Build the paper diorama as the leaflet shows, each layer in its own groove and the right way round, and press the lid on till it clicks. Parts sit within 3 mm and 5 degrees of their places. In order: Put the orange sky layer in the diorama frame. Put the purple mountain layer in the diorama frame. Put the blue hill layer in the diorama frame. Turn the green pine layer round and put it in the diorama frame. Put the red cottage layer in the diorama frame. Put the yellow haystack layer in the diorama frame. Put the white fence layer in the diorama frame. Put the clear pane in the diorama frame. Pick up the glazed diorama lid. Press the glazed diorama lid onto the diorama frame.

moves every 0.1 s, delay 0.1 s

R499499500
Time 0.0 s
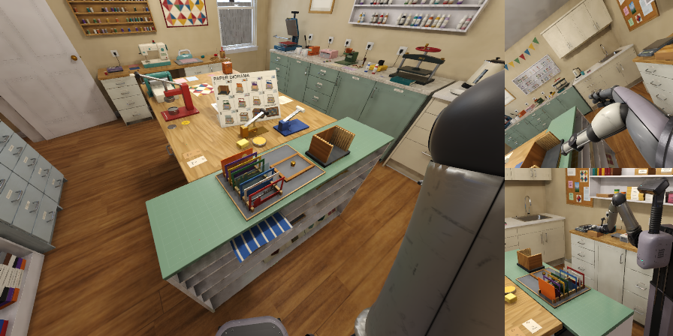C545 R612573314495512599600504505081t513490603i518589604m503590605r489590602e544512272

Rm500499500
Ri498500500m500484499r500491501
Ri496500500m500463488r500464495
Ri496500500m501452468r502446473
Ri497500500m502462463r502455456
Rm502482471r502477459
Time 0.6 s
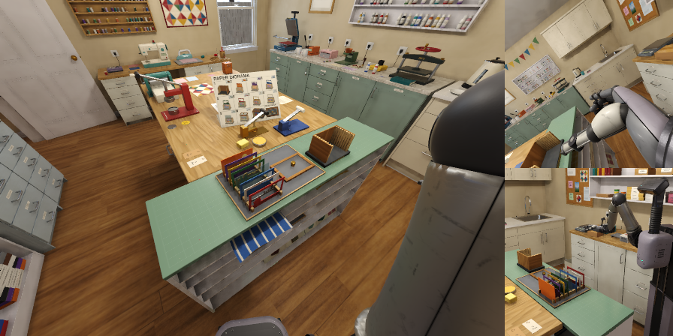C545 R612573314495512599600504505069t513490603i515589604m503555594r489556598e544512272

Rm501495487
Rm500498494r500500493
Rt500501500m500500496r500500497
R498501505498499499500t500509501i499492501
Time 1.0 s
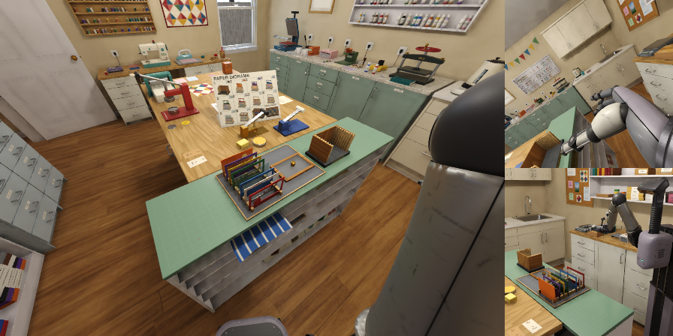C545 R612573314495512599600504505060t513489603i513589604m505536566r491533557e544512272

R496502515495498497500t500512501i500489501
R494504529490496495500t500515501i500487501
R492507543485494493500t500513500i500487500
R488509554481492491500t500513500i500487500e474514522
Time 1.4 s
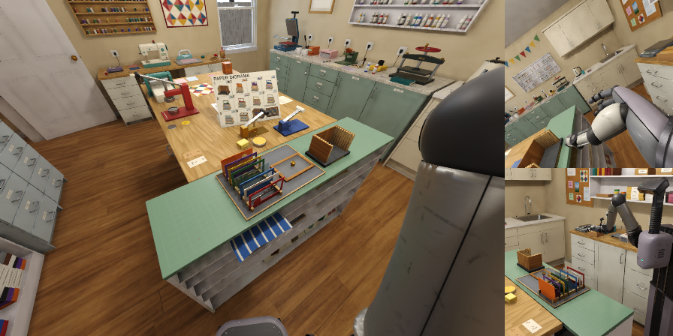C545 R612574318493516599600502506044t513501604i513578605m505537563r491533556e542513274

R484510560478491490500t500513500i500488500e470517523
R479511562477490489500t500512500i500488500e468519523
R474512562477490488500t500509500i500488500e469519520
R470513560478489488500t500508500i500490500e470519517
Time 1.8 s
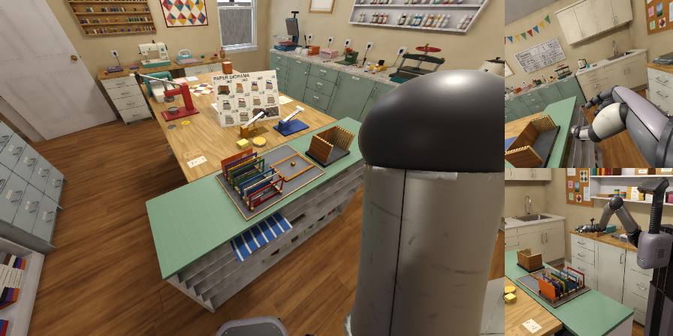C545 R608577334487537592599495516022t513516605i513563605m505537563r491533556e534518280

R465513557478489487500t500502500i500495500e473516512
R461514554479489487500t500503500i500497500e480509505
R457514552479489486500t500501500e488502499
R453514548479489486500t500508498i501492498m500500499r500501499e492499497
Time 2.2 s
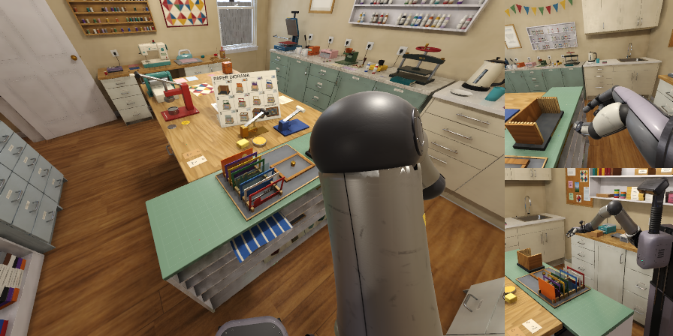C545 R599583352484559579595488529011t513521605i513555605m505537563r491533556e526523284

R449513545480489486500t500503500i500499500m500500499r500501500
R446513541480489486500t500507498i500494498r500500499
R443514537480489485500t500498501i499503501m500500501r500500501
R442513533480488485500t500499501m500500501
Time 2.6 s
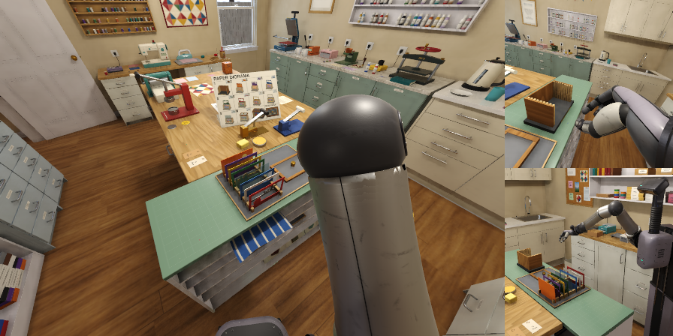C545 R584588366485577563589482543005t513526604i513551605m505537562r491534555e523523284

R440512529481488484500
R439508525482488484500t500499500i500502500e520493497
R438505521483488483500e520496500
R437503517483489482500
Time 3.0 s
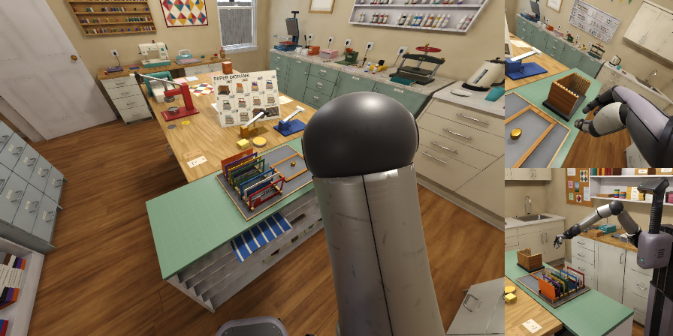C545 R567593375492590544579479557007t513525605i513553605m505537563r491534556e525522283

R437502513484489481500
R437501509484489481500
R437502505485489481500
R438501502486488480500
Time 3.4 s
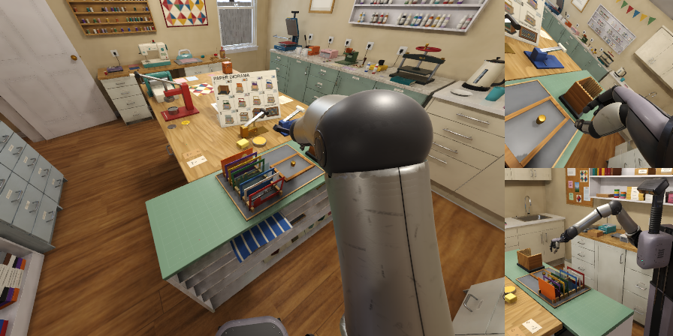C545 R549594379506596527568476570007t513525604i513553605m505537563r491534556e527522284

R439501499487488479500
R440501497488488478500e476515506
R440501495489488478500e480515507
R441501492490488478500e485515507
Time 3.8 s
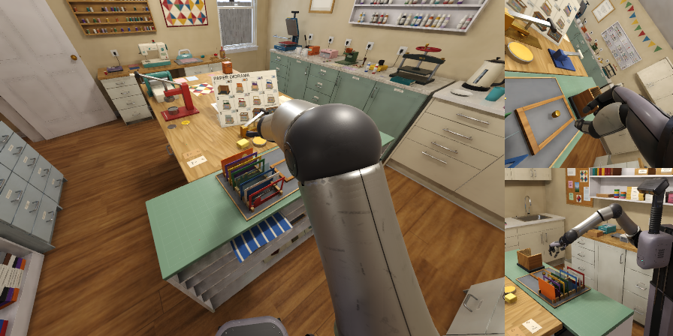C545 R531595380525596515553474581007t513525604i513553605m505537563r491534556e520526286

R442501490491487478500e486515507
R442501488491486479500e486515507
R442500485491485479500e486515506
R442500483491484480500e487515506
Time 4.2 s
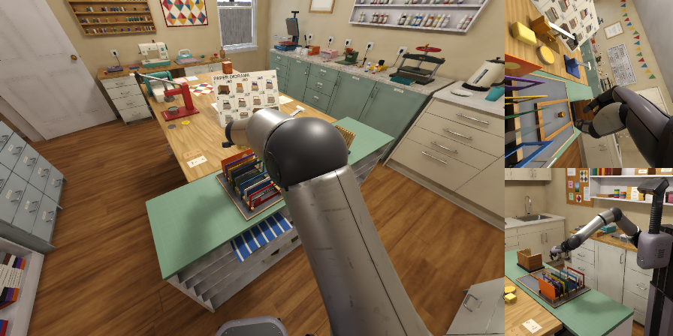C545 R514595377545589510535473590007t513525604i513553605m505537563r491534556e515531288

R443500480490484481500e488515506
R445500478489483482500e490515506
R448500476487483484500e492514506
R453501476486483485500e494513506
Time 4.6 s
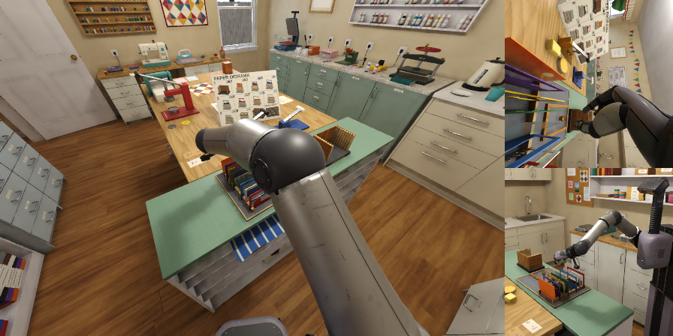C545 R497595372560579510514477596007t513525604i513553605m505537563r491534556e512535290

R459501477485483487500e496511506
R468504481485485489500e499511507
R477509485487487492500e502512509
R487510490491491495500e504511510
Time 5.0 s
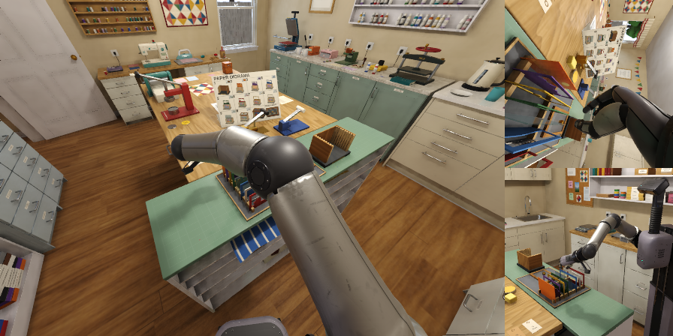C545 R484595365570571510494491599007t513525604i513553605m505537563r491534556e510539292

Re503507506
hold
R499501499499499499500
hold
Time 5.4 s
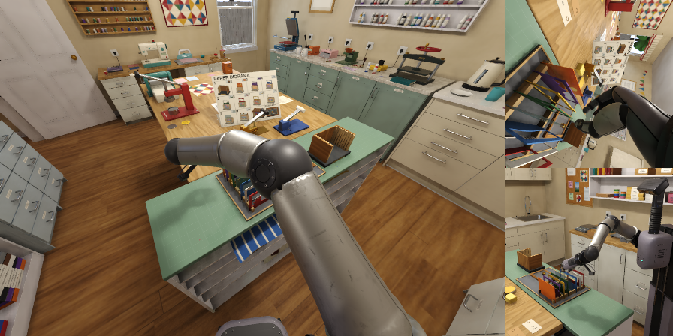C545 R481598363572568510486500599007t513525604i513553605m505537563r491534556e511541294

hold
R500499499500500500500
hold
B501497502
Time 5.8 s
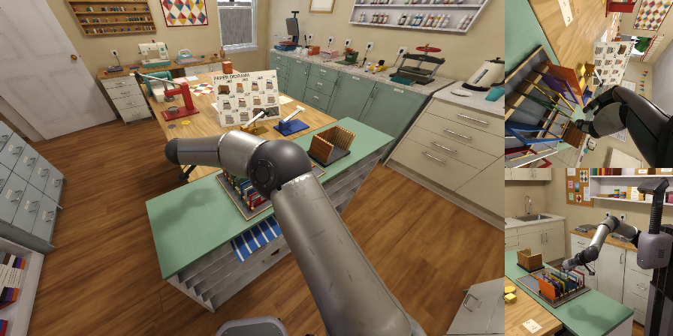C545 R481598363573568510486500599007t513525604i513553605m505537563r491534556e511542294

B504490509
B508479518
B513468526
B518458534
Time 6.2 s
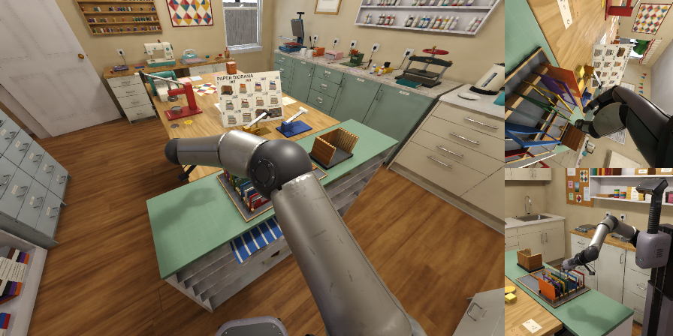C545 R482598363573568510486500599007t513525604i513553605m505537563r491534556e512542294

B521450541
B524444547
R500500500 B526440550
B528437553
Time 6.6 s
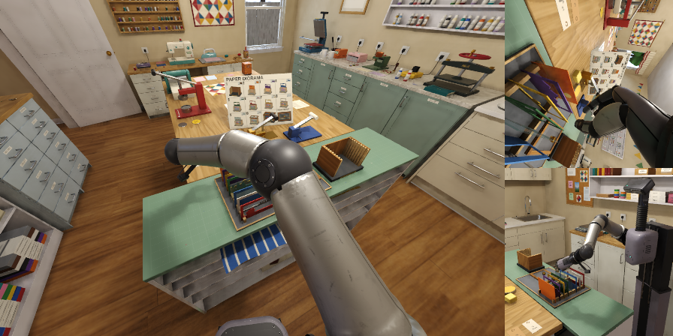C545 R481598363573568510486500599007t513525604i513553605m505537563r491534556e510542293

B528436554
B528436553
B526439551
B524444547
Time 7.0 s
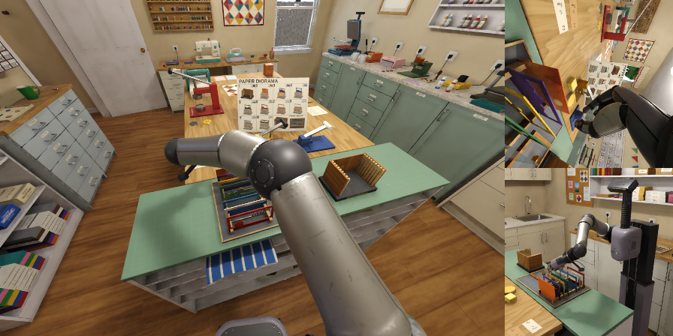C545 R481598363572568510486500599007t513525604i513553605m505537563r491534556e509542292

B521451541
B518459534
B513468527
B509478519
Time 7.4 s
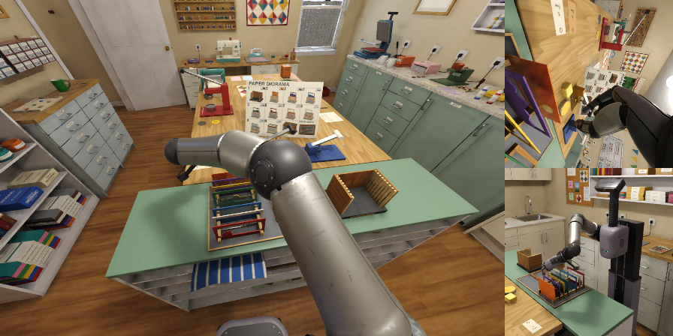C545 R481598363572568510486500599007t513525604i513553605m505537563r491534556e509542293

B504489509
hold
hold
hold
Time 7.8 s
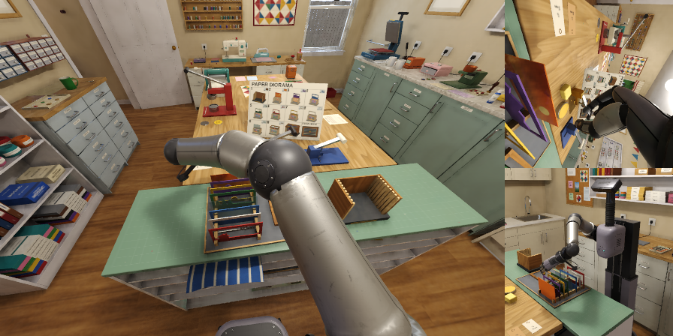C545 R481598363572568510486500599007t513525604i513553605m505537563r491534556e511542294

hold
hold
hold
hold
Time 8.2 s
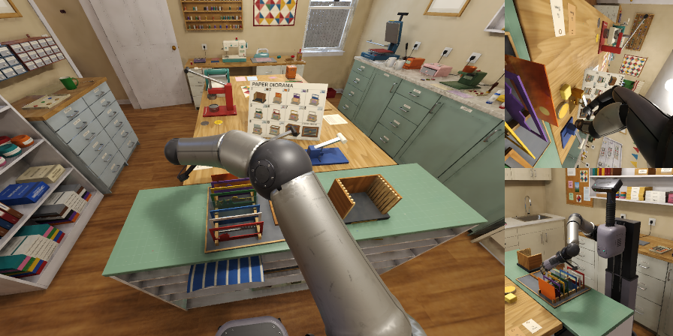C545 R481598363572568510486500599007t513525604i513553605m505537563r491534556e511542294

R499509498
R500519498
R500531498500499500500e501516509
R499538498e502520511
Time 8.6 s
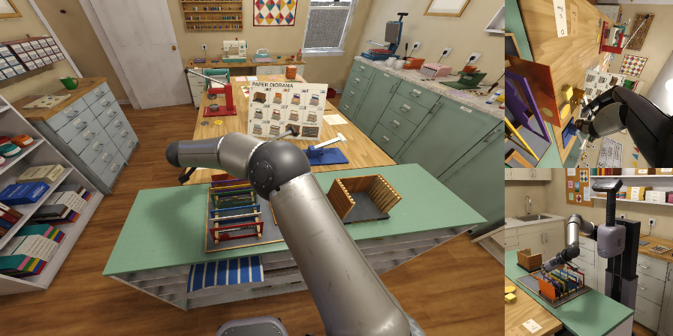C545 R481601363572568510486500599007t513525604i513553605m505537563r491534556e511542294

R499539498e501522511
R499534498
R500523498
hold
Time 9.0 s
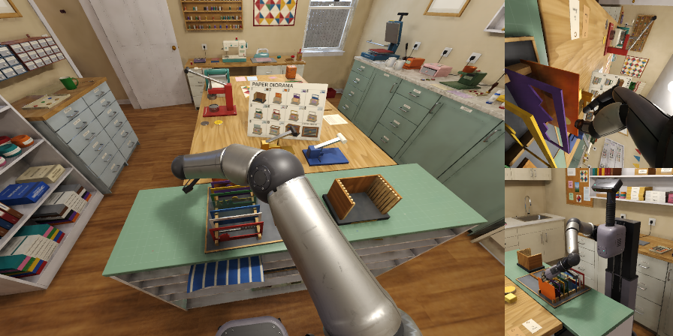C545 R481612363572568511485500599007t513525604i513553605m505537563r491534556e511548297

hold
R500501499t500504500i500497500
Rt500505500i500496500
hold
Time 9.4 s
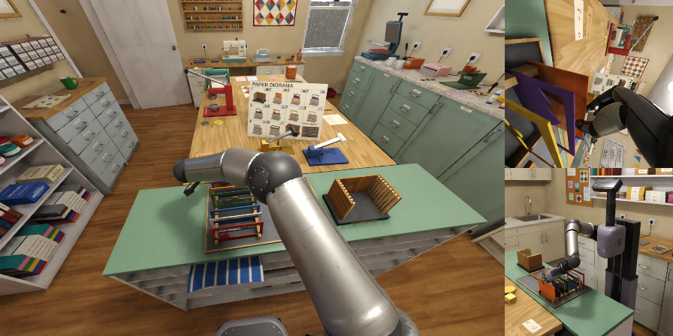C545 R481614363572568511485500599005t513526604i513552605m505537563r491534556e510550298

Rt500504500i501496500
Rt500504500i501496500
Rt500504500
Rt500504500i500496500
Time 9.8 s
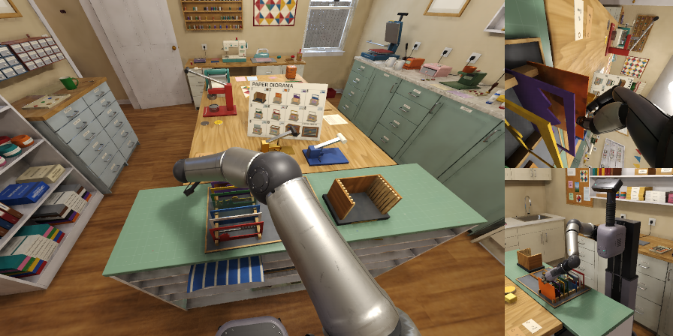C545 R481614363572568511485500599000t513531604i514547605m505537563r491534556e510550298

Rt500504500i500496500
Rt500504500i500496500
Rt500503499i500497499m500500499r500500499
R500498499m500500498r500500498
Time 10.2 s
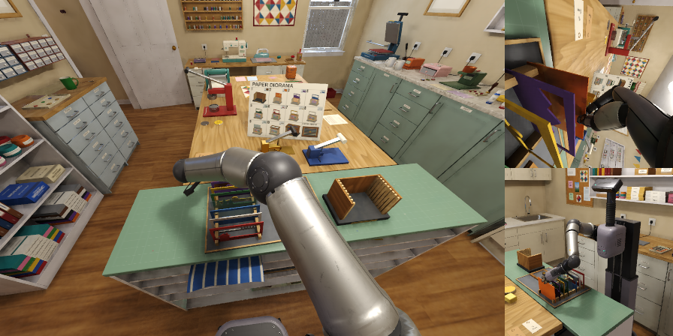C545 R481614363572568511485500599000t513534605i514546606m505537563r491534556e510550298

R500489499t500506498i501494498m500500497
R500478499i501496499r500500497
R500463499
R500452499
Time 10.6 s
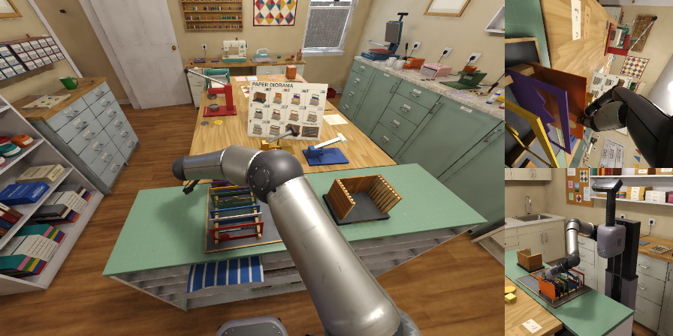C545 R481611362572568511485500599000t513533605i514543606m505537560r491534553e511549297

R500441499e509475491
R500436499e509475490
R500440499e508479491
R500451499
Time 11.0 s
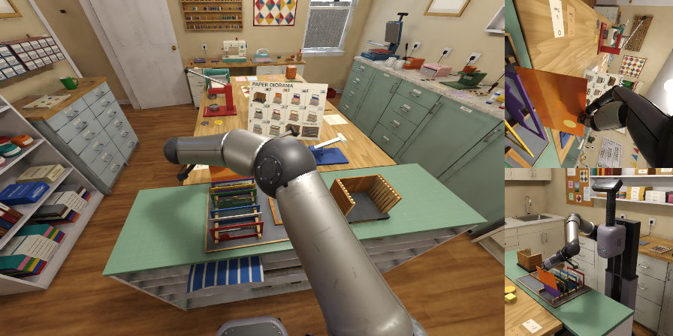C545 R481597363572568511485500599000t512534605i514544606m505537560r491534552e513542295

R500467499
hold
hold
Rt501506499m500500499
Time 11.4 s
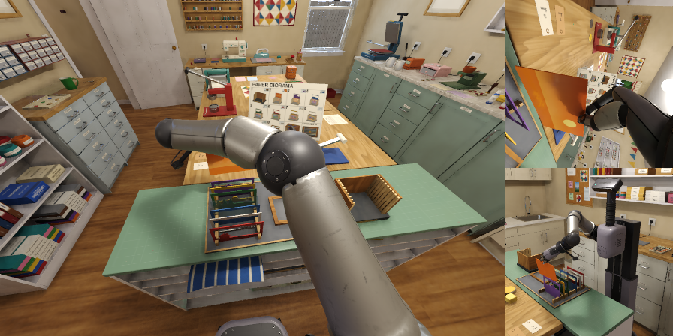C545 R481584363572568511485500599000t512534605i514544606m505537560r491534552e514538293

hold
hold
hold
hold
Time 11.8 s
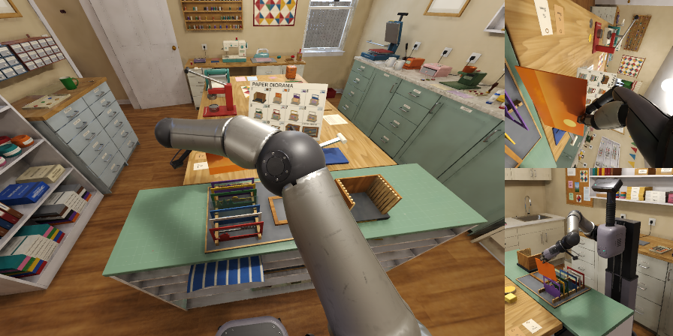C545 R481584363572568511485500599000t512534605i514544606m505537559r491534552e514537293

R500499498
hold
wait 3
R509494498
R520488497
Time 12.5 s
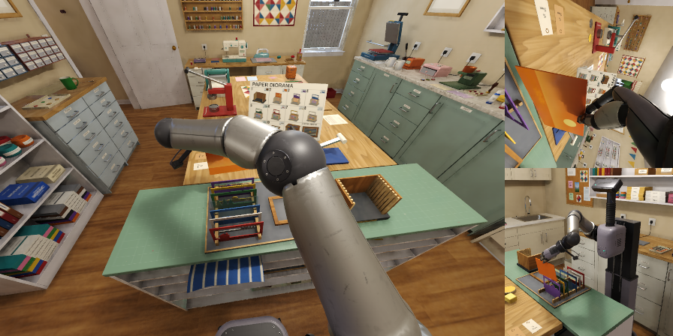C545 R481584362572568511485500599000t512534605i514545606m505537559r491534552e514537292

R537479496
R551473494500501500500e545470492
R561470493e554469489
R567469492500502500500e558471486
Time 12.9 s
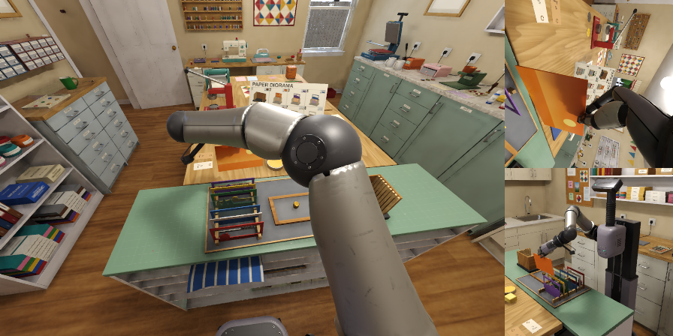C545 R490579362572568511485500599000t512534605i514545606m505537559r491534552e522531291

R570471492e560475483
R571472492500502500500e559479481
R572475493500502500500e559484479
R573478493500502499500e558488478
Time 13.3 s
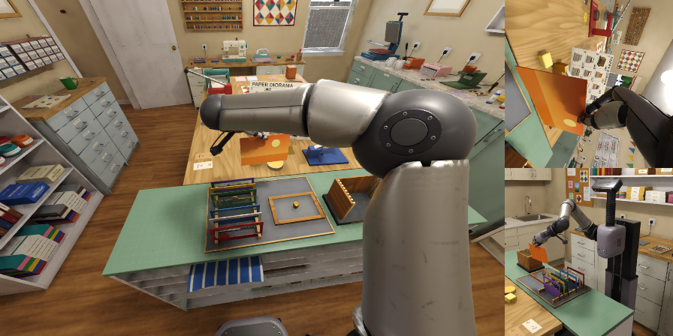C545 R513569360572568510487500599000t512534605i514545606m505537559r491534552e539523286

R574482493500502499500e557493477
R575486493500502499500e556498476
R575490494500502500500e555502476
R575494494500502500500e554507476
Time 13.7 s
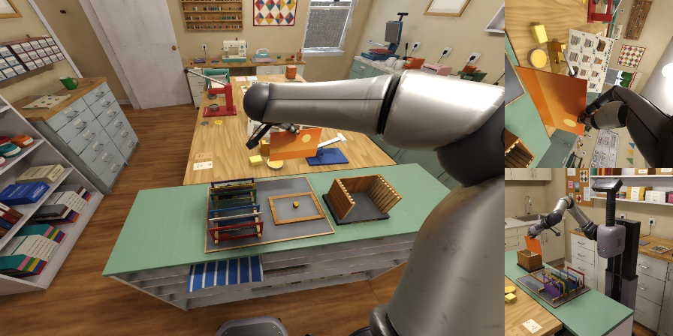C545 R535564358573568509488500599000t512534605i514545606m505537559r491534552e557520280

R576499494500502500500e552511476
R575504495500502499500e550515477
R575510495500502499500e548519478
R574514496500503499500e545523479
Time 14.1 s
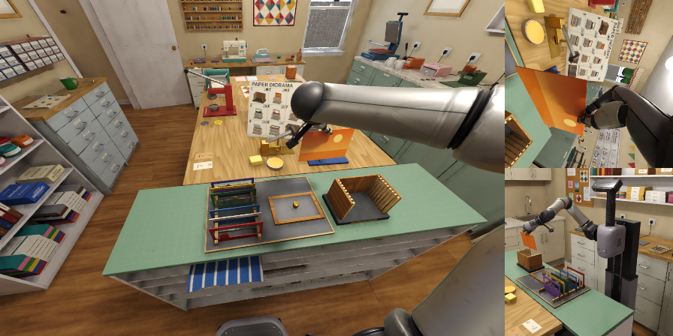C545 R556563357573568508490499600000t512534605i514545606m505537559r491534552e573522272

R572520496e543526480
R570525497e540529482
R566531498500502500500e537531484
R561536498e532532487
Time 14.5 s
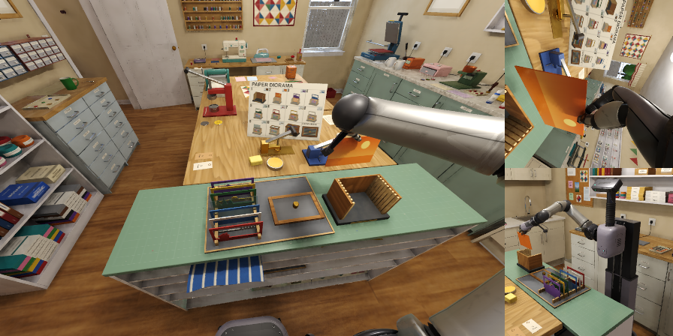C545 R578568356573568506493499600000t512534605i514545606m505537559r491534552e587529266

R548536498500502500500e524528491
R533534499e517523495
R518523499500501499500
R507513499
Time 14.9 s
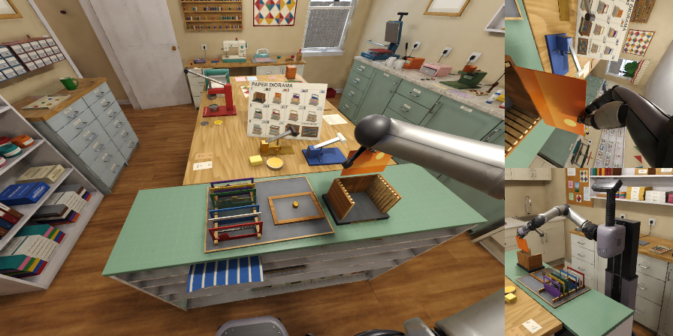C545 R596580355573568504494499600000t512534605i514545606m505537559r491534552e595538262

hold
hold
hold
hold
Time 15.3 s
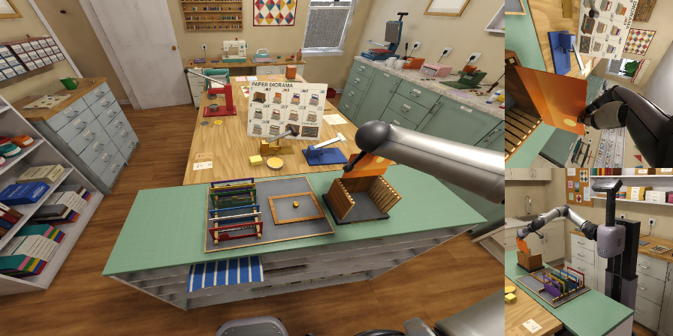C545 R597583355574567504495500600000t512534605i514545606m505537559r491534552e596540262

R497500500
R495501500500500499500
R495502500
R496503499
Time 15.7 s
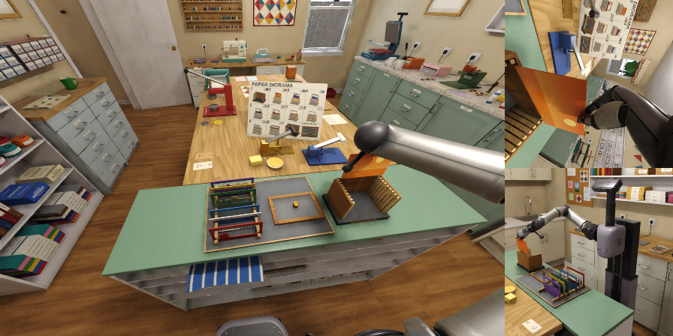C545 R597583355574567504495500600000t512534605i514545606m505537559r491534552e596540263

R497504499
R498506499
R499509499
R499511500
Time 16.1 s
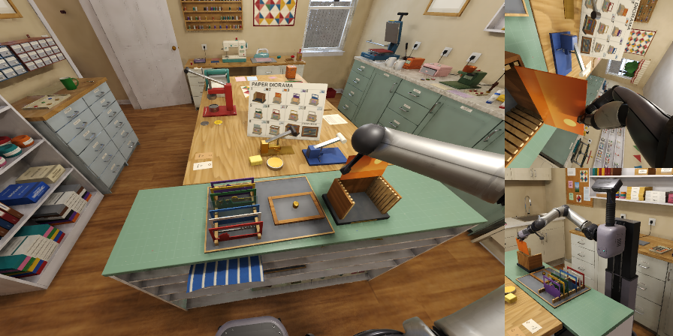C545 R596585355574567504495500600000t512534605i514545606m505537559r491534552e596540263

R499509500
R499506500
hold
hold
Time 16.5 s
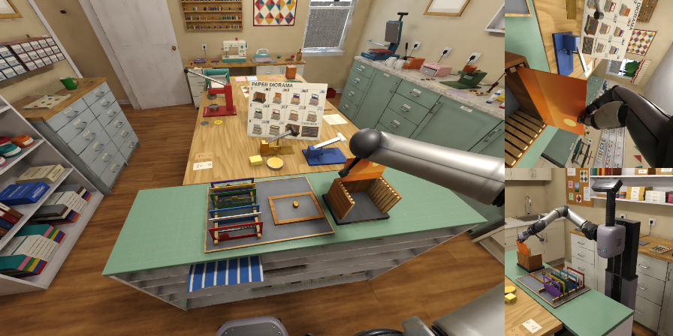C545 R596587355574567504495500600000t512534605i514545606m505537559r491534552e596540264

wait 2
R499499499
R499499498
R499502493
R500507488
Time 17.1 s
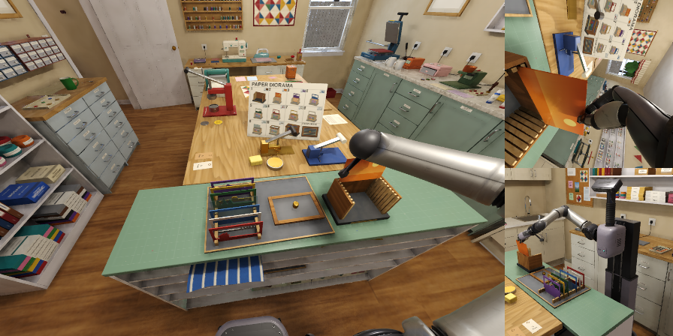C545 R596588355574567504495500600000t512534605i514545606m505537559r491534552e596540264

R500517487
R500527491e509515498
R500537495
R499542498
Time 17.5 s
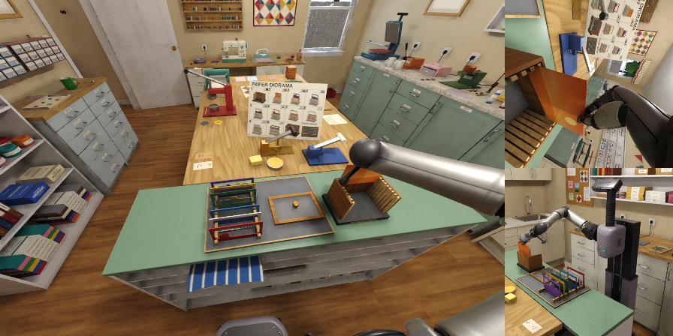C545 R596593352574567504495500600000t513534605i514545606m505537559r491534552e598543262

R499541499
R499538499t501504498i500497499
R499526499t500502500i500499500
R499515499t500499500i500501500
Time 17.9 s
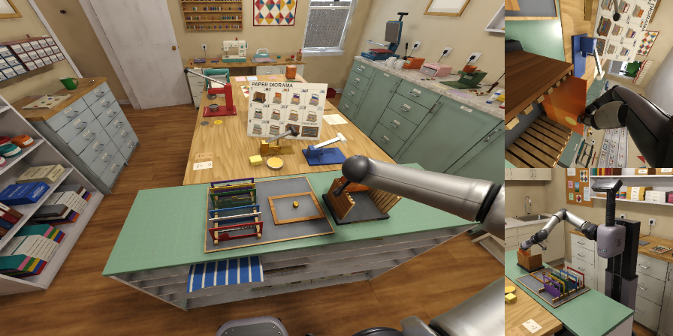C545 R596605352574567504495500600000t513534605i514545606m505537559r491534552e599546265

Rt500498500i500502500
Rt500497499i500504500
Rt500495500i500505500
Rt500491500i498514500m500500502r500500501
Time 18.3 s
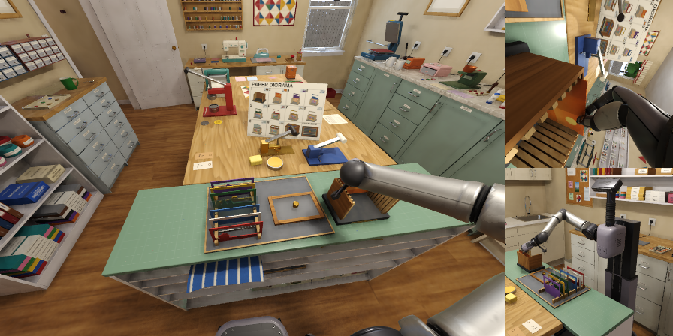C545 R596608352574567504495500600000t513532605i514546606m505537559r491534552e599547266

Rt500493500i498515499r500500502
Rt500496499i497515497m500500503r500500503
Rt500499499i499507497
Ri500497500
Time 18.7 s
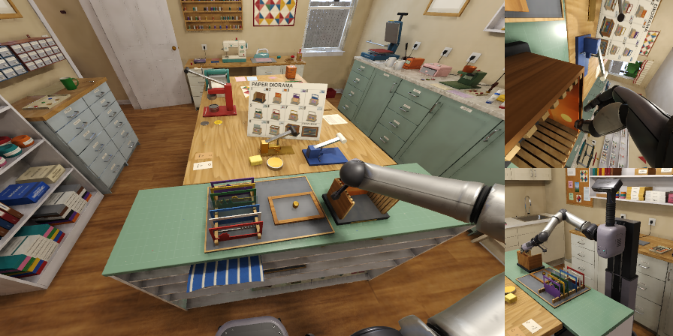C545 R596608352574567504495500600011t513525605i512560605m505537561r491534554e599547266

Ri501494501
hold
Ri500496500
hold
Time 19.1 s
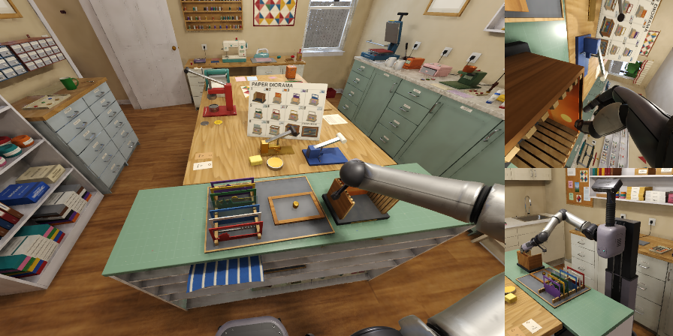C545 R596608352574567504495500600008t513525604i513555605m505537562r491534555e599547266

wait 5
R498499500
hold
hold
hold
hold
R496490499
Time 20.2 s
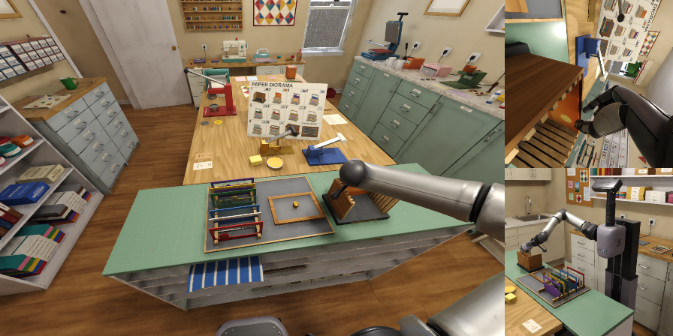C545 R596608352574567504495500600008t513525604i513554605m505537562r491534555e598547266

R490481497
R474478493500499500500
R456481488e490485506
R441488485500498500500
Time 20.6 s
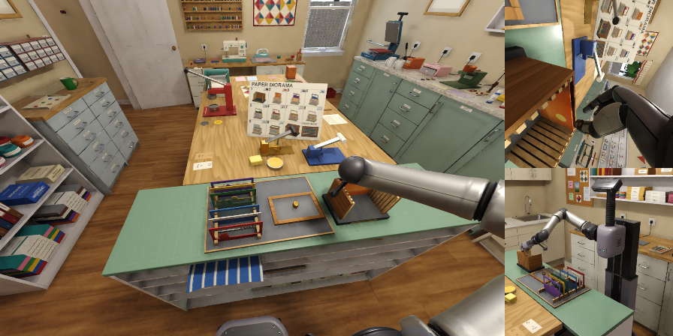C545 R592603351574567504494500600008t513525604i513554605m505537562r491534555e598546266

R432494484
R428497485
R426499486500498500500
R425500488e456480534
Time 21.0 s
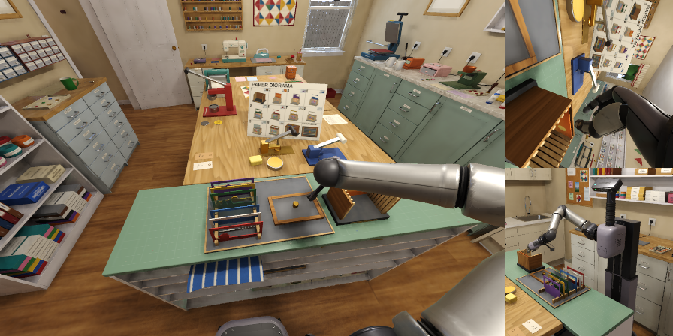C545 R573601346574567506493499600008t513525604i513554605m505537562r491534555e591539271

R425501490500498500500e453484535
R425501492e449487535
R425500494500498500500e445490534
R424500497e442493532
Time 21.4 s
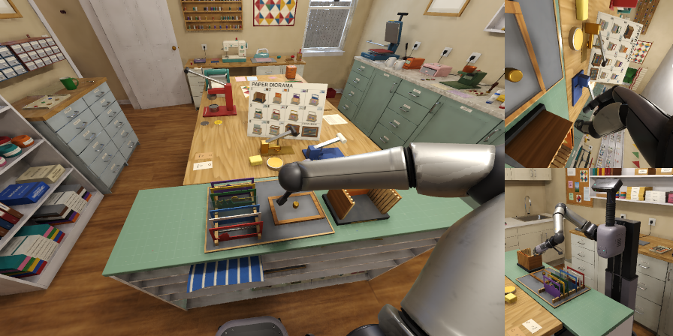C545 R551601344574566507491499600008t513525604i513554605m505537562r491534555e578533282

R424500499499498500500e440497529
R424501502499498500500e439501526
R425500504499497500500e438505523
R425500507500497500500e438508520
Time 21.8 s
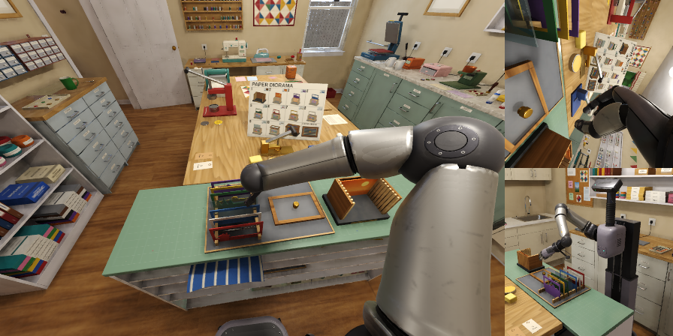C545 R528601344575566508489500599008t513525604i513554605m505537562r491534555e560531291

R425500510e438511517
R425500513500498500500e438515514
R426500516500498500500e438519510
R429500518500497500500e440522507
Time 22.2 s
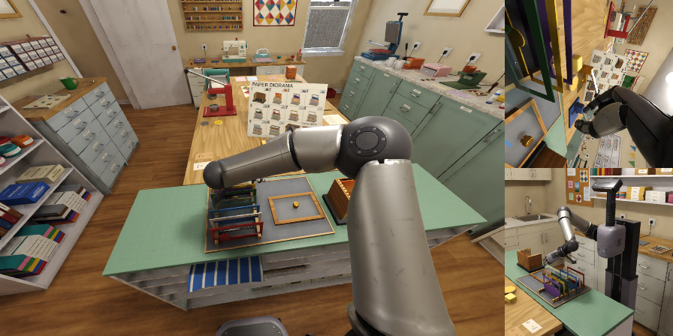C545 R506602348575566509487500599008t513525604i513554605m505537562r491534555e541534297

R433501519e443525504
R445505517e452525502
R458508514501498500500e462524502
R475508509e477516501
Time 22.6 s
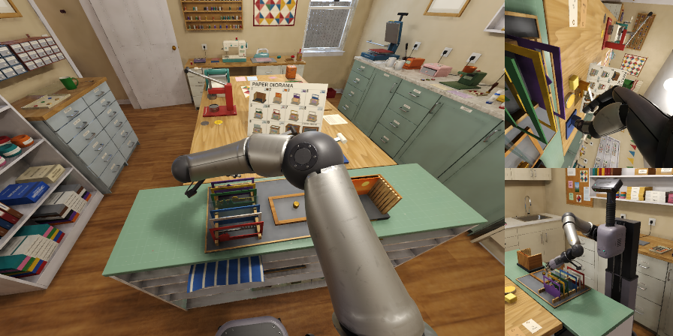C545 R487602353575566510486500599008t513525604i513554605m505537562r491534555e524541299

R487505504
hold
hold
hold
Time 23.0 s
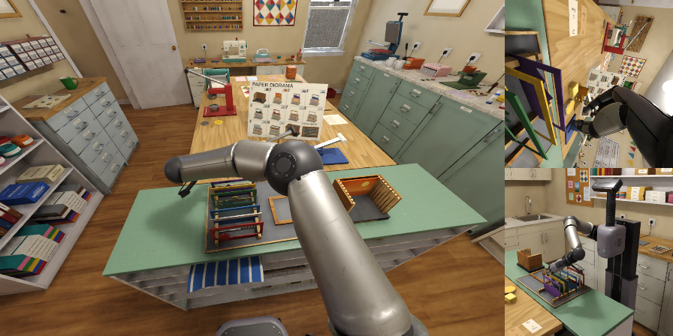C545 R482604355575566512485500599008t513525604i513554605m505537562r491534555e517546299

hold
R500509500
R500519500
R500528500
R499529500
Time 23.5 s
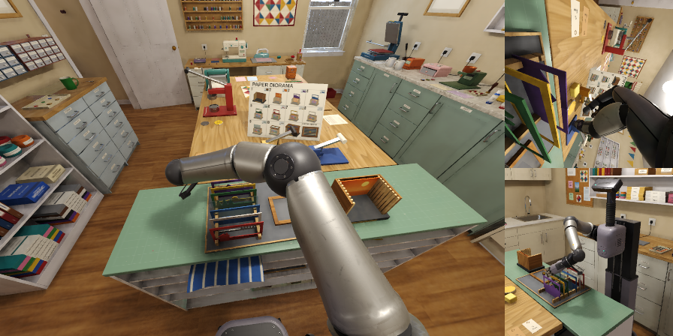C545 R482607355575566512484500599008t513525604i513554605m505537562r491534555e517547299

R500522500
hold
R500505499
Rt500503500i500497500
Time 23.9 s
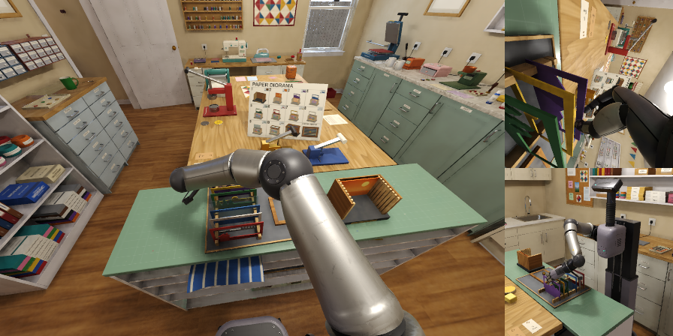C545 R482614355575565512484500599008t513525604i513554605m505537562r491534555e515550300

Rt500504500i500496500
Rt500504500
Rt500504500i501495500
Rt500504500i501496500
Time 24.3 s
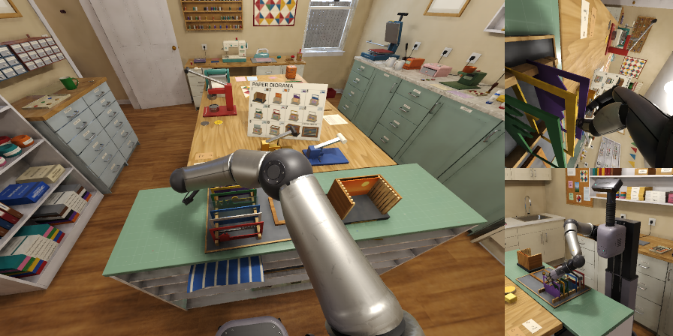C545 R482614355575566512484500599003t513528604i513550605m505537562r491534555e515550300

Rt500504500i501496500
Rt500504500i500495500
Rt500504500
R500498499t500504500i500496500
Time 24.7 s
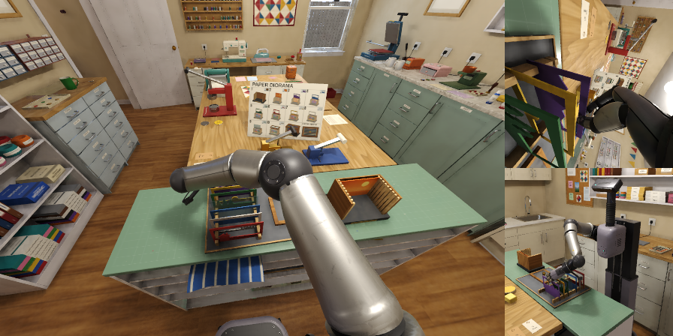C545 R482614355575566512484500599000t513532605i514546606m505537562r491534555e515551300

R500489499t500502499
R500478499t500503499i501496499m500500499r500500499e506491498
R500464499m500500498r500500498e508484496
R500452499e509479494
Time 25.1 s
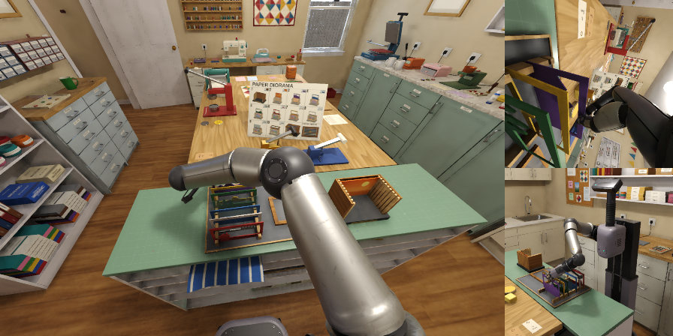C545 R482611355575566512484500599000t513532605i514544606m505537562r491534555e516549300

R500441499i500498499m500500498r500500498e509473490
R500436499e508472488
R500440499e506476488
R500450499e504481490
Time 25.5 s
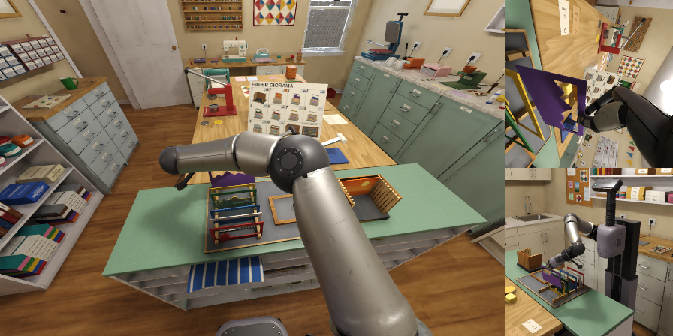C545 R482594355574566512484500599000t512532605i514543605m505537559r491534553e518542297

R500467499
hold
hold
hold
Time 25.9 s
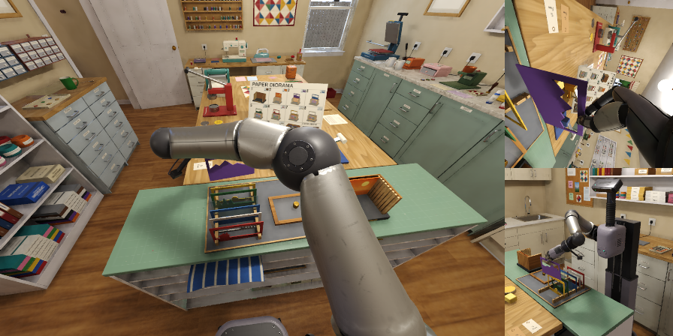C545 R482584355574566512484500599000t512532605i514542605m505537559r491534553e519537295

hold
hold
hold
hold
R501500499
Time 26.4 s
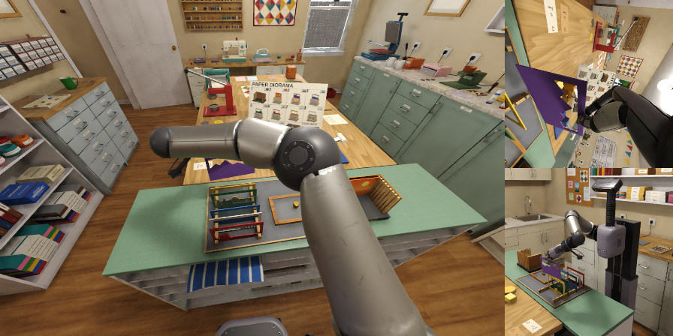C545 R482584355575566512484500599000t512532605i514542605m505537559r491534553e519537295

hold
hold
hold
hold
R507492494
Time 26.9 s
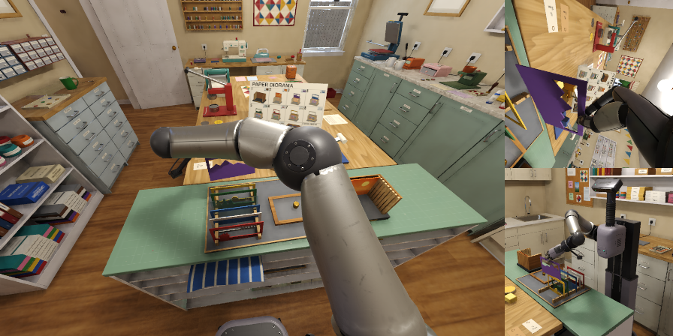C545 R482584355575566512484500599000t512532605i514542605m505537559r491534553e520537295

R516485490
R531474483500501500500
R544466479e546471488
R554462476500502501500e556469484
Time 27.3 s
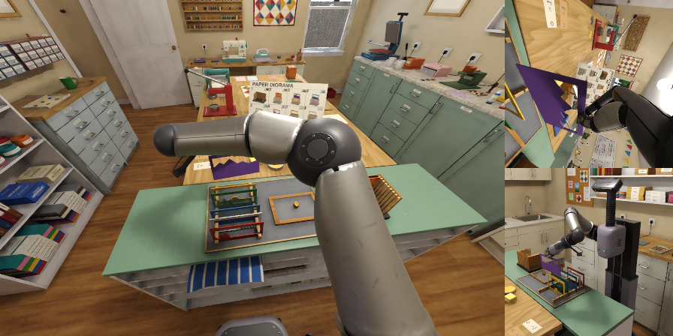C545 R488579353575565512485500599000t512532605i514542605m505537559r491534553e524533294

R560462476500502501500e562472481
R565465477500503500500e564477478
R569469479e566483476
R572475483499503500500e567490475
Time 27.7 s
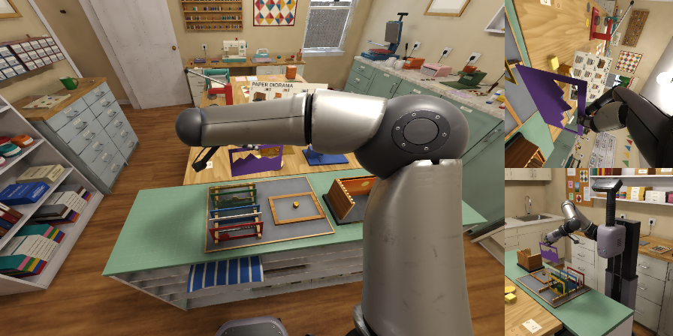C545 R505568346574566511486499599000t512532605i514542605m505537559r491534553e541524289

R574480486e567496474
R575487490500503500500e566503474
R576492494e564510474
R576498497500503500500e562517474
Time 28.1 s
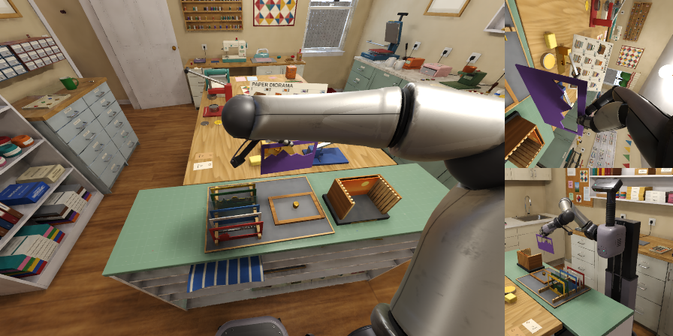C545 R528563342574566509489499599000t512532605i514543605m505537559r491534553e562522281

R576503501e559523475
R576508504e555528476
R575513506500502500500e552532477
R574517509500502500500e547536478
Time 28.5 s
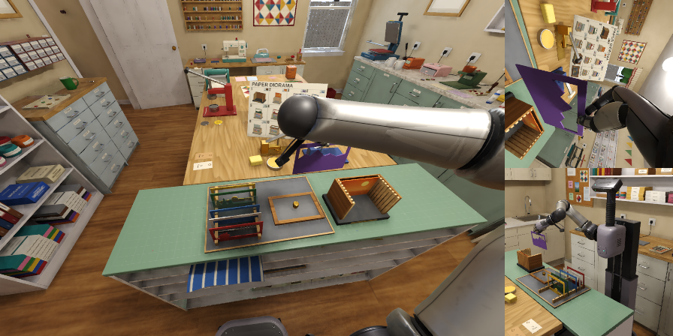C545 R552563342574566507491499600000t512532605i514543605m505537559r491534553e580528273

R573521511e542539480
R572524513500502499500e537540481
R571527514500502499500e533541483
R568530516500502499500e527539485
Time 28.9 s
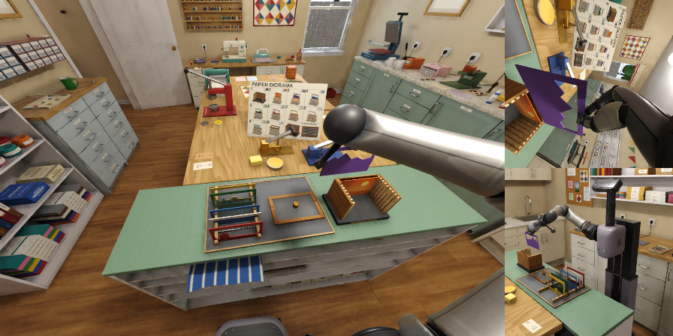C545 R574570346574567506493499600000t512532605i514543605m505537559r491534553e594539267

R563532516e522537488
R551533514
R536530509500501500500
R520522505
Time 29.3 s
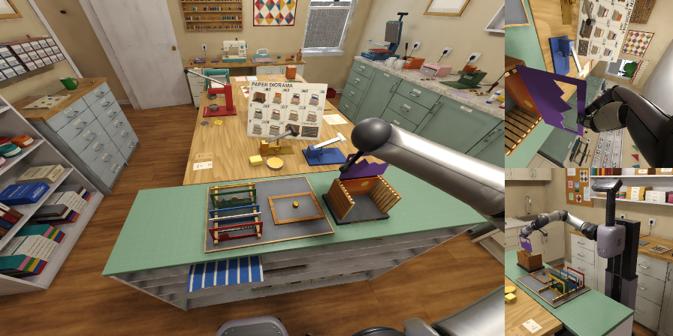C545 R593579351575566504494500600000t512532605i514543605m505537559r491534553e601550262

R509512502
hold
hold
hold
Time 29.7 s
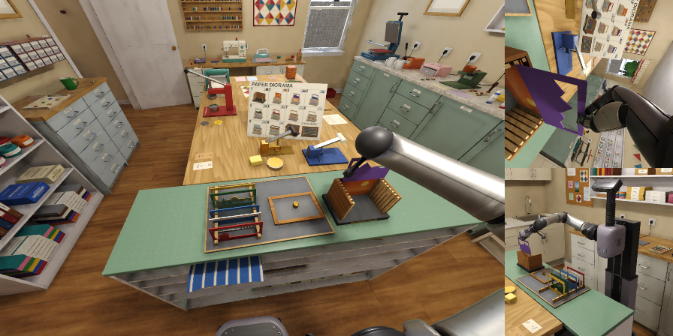C545 R596584352575567504495500600000t512532605i514543605m505537559r491534553e603554262

hold
hold
hold
R498498500
hold
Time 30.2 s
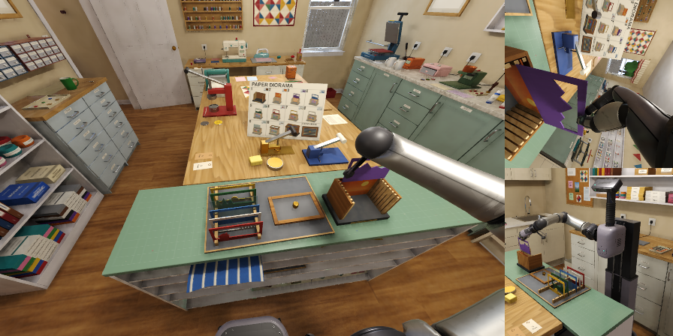C545 R597584352575567504495500600000t512532605i514543605m505537559r491534553e603554262

hold
hold
R498500500
R498502499500499499500
R498503499
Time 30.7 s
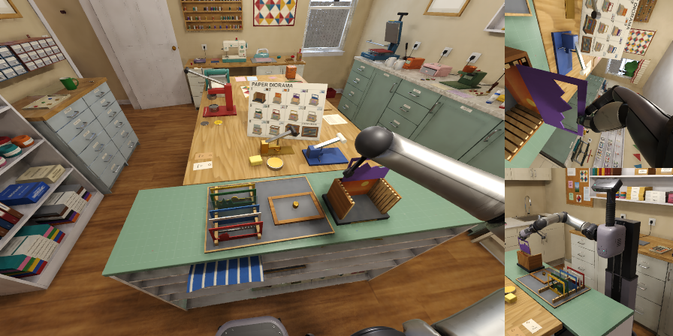C545 R596584352575567504495499600000t512532605i514543605m505537559r491534553e603554262

R499505499
R499507500
R499510500
R499509500
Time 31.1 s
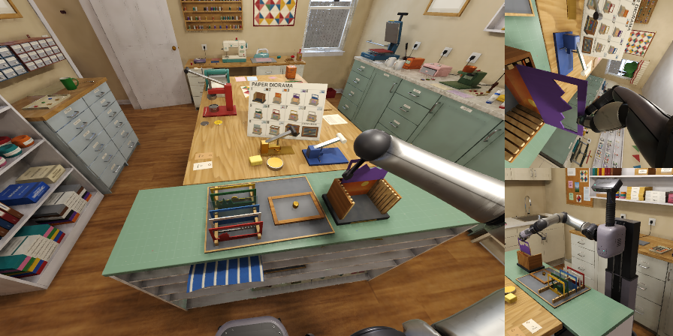C545 R596585352575566505494500600000t512532605i514543605m505537559r491534553e603554262

hold
hold
hold
hold
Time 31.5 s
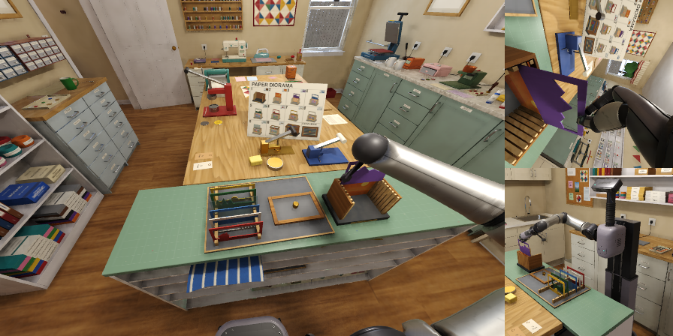C545 R596588352575566505494500600000t512532605i514543605m505537559r491534553e603555262

R499504494
R500510490
R500520490
R500530493
R499537497
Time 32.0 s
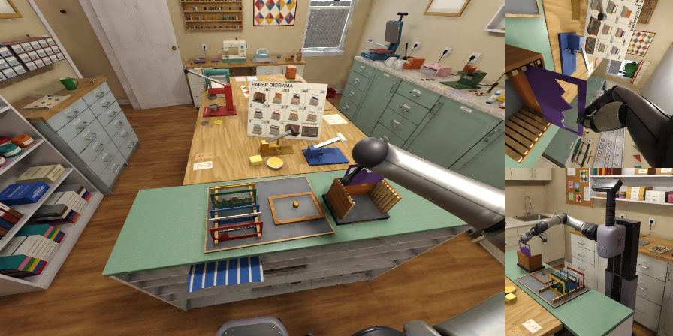C545 R596589350575566505494500600000t512532605i514543605m505537559r491534553e604557260

R499541499
R499540499
R499536499t501503499i500499500
R499525499t500501500i500499500
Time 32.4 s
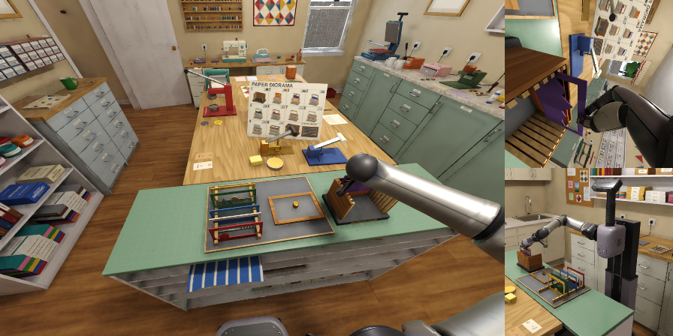C545 R597602349575566505494500600000t512532605i514543605m505537559r491534553e605560261

R499514499t500499500i500501500
Rt500497500i500502500
Rt500496500i500503500
Rt500495500i499505500
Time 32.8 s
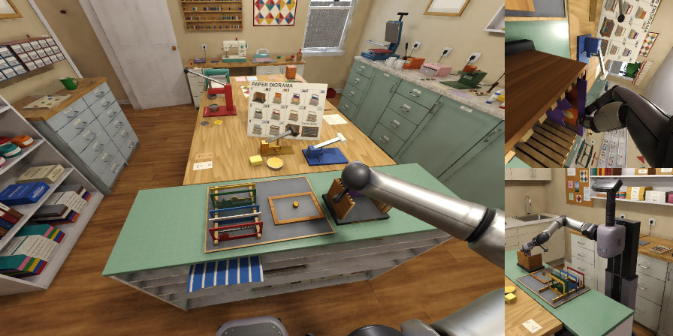C545 R597608349575566505494499600000t512531605i514544606m505537559r491534553e605561262

Rt500494500i498515501m500500501r500500501
Rt500496500i498518500m500500502r500500502
Rt500498499i499512498
Ri500502498m500500502r500500502
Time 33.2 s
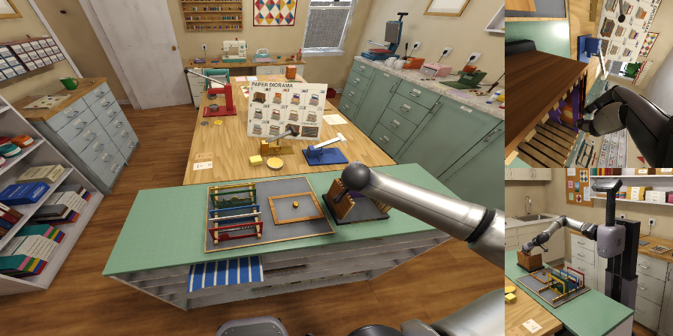C545 R597608349575566505494500600007t512525605i513553608m505537560r491534553e605561262

Ri500497499
hold
hold
hold
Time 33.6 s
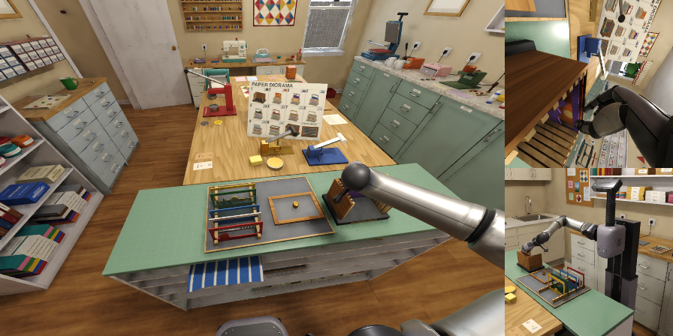C545 R597608349575566505494500600009t513525604i513555606m505537562r491534555e605561262

R497489499
R492479499
R478469496
R463464493500499500500e492481508
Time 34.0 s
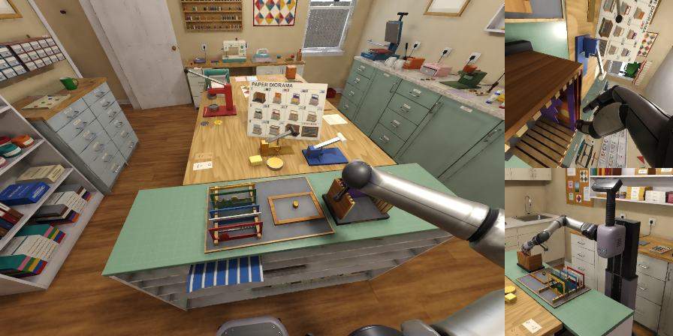C545 R596605349575566505494499600008t513525604i513554606m505537562r491534555e605561262

R448466490
R438469488500498500500
R432475487500498501500
R429480486499498501500
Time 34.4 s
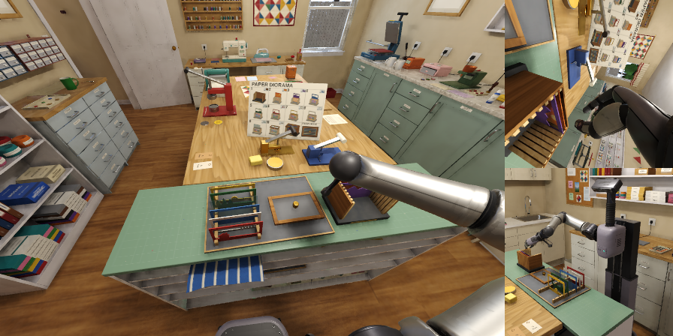C545 R581595346575566506493499600008t512525604i513554606m505537562r491534555e601553265

R427484485499498501500e465464530
R426488484e461466531
R426492484500498500500e456470532
R426495484500498501500e452473532
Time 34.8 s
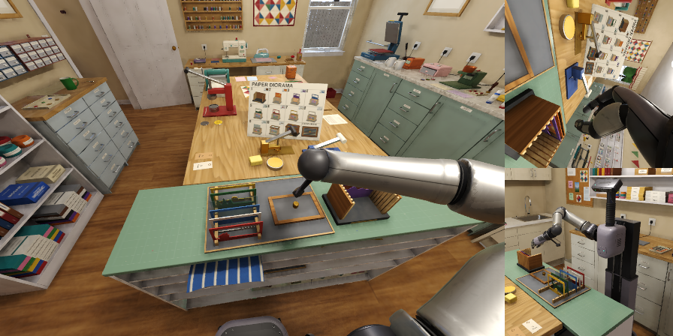C545 R559590342574567507491500600008t512525604i513554606m505537562r491534555e591542274

R426499484e448476532
R425502483499498501500e444480531
R426505483e440485530
R426508483500498501500e438490528
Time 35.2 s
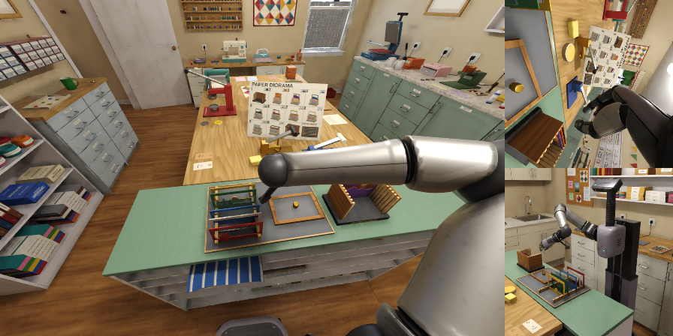C545 R537590338574567509489500599008t512525604i513554606m505537562r491534555e576534283

R426511482500498501500
R427513482500498501500e429490517
R427515482
R428517482500498501500
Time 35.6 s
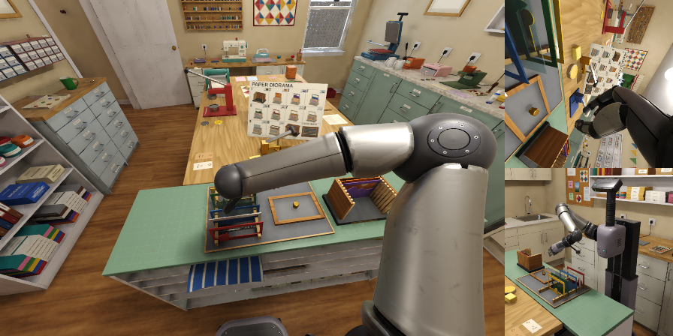C545 R516593333573568510487500599008t512525604i513554606m505537562r491534555e557531291

R430520482e428503505
R434522483500498501500e431505500
R446523485
R459522488
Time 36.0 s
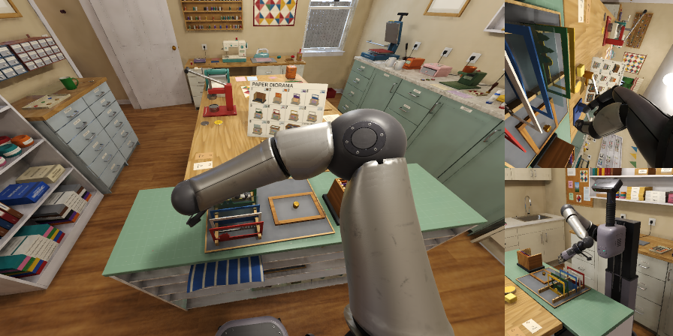C545 R495599328573568511486500599008t512525604i513554606m505537562r491534555e535530294

R476516493
hold
R496504498
hold
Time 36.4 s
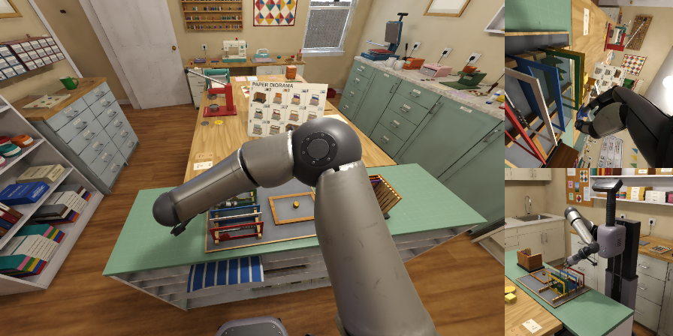C545 R487604326572568511485500599008t512525604i513554606m505537562r491534555e524533293

R499500499
hold
R499501500
R499509500
R498519500
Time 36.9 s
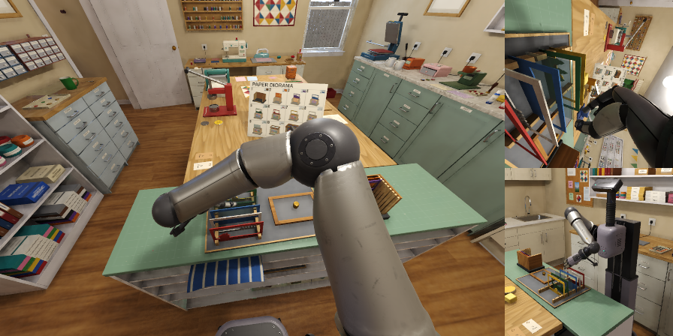C545 R487604326572568511485500599008t512525604i513554606m505537562r491534555e523533294

R498527500
R499530500
R499523499e494513506
R500513499500499500500
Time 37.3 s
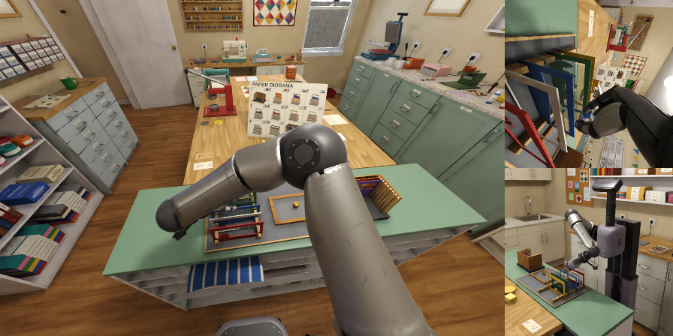C545 R486611326572568511485500599008t512525604i513554606m505537562r491534555e520536295

hold
Rt500502501i501495500
Rt500503501i501494500
Rt500504500i501494500
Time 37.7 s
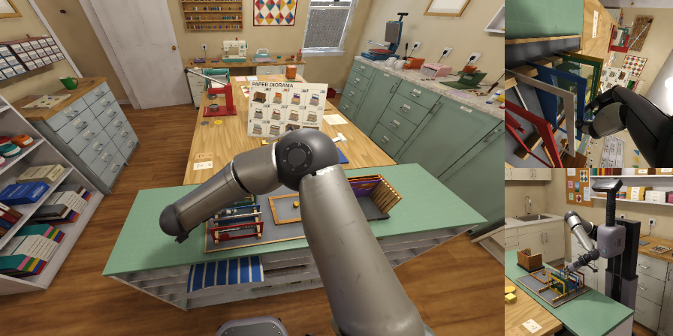C545 R486614326572568512484500599008t512525604i513554606m505537562r491534555e520538296

Rt500506500i500494500
Rt500506500i500494500
Rt500505500i501494499
R500498500t500506500
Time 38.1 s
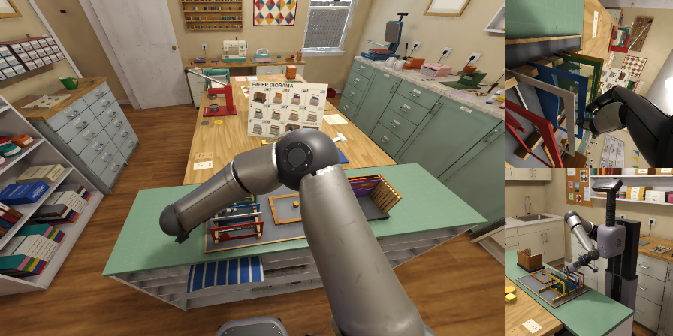C545 R486614326572568512484500599000t513530605i513546606m505537562r491534555e520538296

R500489500t500502499i501496499
R500478500t500505498i500497499m500500499r500500499
R500464499i500498499m500500498r500500498
R500452499e515478489
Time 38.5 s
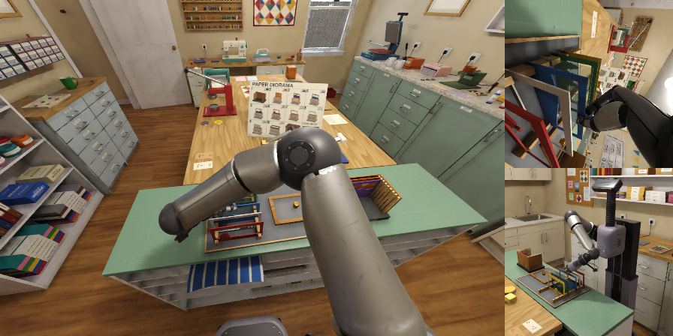C545 R486612326572568512484500599000t513531605i514543605m505537562r491534555e520537295

R499442499m500500498r500500498e518475487
R500436499e516471481
R500441499e511470476
R500451499e508474478
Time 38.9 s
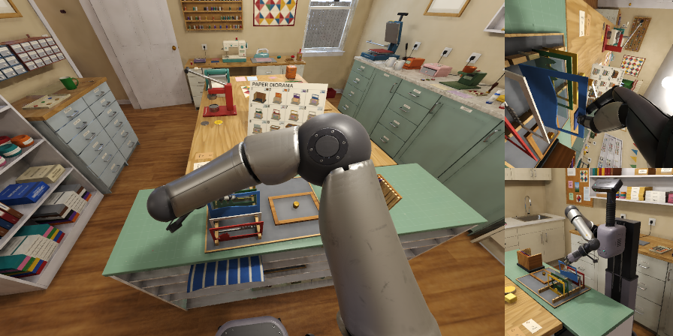C545 R486597326572568512484500599000t512533604i514544605m505537560r491534553e525530291

R499467499
hold
hold
hold
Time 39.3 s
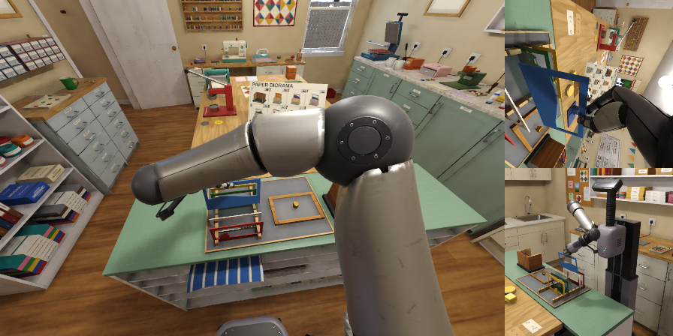C545 R486584326572568512484500599000t512533604i514544605m505537559r491534553e527524286

R500499499
hold
R501498498
R504490496
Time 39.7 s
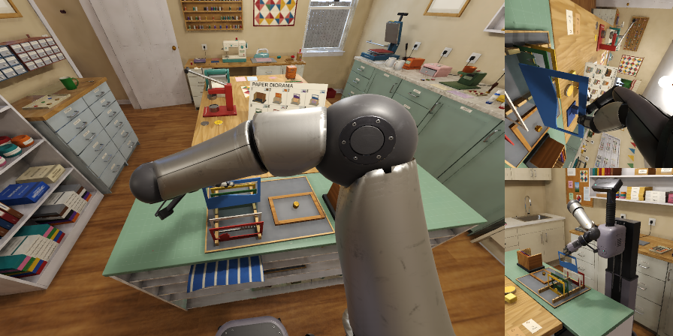C545 R486584326572568512484500599000t512533604i514544605m505537559r491534553e527523286

R509479493t502503499i501496499m500500499
R521465489500501500500
R533455487e540482482
R547453488e553483480
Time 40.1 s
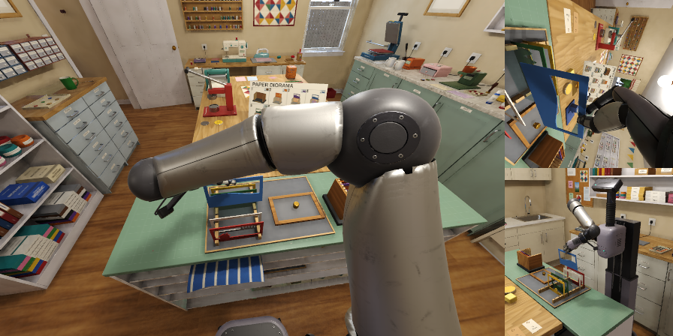C545 R489579324572568512484500599000t513533604i514544606m505537559r491534553e531521283

R558457492500501500500e562487480
R567466499e568493480
R572475504e570501481
R575485509500502499500e570509482
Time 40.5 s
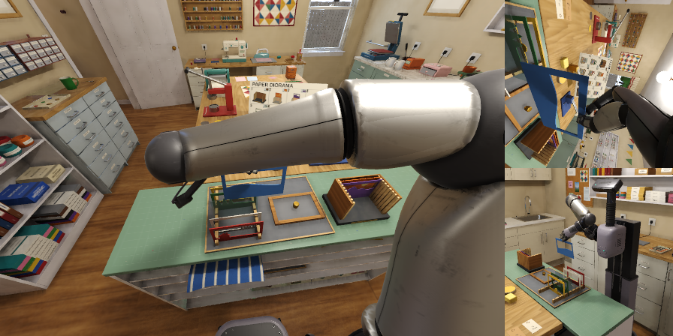C545 R504566322572569511485500599000t513532604i514544606m505537558r491534553e548516278

R575492513e568516483
R575499516e566522484
R575504518e563528484
R574509520e560533483
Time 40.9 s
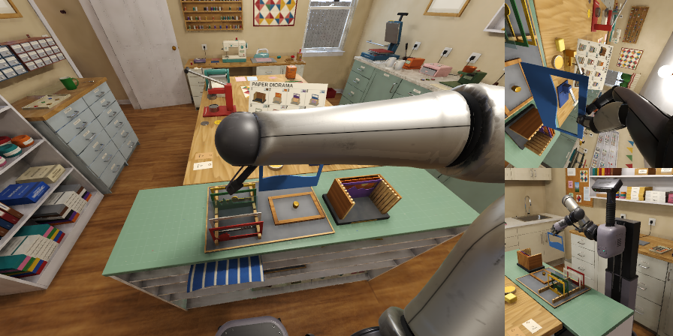C545 R527562325572568510487500599000t513532604i514544606m505537558r491534553e569519272

R574512521e556537483
R572514522500501499500e552541483
R571516523e549548486
R571519524e545554488
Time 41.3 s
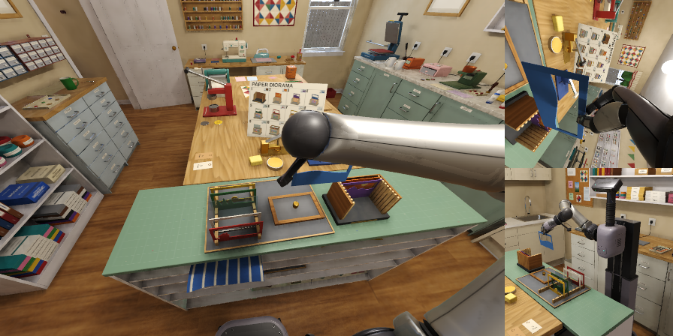C545 R550565332572568510487500599000t513532604i514544606m505537558r491534553e586530267

R571521525e540556487
R571523525e534557487
R569523525500501499500e528554487
R568525525e521547488
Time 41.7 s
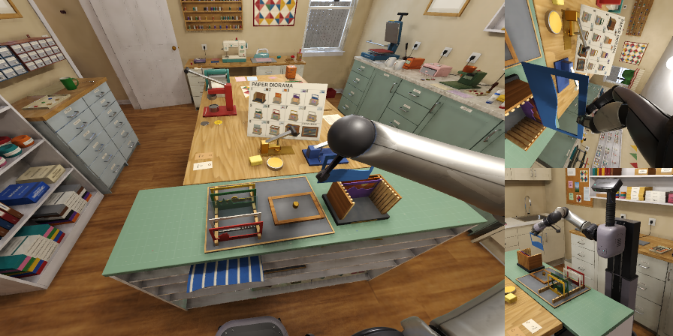C545 R571571339573568509487500599000t513532604i514544606m505537558r491534553e599546263

R564527524
R553528520
R539527514
R522519508
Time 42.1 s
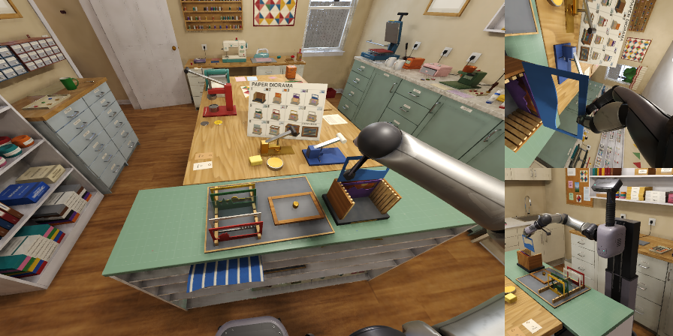C545 R591579347573568508488500599000t513532604i514544606m505537558r491534553e605559260

R510511504
hold
hold
hold
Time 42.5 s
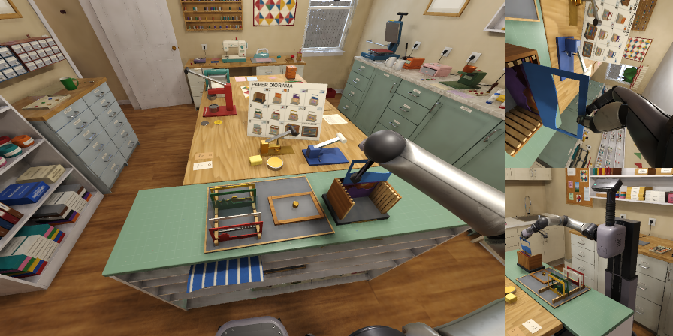C545 R597584349573568508488500599000t513532604i514544606m505537558r491534553e606562259

hold
R499499498500498500500
R499499497500495500500
R499500497
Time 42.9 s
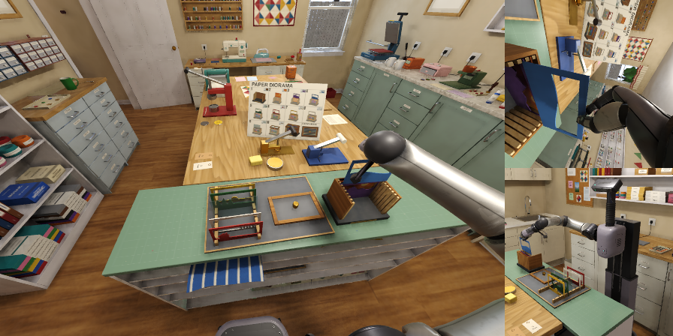C545 R597584349573568509488500599000t513532604i514544606m505537558r491534553e606563258

R499501498
R499502499
R499503500
R499507500
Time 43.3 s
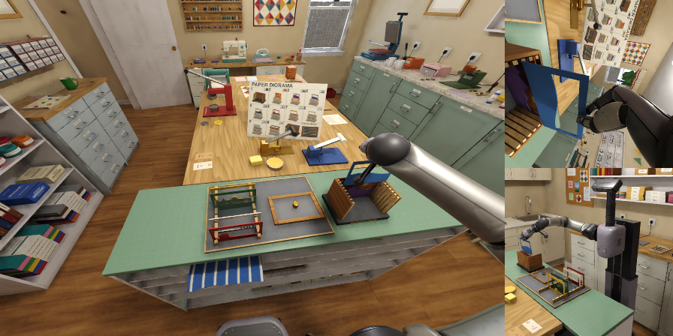C545 R597585348573568512484500599000t513532604i514544606m505537558r491534553e607565257

R499510499
R499509499
hold
hold
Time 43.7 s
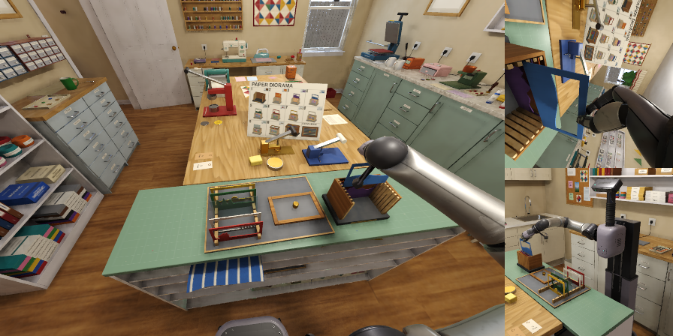C545 R597587348573568512484500599000t513532604i514544606m505537558r491534553e607566257

hold
hold
R499504495500500501500
R500511491t500503499
R500521491
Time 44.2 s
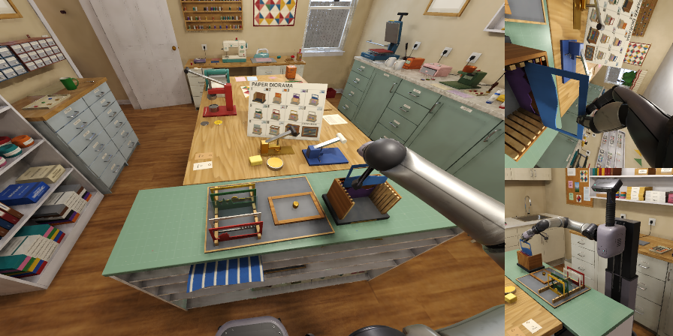C545 R597588348573568512484500599000t513532604i514544606m505537558r491534553e607566256

R500530494
R499537497
R499540499
R499539499
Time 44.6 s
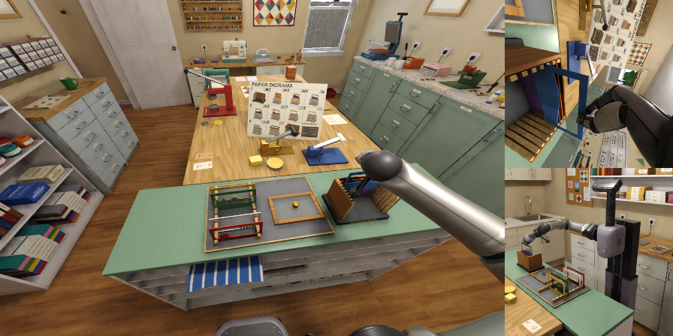C545 R598596346572568512484500599000t513532604i514543606m505537558r491534553e608571254

R499535499t500503499i500497499
R499525499t500501500i500499500
Rt500499500i500501500
Rt500497500i500502500
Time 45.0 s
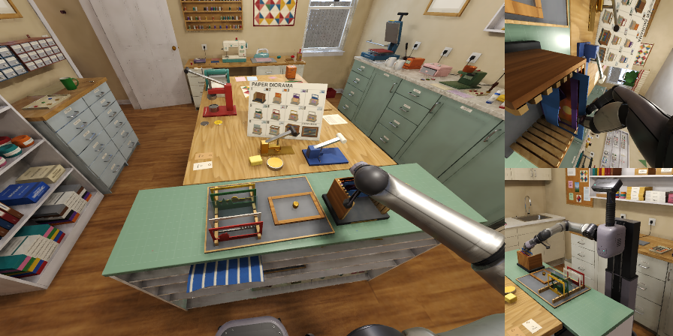C545 R598606346572568512484500599000t513532604i514544606m505537558r491534553e608573254

Rt500496500i500504500
Rt500495500i499505500
R499500499t500494500i499512499m500500502r500500501
Rt500497500i498513498m500500503r500500502
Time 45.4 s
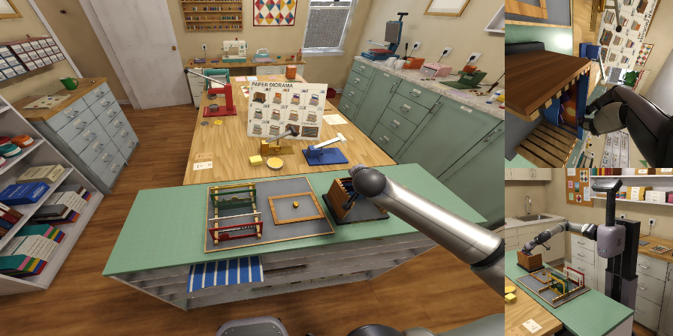C545 R598608346572568512484500599000t513529604i514545606m505537558r491534553e608573254

Rt500498500i499509498
Ri499507499r500500502
Ri500500501m500500501
Ri500498501
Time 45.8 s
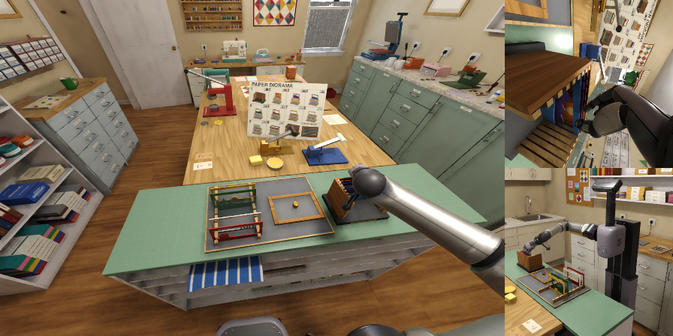C545 R598608346572568512484500599008t513525604i513556604m505537561r491534554e608573254

R499499500i500497501
hold
hold
hold
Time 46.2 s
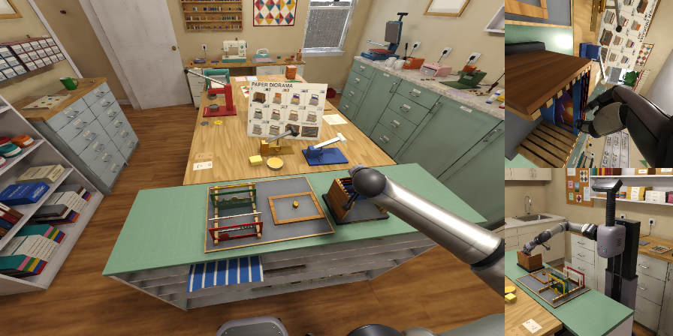C545 R598608346572568512484500599008t513525604i513554606m506537562r491534555e608573254

R497488500500499500500
R494477500500496500500
R485469500500490500500
R476468501500483500500
R469472501500478500500
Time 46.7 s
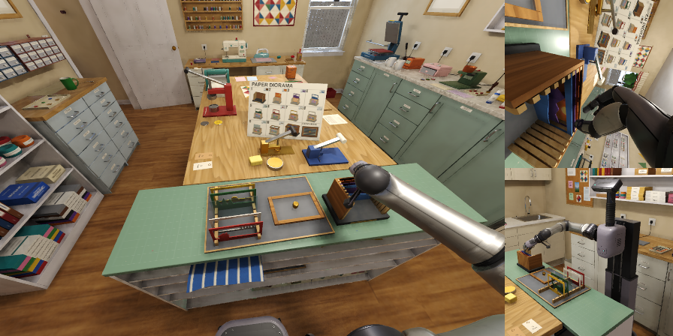C545 R596604346572568514481500598008t513525604i513554606m506537562r491534555e608573253

R464476501500474500500
R463479501500473500500
R462481501500472500500
R463482501500472500500
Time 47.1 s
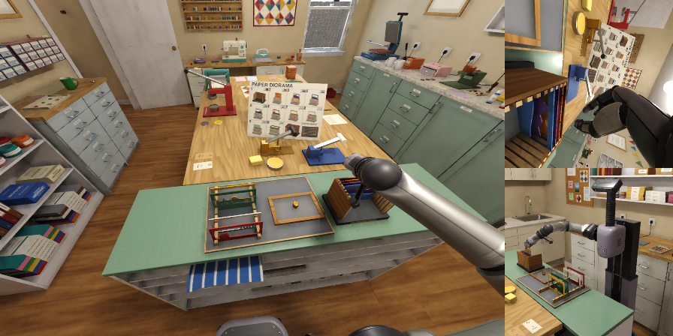C545 R586596347566569531457500590008t513525604i513554606m506537562r491534555e609575252

R463484501500472500500
R463485501500472501500
R464486501501472501500
R464487500501472501500
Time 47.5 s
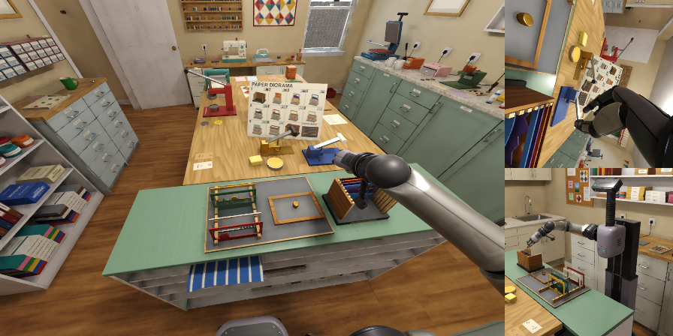C545 R575591348554569548433501574008t513525604i513554606m506537562r491534555e609575251

R464488500501472500500
R465489500500473500500
R465490500500473500500
R465491500500472500500
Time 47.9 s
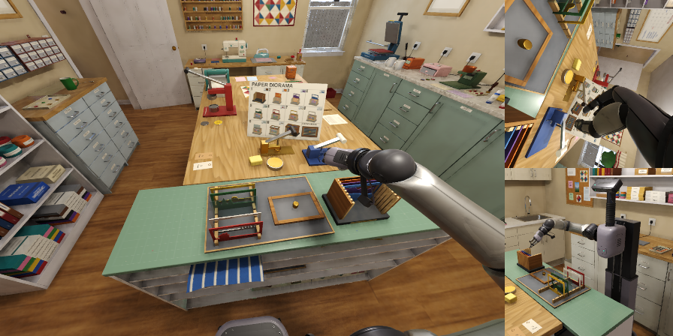C545 R564588349538568562415500552008t513525604i513554606m506537562r491534555e609574252

R465492499500472501500
R466493499500472500500
R466494499500472500500
R466495499500472500500
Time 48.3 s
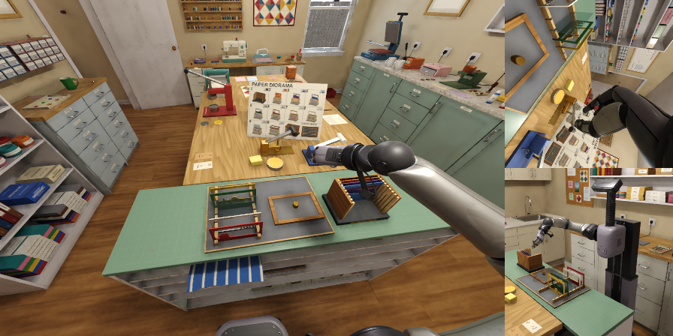C545 R553585349518569570403500525008t513525604i513554606m506537562r491534555e608569254

R466496499500472501500
R466497499500472501500
R467498499500472501500
R467499499500472500500
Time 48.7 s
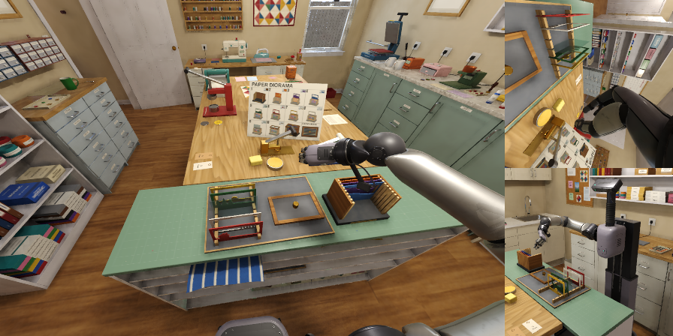C545 R543584349497569572400500496008t513525604i513554606m506537562r491534555e606563259

R467500499500472500500
R467501498500472500500
R467502498500472500500
R467503498500472501500
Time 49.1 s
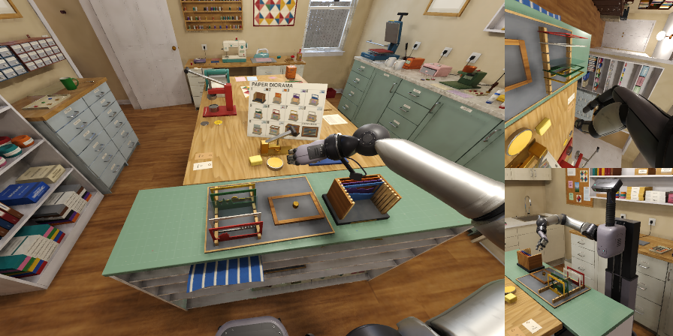C545 R532584348477569568405500468008t513525604i513554606m506537562r491534555e602557266

R467504498500472501500
R467506497500472501500
R467506497500472500500
R467508497500472500500
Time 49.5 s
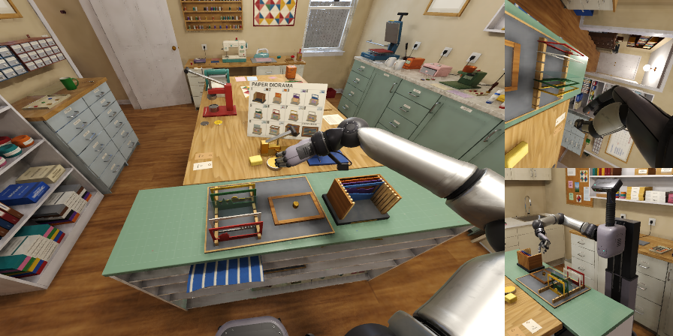C545 R522586347458569558419500442008t513525604i513554606m506537562r491534555e597554275

R467508497500472500500
R468510496500472500500
R468510496500473500500
R468512496500473500500
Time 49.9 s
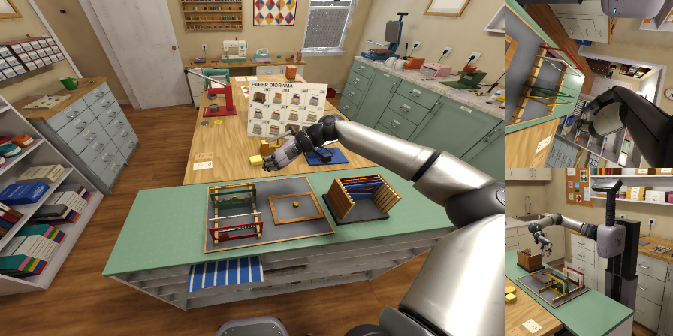C545 R512588346443570544439500421008t513525604i513554606m506537562r491534555e588554285

R468512496500473501500
R468514495500472501500
R468514495500472500500
R468516495500472500500
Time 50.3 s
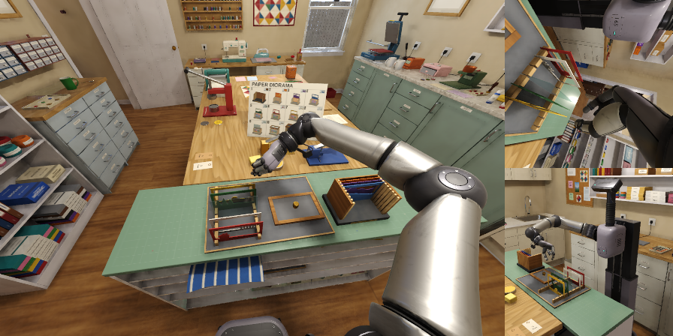C545 R503592345433569526464500407008t513525604i513554606m506537562r491534555e578555295

R468516494500473500500
R468518494500473500500
R469519494501474500500
R474520494501478500500
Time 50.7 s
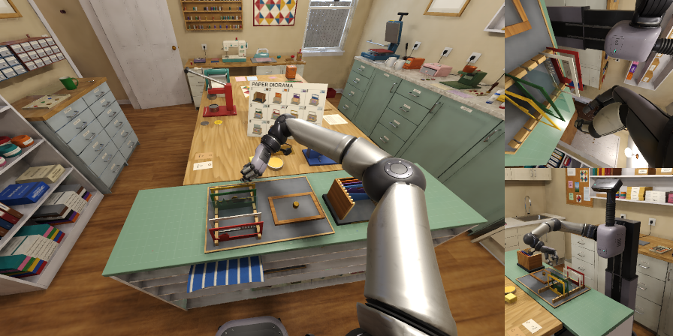C545 R493597343428569505493500400008t513525604i513554606m506537562r491534555e564558303

R479521495501483500500
R487516496500489500500
hold
hold
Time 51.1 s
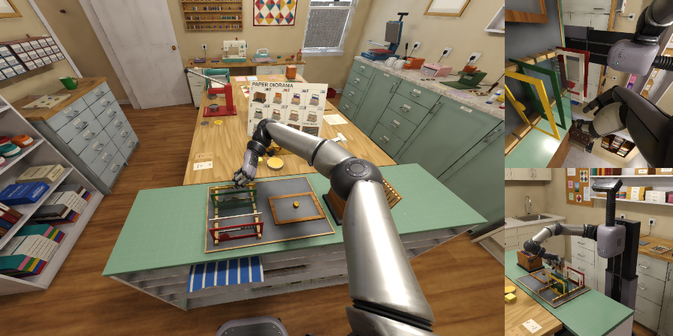C545 R487603341429569490513500401008t513525604i513554606m506537562r491534555e552562307

hold
hold
hold
R499509497
R499519495
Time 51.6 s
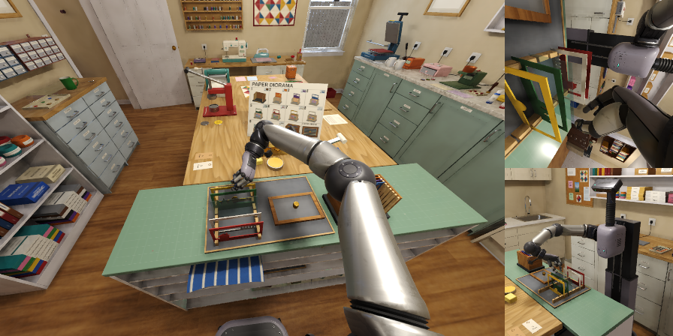C545 R486604341429569489516500401008t513525604i513554606m506537562r491534555e550563307

R499528495
R499529496
R499522497
hold
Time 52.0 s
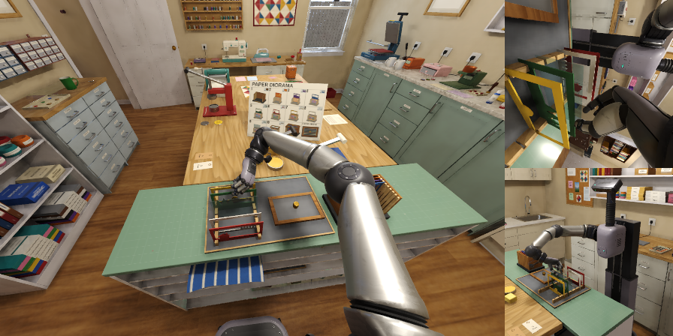C545 R486611340429569489515500401008t513525604i513554606m506537562r491534555e551566308

hold
Rt500504500i501495500
Ri501494500
Rt500504500i501494500
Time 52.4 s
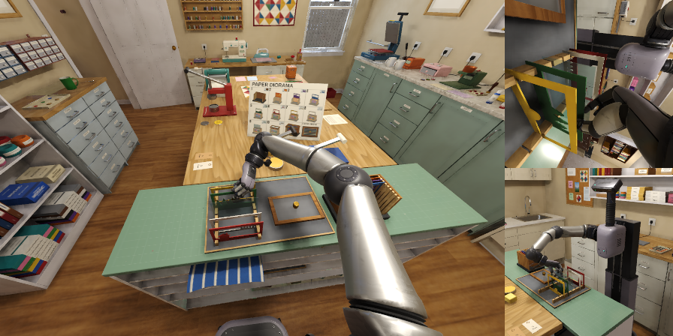C545 R486614339429569489516500401007t513525604i513553606m506537562r491534555e551567308

Rt499504500i500494500
Rt499504500i500494500
Rt500504500i501494499
R500498499t500505500i501496499
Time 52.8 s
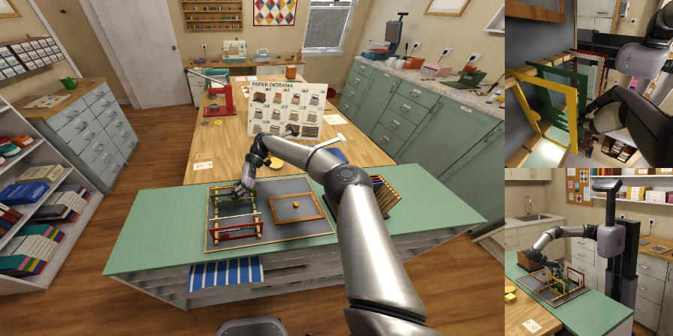C545 R486614339429569489515500401000t512530605i513546606m506537562r491534555e551567308

R499489499t500503500i500497499
R499478499t500504498i500497499m500500499r500500499
R499464499m500500498r500500498
R499452499
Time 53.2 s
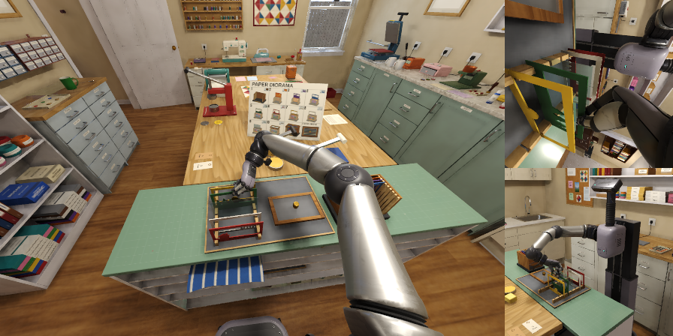C545 R486612339429569489515500401000t512531605i514543605m506537562r491534555e551566307

R500442499t501504499m500500498r500500498
R499436499
R499440498
R499450498
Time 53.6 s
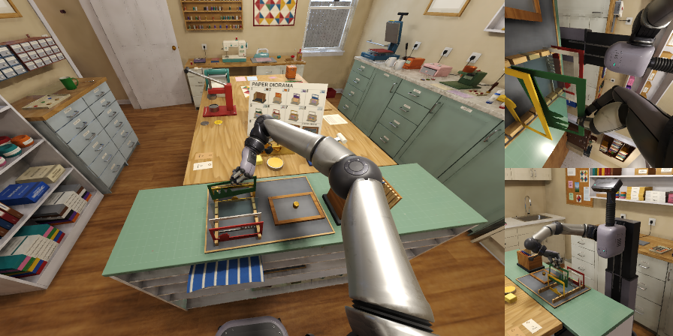C545 R486597340429569489515500401000t512531605i514542605m506537559r491534553e551559306

R499467498
hold
hold
hold
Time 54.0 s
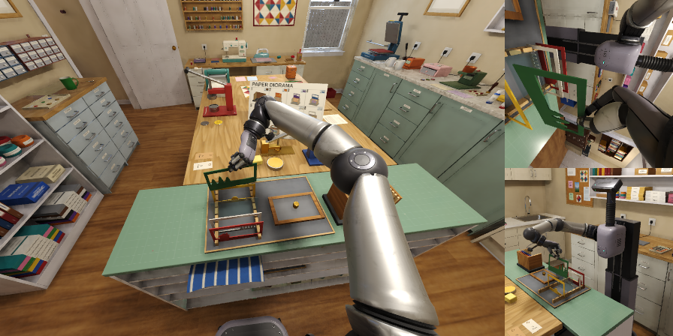C545 R486584339429569489515500401000t512531605i514542605m506537559r491534552e550554305

hold
hold
hold
hold
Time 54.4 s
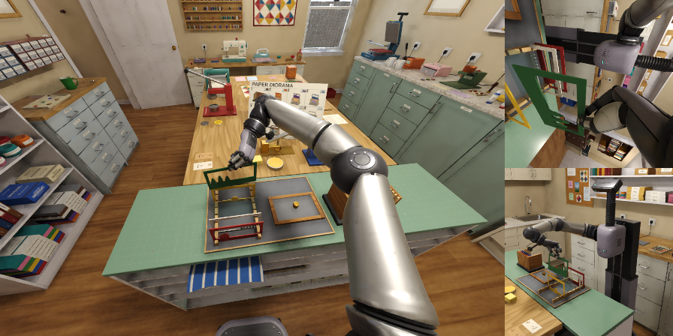C545 R486584339429569489515500401000t512531605i514542605m506537559r491534552e550554305

R500500498
hold
hold
hold
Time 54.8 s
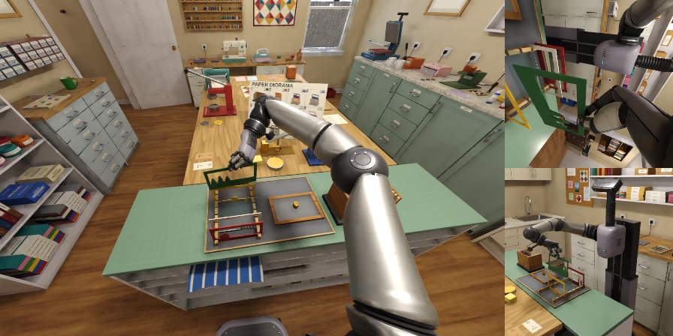C545 R486584339429569489515500401000t512531605i514542605m506537559r491534552e550554305

hold
R506499499500504500500
R514499498500508500500
R526499498500515500500e544499489
R536498497500520500500e555497483
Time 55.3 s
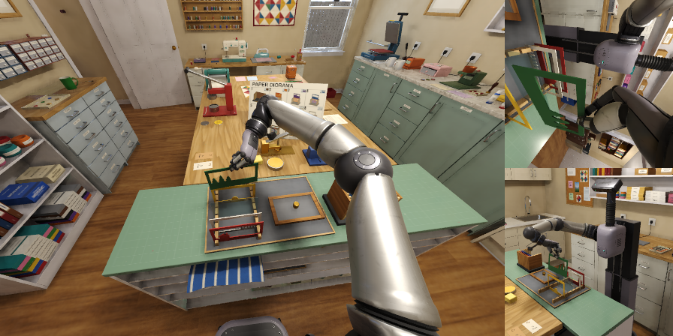C545 R488584339428569491513500401000t512531605i514542605m506537559r491534552e553554305

R542498498500524500500
R545498498500525500500
R545498497500526500500
R544498497500526500500
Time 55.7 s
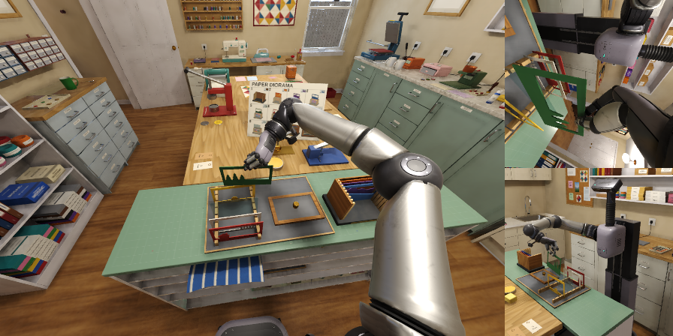C545 R499584340428569507490500400000t512531605i514542605m506537559r491534552e569553299

R544498497500527500500
R543498498500527501500
R542498498500527500500
R541498498500527500500
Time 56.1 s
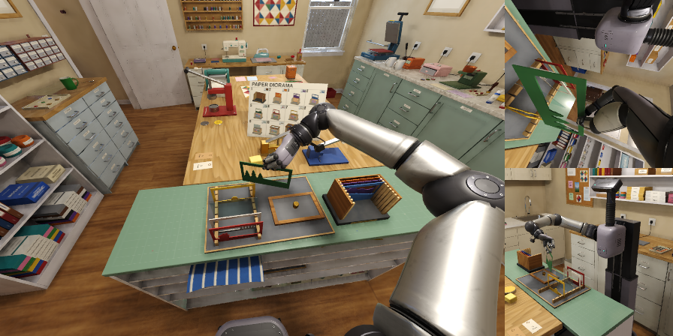C545 R513583340433569527463500407000t512531605i514542605m506537559r491534552e585553288

R539498498500527500500
R538498498500527500500
R538498499500527500500
R537498499500527500500
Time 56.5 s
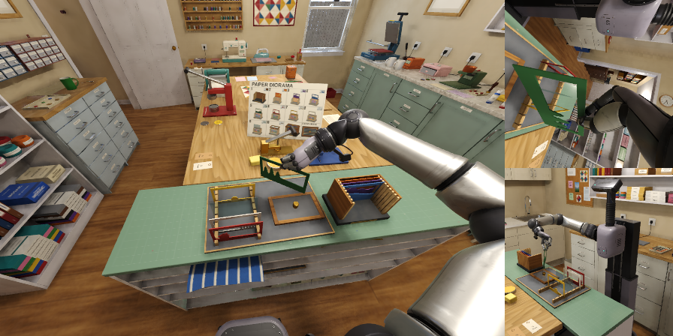C545 R526583340443569545438500421000t512531605i514542605m506537559r491534552e596556276

R536498499500527500500
R535498500500527500500
R534498500500527500500
R533498500500527500500
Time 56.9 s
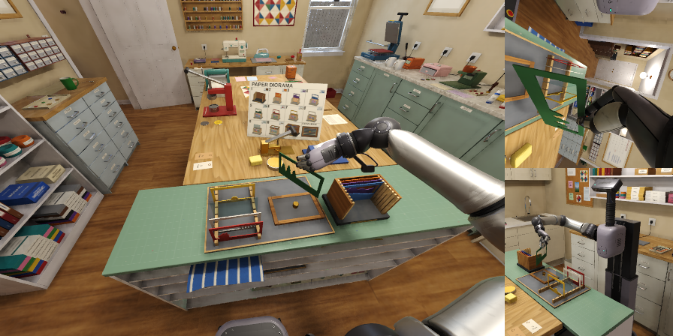C545 R538583341458569559418500442000t512531605i514542605m506537559r491534552e604561265

R532498500501527500500
R532498500501527500500
R531498501501527500500
R530498501500527500500
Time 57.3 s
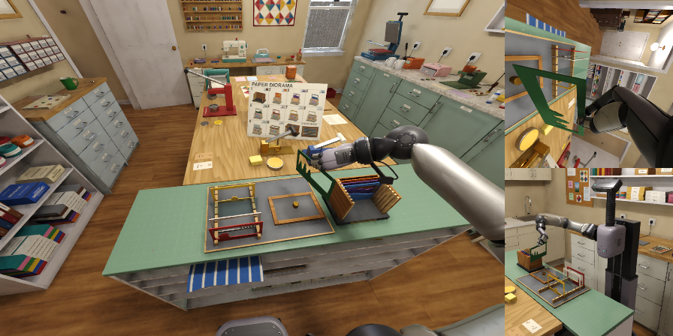C545 R548582341476569569405500467000t512531605i514542605m506537559r491534552e607568256

R529498502500527500500
R529498502500527500500
R528498502501527500500
R527498502501527500500
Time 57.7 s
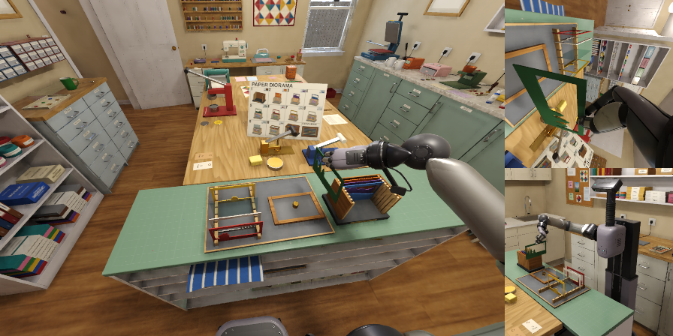C545 R558582342496569573400500495000t512531605i514542605m506537559r491534552e609575250

R526498502501527500500
R525498502500527500500
R525498503500527500500
R524499503500527500500
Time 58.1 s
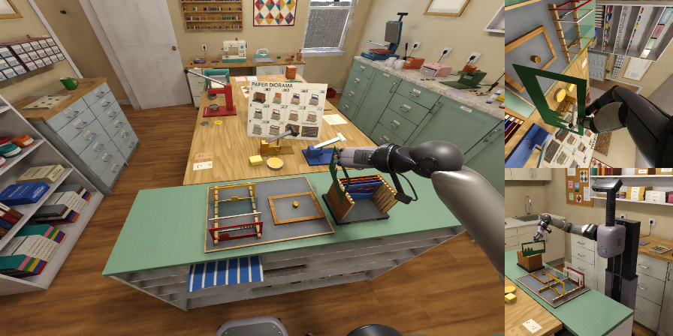C545 R568582343517568571403500523000t512531605i514542605m506537559r491534552e609579246

R524498503500527500500
R523498503500528500500
R522498503500528499500
R521498504501528499500
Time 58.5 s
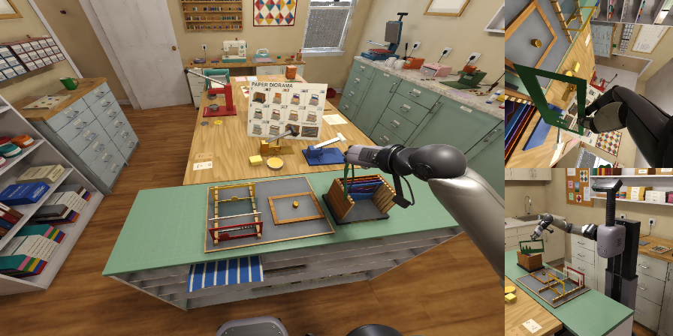C545 R576582344536569563413500549000t512531605i514542605m506537559r491534552e609580245

R520498504501527499500
R520498504501527500500
R519498504501527500500
R519498505500527500500
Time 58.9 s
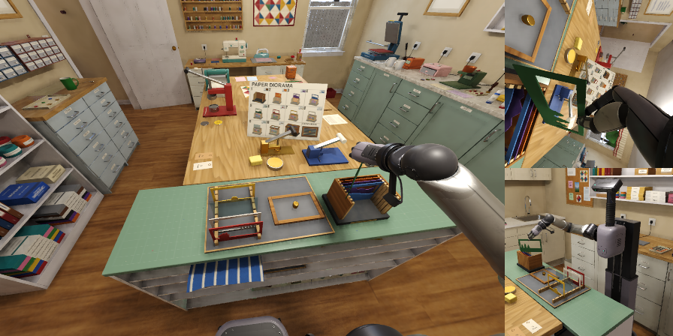C545 R583581344553568551431500572000t512531605i514542605m506537559r491534552e609578246

R518498505500527499500
R518498505500527499500
R517498505500527499500
R516498505501527499500
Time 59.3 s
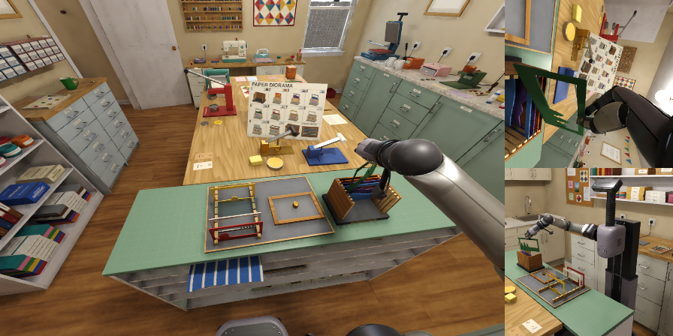C545 R590581345565568534454500589000t512531605i514542605m506537559r491534552e609574250

R515498505501527499500
R514500504501526499500
R511506504500522500500
R508511503500517500500
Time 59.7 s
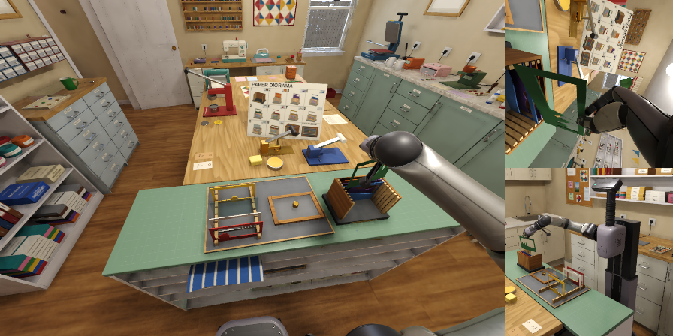C545 R595581346572568515480500598000t512531605i514542605m506537559r491534552e607568256

R505511502
hold
hold
hold
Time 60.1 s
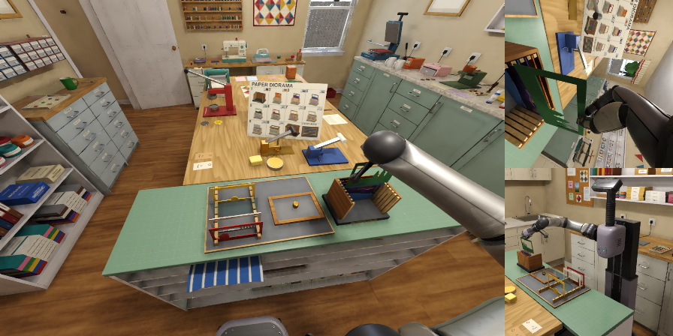C545 R598584346573568504495500600000t512531605i514542605m506537559r491534552e606565259

R499500499
hold
hold
R499500499500501499500
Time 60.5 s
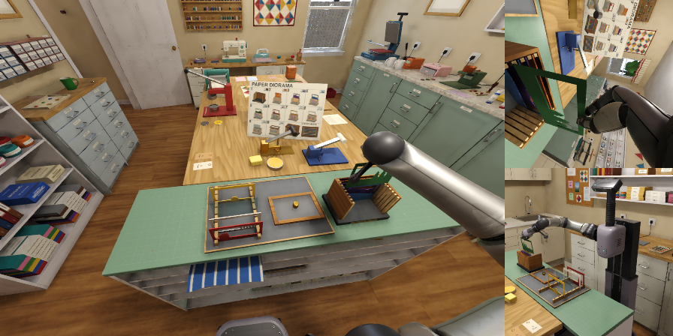C545 R598584346573568504495500600000t512531605i514542605m506537559r491534552e606565259

R499501498
R499502498
R499504499500501499500
R499508499
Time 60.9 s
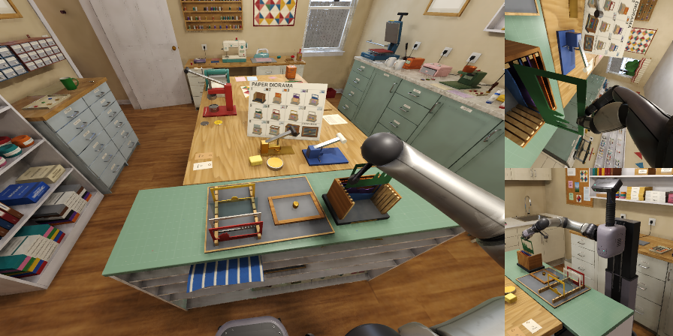C545 R598585346574567503496500600000t512531605i514542605m506537559r491534552e606566259

R498510499
R498509500
hold
hold
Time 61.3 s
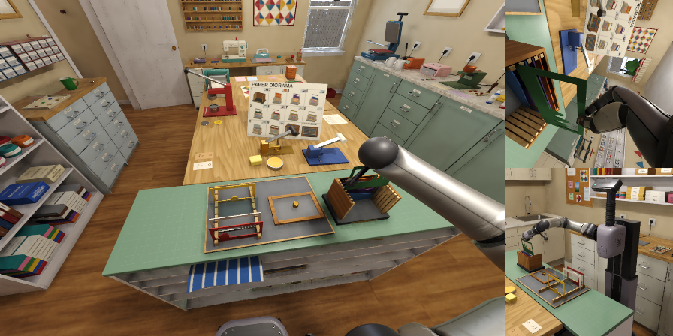C545 R598588346574567503496500600000t512531605i514542605m506537559r491534552e606566259

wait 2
R499499499
hold
R500502497
R500506492
R500515490
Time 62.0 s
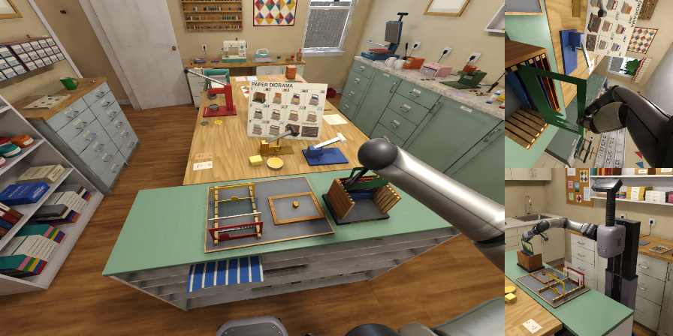C545 R598588346574567503496500600000t512531605i514542605m506537559r491534552e606566259

R500525492
R500534495
R499539498
R499540499
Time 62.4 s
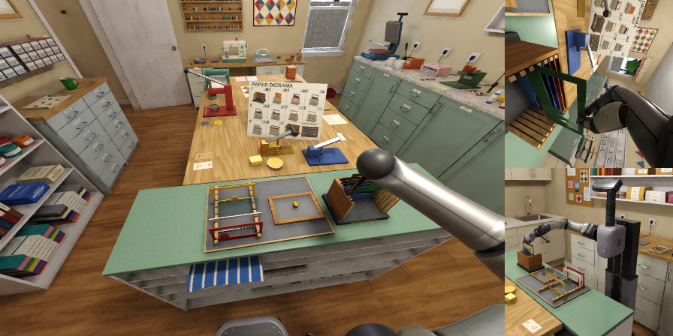C545 R598594344574567503496500600000t513531605i514542605m506537559r491534552e607569257

R499539499
R499531499t500502500i500499500
R499520499t500499500i500501500
Rt500498500i500501500
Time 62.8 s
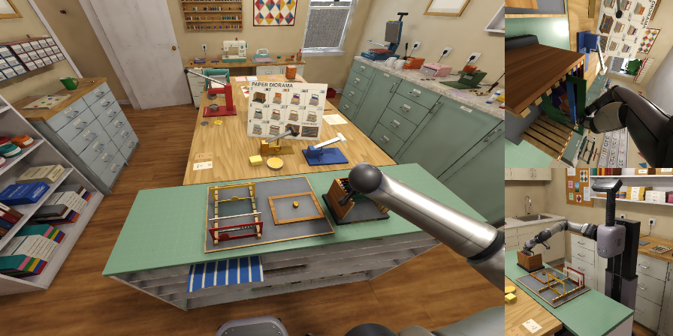C545 R598605343575567503496500600000t513531605i514542605m506537559r491534552e608571256

Rt500497500i500502501
Rt500496500i499503501
Rt500492500i498510500m500500501r500500501
Rt500495500i499509500m500500502r500500502
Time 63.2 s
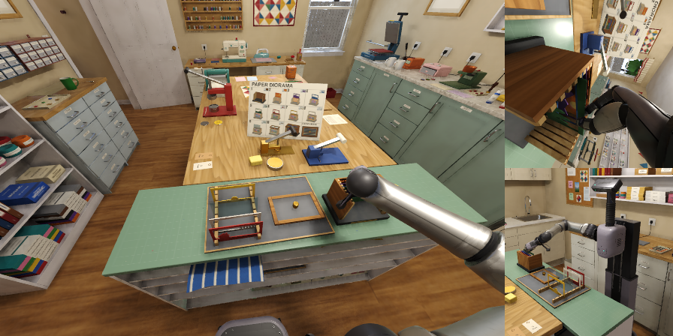C545 R598609343574567503496500600000t512528605i514545606m506537559r491534552e608572256

Rt500498500i499510500
Ri499507500m500500502r500500502
hold
Ri500499499
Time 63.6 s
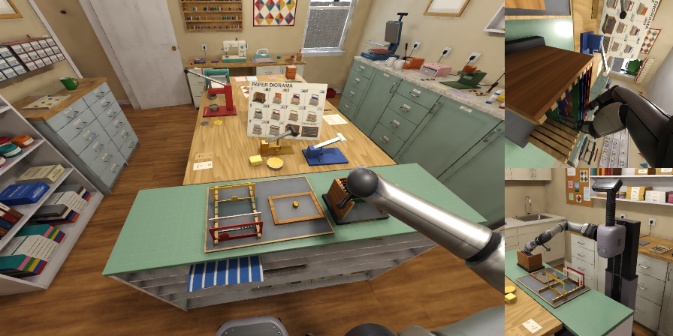C545 R598608343574567503496500600009t512524605i513555606m506537561r491534554e608572256

hold
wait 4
R499499501
hold
hold
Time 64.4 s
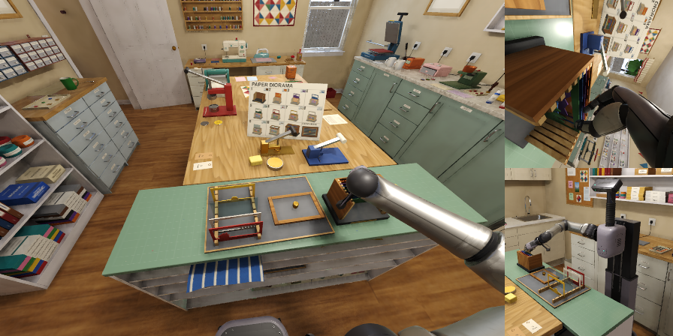C545 R598608343574567503496500600008t512524605i513554605m506537562r491534555e608572256

hold
hold
R496489500
R491480500
R474473500500499500500
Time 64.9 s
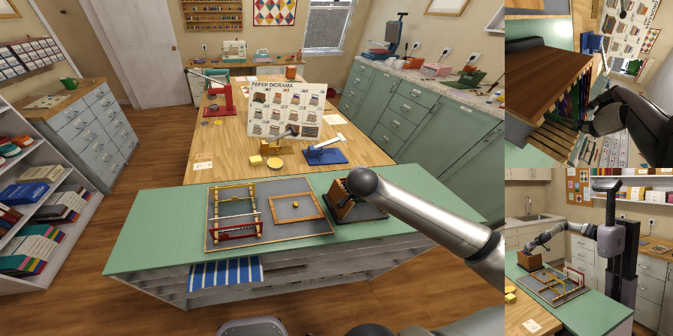C545 R598608344574567503496500600008t512524605i513554605m506537562r491534555e607571257

R457474500
R441478500500498501500e486476532
R431484498
R426489496500498501500
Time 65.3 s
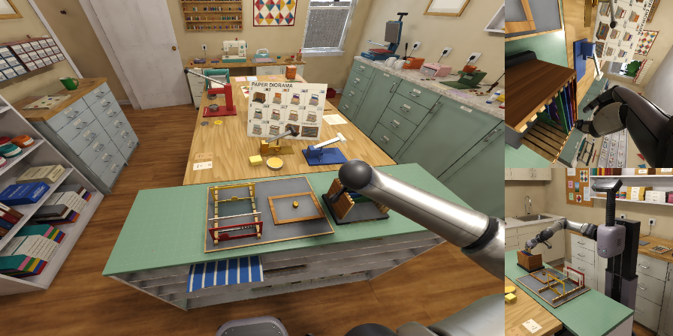C545 R588601344574567504495500600008t512524605i513554605m506537562r491534555e605566262

R424491493500498501500
R424493491500498501500
R424494488499498501500e462474544
R425496485499498501500e457476543
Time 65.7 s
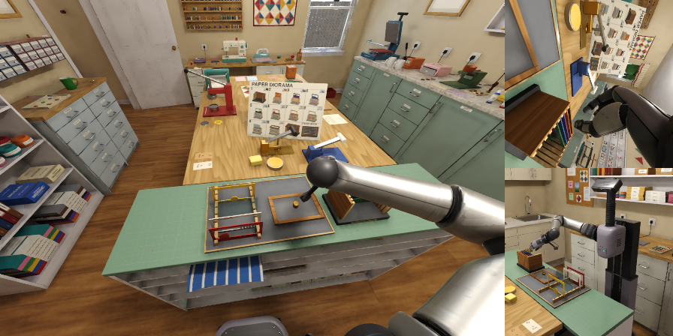C545 R569598343573568505494499600008t512524605i513554605m506537562r491534555e597557275

R425497482499497501500e452470538
R425498480e443461533
R426499477500497501500e436453525
R428500474e428451518
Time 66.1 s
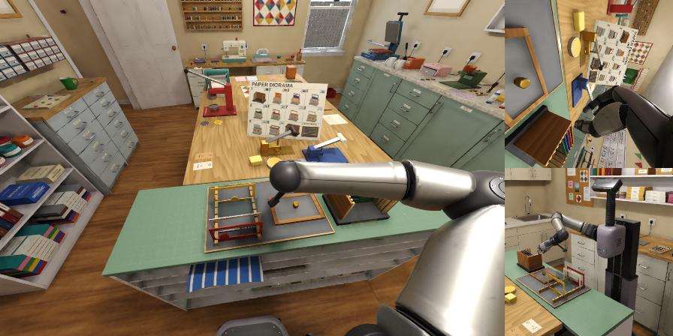C545 R544597338572569507491500600008t512524605i513554605m506537562r491534555e583548287

R429502471500498501500e424453510
R431503469e422459505
R432504466500498501500e423468501
R433506464e424475497
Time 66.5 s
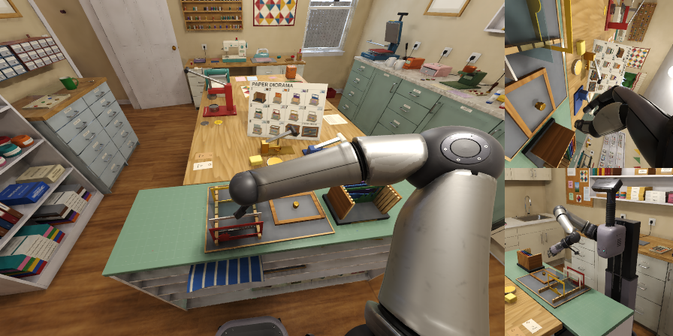C545 R522597330572569509488500599008t512524605i513554605m506537562r491534555e561534292

R434507462500498501500e426482493
R437509460499498501500e431491493
R441511460499498501500e435495490
R452514465499498501500e444497488
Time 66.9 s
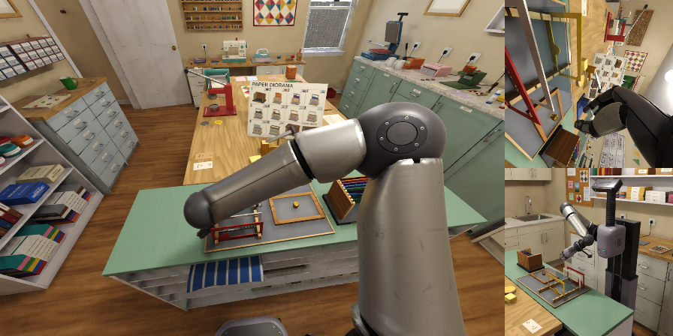C545 R502599320571570510486500599008t512524605i513554605m506537562r491534555e539527291

R464516473e455499489
R478512482
hold
R496503496
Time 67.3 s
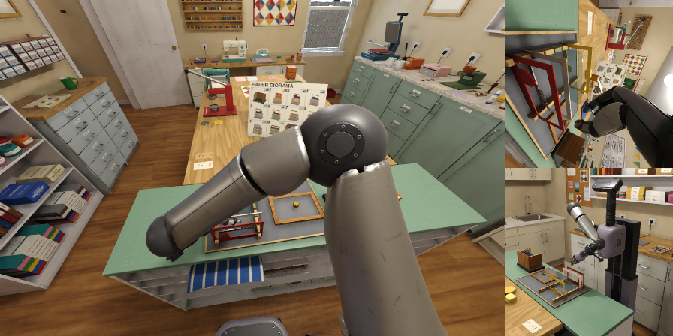C545 R490603311571570511485500599008t512524605i513554605m506537562r491534555e524527288

hold
hold
hold
hold
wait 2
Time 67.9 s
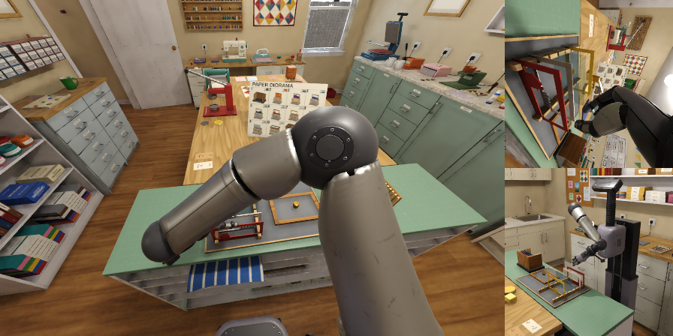C545 R489604310570570511485500599008t512524605i513554605m506537562r491534555e522527288

hold
R500500500
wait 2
R500510502
R500519503
R500528503
R500529503e488516509
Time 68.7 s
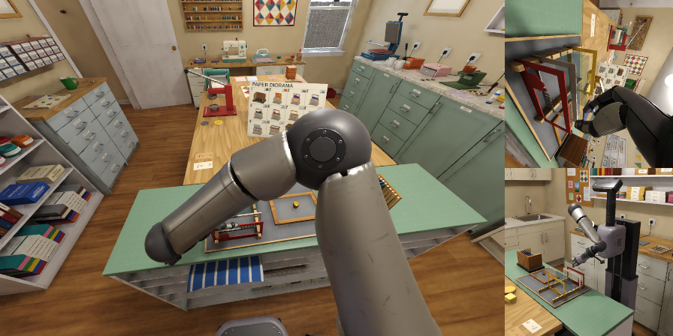C545 R489607310570570511485500599008t512524605i513554605m506537562r491534555e521528288

R500522501
hold
hold
R500502499t500506499i500497500
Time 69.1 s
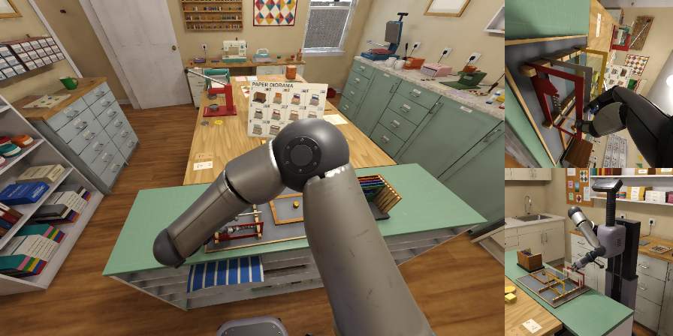C545 R489614311570570511485500599008t512524605i513554605m506537562r491534555e518532290

Ri500496500
Rt500506500
Rt500504500i500496500
Rt500503500i500496500
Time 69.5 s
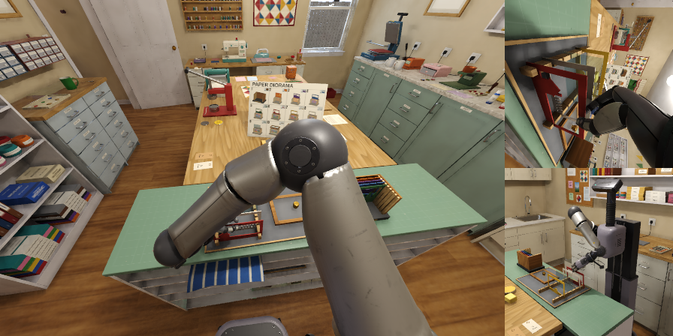C545 R489614311570570511485500599001t512530604i513550605m506537562r491534555e518532291

Rt500505500i500496500
Ri500495500
Rt500504500i501495500
R500498500t500501500i500497500
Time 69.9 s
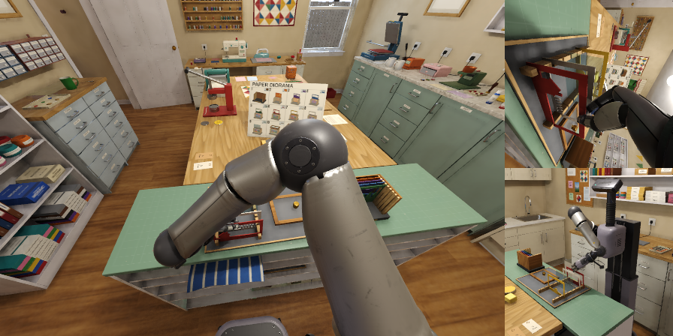C545 R489614311570570511485500599000t512534605i513547606m506537562r491534555e518532291

R500490500t501503499i501497499m500500499r500500499
R500479500t501504498m500500498r500500498
R500464499t501507498i501496498
R500452499t500506499m500500498r500500498e521478488
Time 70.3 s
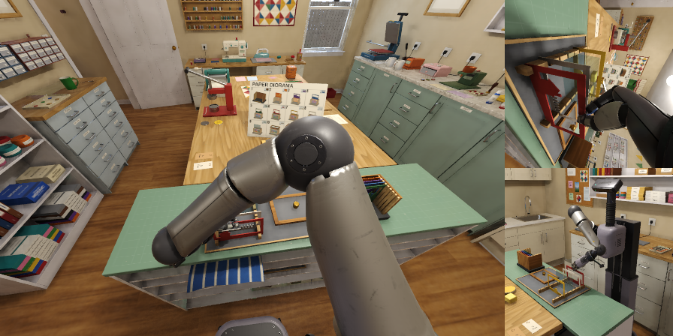C545 R489611311570570511485500599000t513534605i514546606m506537561r491534554e519531290

R500441499e526476485
R500436500e525473479
R500441500e519472473
R500451499
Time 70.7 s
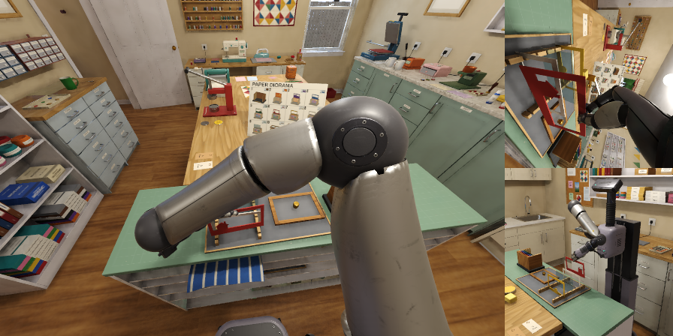C545 R489594311570570511485500599000t512535605i514546606m506537559r491534553e526524286

R499467498
R499482499
hold
hold
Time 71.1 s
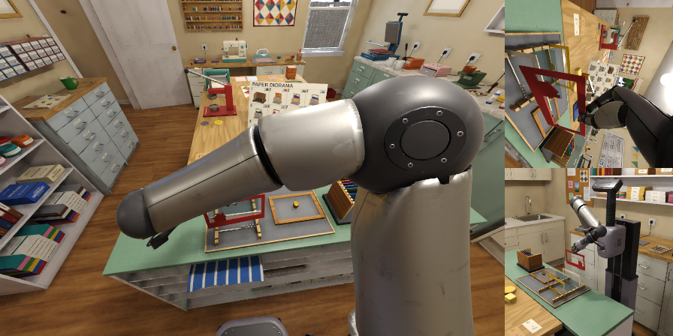C545 R489584311570570511485500599000t512535605i514546606m506537559r491534552e529518280

hold
hold
R509498505
R521496511
R538493520500501500500
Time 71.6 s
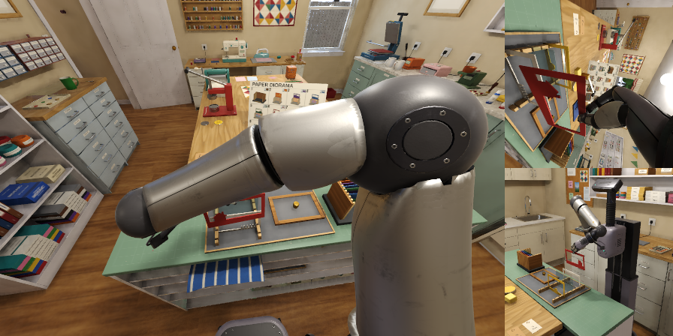C545 R489584311570570511485500599000t512535605i514546606m506537559r491534552e530518279

R552491526e551498501
R562490530500502501500e561501499
R567490531e566504497
R570491531e567507492
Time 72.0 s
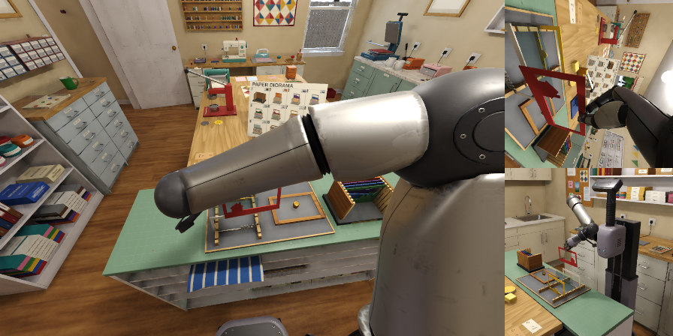C545 R502581318570570510486500599000t512535605i514546606m506537559r491534552e543517279

R571492529500501500500e566511488
R572493528500502500500e565515485
R573494526e563519483
R574495524e561522480
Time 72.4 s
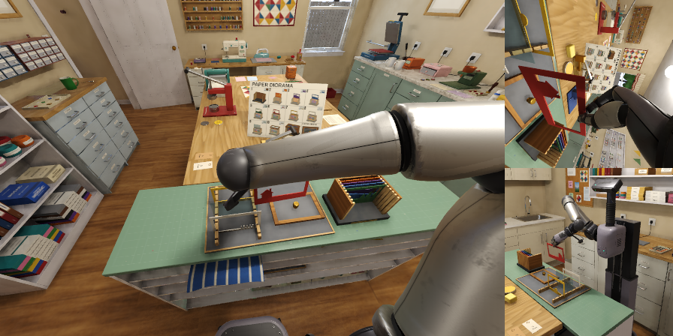C545 R521579326570571509487500599000t512535605i514546606m506537559r491534552e563519276

R574496522500501500500e560528479
R574497520e561538480
R574499518500502500500e559546480
R575500516e557557481
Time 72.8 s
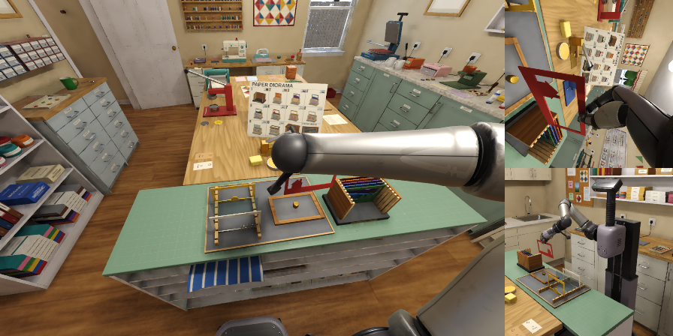C545 R546578335569572508488500599000t512535605i514546606m506537559r491534552e582527270

R576501514e553564480
R577503512500502499500e547568479
R577504510t501504498i500495499m500500499e539567477
R577506508500502499500
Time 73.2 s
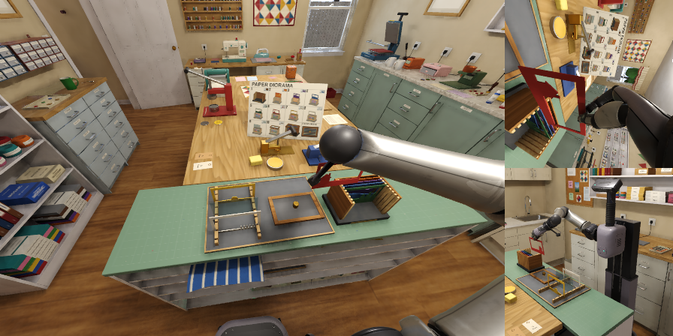C545 R569578340569572507490501599000t512535605i514546606m506537559r491534552e598545264

R573508505501502500500
R560513503
R544517501
R525515500500501499500
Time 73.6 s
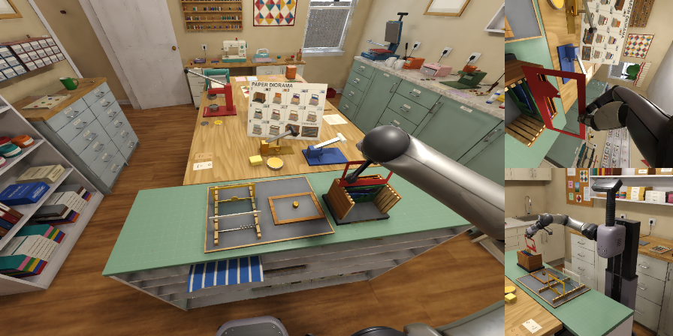C545 R592580342569572506492500600000t513535605i514546606m506537558r491534552e606562257

R512509500
hold
hold
hold
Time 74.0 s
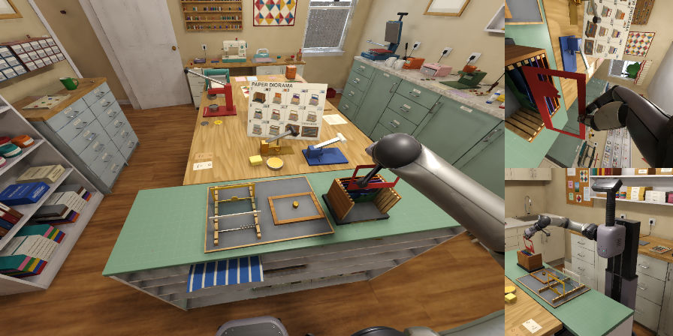C545 R598584342570572505492500600000t513535605i514546606m506537558r491534552e608568254

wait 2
R498499500
hold
R497499500
R498499500
hold
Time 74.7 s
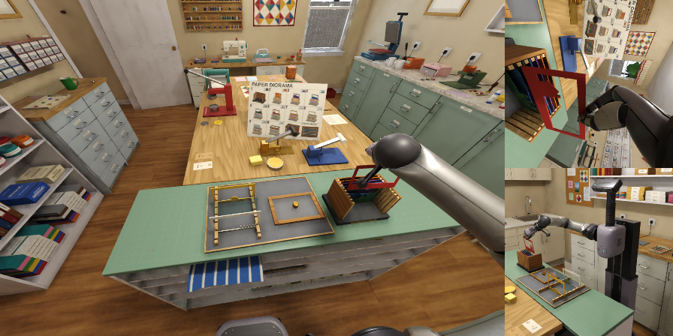C545 R598584342570572505492500600000t513535605i514546606m506537558r491534552e608568255

hold
R499499500500496501500
R499499501500492503500
R499500500500492503500
R499501500500494502500
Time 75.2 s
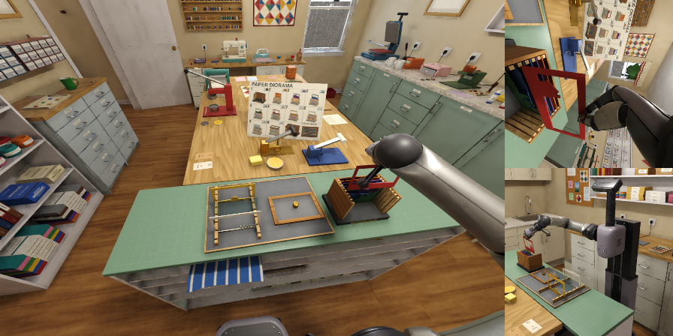C545 R598584342569572506491500600000t513535605i514546606m506537558r491534552e608569254

R499502500
R498504500
R499507500
R499510500
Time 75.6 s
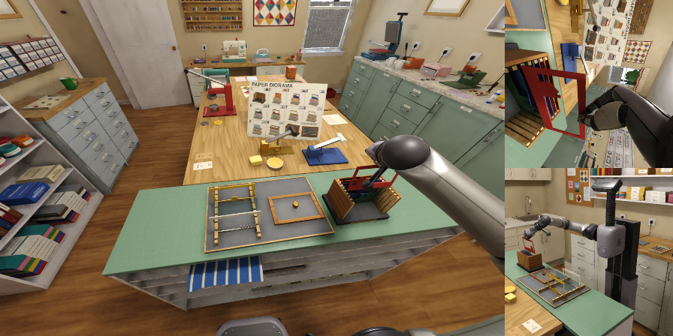C545 R598585343567573510485500599000t513535605i514546606m506537558r491534552e608571253

R499509500
hold
hold
hold
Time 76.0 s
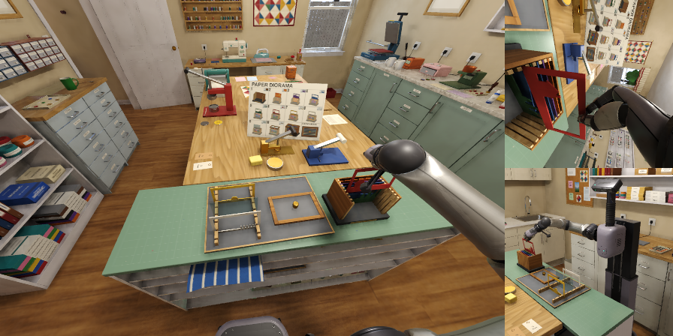C545 R598587343567573511484500599000t513535605i514546606m506537558r491534552e608572252

hold
R500503494
R501508489
R501519488
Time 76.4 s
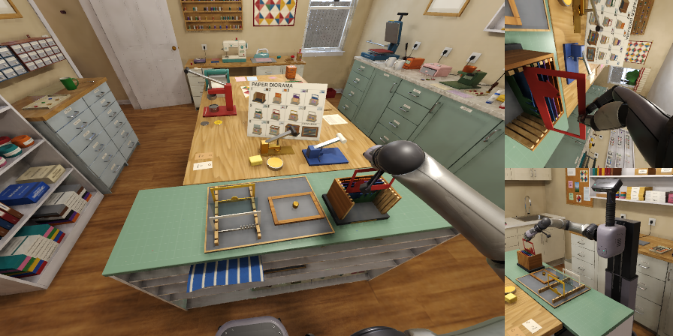C545 R598588342567573511484500599000t513535605i514546606m506537558r491534552e608573252

R500529491
R500538496
R499542499
R499540500
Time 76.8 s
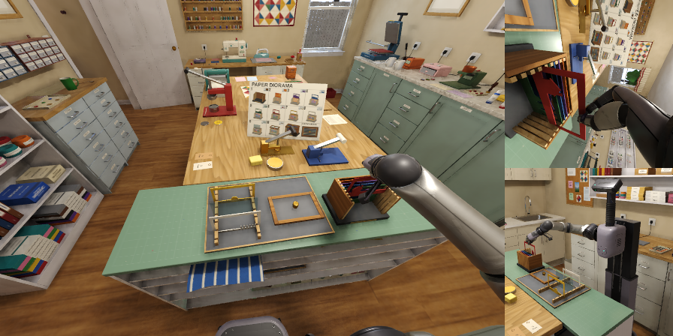C545 R598595340567573511484500599000t513535605i514546606m506537558r491534552e609579249

R498537499t501503500
R499526499t500501500i500499500
R499515499t500499500i500501500
Rt500498500i500502500
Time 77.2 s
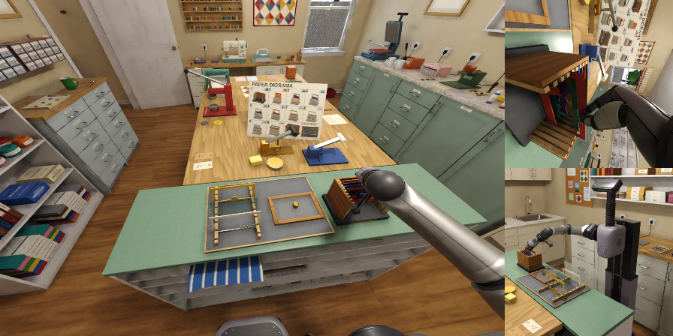C545 R598607339567573511484500599000t513535605i513546606m506537558r491534552e609582247

Rt500496499i500503499
Rt500495500i499507500
Rt500492500i499509499m500500502r500500501
Ri499507499r500500502
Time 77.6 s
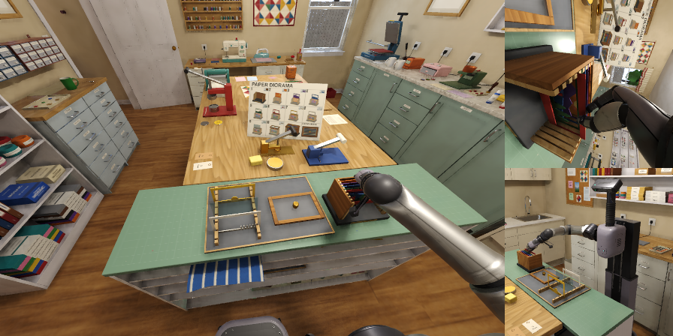C545 R599608339567573510485500599000t513532604i513549606m506537558r491534552e609583247

Ri500503499m500499503
Ri500502500m500500502r500500502
Ri500499500
hold
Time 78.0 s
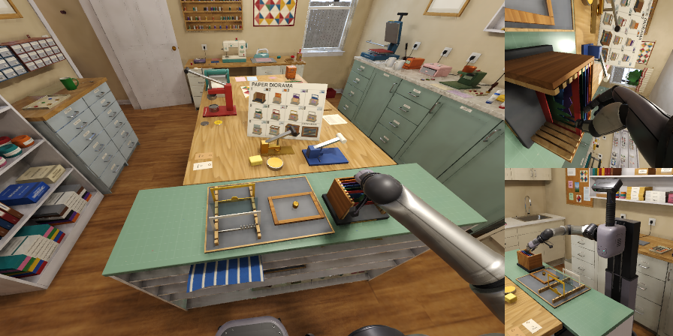C545 R598608339567573511484500599007t513525605i513554605m506536561r491534554e609583247

hold
R497490500
R492481501m500500501
R476477504
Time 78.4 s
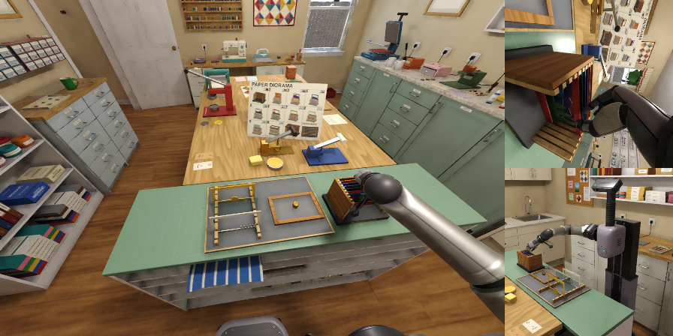C545 R598608339567573510484500599007t513525605i513554605m506537562r491534555e609583247

R458481506
R441488508
R432494509e483438547
R427497509e474439553
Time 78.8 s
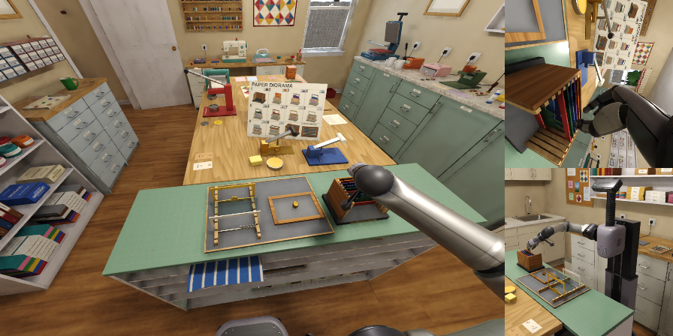C545 R589602341567573511484500599007t513525605i513553605m506537563r491534555e608572254

R425499508
R424500507500500500500
R424501506
R424501506
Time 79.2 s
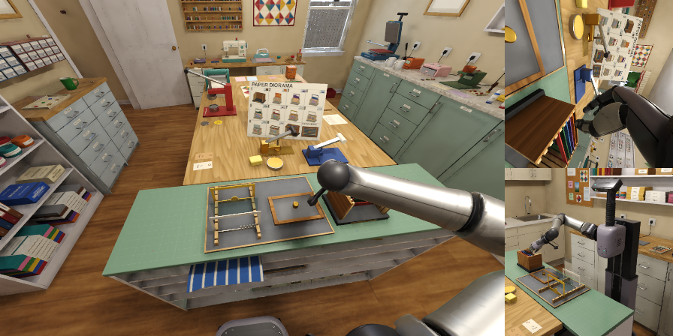C545 R568602344568573510485500599007t513525605i513553605m506537563r491534555e599554270

R424501505500499500500e443473549
R424500504e440480545
R424500503e438486541
R423500503500500500500e435490538
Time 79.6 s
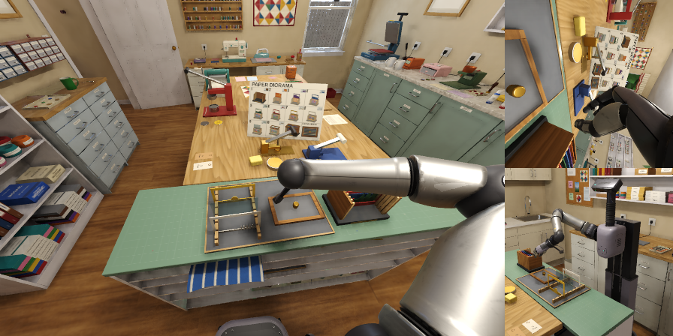C545 R545602346568573510485500599007t513525605i513553605m506537563r491534555e583544285

R423500502e434494533
R423500502e433498529
R424500501e432501524
R424500501e432504519
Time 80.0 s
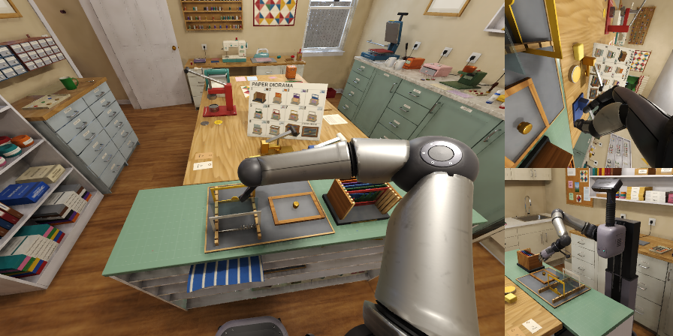C545 R523602347568572510485500599007t513525605i513553605m506537563r491534555e563541296

R425500501e432507514
R426500500500499500500e432510510
R429501500e435513506
R440505500
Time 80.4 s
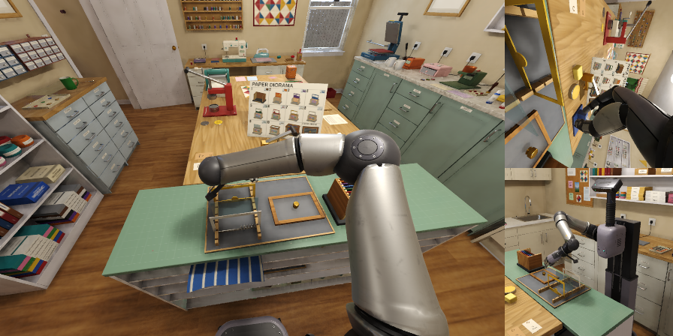C545 R500602348568572510485501599007t513525605i513553605m506537563r491534555e543543301

R454509499
R472508499501500500500
hold
hold
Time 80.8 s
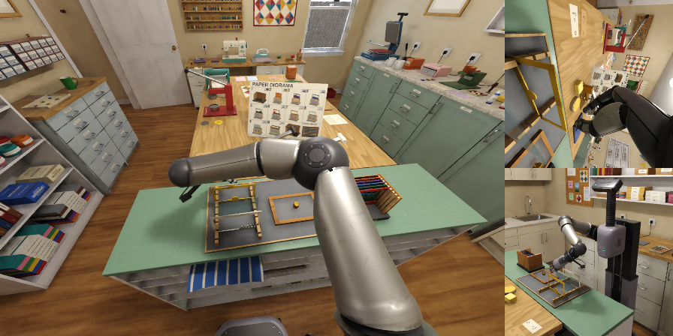C545 R484604348568572510485501599007t513525605i513553605m506537563r491534555e528546302

hold
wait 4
R501499499
hold
hold
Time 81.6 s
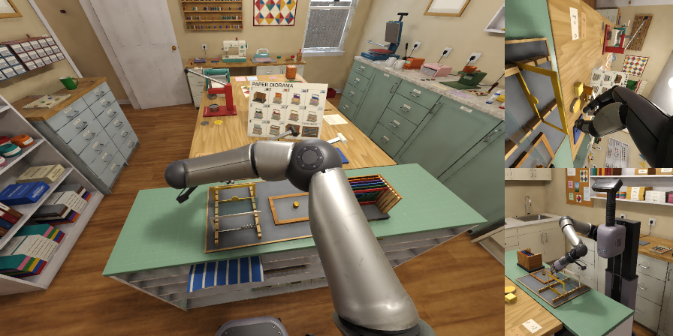C545 R483604348568572511485500599007t513525605i513553605m506537563r491534555e526547302

hold
hold
R500510499
R500519499
R500528499
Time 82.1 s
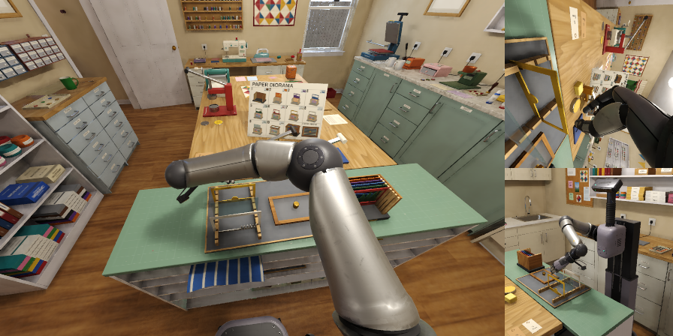C545 R483605348568572511485500599007t513525605i513553605m506537563r491534555e526547302

R499529499e496516505
R499522499
hold
hold
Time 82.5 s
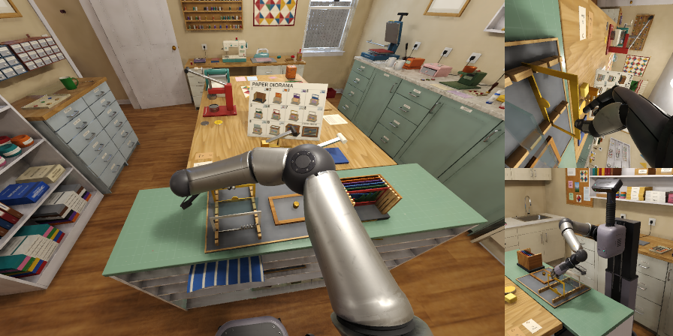C545 R483613348568572511485500599007t513525605i513553605m506537563r491534555e525551303

R500501499t500505499i500497500
Rt500506500i501496501
Ri501496500
Rt500504500i501495500
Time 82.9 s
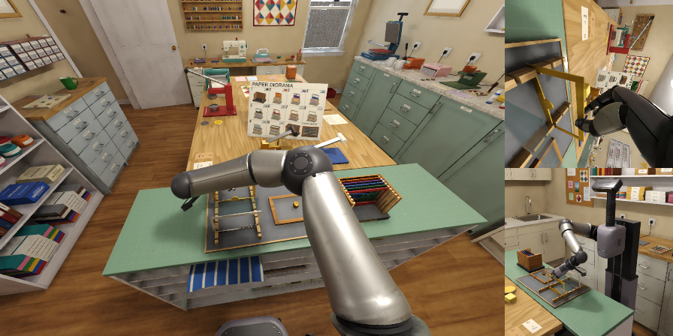C545 R483614348568572511485500599003t513528604i513552605m506537563r491534555e525552304

Rt500505500i501494500
Rt500505500i500495500
R500498499t500505500i501494499
R500489499t500503498m500500499
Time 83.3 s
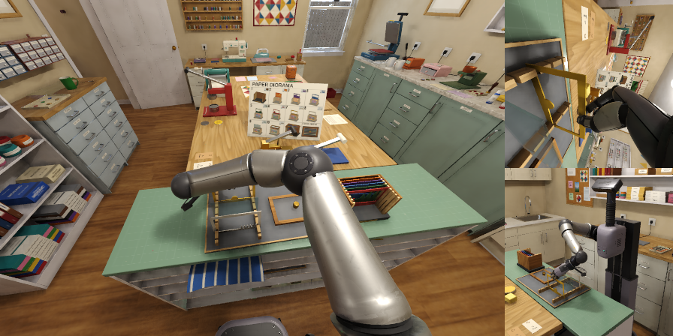C545 R483614348568572511485500599000t513533605i514546606m506537563r491534555e525552304

R500478499t500503498m500500498r500500499
R500464499m500500497r500500498
R500452499e507478493
R500442499r500500498e508475491
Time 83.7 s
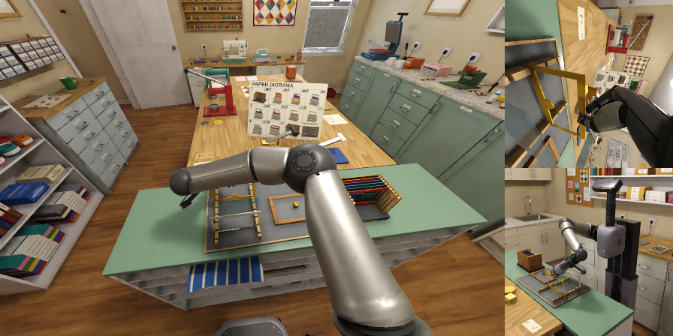C545 R483609348568572511485500599000t513534604i514545606m506537561r491534554e526549303

R500436499e508474489
R500440499e506476489
R499450499
R499467499
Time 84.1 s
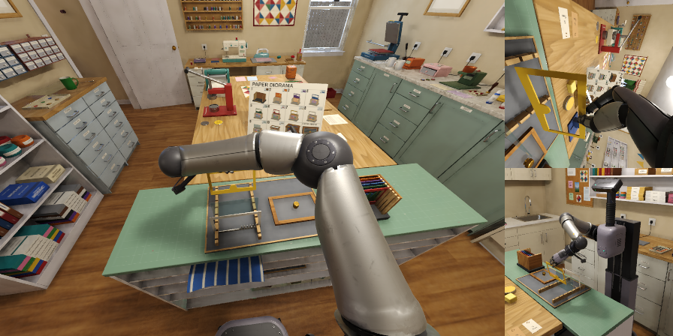C545 R483594348568572511485500599000t513534604i514545606m506537560r491534553e528542300

hold
R500492499
hold
hold
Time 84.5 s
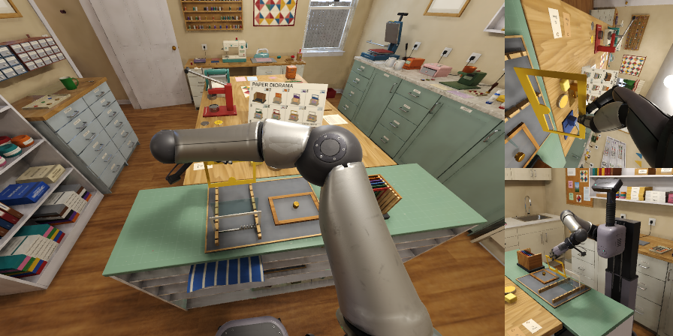C545 R483584348568572511485500599000t513534604i514545606m506537560r491534552e528538298

hold
R511498502
R524496505
R543493509e540494500
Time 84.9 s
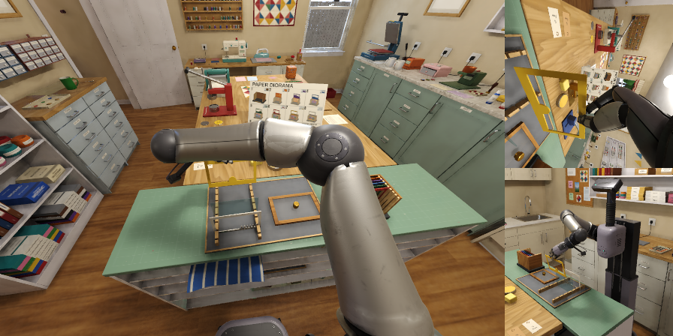C545 R485584348568572511485500599000t513534604i514545606m506537560r491534552e529538298

R558490511e553493498
R569489512e563494495
R575489512e567496490
R578490510e568498486
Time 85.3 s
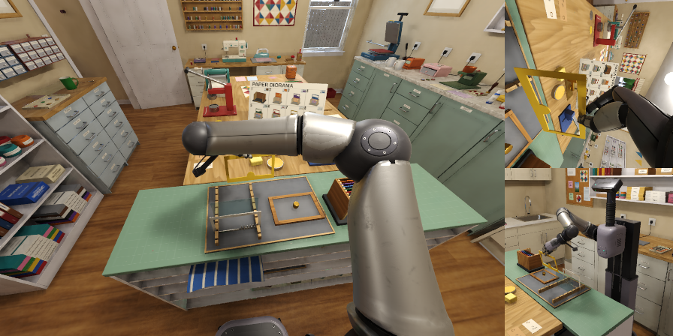C545 R501581352568572511485500599000t513534604i514545606m506537560r491534552e543536298

R579491508e567501481
R579491506t502503500i500496499m500500499e566504477
R579493504e564508474
R579494501500501500500e562512471
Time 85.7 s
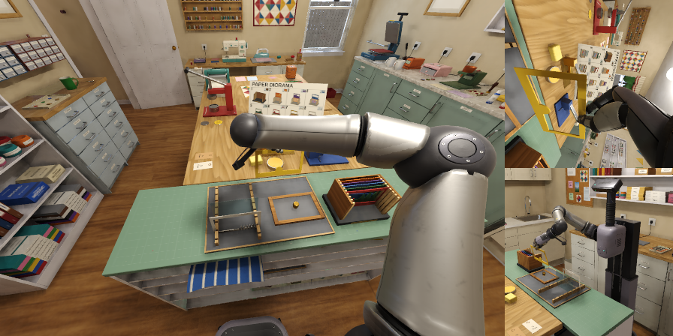C545 R525578355568572511485500599000t513533604i514545606m506537559r491534552e563536293

R579495499e560516468
R579497495e557520465
R579498493e555525462
R579500489e552530459
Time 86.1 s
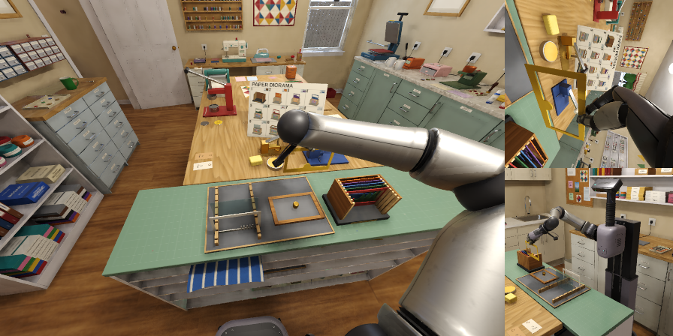C545 R547577355568573510485500599000t514533605i514545606m506537559r491534552e582540283

R578502486e548534457
R577504483500501499500e544540456
R576506480t500503499i500497499
R574508477
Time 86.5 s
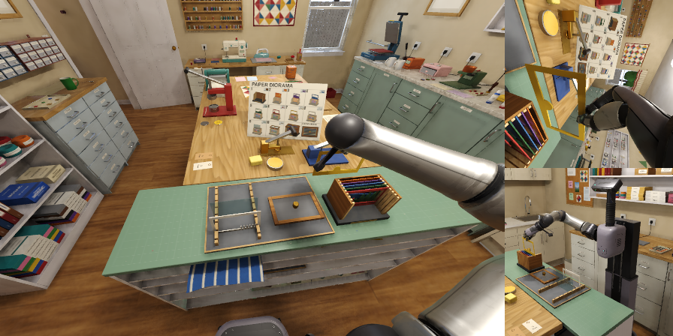C545 R574578351568572510486500599000t514533605i514545606m506537559r491534552e597549271

R570510475
R556515477
R540519482
R522516489
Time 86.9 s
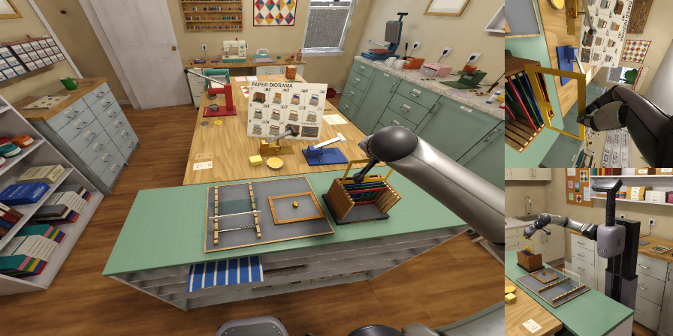C545 R594581344568572510486499599000t513533605i514545606m506537559r491534552e607565257

hold
R503504498
hold
hold
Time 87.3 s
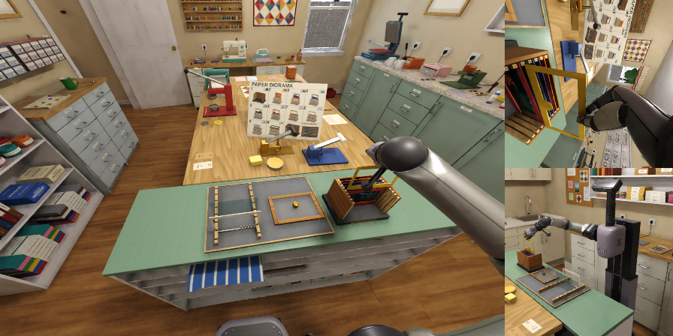C545 R598584342569572510486500599000t513533605i514545606m506537559r491534552e608571253

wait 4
R498499500
hold
Rt499504499
hold
hold
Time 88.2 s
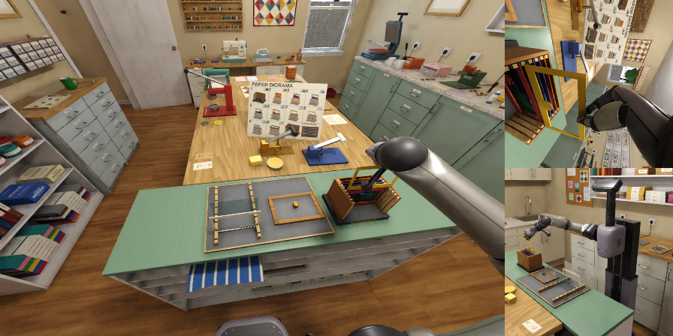C545 R598585342569572510486500599000t513533605i514545606m506537559r491534552e608571253

R499499496500499500500
R499498492500497501500
R500498490500496501500
R500498490
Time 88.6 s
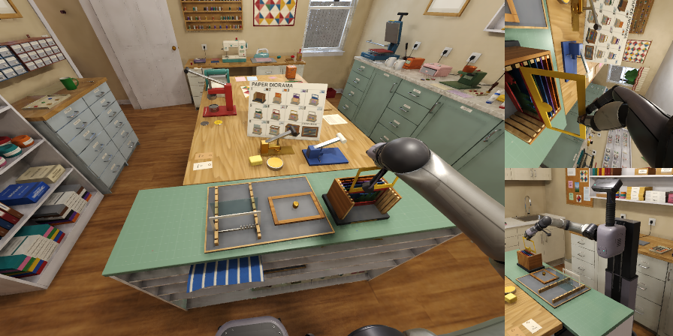C545 R598585341568572510485500599000t512534605i514545606m506537559r491534552e609572252

R500500493
R499501496500499500500
R499502498
R499503499
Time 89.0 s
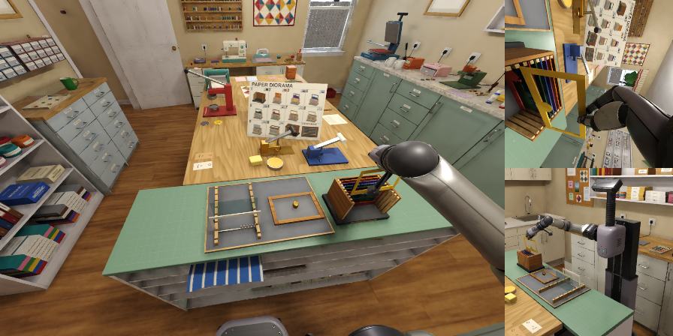C545 R599585339568573512482500598000t512534605i514545606m506537559r491534552e609575250

R499507499
R499510500
R499509500
hold
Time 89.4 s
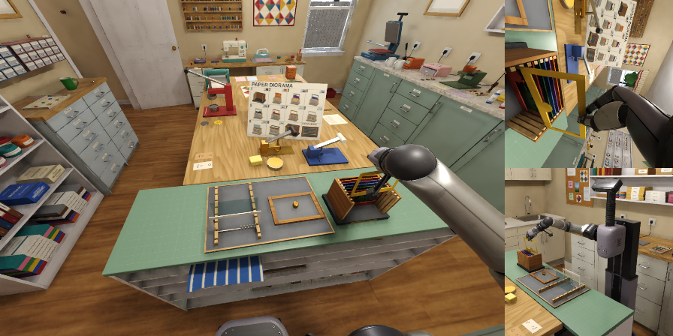C545 R599587339568573512482500598000t512534605i514545606m506537559r491534552e609576249

hold
Rt502503499
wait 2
R498493500
R498488500
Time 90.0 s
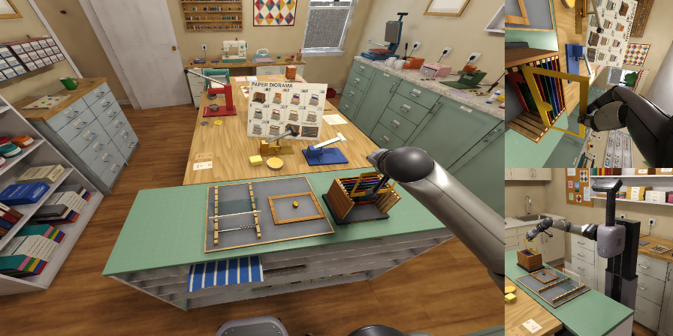C545 R599588339568573513482500598000t512534605i514545606m506537559r491534552e609577249

R498487501500502498500
R497490503501503497500
R497495504501505496500
R496499504501505496500
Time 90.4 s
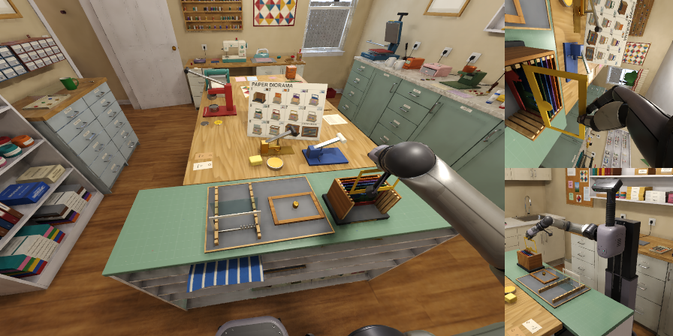C545 R598585339569572511484500599000t513534605i514545606m506537559r491534552e609575250

R497500503501504496500
hold
hold
hold
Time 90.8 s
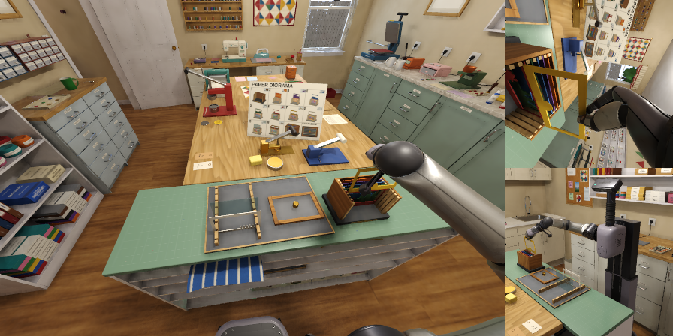C545 R598585340572569509488499599000t513534605i514545606m506537559r491534552e609572252

hold
R500499498500498502500
R500499496500496504500
R501499496
R501500497499498503500
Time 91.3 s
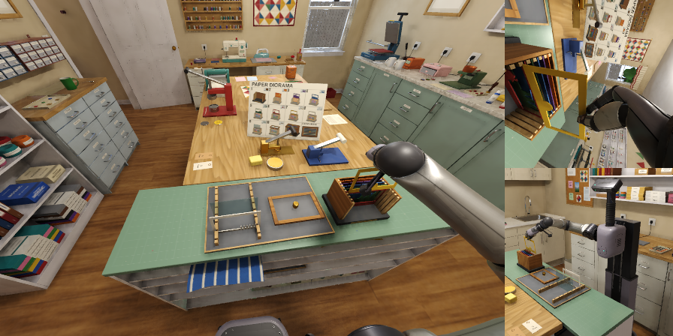C545 R598585340571570510487499599000t513534605i514545606m506537559r491534552e609573251

R500501499
R499503500
R499506500
R499510499
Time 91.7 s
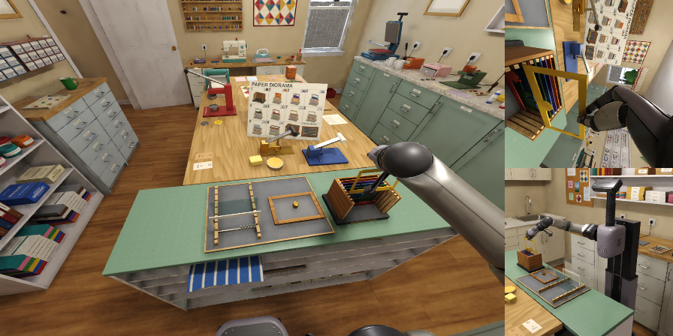C545 R598585339569572511485500599000t513534605i514545606m506537559r491534552e609575251

R499509499
hold
hold
hold
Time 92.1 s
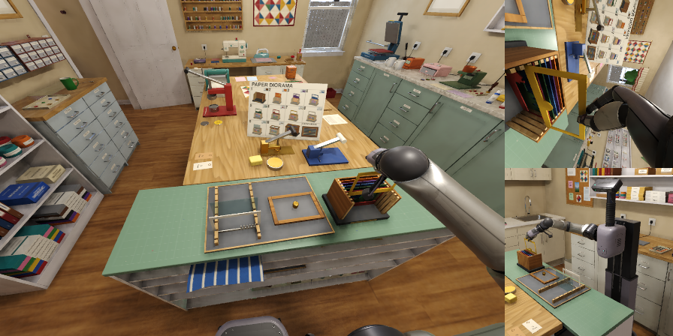C545 R598588339569572511485500599000t513534605i514545606m506537559r491534552e609576250

hold
R499505496
R500511492
R500522492
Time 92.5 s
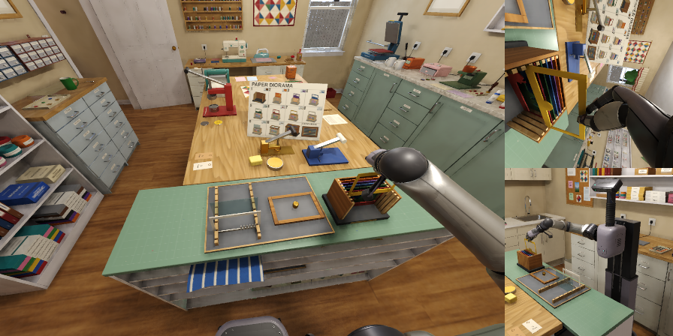C545 R598589339569572511485500599000t513534605i514545606m506537559r491534552e609576250

R500531494
R499537498
R498540499
R499539500
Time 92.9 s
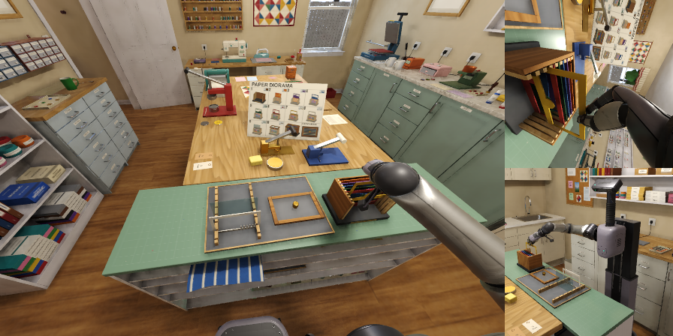C545 R599598337569572511485500599000t513534605i514545606m506537559r491534552e609580247

R499535499t500503499i501497499
R499524499t500501500i500499500
Rt500499500i500501500
Rt500498500i499502500
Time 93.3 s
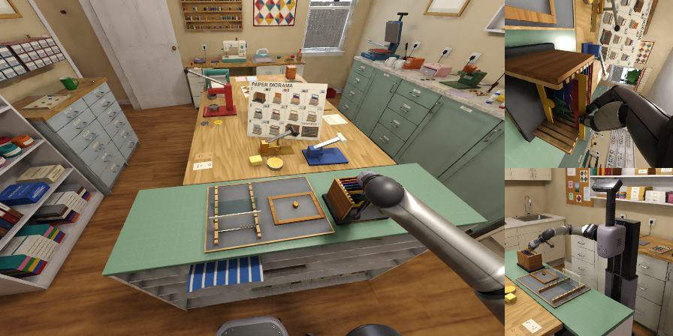C545 R599608337569572511485500599000t513533605i514546606m506537559r491534552e609583245

Rt500496500i499503500
Rt500495500i499506500
Rt500493500i499512499m500500502r500500501
Ri499513498m500500503r500500502
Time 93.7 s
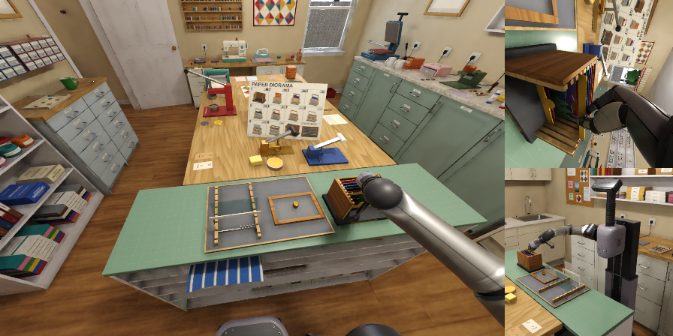C545 R599609337569572511485500599000t513529605i513547606m506537559r491534552e609583244

hold
Ri499508498r500500502
Ri499502500
Ri500497501m499500501
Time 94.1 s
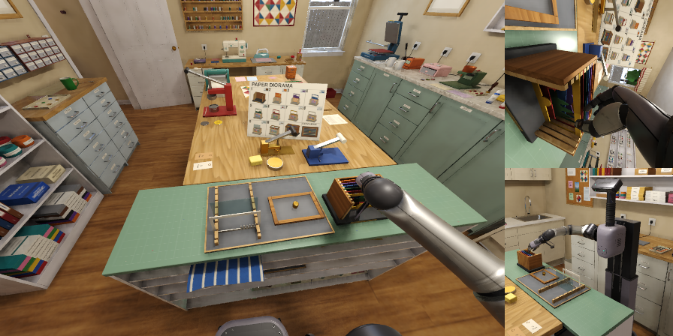C545 R599609337569572511485500599010t513525605i512558604m506537562r491534555e609583244

Ri500496502
Ri500496501
hold
hold
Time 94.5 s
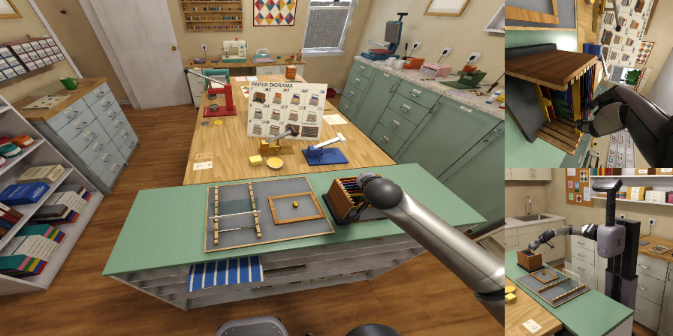C545 R599609337569572511485500599008t513525605i513555606m505536562r491534555e609583244

R496488501
R492477502i500499500
R478464505
R462457508
R447456510
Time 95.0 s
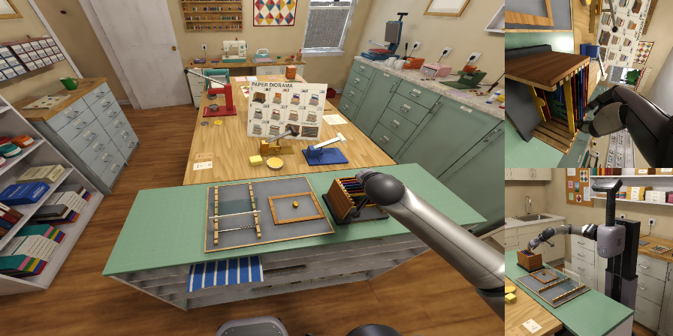C545 R597604337569572511485500599008t513525605i513554606m505536562r491534555e609581247

R437459510
R430463509
R427467507
R424472504
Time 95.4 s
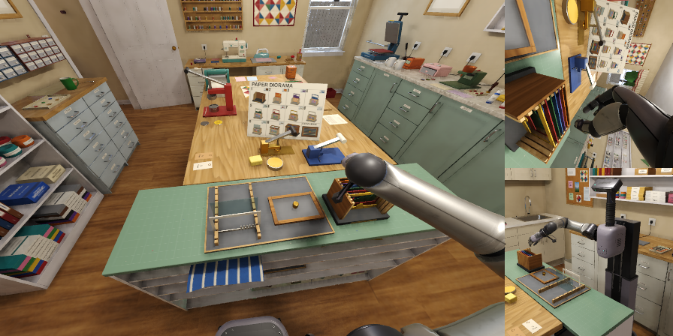C545 R580591340569572511485500599008t513525605i513554606m505536562r491534555e606564259

R422477501
R421483497e453453542
R420488494e449460541
R420494490e445467539
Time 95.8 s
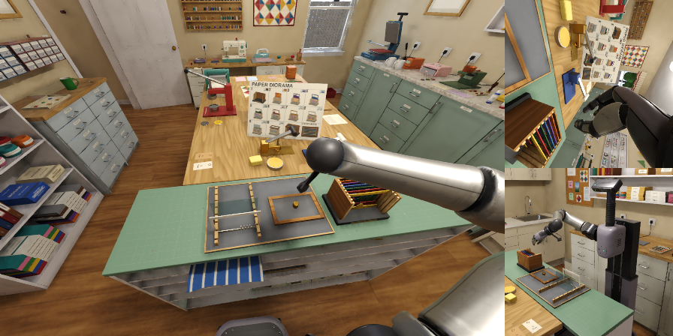C545 R557583341569571511485500599008t513525605i513554606m505536562r491534555e594545273

R420499486e442471536
R421506482e439477534
R422511479e434477528
R424517476e430478522
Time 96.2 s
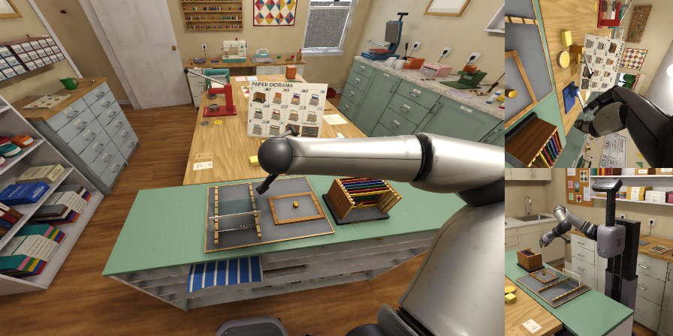C545 R534582338569572511485500599008t513525605i513554606m505536562r491534555e577536285

R426521473e426478515
R429526470e424482510
R432529468e425490508
R436533467e424493503
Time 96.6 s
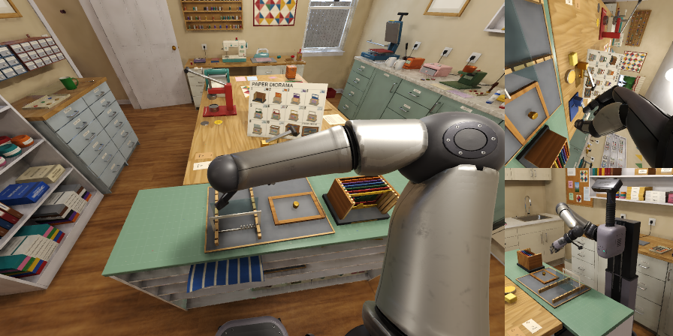C545 R511588331569572511485500599008t513525605i513554606m505536562r491534555e555529291

R441536468499499501500e428501501
R452535472e440506501
R465532478e455511503
R479523486e472510503
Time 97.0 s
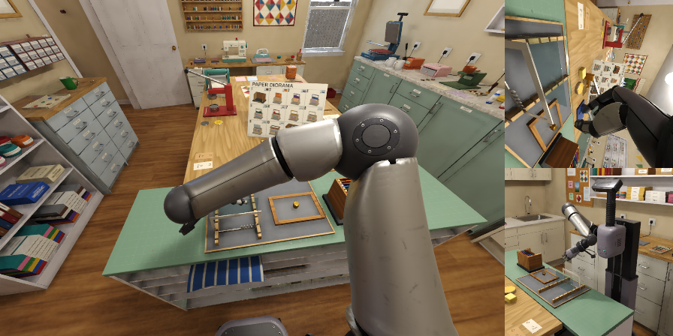C545 R493598322569572511484500599008t513525605i513554606m505536562r491534555e533528292

Re486507502
hold
hold
hold
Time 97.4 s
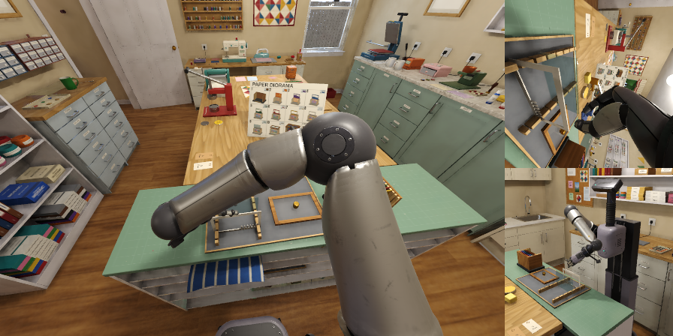C545 R488604318569572511484500599008t513525605i513554606m505536562r491534555e526531292

hold
R499509500
R498519500
R498528500
R498530500
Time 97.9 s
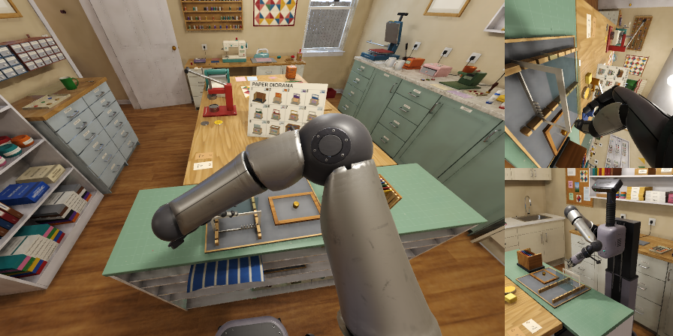C545 R488606318568572511484500599008t513525605i513554606m505536562r491534555e525532293

R499523499
hold
hold
Rt500505500i501495500
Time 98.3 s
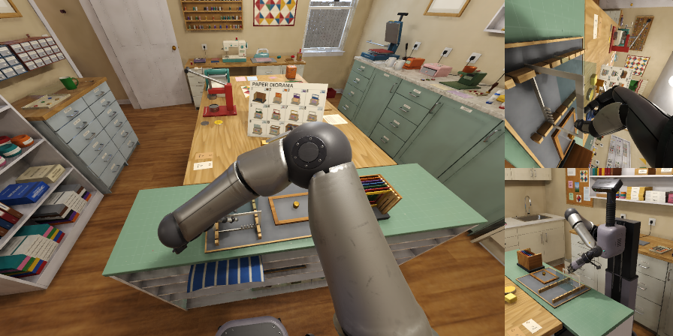C545 R487614318568572511484500599008t513525605i513554606m505536562r491534555e522535294

Rt500506500i501494500
Rt500506500i501494500
Rt500506500i500494500
R500499500t500506500i501494500
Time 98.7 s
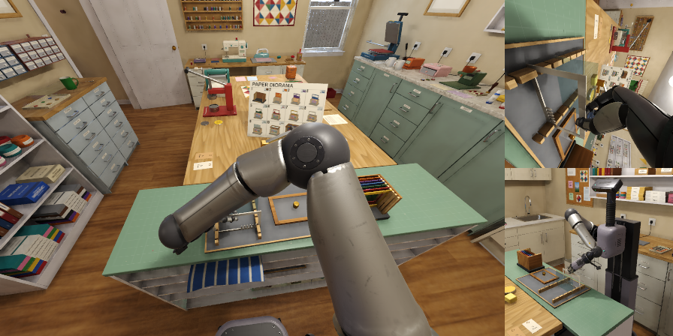C545 R487614318568572511484500599000t513530605i514549606m505537562r491534555e521535294

Rt500506499i501494499
R500498500i501494498m500500499e501502502
R500489500m500500498r500500499e504498500
R500479500i500497499r500500498e508492497
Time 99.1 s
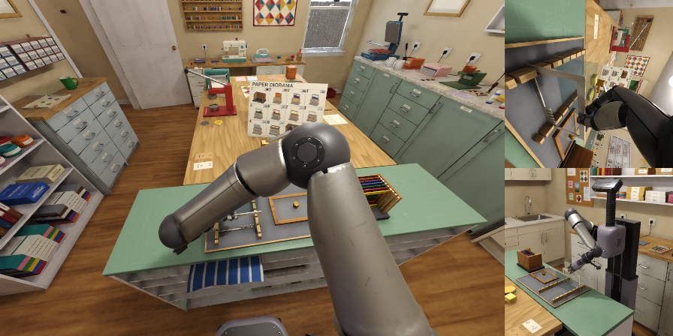C545 R487614318568572511484500599000t513533605i514544606m505537562r491534555e522535295

R500464499m500500498e513484492
R500452499r500500498e516479488
R500442499
R500436499e516467474
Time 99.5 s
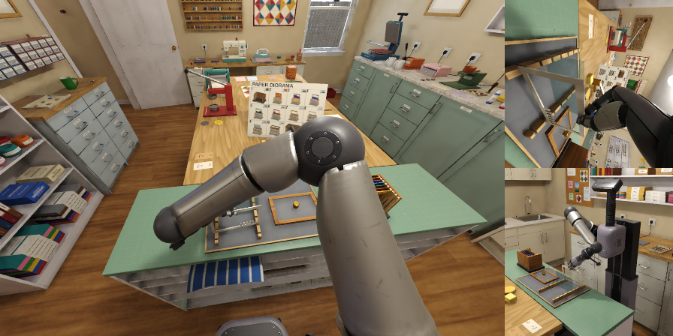C545 R488608319568572511484500599000t513532605i514543605m505537560r491534553e525532293

R500441499e513469473
R499450499e510476477
R499468498
R499482499
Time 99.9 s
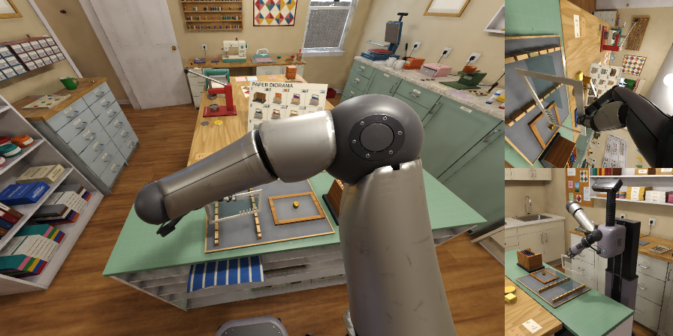C545 R487588319568572511484500599000t512532605i514543605m505537560r491534552e530523286

Rt501506498i500499500m500500499
R500497500
hold
hold
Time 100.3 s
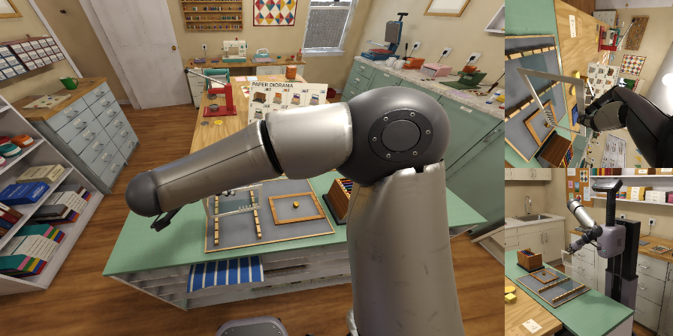C545 R487584318568572511484500599000t513533605i514544606m505537559r491534552e531521284

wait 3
R500500500
hold
hold
R505491495
R511481491
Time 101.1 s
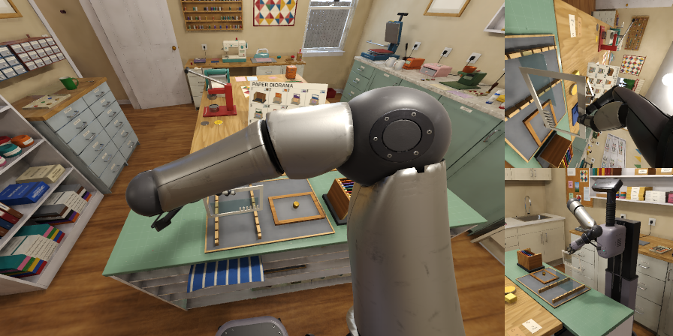C545 R488584319568572511484500599000t513534605i514545606m505537559r491534552e531521284

R523467486
R535457483500501500500e543484481
R548454484e556486479
R558457487e565492478
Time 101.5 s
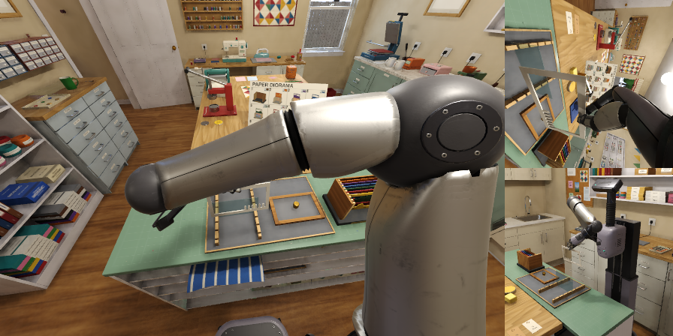C545 R493576316568572511484500599000t513534605i514545606m505537559r491534552e538517280

R567466494500501500500e571499477
R571474499e574508478
R574483504500502500500e574516479
R576490508e573525480
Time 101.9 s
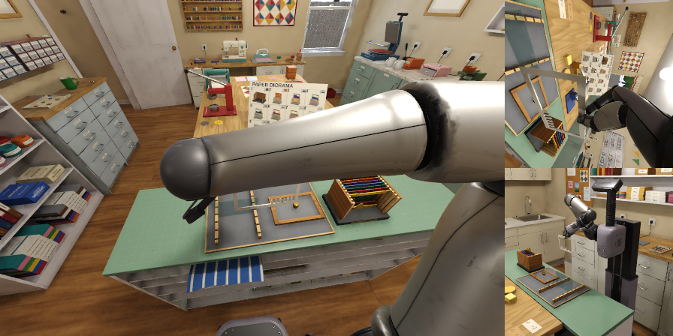C545 R512565313568573510485500599000t513534605i514545606m505537559r491534552e559516274

R576498512e570533480
R575503515500501499500e567540480
R574508517500501499500e562546480
R573511519e557552480
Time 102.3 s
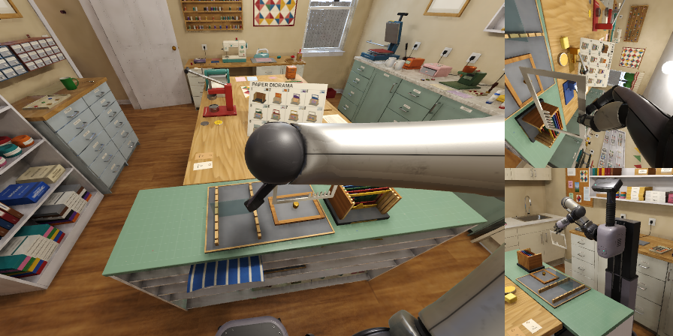C545 R535563316568573509486500599000t513534605i514545606m505537559r491534552e581525267

R572514521e552558481
R571517522e547566484
R571519523e540569484
R571521524500501499500e533570484
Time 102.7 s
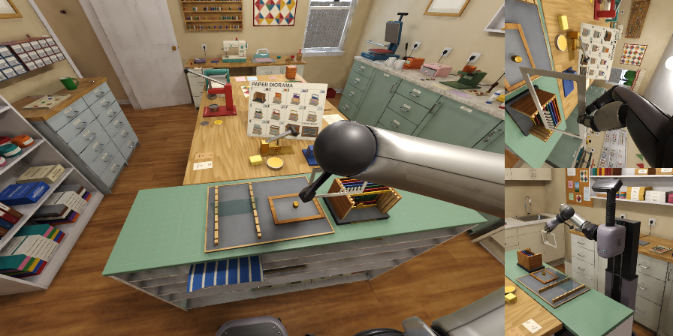C545 R557566322568573509487500599000t513534605i514545606m505537559r491534552e597541262

R571523524
R570524525
R568526525500501499500
R564528524
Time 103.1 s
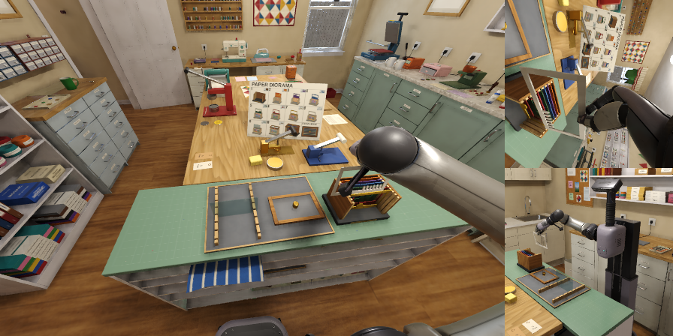C545 R578573330568573508487500599000t513534605i514545606m505537559r491534552e606561256

R552529520
R538527514
R522520508
R510511504
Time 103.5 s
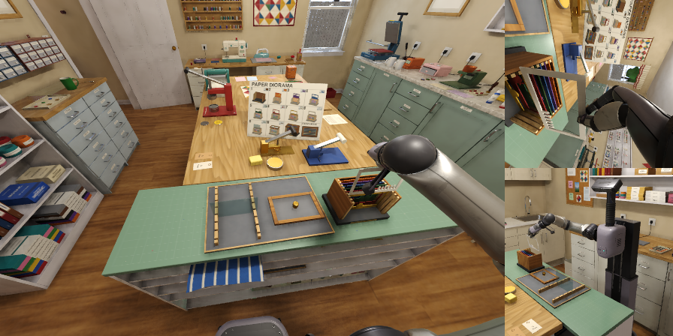C545 R596581336568573508488501599000t513534605i514545606m505537559r491534552e608573251

hold
hold
hold
hold
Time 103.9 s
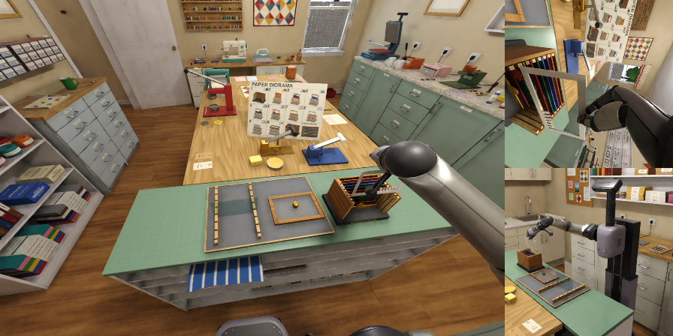C545 R599584337569572508488500599000t513534605i514545606m505537559r491534552e609575250

hold
R498499500
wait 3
R498500501500499500500
R498501501500498500500
R498502501
R499504500500498500500
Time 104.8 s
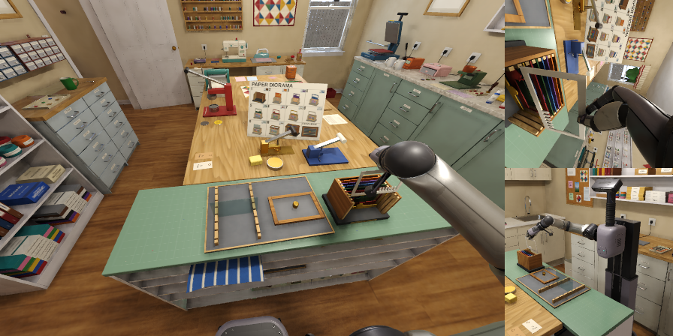C545 R599585337569572509487500599000t513534605i514545606m505537559r491534552e609575250

R499507500
R499510500
R499509500
hold
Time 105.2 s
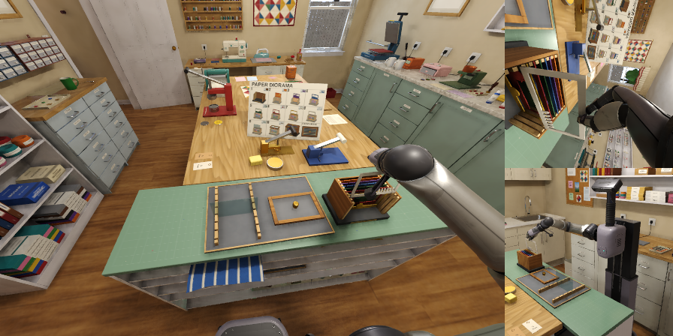C545 R599587338568572510486500599000t513534605i514545606m505537559r491534552e609576250

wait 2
Rt502504499i501496499
hold
R499500499
R499502493
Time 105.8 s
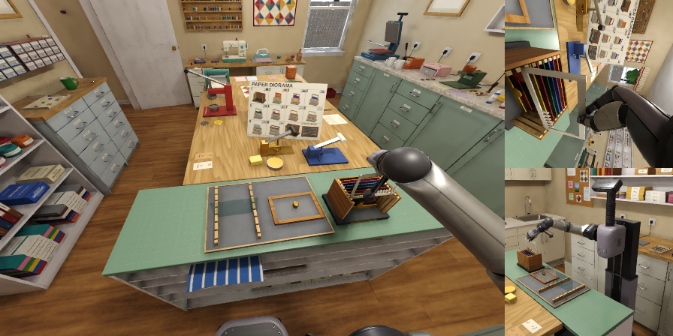C545 R599588338568572510485500599000t513534605i514545606m505537559r491534552e609577249

R500507488
R500517487
R501528491
R500537495
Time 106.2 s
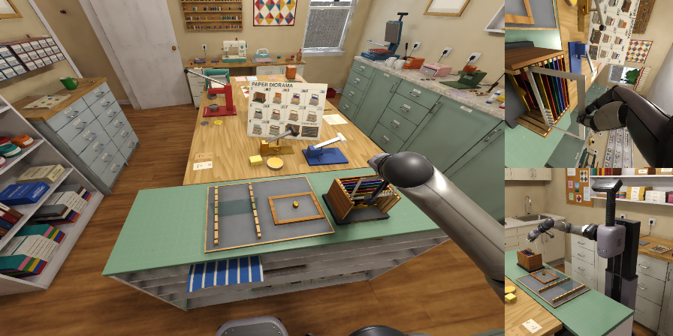C545 R599590335568572510485500599000t514533605i514544606m505537559r491534552e609580247

R499542498
R499542499
R499538499t500503499i500498499
R499527499t500501500i500499500
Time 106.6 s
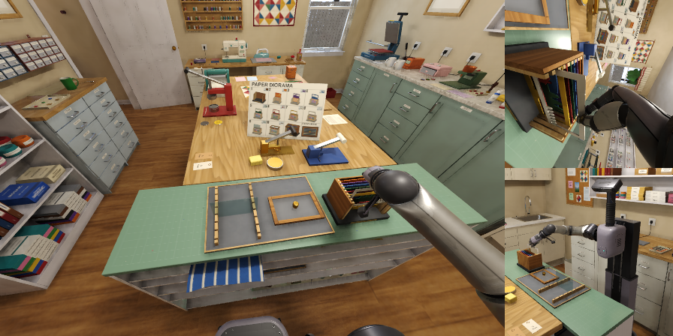C545 R599602334568572510486500599000t514533605i514544606m505537559r491534552e609585244

Rt500499500i500501500
Rt500498500i500502500
Rt501497500i500504500
Rt500495500i499506500
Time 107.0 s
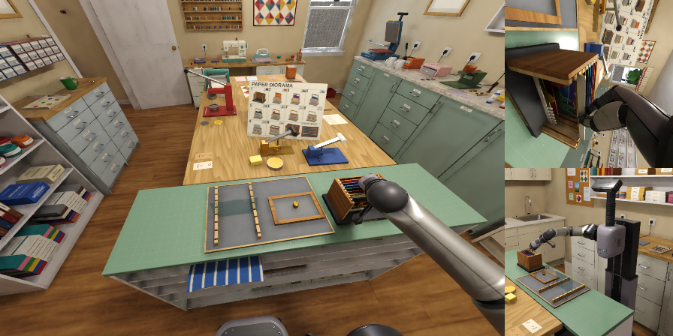C545 R599608334568572510485500599000t513532605i514545606m505537559r491534552e608587242

R499500500t500493500i498515500m500500502r500500501
Ri498516499r500500502
Rm500500503
Ri499510498r500500502
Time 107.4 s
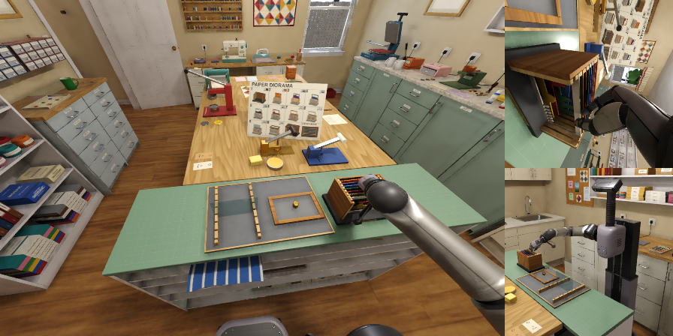C545 R599609334568572510486500599005t513526605i513550606m505537560r491534553e609587242

Rt499500500i499507499
Ri500498500
Ri500495501
Ri500494501
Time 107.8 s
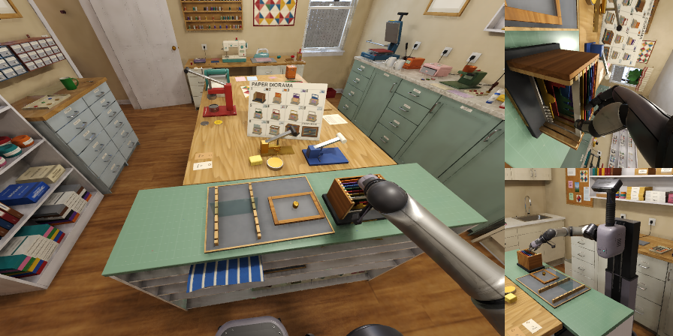C545 R599609334568572510485500599011t513525605i512560604m505537562r491534555e608587242

hold
hold
hold
R497489500
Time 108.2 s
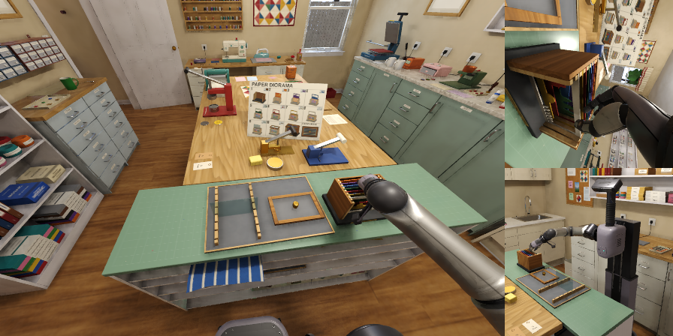C545 R599609334568572510485500599008t512525605i513554605m505536562r491534555e609587242

R492479501
R478471506
R462469511
R445472514
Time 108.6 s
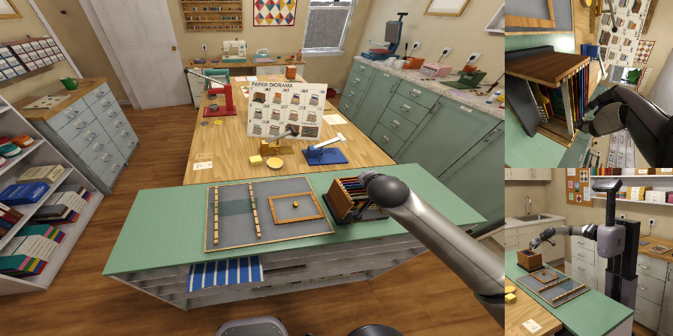C545 R596603335568572510485500599008t512525605i513554605m505536562r491534555e609585244

R435477515
R429482513
R427486511500500499500
R425490509
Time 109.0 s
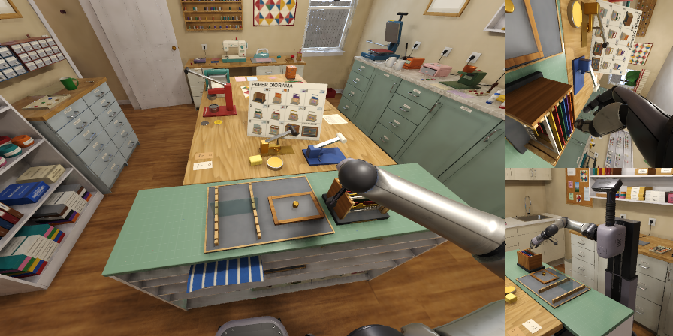C545 R577596339569572510485500599008t512525605i513554605m505536562r491534555e606565258

R424492507e455448553
R423495504e450457551
R422497502e446465548
R422499499e442471545
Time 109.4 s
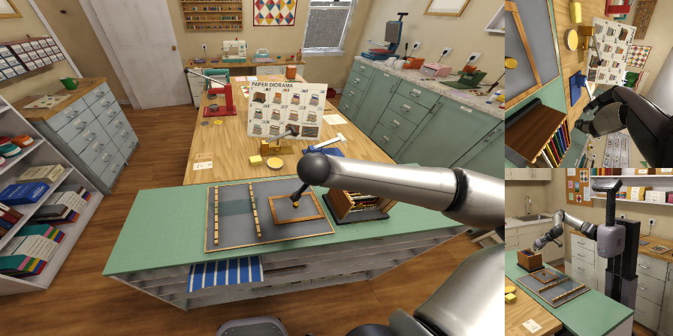C545 R555594341569571510486500599008t512525605i513554605m505536562r491534555e594548274

R423501497501499500500e439478542
R423503495e436483538
R423505493e434488535
R424507491e432493531
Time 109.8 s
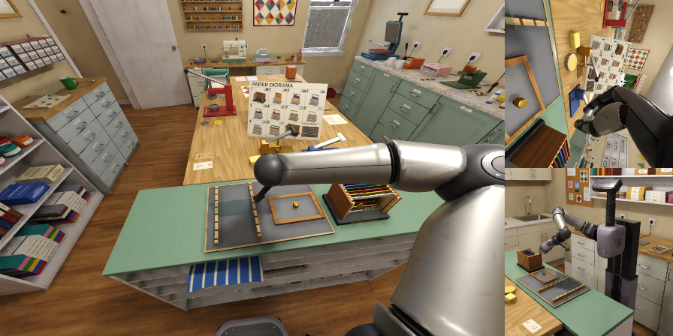C545 R532594341569571510485500599008t512525605i513554605m505536562r491534555e576539288

R424509489
R424511487e425493517
R425512486
R427513485500499499500e423496504
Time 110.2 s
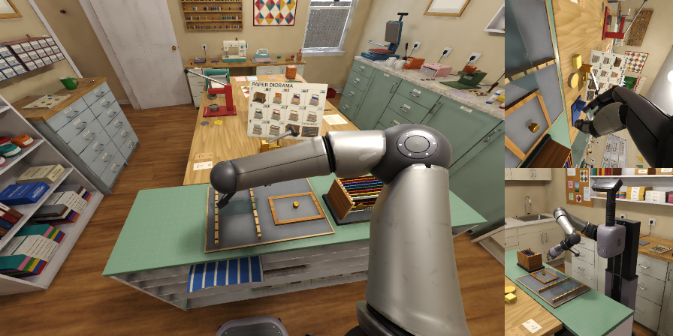C545 R510597338569571511485500599008t512525605i513554605m505536562r491534555e555537297

R431515484e427499499
R443517486
R457518489
R474513493
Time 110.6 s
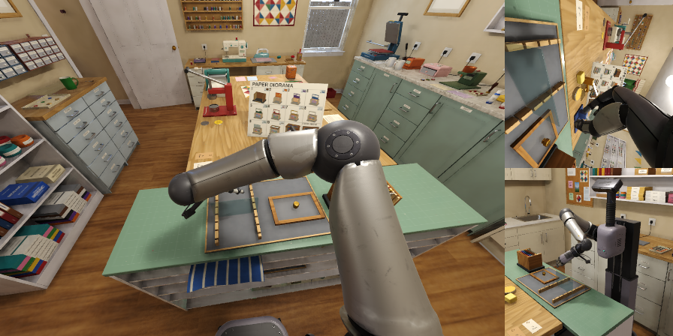C545 R490601334570570511485500599008t512525605i513554605m505536562r491534555e533536298

R487508496
hold
hold
hold
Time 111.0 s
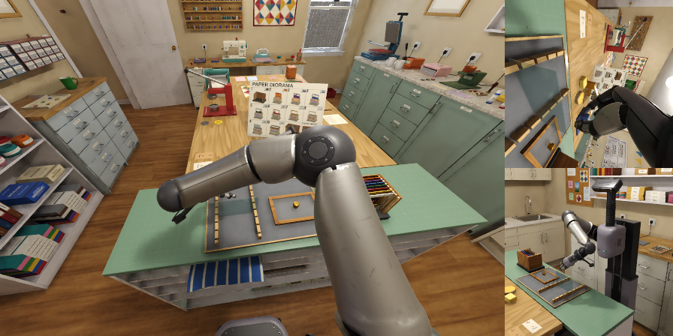C545 R485604333570571511484500599008t512525605i513554605m505536562r491534555e526538297

hold
hold
hold
R501499499
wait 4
R500510500
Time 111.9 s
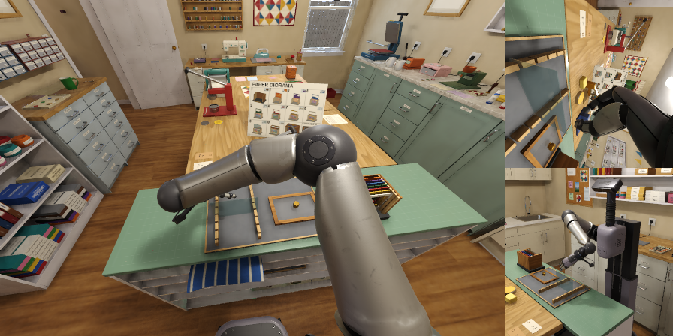C545 R485604333570571511484500599008t512525605i513554605m505536562r491534555e526538297

R500520500
R500528500
R499529500e493516507
R499522499
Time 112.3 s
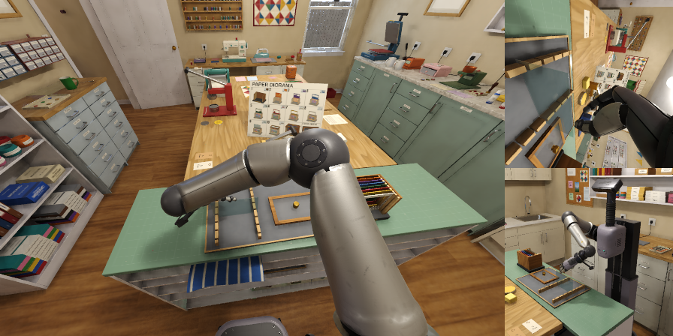C545 R486610333570570511484500599008t512525605i513554605m505536562r491534555e525540298

hold
hold
Rt500506499i500497500
R500500499
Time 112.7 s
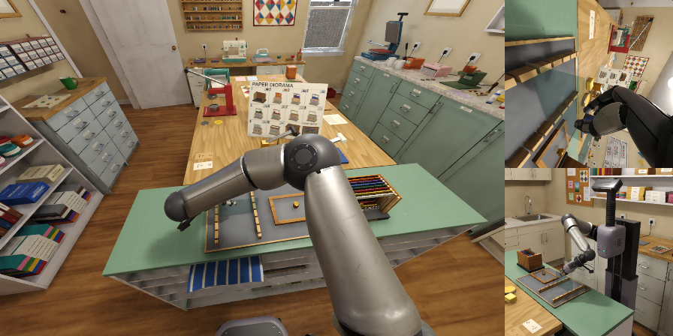C545 R485614333570571511484500599008t512525605i513554605m505536562r491534555e523543300

Rt500506500i500496501
Rt500504500i500496500
Rt500504500i500495500
Rt500505500i501494500
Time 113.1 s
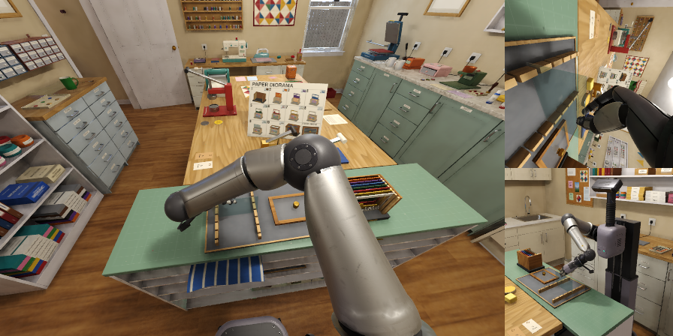C545 R485614333570571511484500599000t513531605i513550606m505537562r491534555e523543300

Rt500505500i501495500
Ri501494499
Rt501503498i501496498
Rm500500498r500500498
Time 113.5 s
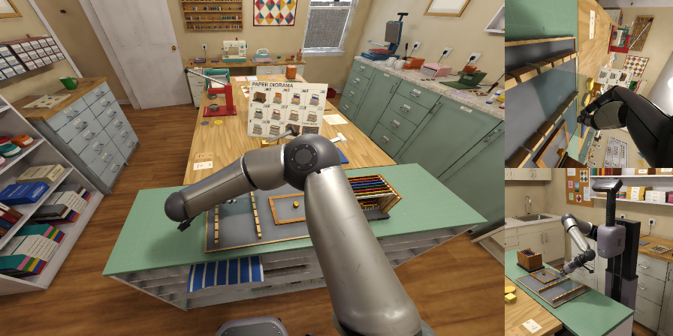C545 R485614333570571511484500599000t512534605i514546606m505537562r491534555e523543300

R500498500
R500490500t500503499m500500498r500500498
R500478499
R500464499
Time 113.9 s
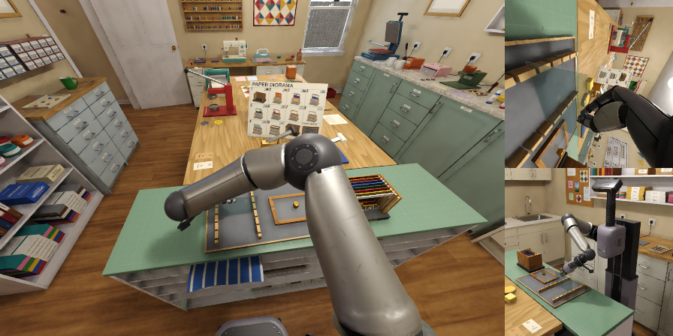C545 R485613333570571511484500599000t513534604i514546605m505537560r491534553e524543299

R500452499e512478490
R500441499
R500436499e510467479
R500440499e507468478
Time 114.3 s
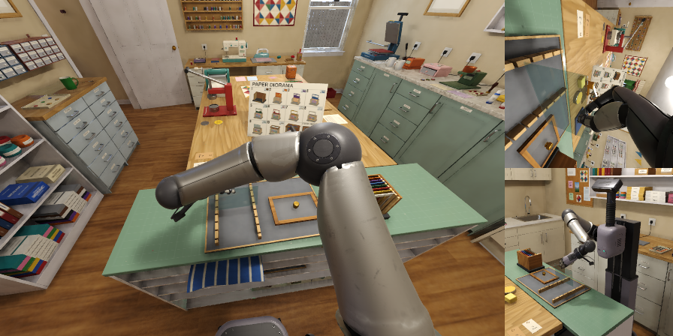C545 R485599333570571511484500599000t513534604i514546605m505537560r491534553e527537297

R499450499
R499467499
hold
hold
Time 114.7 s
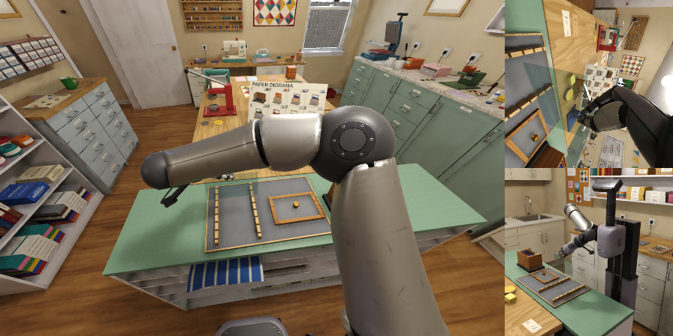C545 R485585333570571511484500599000t513534604i514546605m505537560r491534553e529528291

hold
hold
hold
R509496499
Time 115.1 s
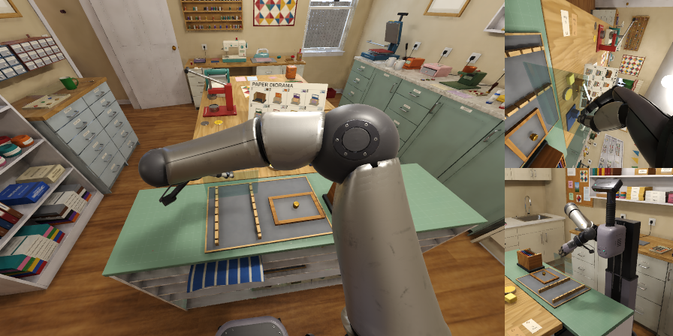C545 R485584333570571511484500599000t513534604i514546605m505537560r491534553e529528290

R521492499
R538487500e537490495
R551483500500501500500e550489492
R562481500e560490489
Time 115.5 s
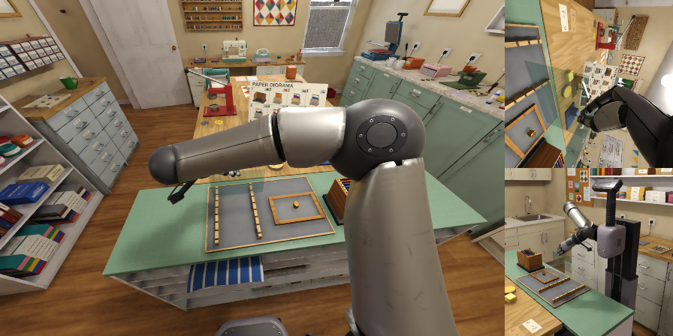C545 R492582333570571511484500599000t513534604i514546605m505537560r491534553e534526289

R567481499e565492484
R570481498500501500500e568495480
R571483497e568500477
R572485497e568505474
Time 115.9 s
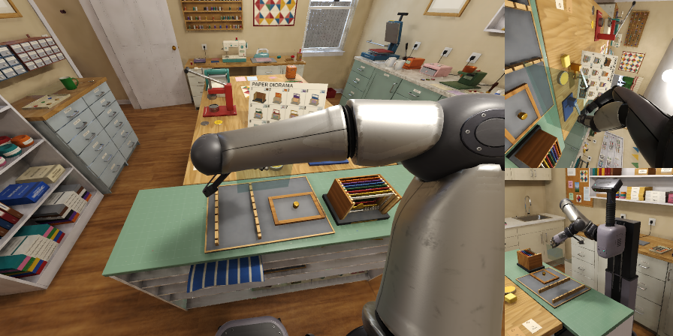C545 R512576333570571511485500599000t513534604i514546605m505537560r491534553e552523285

R572487497e567511471
R572489497500501500500e565517469
R572491496e563524467
R572493495e561531466
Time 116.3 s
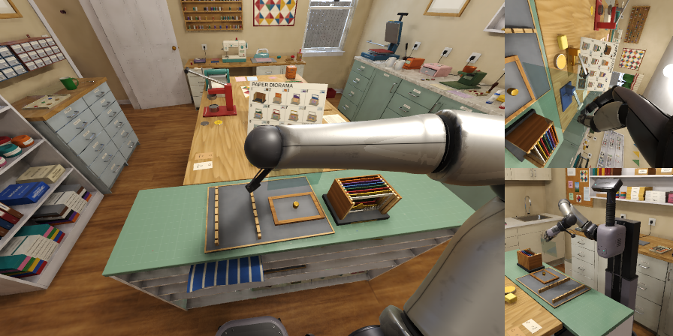C545 R531572333570571511485500599000t513534604i514546605m505537560r491534553e573526277

R572496495500501499500e558538465
R572499494e555546466
R571502494e552560470
R571505493499501499500e548571472
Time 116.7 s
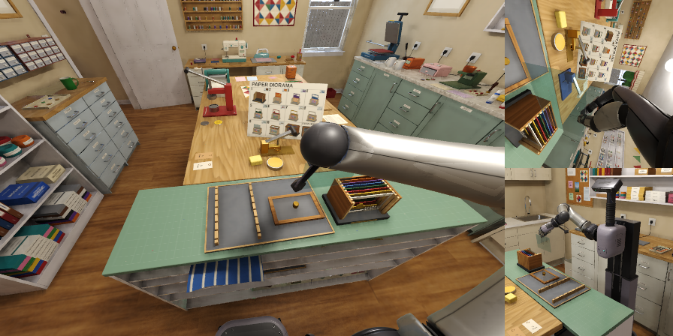C545 R557571332570571510486500599000t513534604i514546605m505537560r491534553e592536266

R571509493e541579472
R571512492499502499500e532579471
R571515491500502500500
R569519490
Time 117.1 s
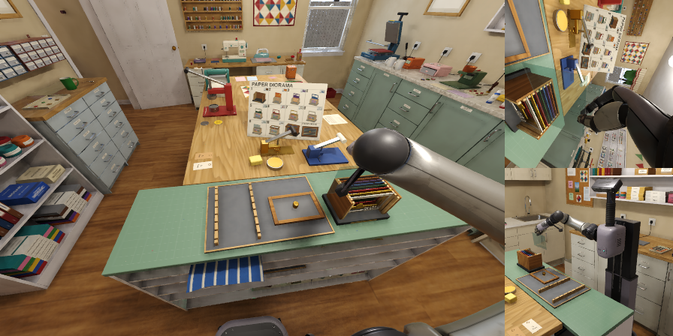C545 R578573330570571509487500599000t513534604i514546605m505537560r491534553e605558258

R564522490
R550525491500501499500
R535525494500501499500
R519519496
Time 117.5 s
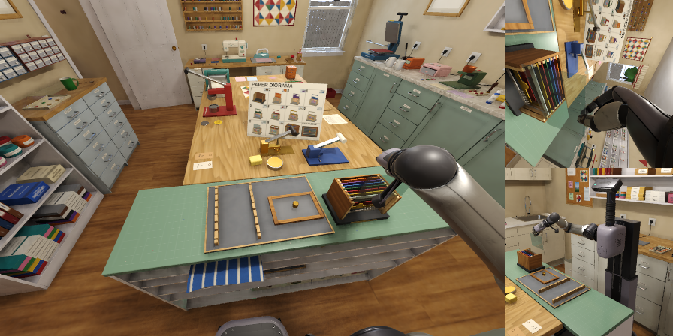C545 R597580327570571508488500599000t513534604i514546605m505537560r491534553e609579248

hold
R502505499
hold
hold
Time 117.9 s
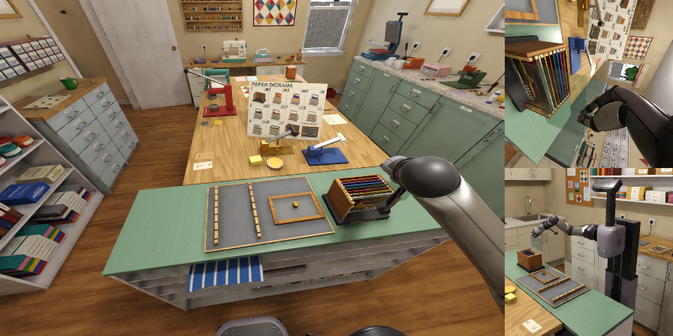C545 R601584326570571508489500599000t513534604i514546605m505537560r491534553e609585244

hold
hold
hold
R498499500
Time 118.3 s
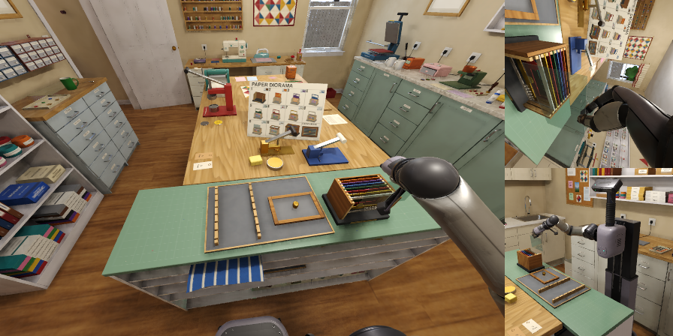C545 R601584326570571508489500599000t513534604i514546605m505537560r491534553e609585244

R498499501
hold
hold
hold
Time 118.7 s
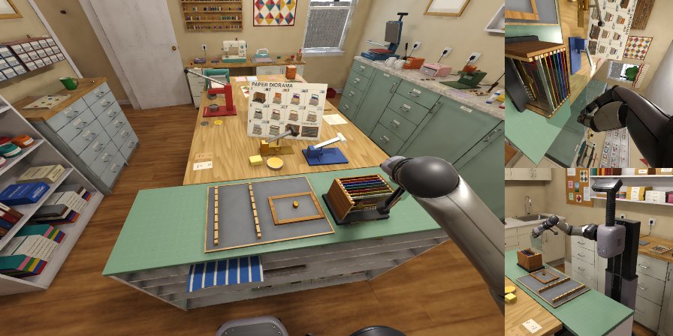C545 R600584326570571508489500599000t513534604i514546605m505537560r491534553e609585244

hold
R497499506
R496499512500501499500
R496500517
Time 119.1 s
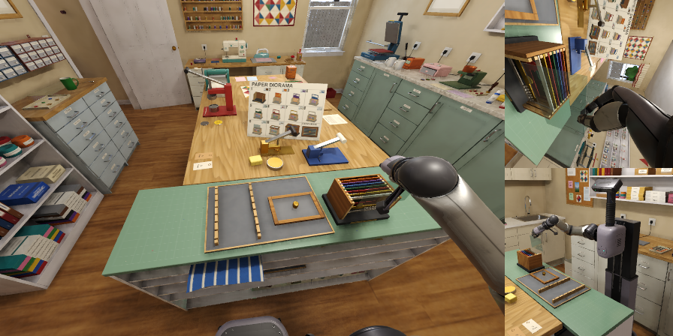C545 R600584327570571508489500599000t513534604i514546605m505537560r491534553e609585244

R496500518500501498500
R497500513
R498500508
R498501503
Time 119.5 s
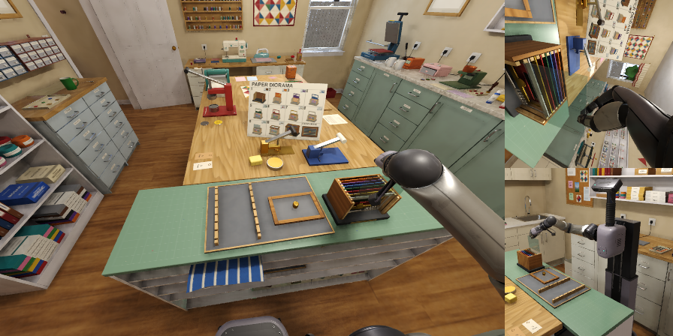C545 R600584332571570507490500599000t513534604i514546605m505537560r491534553e609579247

R499501501
R499502500
R499503500
R498506499
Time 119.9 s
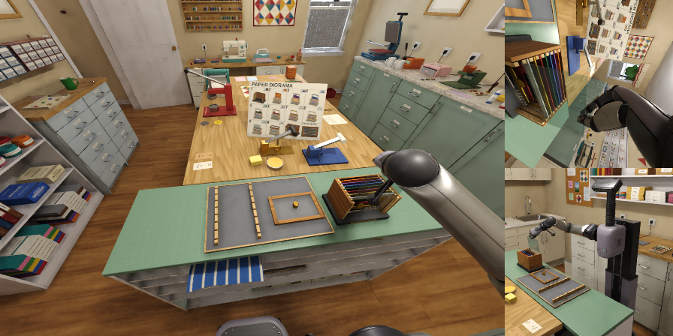C545 R599585332572570507490500599000t513534604i514546605m505537560r491534553e609579248

R498509499
R498508499
R499505500
hold
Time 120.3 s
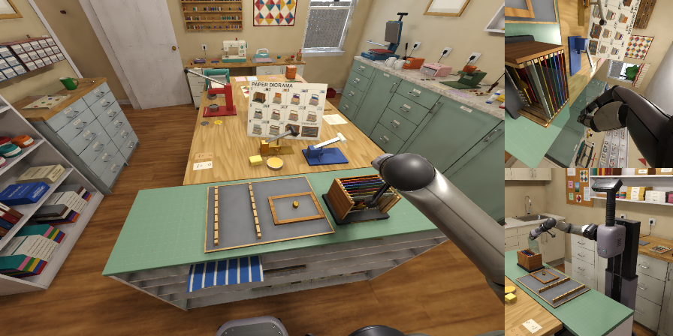C545 R599587332572569507490500599000t513534604i514546605m505537560r491534553e609580247

hold
R499500500
hold
R499501499
R500506497500500501500
R500513495500500503500
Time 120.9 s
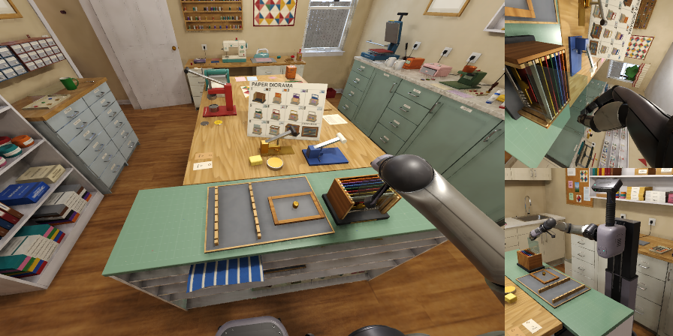C545 R599588332572570507490500599000t513534604i514546605m505537560r491534553e609580247

R500523495
R500531496
R499537498
R499539499
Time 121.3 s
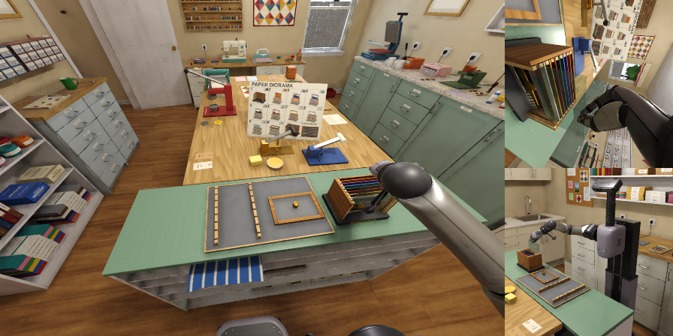C545 R600594331570571507490500599000t513534604i514546605m505537560r491534553e609584245

R498538500
R498534500500499500500t501503499i500498500m500500499r500500499
R498524500t500501500i500499500
Rt500499500i500501500m500500501r500500501
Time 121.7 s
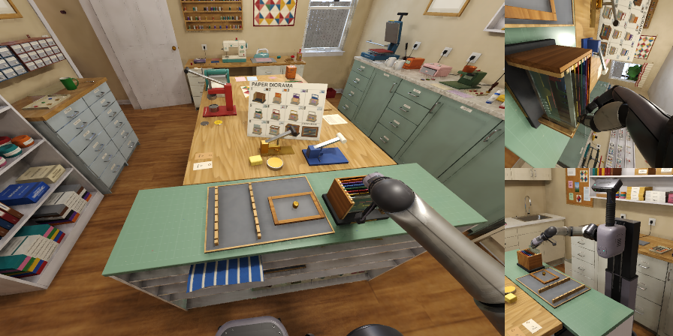C545 R600605331570571507490500599000t513534604i514546605m505537560r491534553e608588242

Rt500497500i500502499m500500501r500500501
Rt500496500i500504500
Rt500495500i500505500
Rt500494500i499505500m500500501r500500501
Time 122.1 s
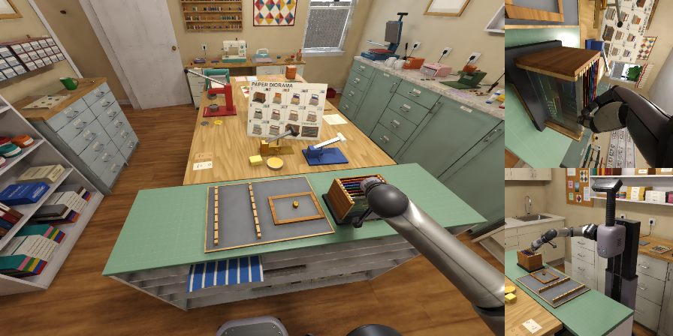C545 R600609331570571508489500599000t513532604i514548605m505537560r491534553e608588241

Rt500495500i499506500
Ri498506501m500500502r500500502
hold
Ri498506501
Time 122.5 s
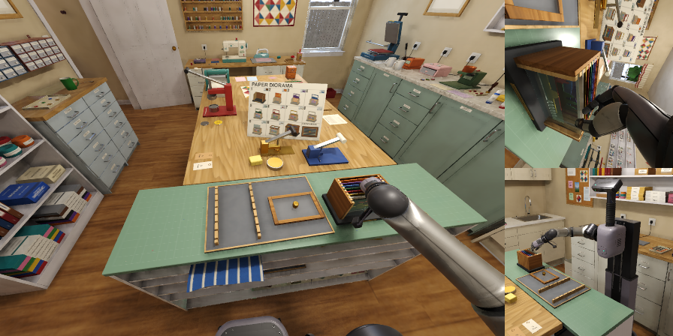C545 R600609331570571508489500599004t513527604i514550604m505537561r491534554e608589241

hold
Ri499506501
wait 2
R497490502i499506501
R493480505
R479474514i499503501
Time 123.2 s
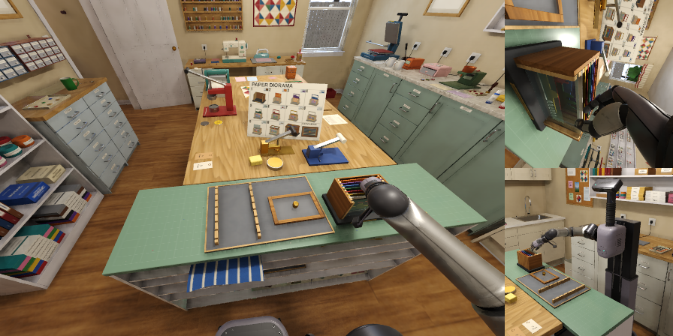C545 R599608331570571508489500599008t513526604i512556606m505537562r491534555e608588241

R462475522500500501500i500498500
R445481527500499501500i501496499
R434488527
R428494522500499501500e477432559
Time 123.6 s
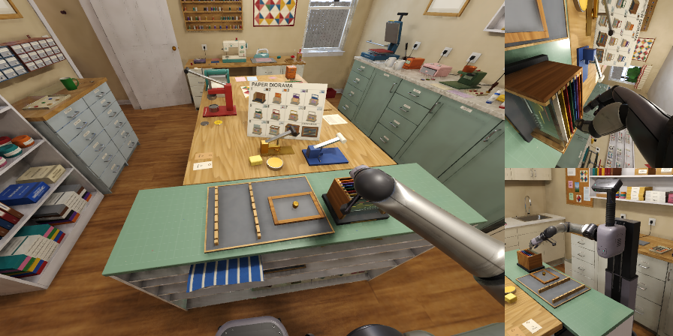C545 R588601337569572508488500599008t513525604i513555605m505537562r491534555e609576251

R424498515500499501500e468440559
R422501508500498501500e462451557
R421503503e457459555
R422508498500498501500
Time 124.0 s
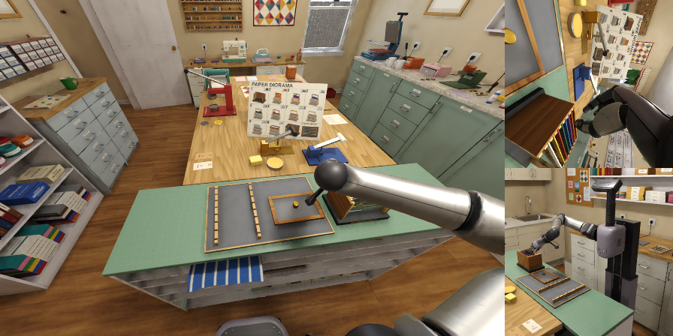C545 R566600342569572509487500599007t513525604i513553605m505537562r491534555e601556269

R426515494
R441531493
R459546494500499501500
R478550496e478514527
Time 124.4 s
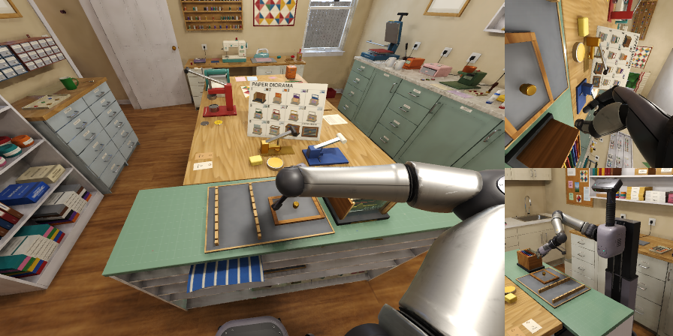C545 R546605341568572510486500599007t513525604i513553605m505537562r491534555e587547284

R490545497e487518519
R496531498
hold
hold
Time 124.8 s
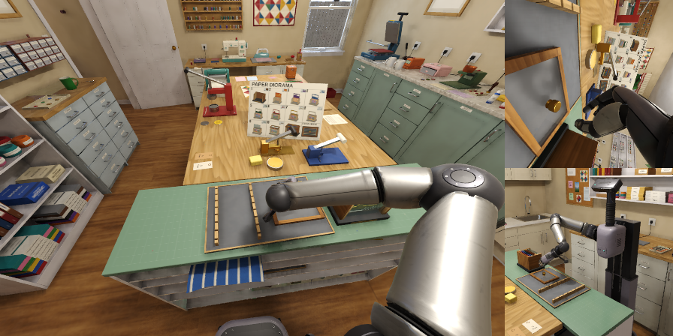C545 R542618340568573510486500599007t513525604i513553605m505537562r491534555e580551291

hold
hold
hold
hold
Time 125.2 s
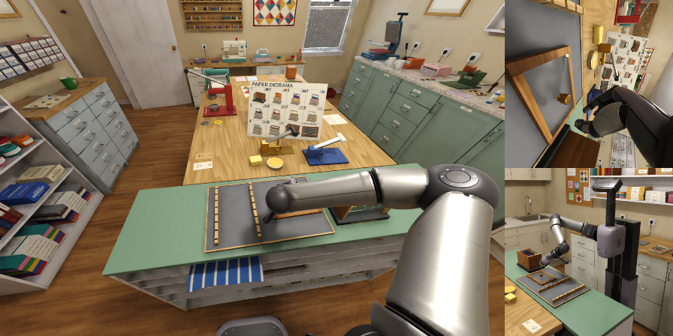C545 R542619340568573510486500599007t513525604i513553605m505537562r491534555e580552292

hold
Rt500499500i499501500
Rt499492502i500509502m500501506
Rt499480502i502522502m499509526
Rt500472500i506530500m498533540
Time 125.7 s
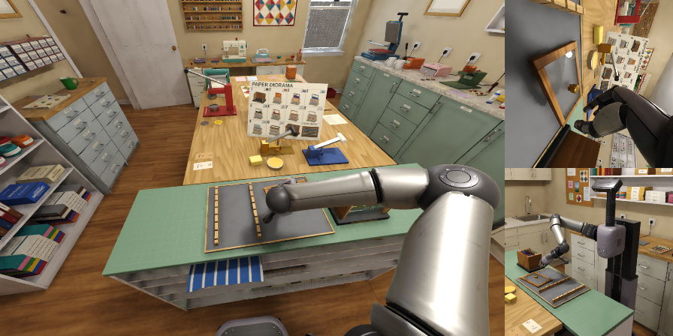C545 R542619340568573510486500599013t512522605i513558606m505537565r491534555e580552292

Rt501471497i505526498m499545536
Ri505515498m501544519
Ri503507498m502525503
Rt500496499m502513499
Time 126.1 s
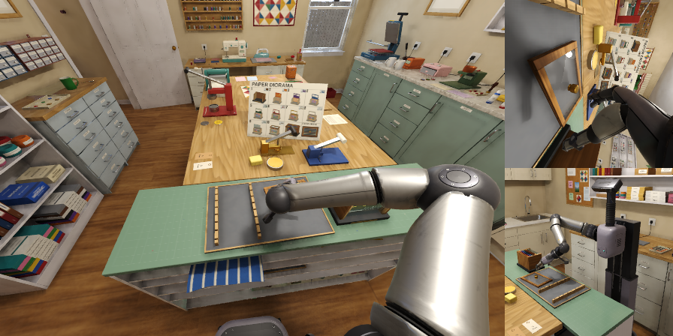C545 R542619340568573510486500599080t513492604i519587605m504581606r491534555e580552292

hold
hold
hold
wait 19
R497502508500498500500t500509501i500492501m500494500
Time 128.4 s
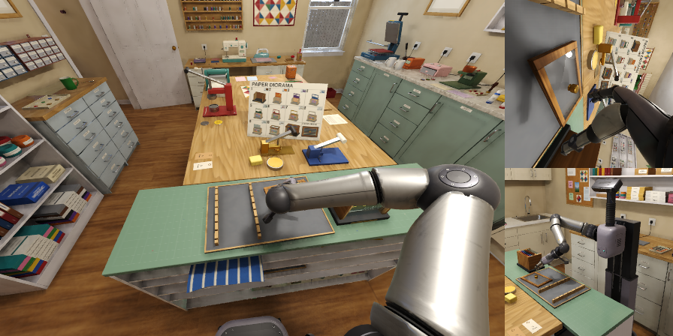C545 R542619340568573510486500599081t513490603i520589604m506589605r491534555e580552292

R495505518500496500500t500516501i500485501m500487500
R491509531500493500500t500515501i500486501m500487501
R490513539500491500500t500512500i500488500m500487500
R490518536500491500500t500511500i500488500m500488500
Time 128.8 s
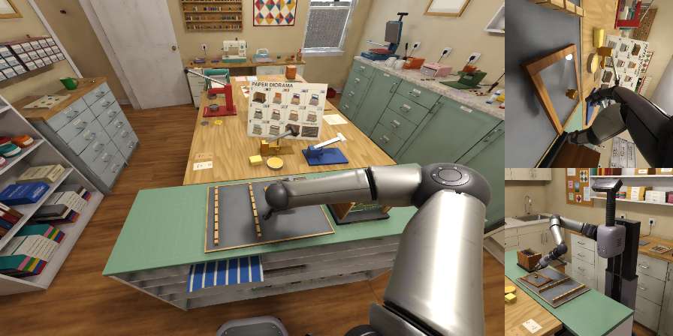C545 R541621346567573513482500598060t513504605i520575605m506578605r491534555e579553293

R493522527500493500500t500507500i500496500m500489500
R495525516t500506500i500495500m500495500
R497525507t499500500i500499500m499500500e495515508
R498519503t500507499i500495499m500498499r500500499
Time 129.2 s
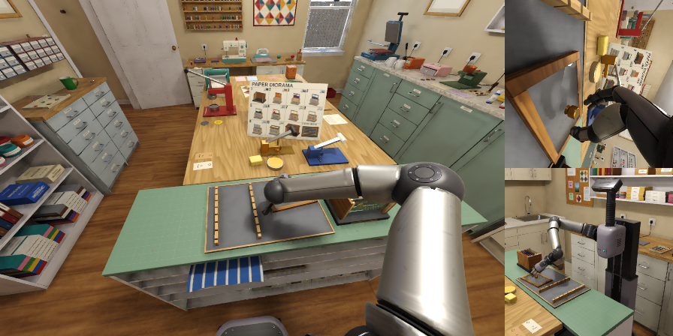C545 R539628355566573517475500597042t513512605i520567605m506567605r491534555e575555297

Rt500501500i500498500m500498500r501500500
Rt501507499i500496499m500495499
Rt500499500i500501500m500499500r500500501
Ri500501500
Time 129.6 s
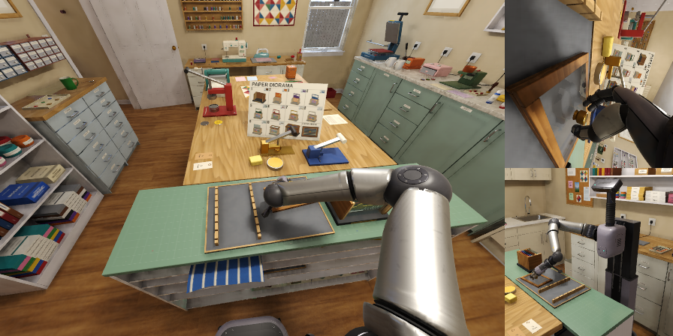C545 R538632355566573517474500597034t513517604i520563605m505564605r492534555e574558298

Rm500501501
hold
hold
R499499498t500499500
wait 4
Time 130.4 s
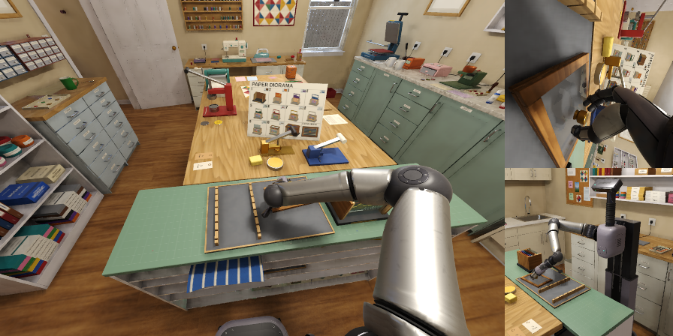C545 R538632355566573518474500597038t513514604i520565605m505565605r492534556e574558298

Rt500505500i500496500m500495500
hold
Ri500495500m500495500
Rt500504500i500496500m500495500
Rt500503500i500496500m500495500
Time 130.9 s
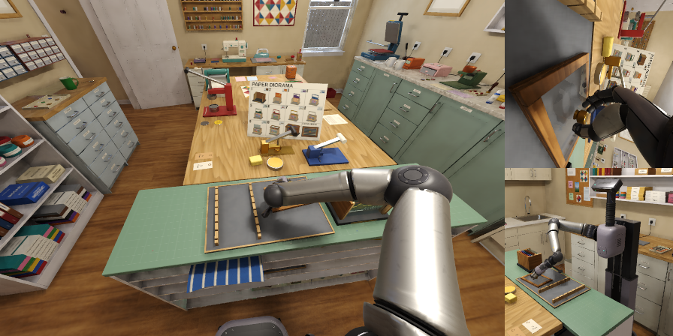C545 R538632355566573518474500597029t513519604i520560605m505560605r492534556e574558298

Rt500503500i500496500m500495500
Rt500503500i500496500m500495500
Rt500504500i500496500m500495500
Rt500499500i500496500m500495500
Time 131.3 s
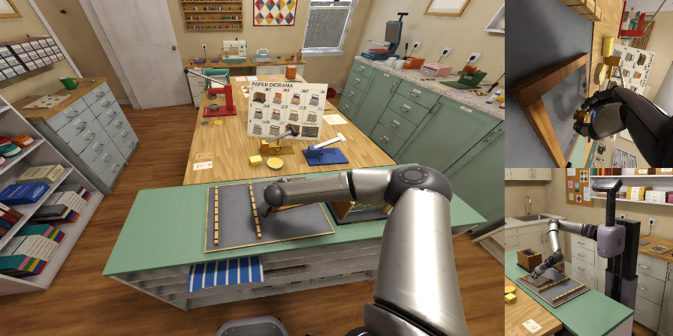C545 R538632355566573518474500597022t513521604i520556605m505555605r492534556e574558298

Ri500496500m500494500
Ri500495500m500499499
Ri500495500
Rt500501500i500499500m500499499
Rt500506499i499499499m500496499r500500499
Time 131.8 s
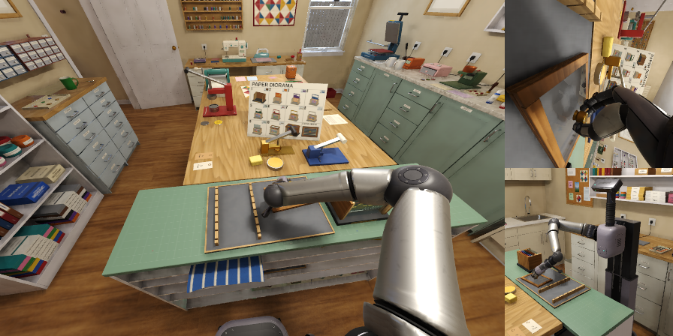C545 R538632355566573518474500597019t513519604i520551606m505551605r492534556e574558298

Rt501511498i499497498m500493498r500500497
Rt500507499i499498499m500496499
R499494499i500497499m500496499
R499484499r500500498
R499471499r500500498
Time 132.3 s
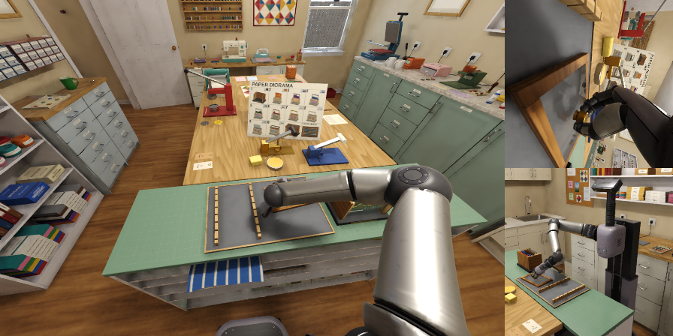C545 R538632355566573517474500597017t513521604i520551605m506550605r492534553e574558298

R499456499r500500498
R499450499
R499450499t500508498m499495498r500501498e509480486
R499460499
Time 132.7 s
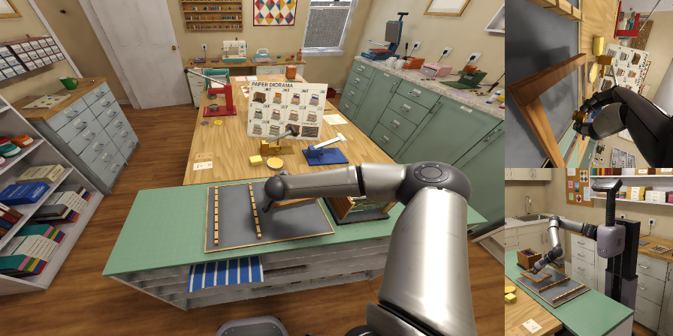C545 R538622355566573518474500597017t513521605i520551605m506550606r492534551e576553295

R499474499t500509498i499497499r500501498
Rr500501498
Rm500494497
R498497499r500501498
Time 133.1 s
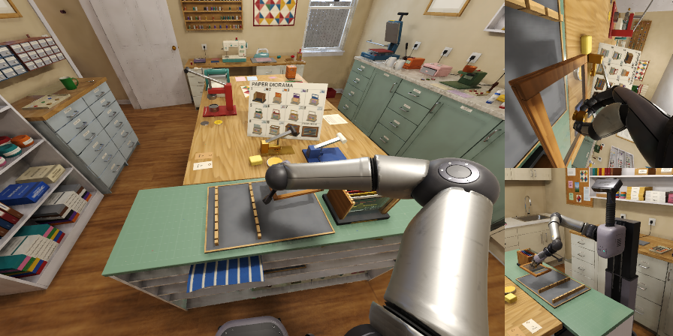C545 R539612355566573518474500597016t513521604i520551605m505549606r491535549e578549292

hold
hold
hold
R499489499
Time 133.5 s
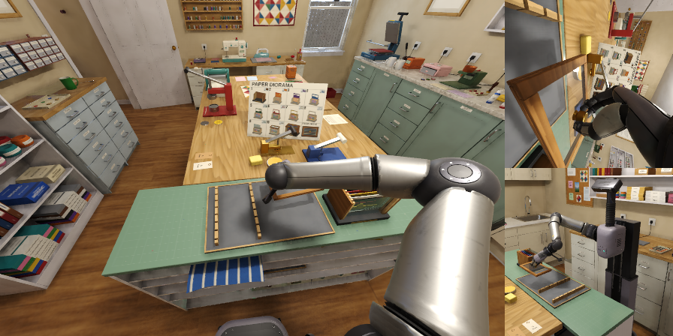C545 R538612355566573517474500597016t513521604i520551605m505549605r491536547e578549292

R500477499
R506462498
R515453496
R533459492500501501500e532496470
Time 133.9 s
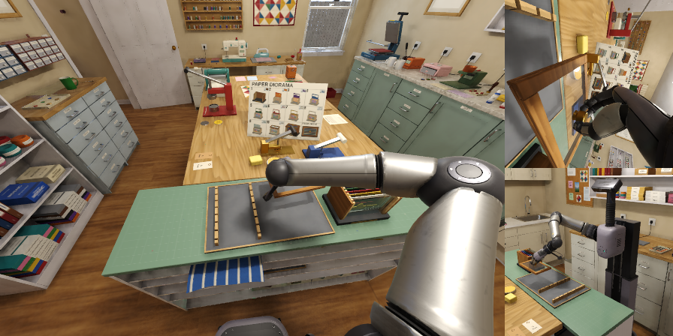C545 R539607355566573518474500597016t513521604i520551605m505549605r491536547e578547291

R550471489500502501500e542507463
R563484487499503502500e549519457
R569492486499503502500e549527453
R571496485499503502500
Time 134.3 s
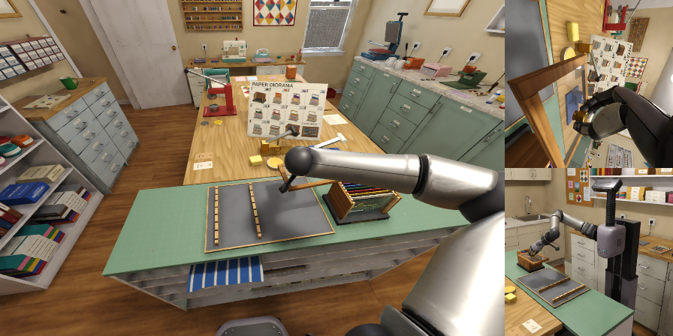C545 R551597353565574517476500597016t513521604i520551605m505549605r491536547e589547281

R571498485500503501500
R571499484500503501500
R570500484500503501500
R568502484499503502500
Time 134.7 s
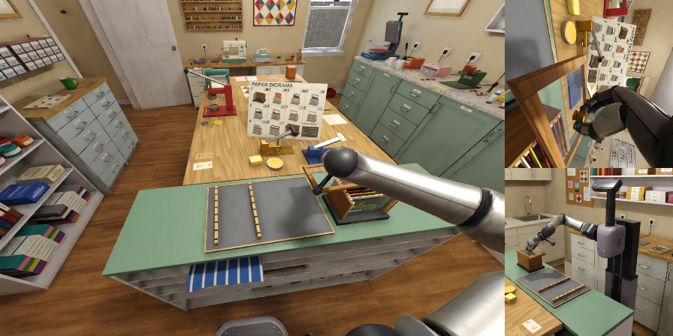C545 R573596348564575514479500598016t513521604i520551605m505549605r491536547e603558265

R564505485499503502500
R550511488
R535516491
R519514495
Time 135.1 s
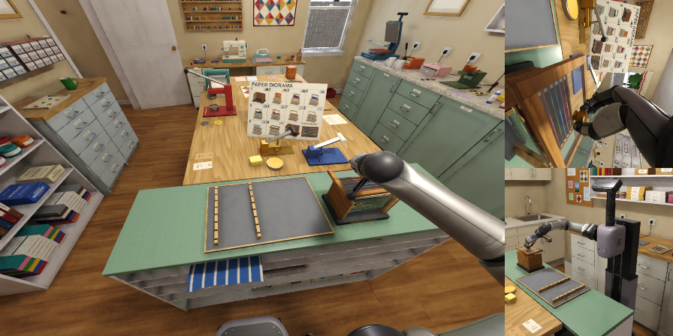C545 R593597344563577512481500598016t513521604i520551605m505549605r491536547e608573253

Rt498509498
hold
hold
hold
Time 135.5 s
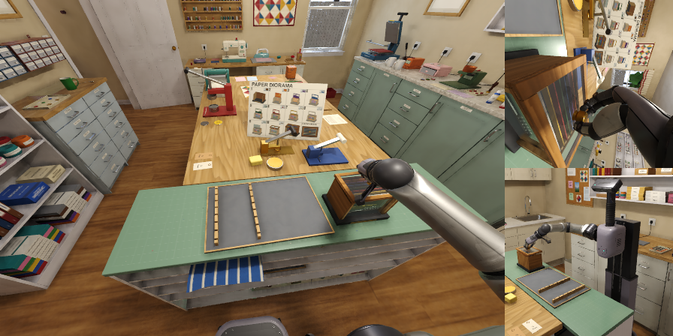C545 R598601343563577512482500598016t512521604i520551605m505549605r491536547e609578249

hold
R499500500501502501500
R499500500502503501500
R499501500
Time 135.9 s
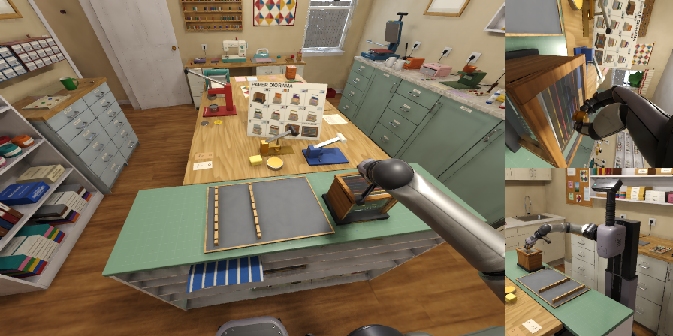C545 R598601343563577511483500598016t512521604i520551605m505549605r491536547e609578249

R499501500501502501500
R499502500
R499504500
R499507500
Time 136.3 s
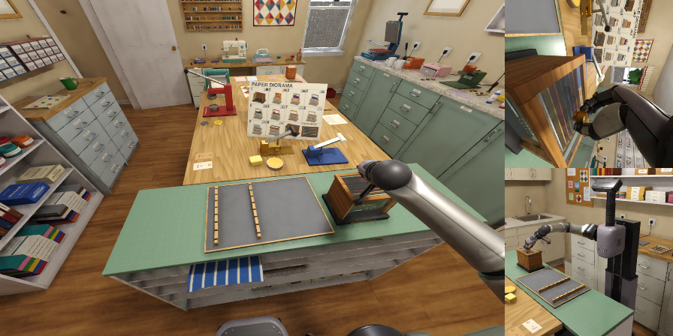C545 R598602343562578511485498599016t512521604i520551605m505549605r491536547e609578249

R498509499
R498507499t500509498i500498500
hold
hold
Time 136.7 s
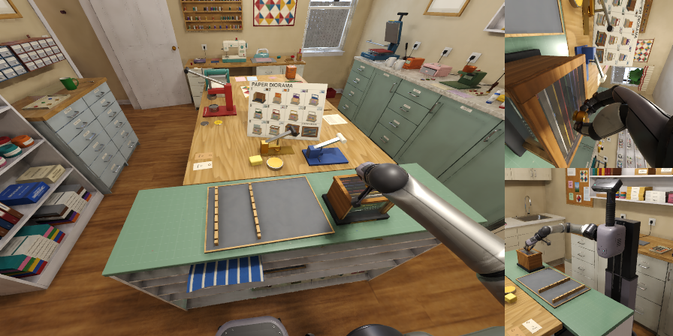C545 R598605343562578511485498599016t512521604i520551605m505549605r491536547e609578249

hold
R499502499t500511497i500496498m500492496
R499503499t502520494i499492497m499488494r500500501
R499506499t503527490i498488496m499485492
R499508499m499485492
R499510500t504527489m499484491
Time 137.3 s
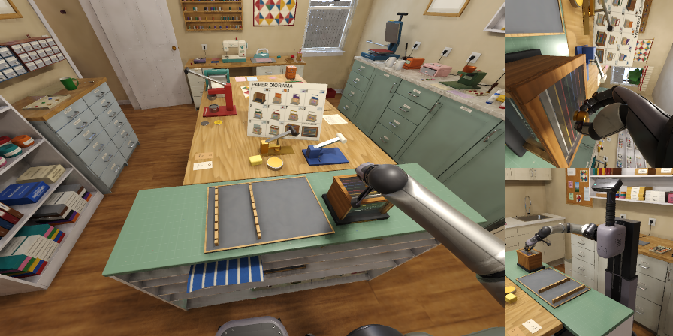C545 R598605343562578511485498599015t512523604i520550605m505549605r491536547e609578249

R499513499r500500499
R499514499
R500515500
Ri498487495m500485493
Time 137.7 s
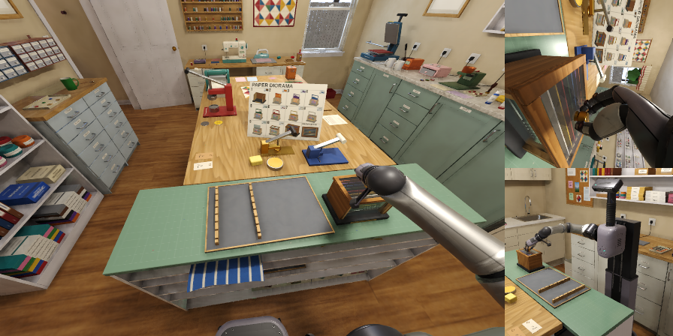C545 R598606344562577512485497599014t510523604i519550605m504549605r491536547e609579250

R500513499
R500510500
R501506500
R501502500
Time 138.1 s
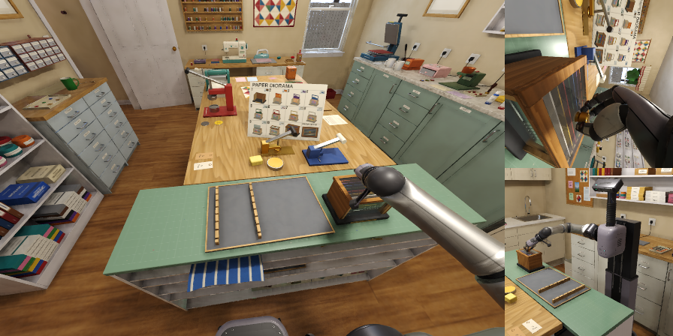C545 R598606344562577513485496599014t509523604i518550605m500548605r491536547e610579250

R501498500
hold
hold
hold
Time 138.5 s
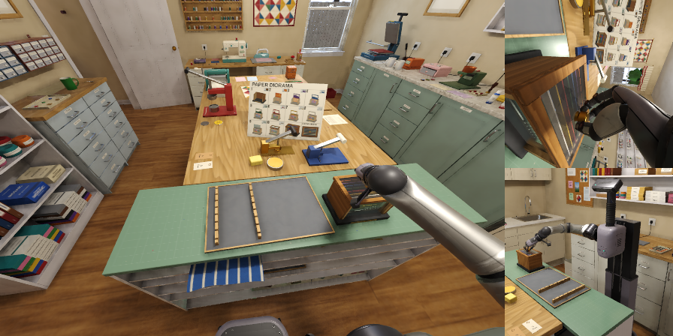C545 R598606343562578511485498599013t510523604i519550605m500547605r491536547e609579249

hold
R499498499t503521493i499490496m504490495
R499496499t502517495i500492497m504492496
R499494499t502513497i500493498m504494497
R498493499t501511498i499494498
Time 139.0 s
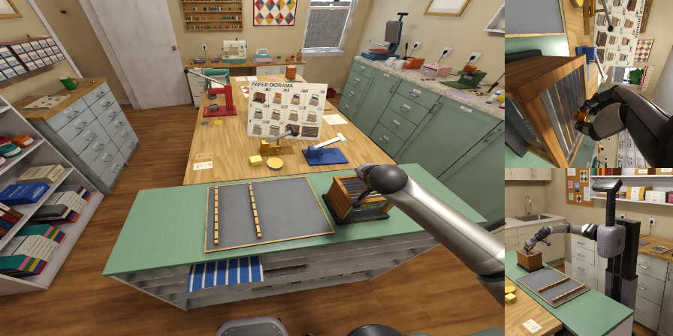C545 R598605343562578511485498599014t511523604i519551605m503548606r491536547e609578249

Rt500509498i499495498m501494497
Rt500508498
R498495499t499508498i499496499m500494497
Rt499507498m500495497
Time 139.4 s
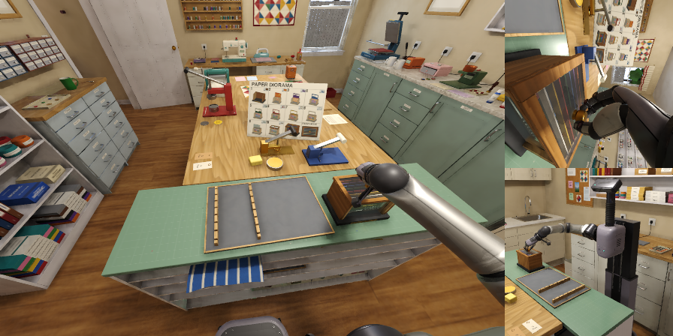C545 R598605342562578510485499599015t513522604i520551605m505549606r491536547e609578249

Rr500500501
Rt499506499
Rt500505499i500497499m500496498
Rt500502500i500499500m500499500
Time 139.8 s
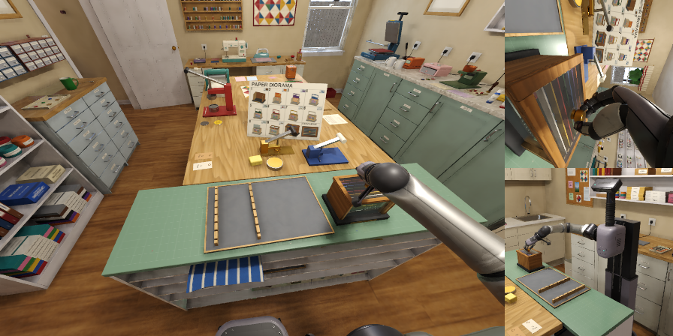C545 R598604343562578511485498599016t512522604i520552605m506549606r491536547e609578249

R498499499t500499500i500501500m500501501r500500499
Rt500498500i500503500m500503500
Rt500497500i500504500m500504500
Rt500496500i500505500m500505500
Rt500495500i500507500m500511500r500499504
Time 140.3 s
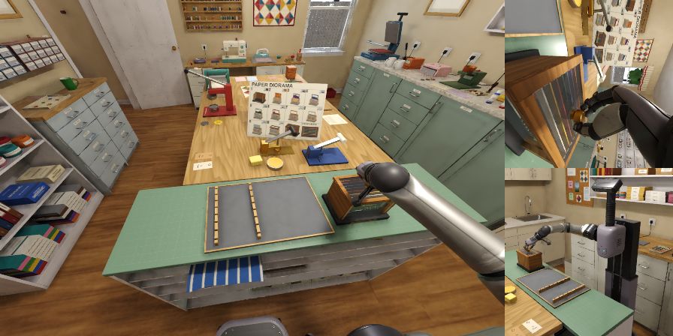C545 R598604343562578511485498599019t512520605i520553606m506551606r491536547e609578249

Rt500498500m500509500
Rm500506499r500500505
Rr500499505
R499498500
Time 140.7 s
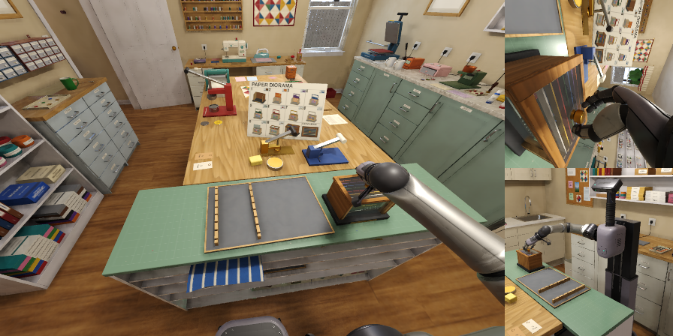C545 R598604343562578511485498599032t512517605i520561606m506561606r492535551e609578249

R499489500r500499503
R498477499r500499502
R493462496
R486452490
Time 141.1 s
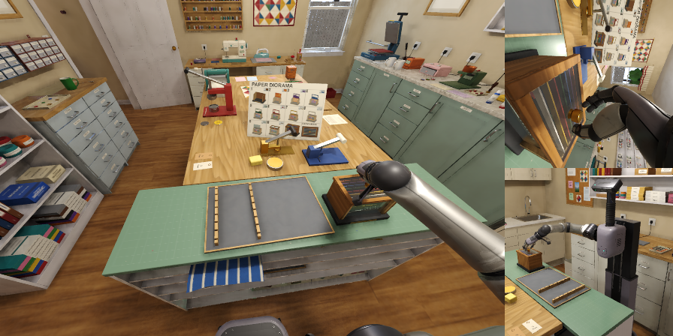C545 R598602343562578511485498599032t512517605i520561606m506561605r492534555e609577249

R472451481
R459457473
R450465467
R447472465
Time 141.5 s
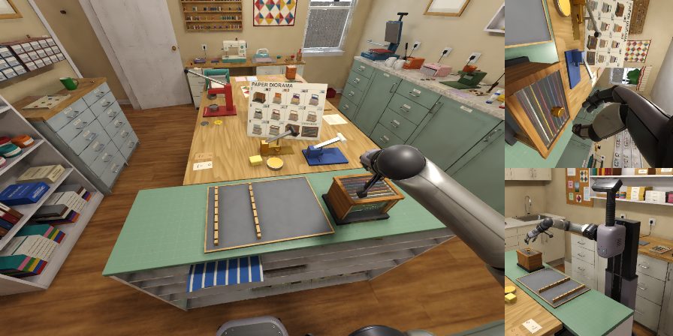C545 R592588339562578511485498599032t512517605i520561606m506562605r492534555e609574251

R453478468
R462484474
R475490483
hold
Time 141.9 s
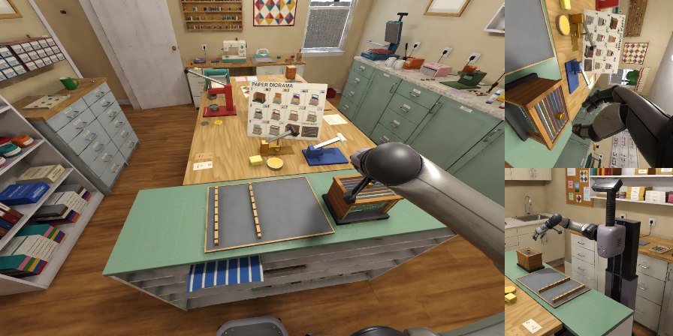C545 R578580329562578511485498599032t512517605i520561606m506562605r492534555e608568254

R494497496
hold
hold
hold
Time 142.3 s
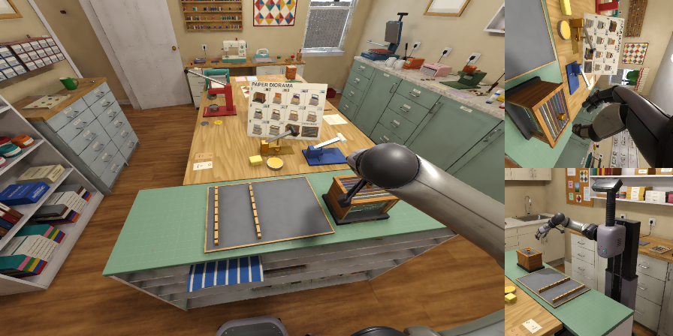C545 R575579327562578511485498599032t512517605i520561606m506562605r492534555e607566255

hold
hold
R498500501
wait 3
R499499500
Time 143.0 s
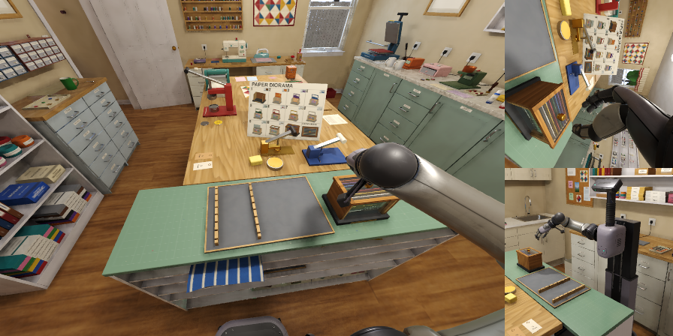C545 R574579327562578511485498599032t512517605i520561606m506562605r492534555e607565255

hold
hold
hold
hold
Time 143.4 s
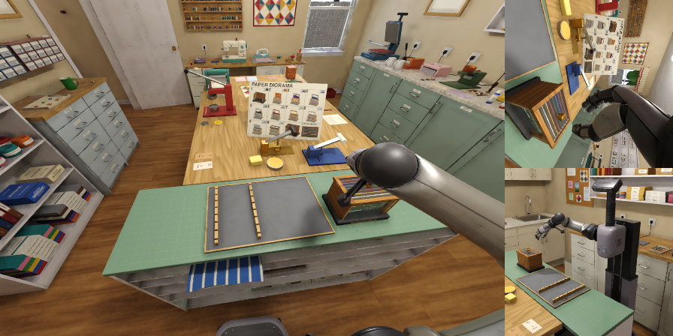C545 R574579327562578511485498599032t512517605i520561606m506562605r492534555e607565255

hold
hold
hold
hold
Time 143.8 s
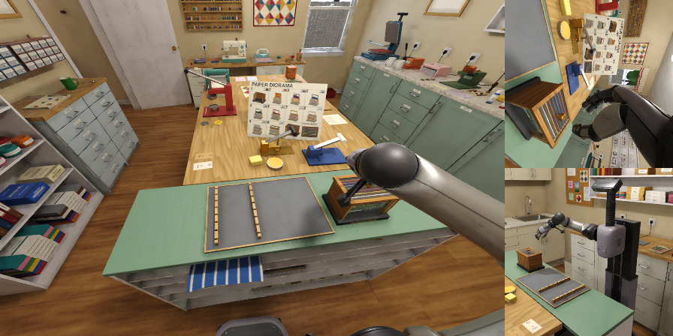C545 R574579327562578511485498599032t512517605i520561606m506562605r492534555e607565255

done
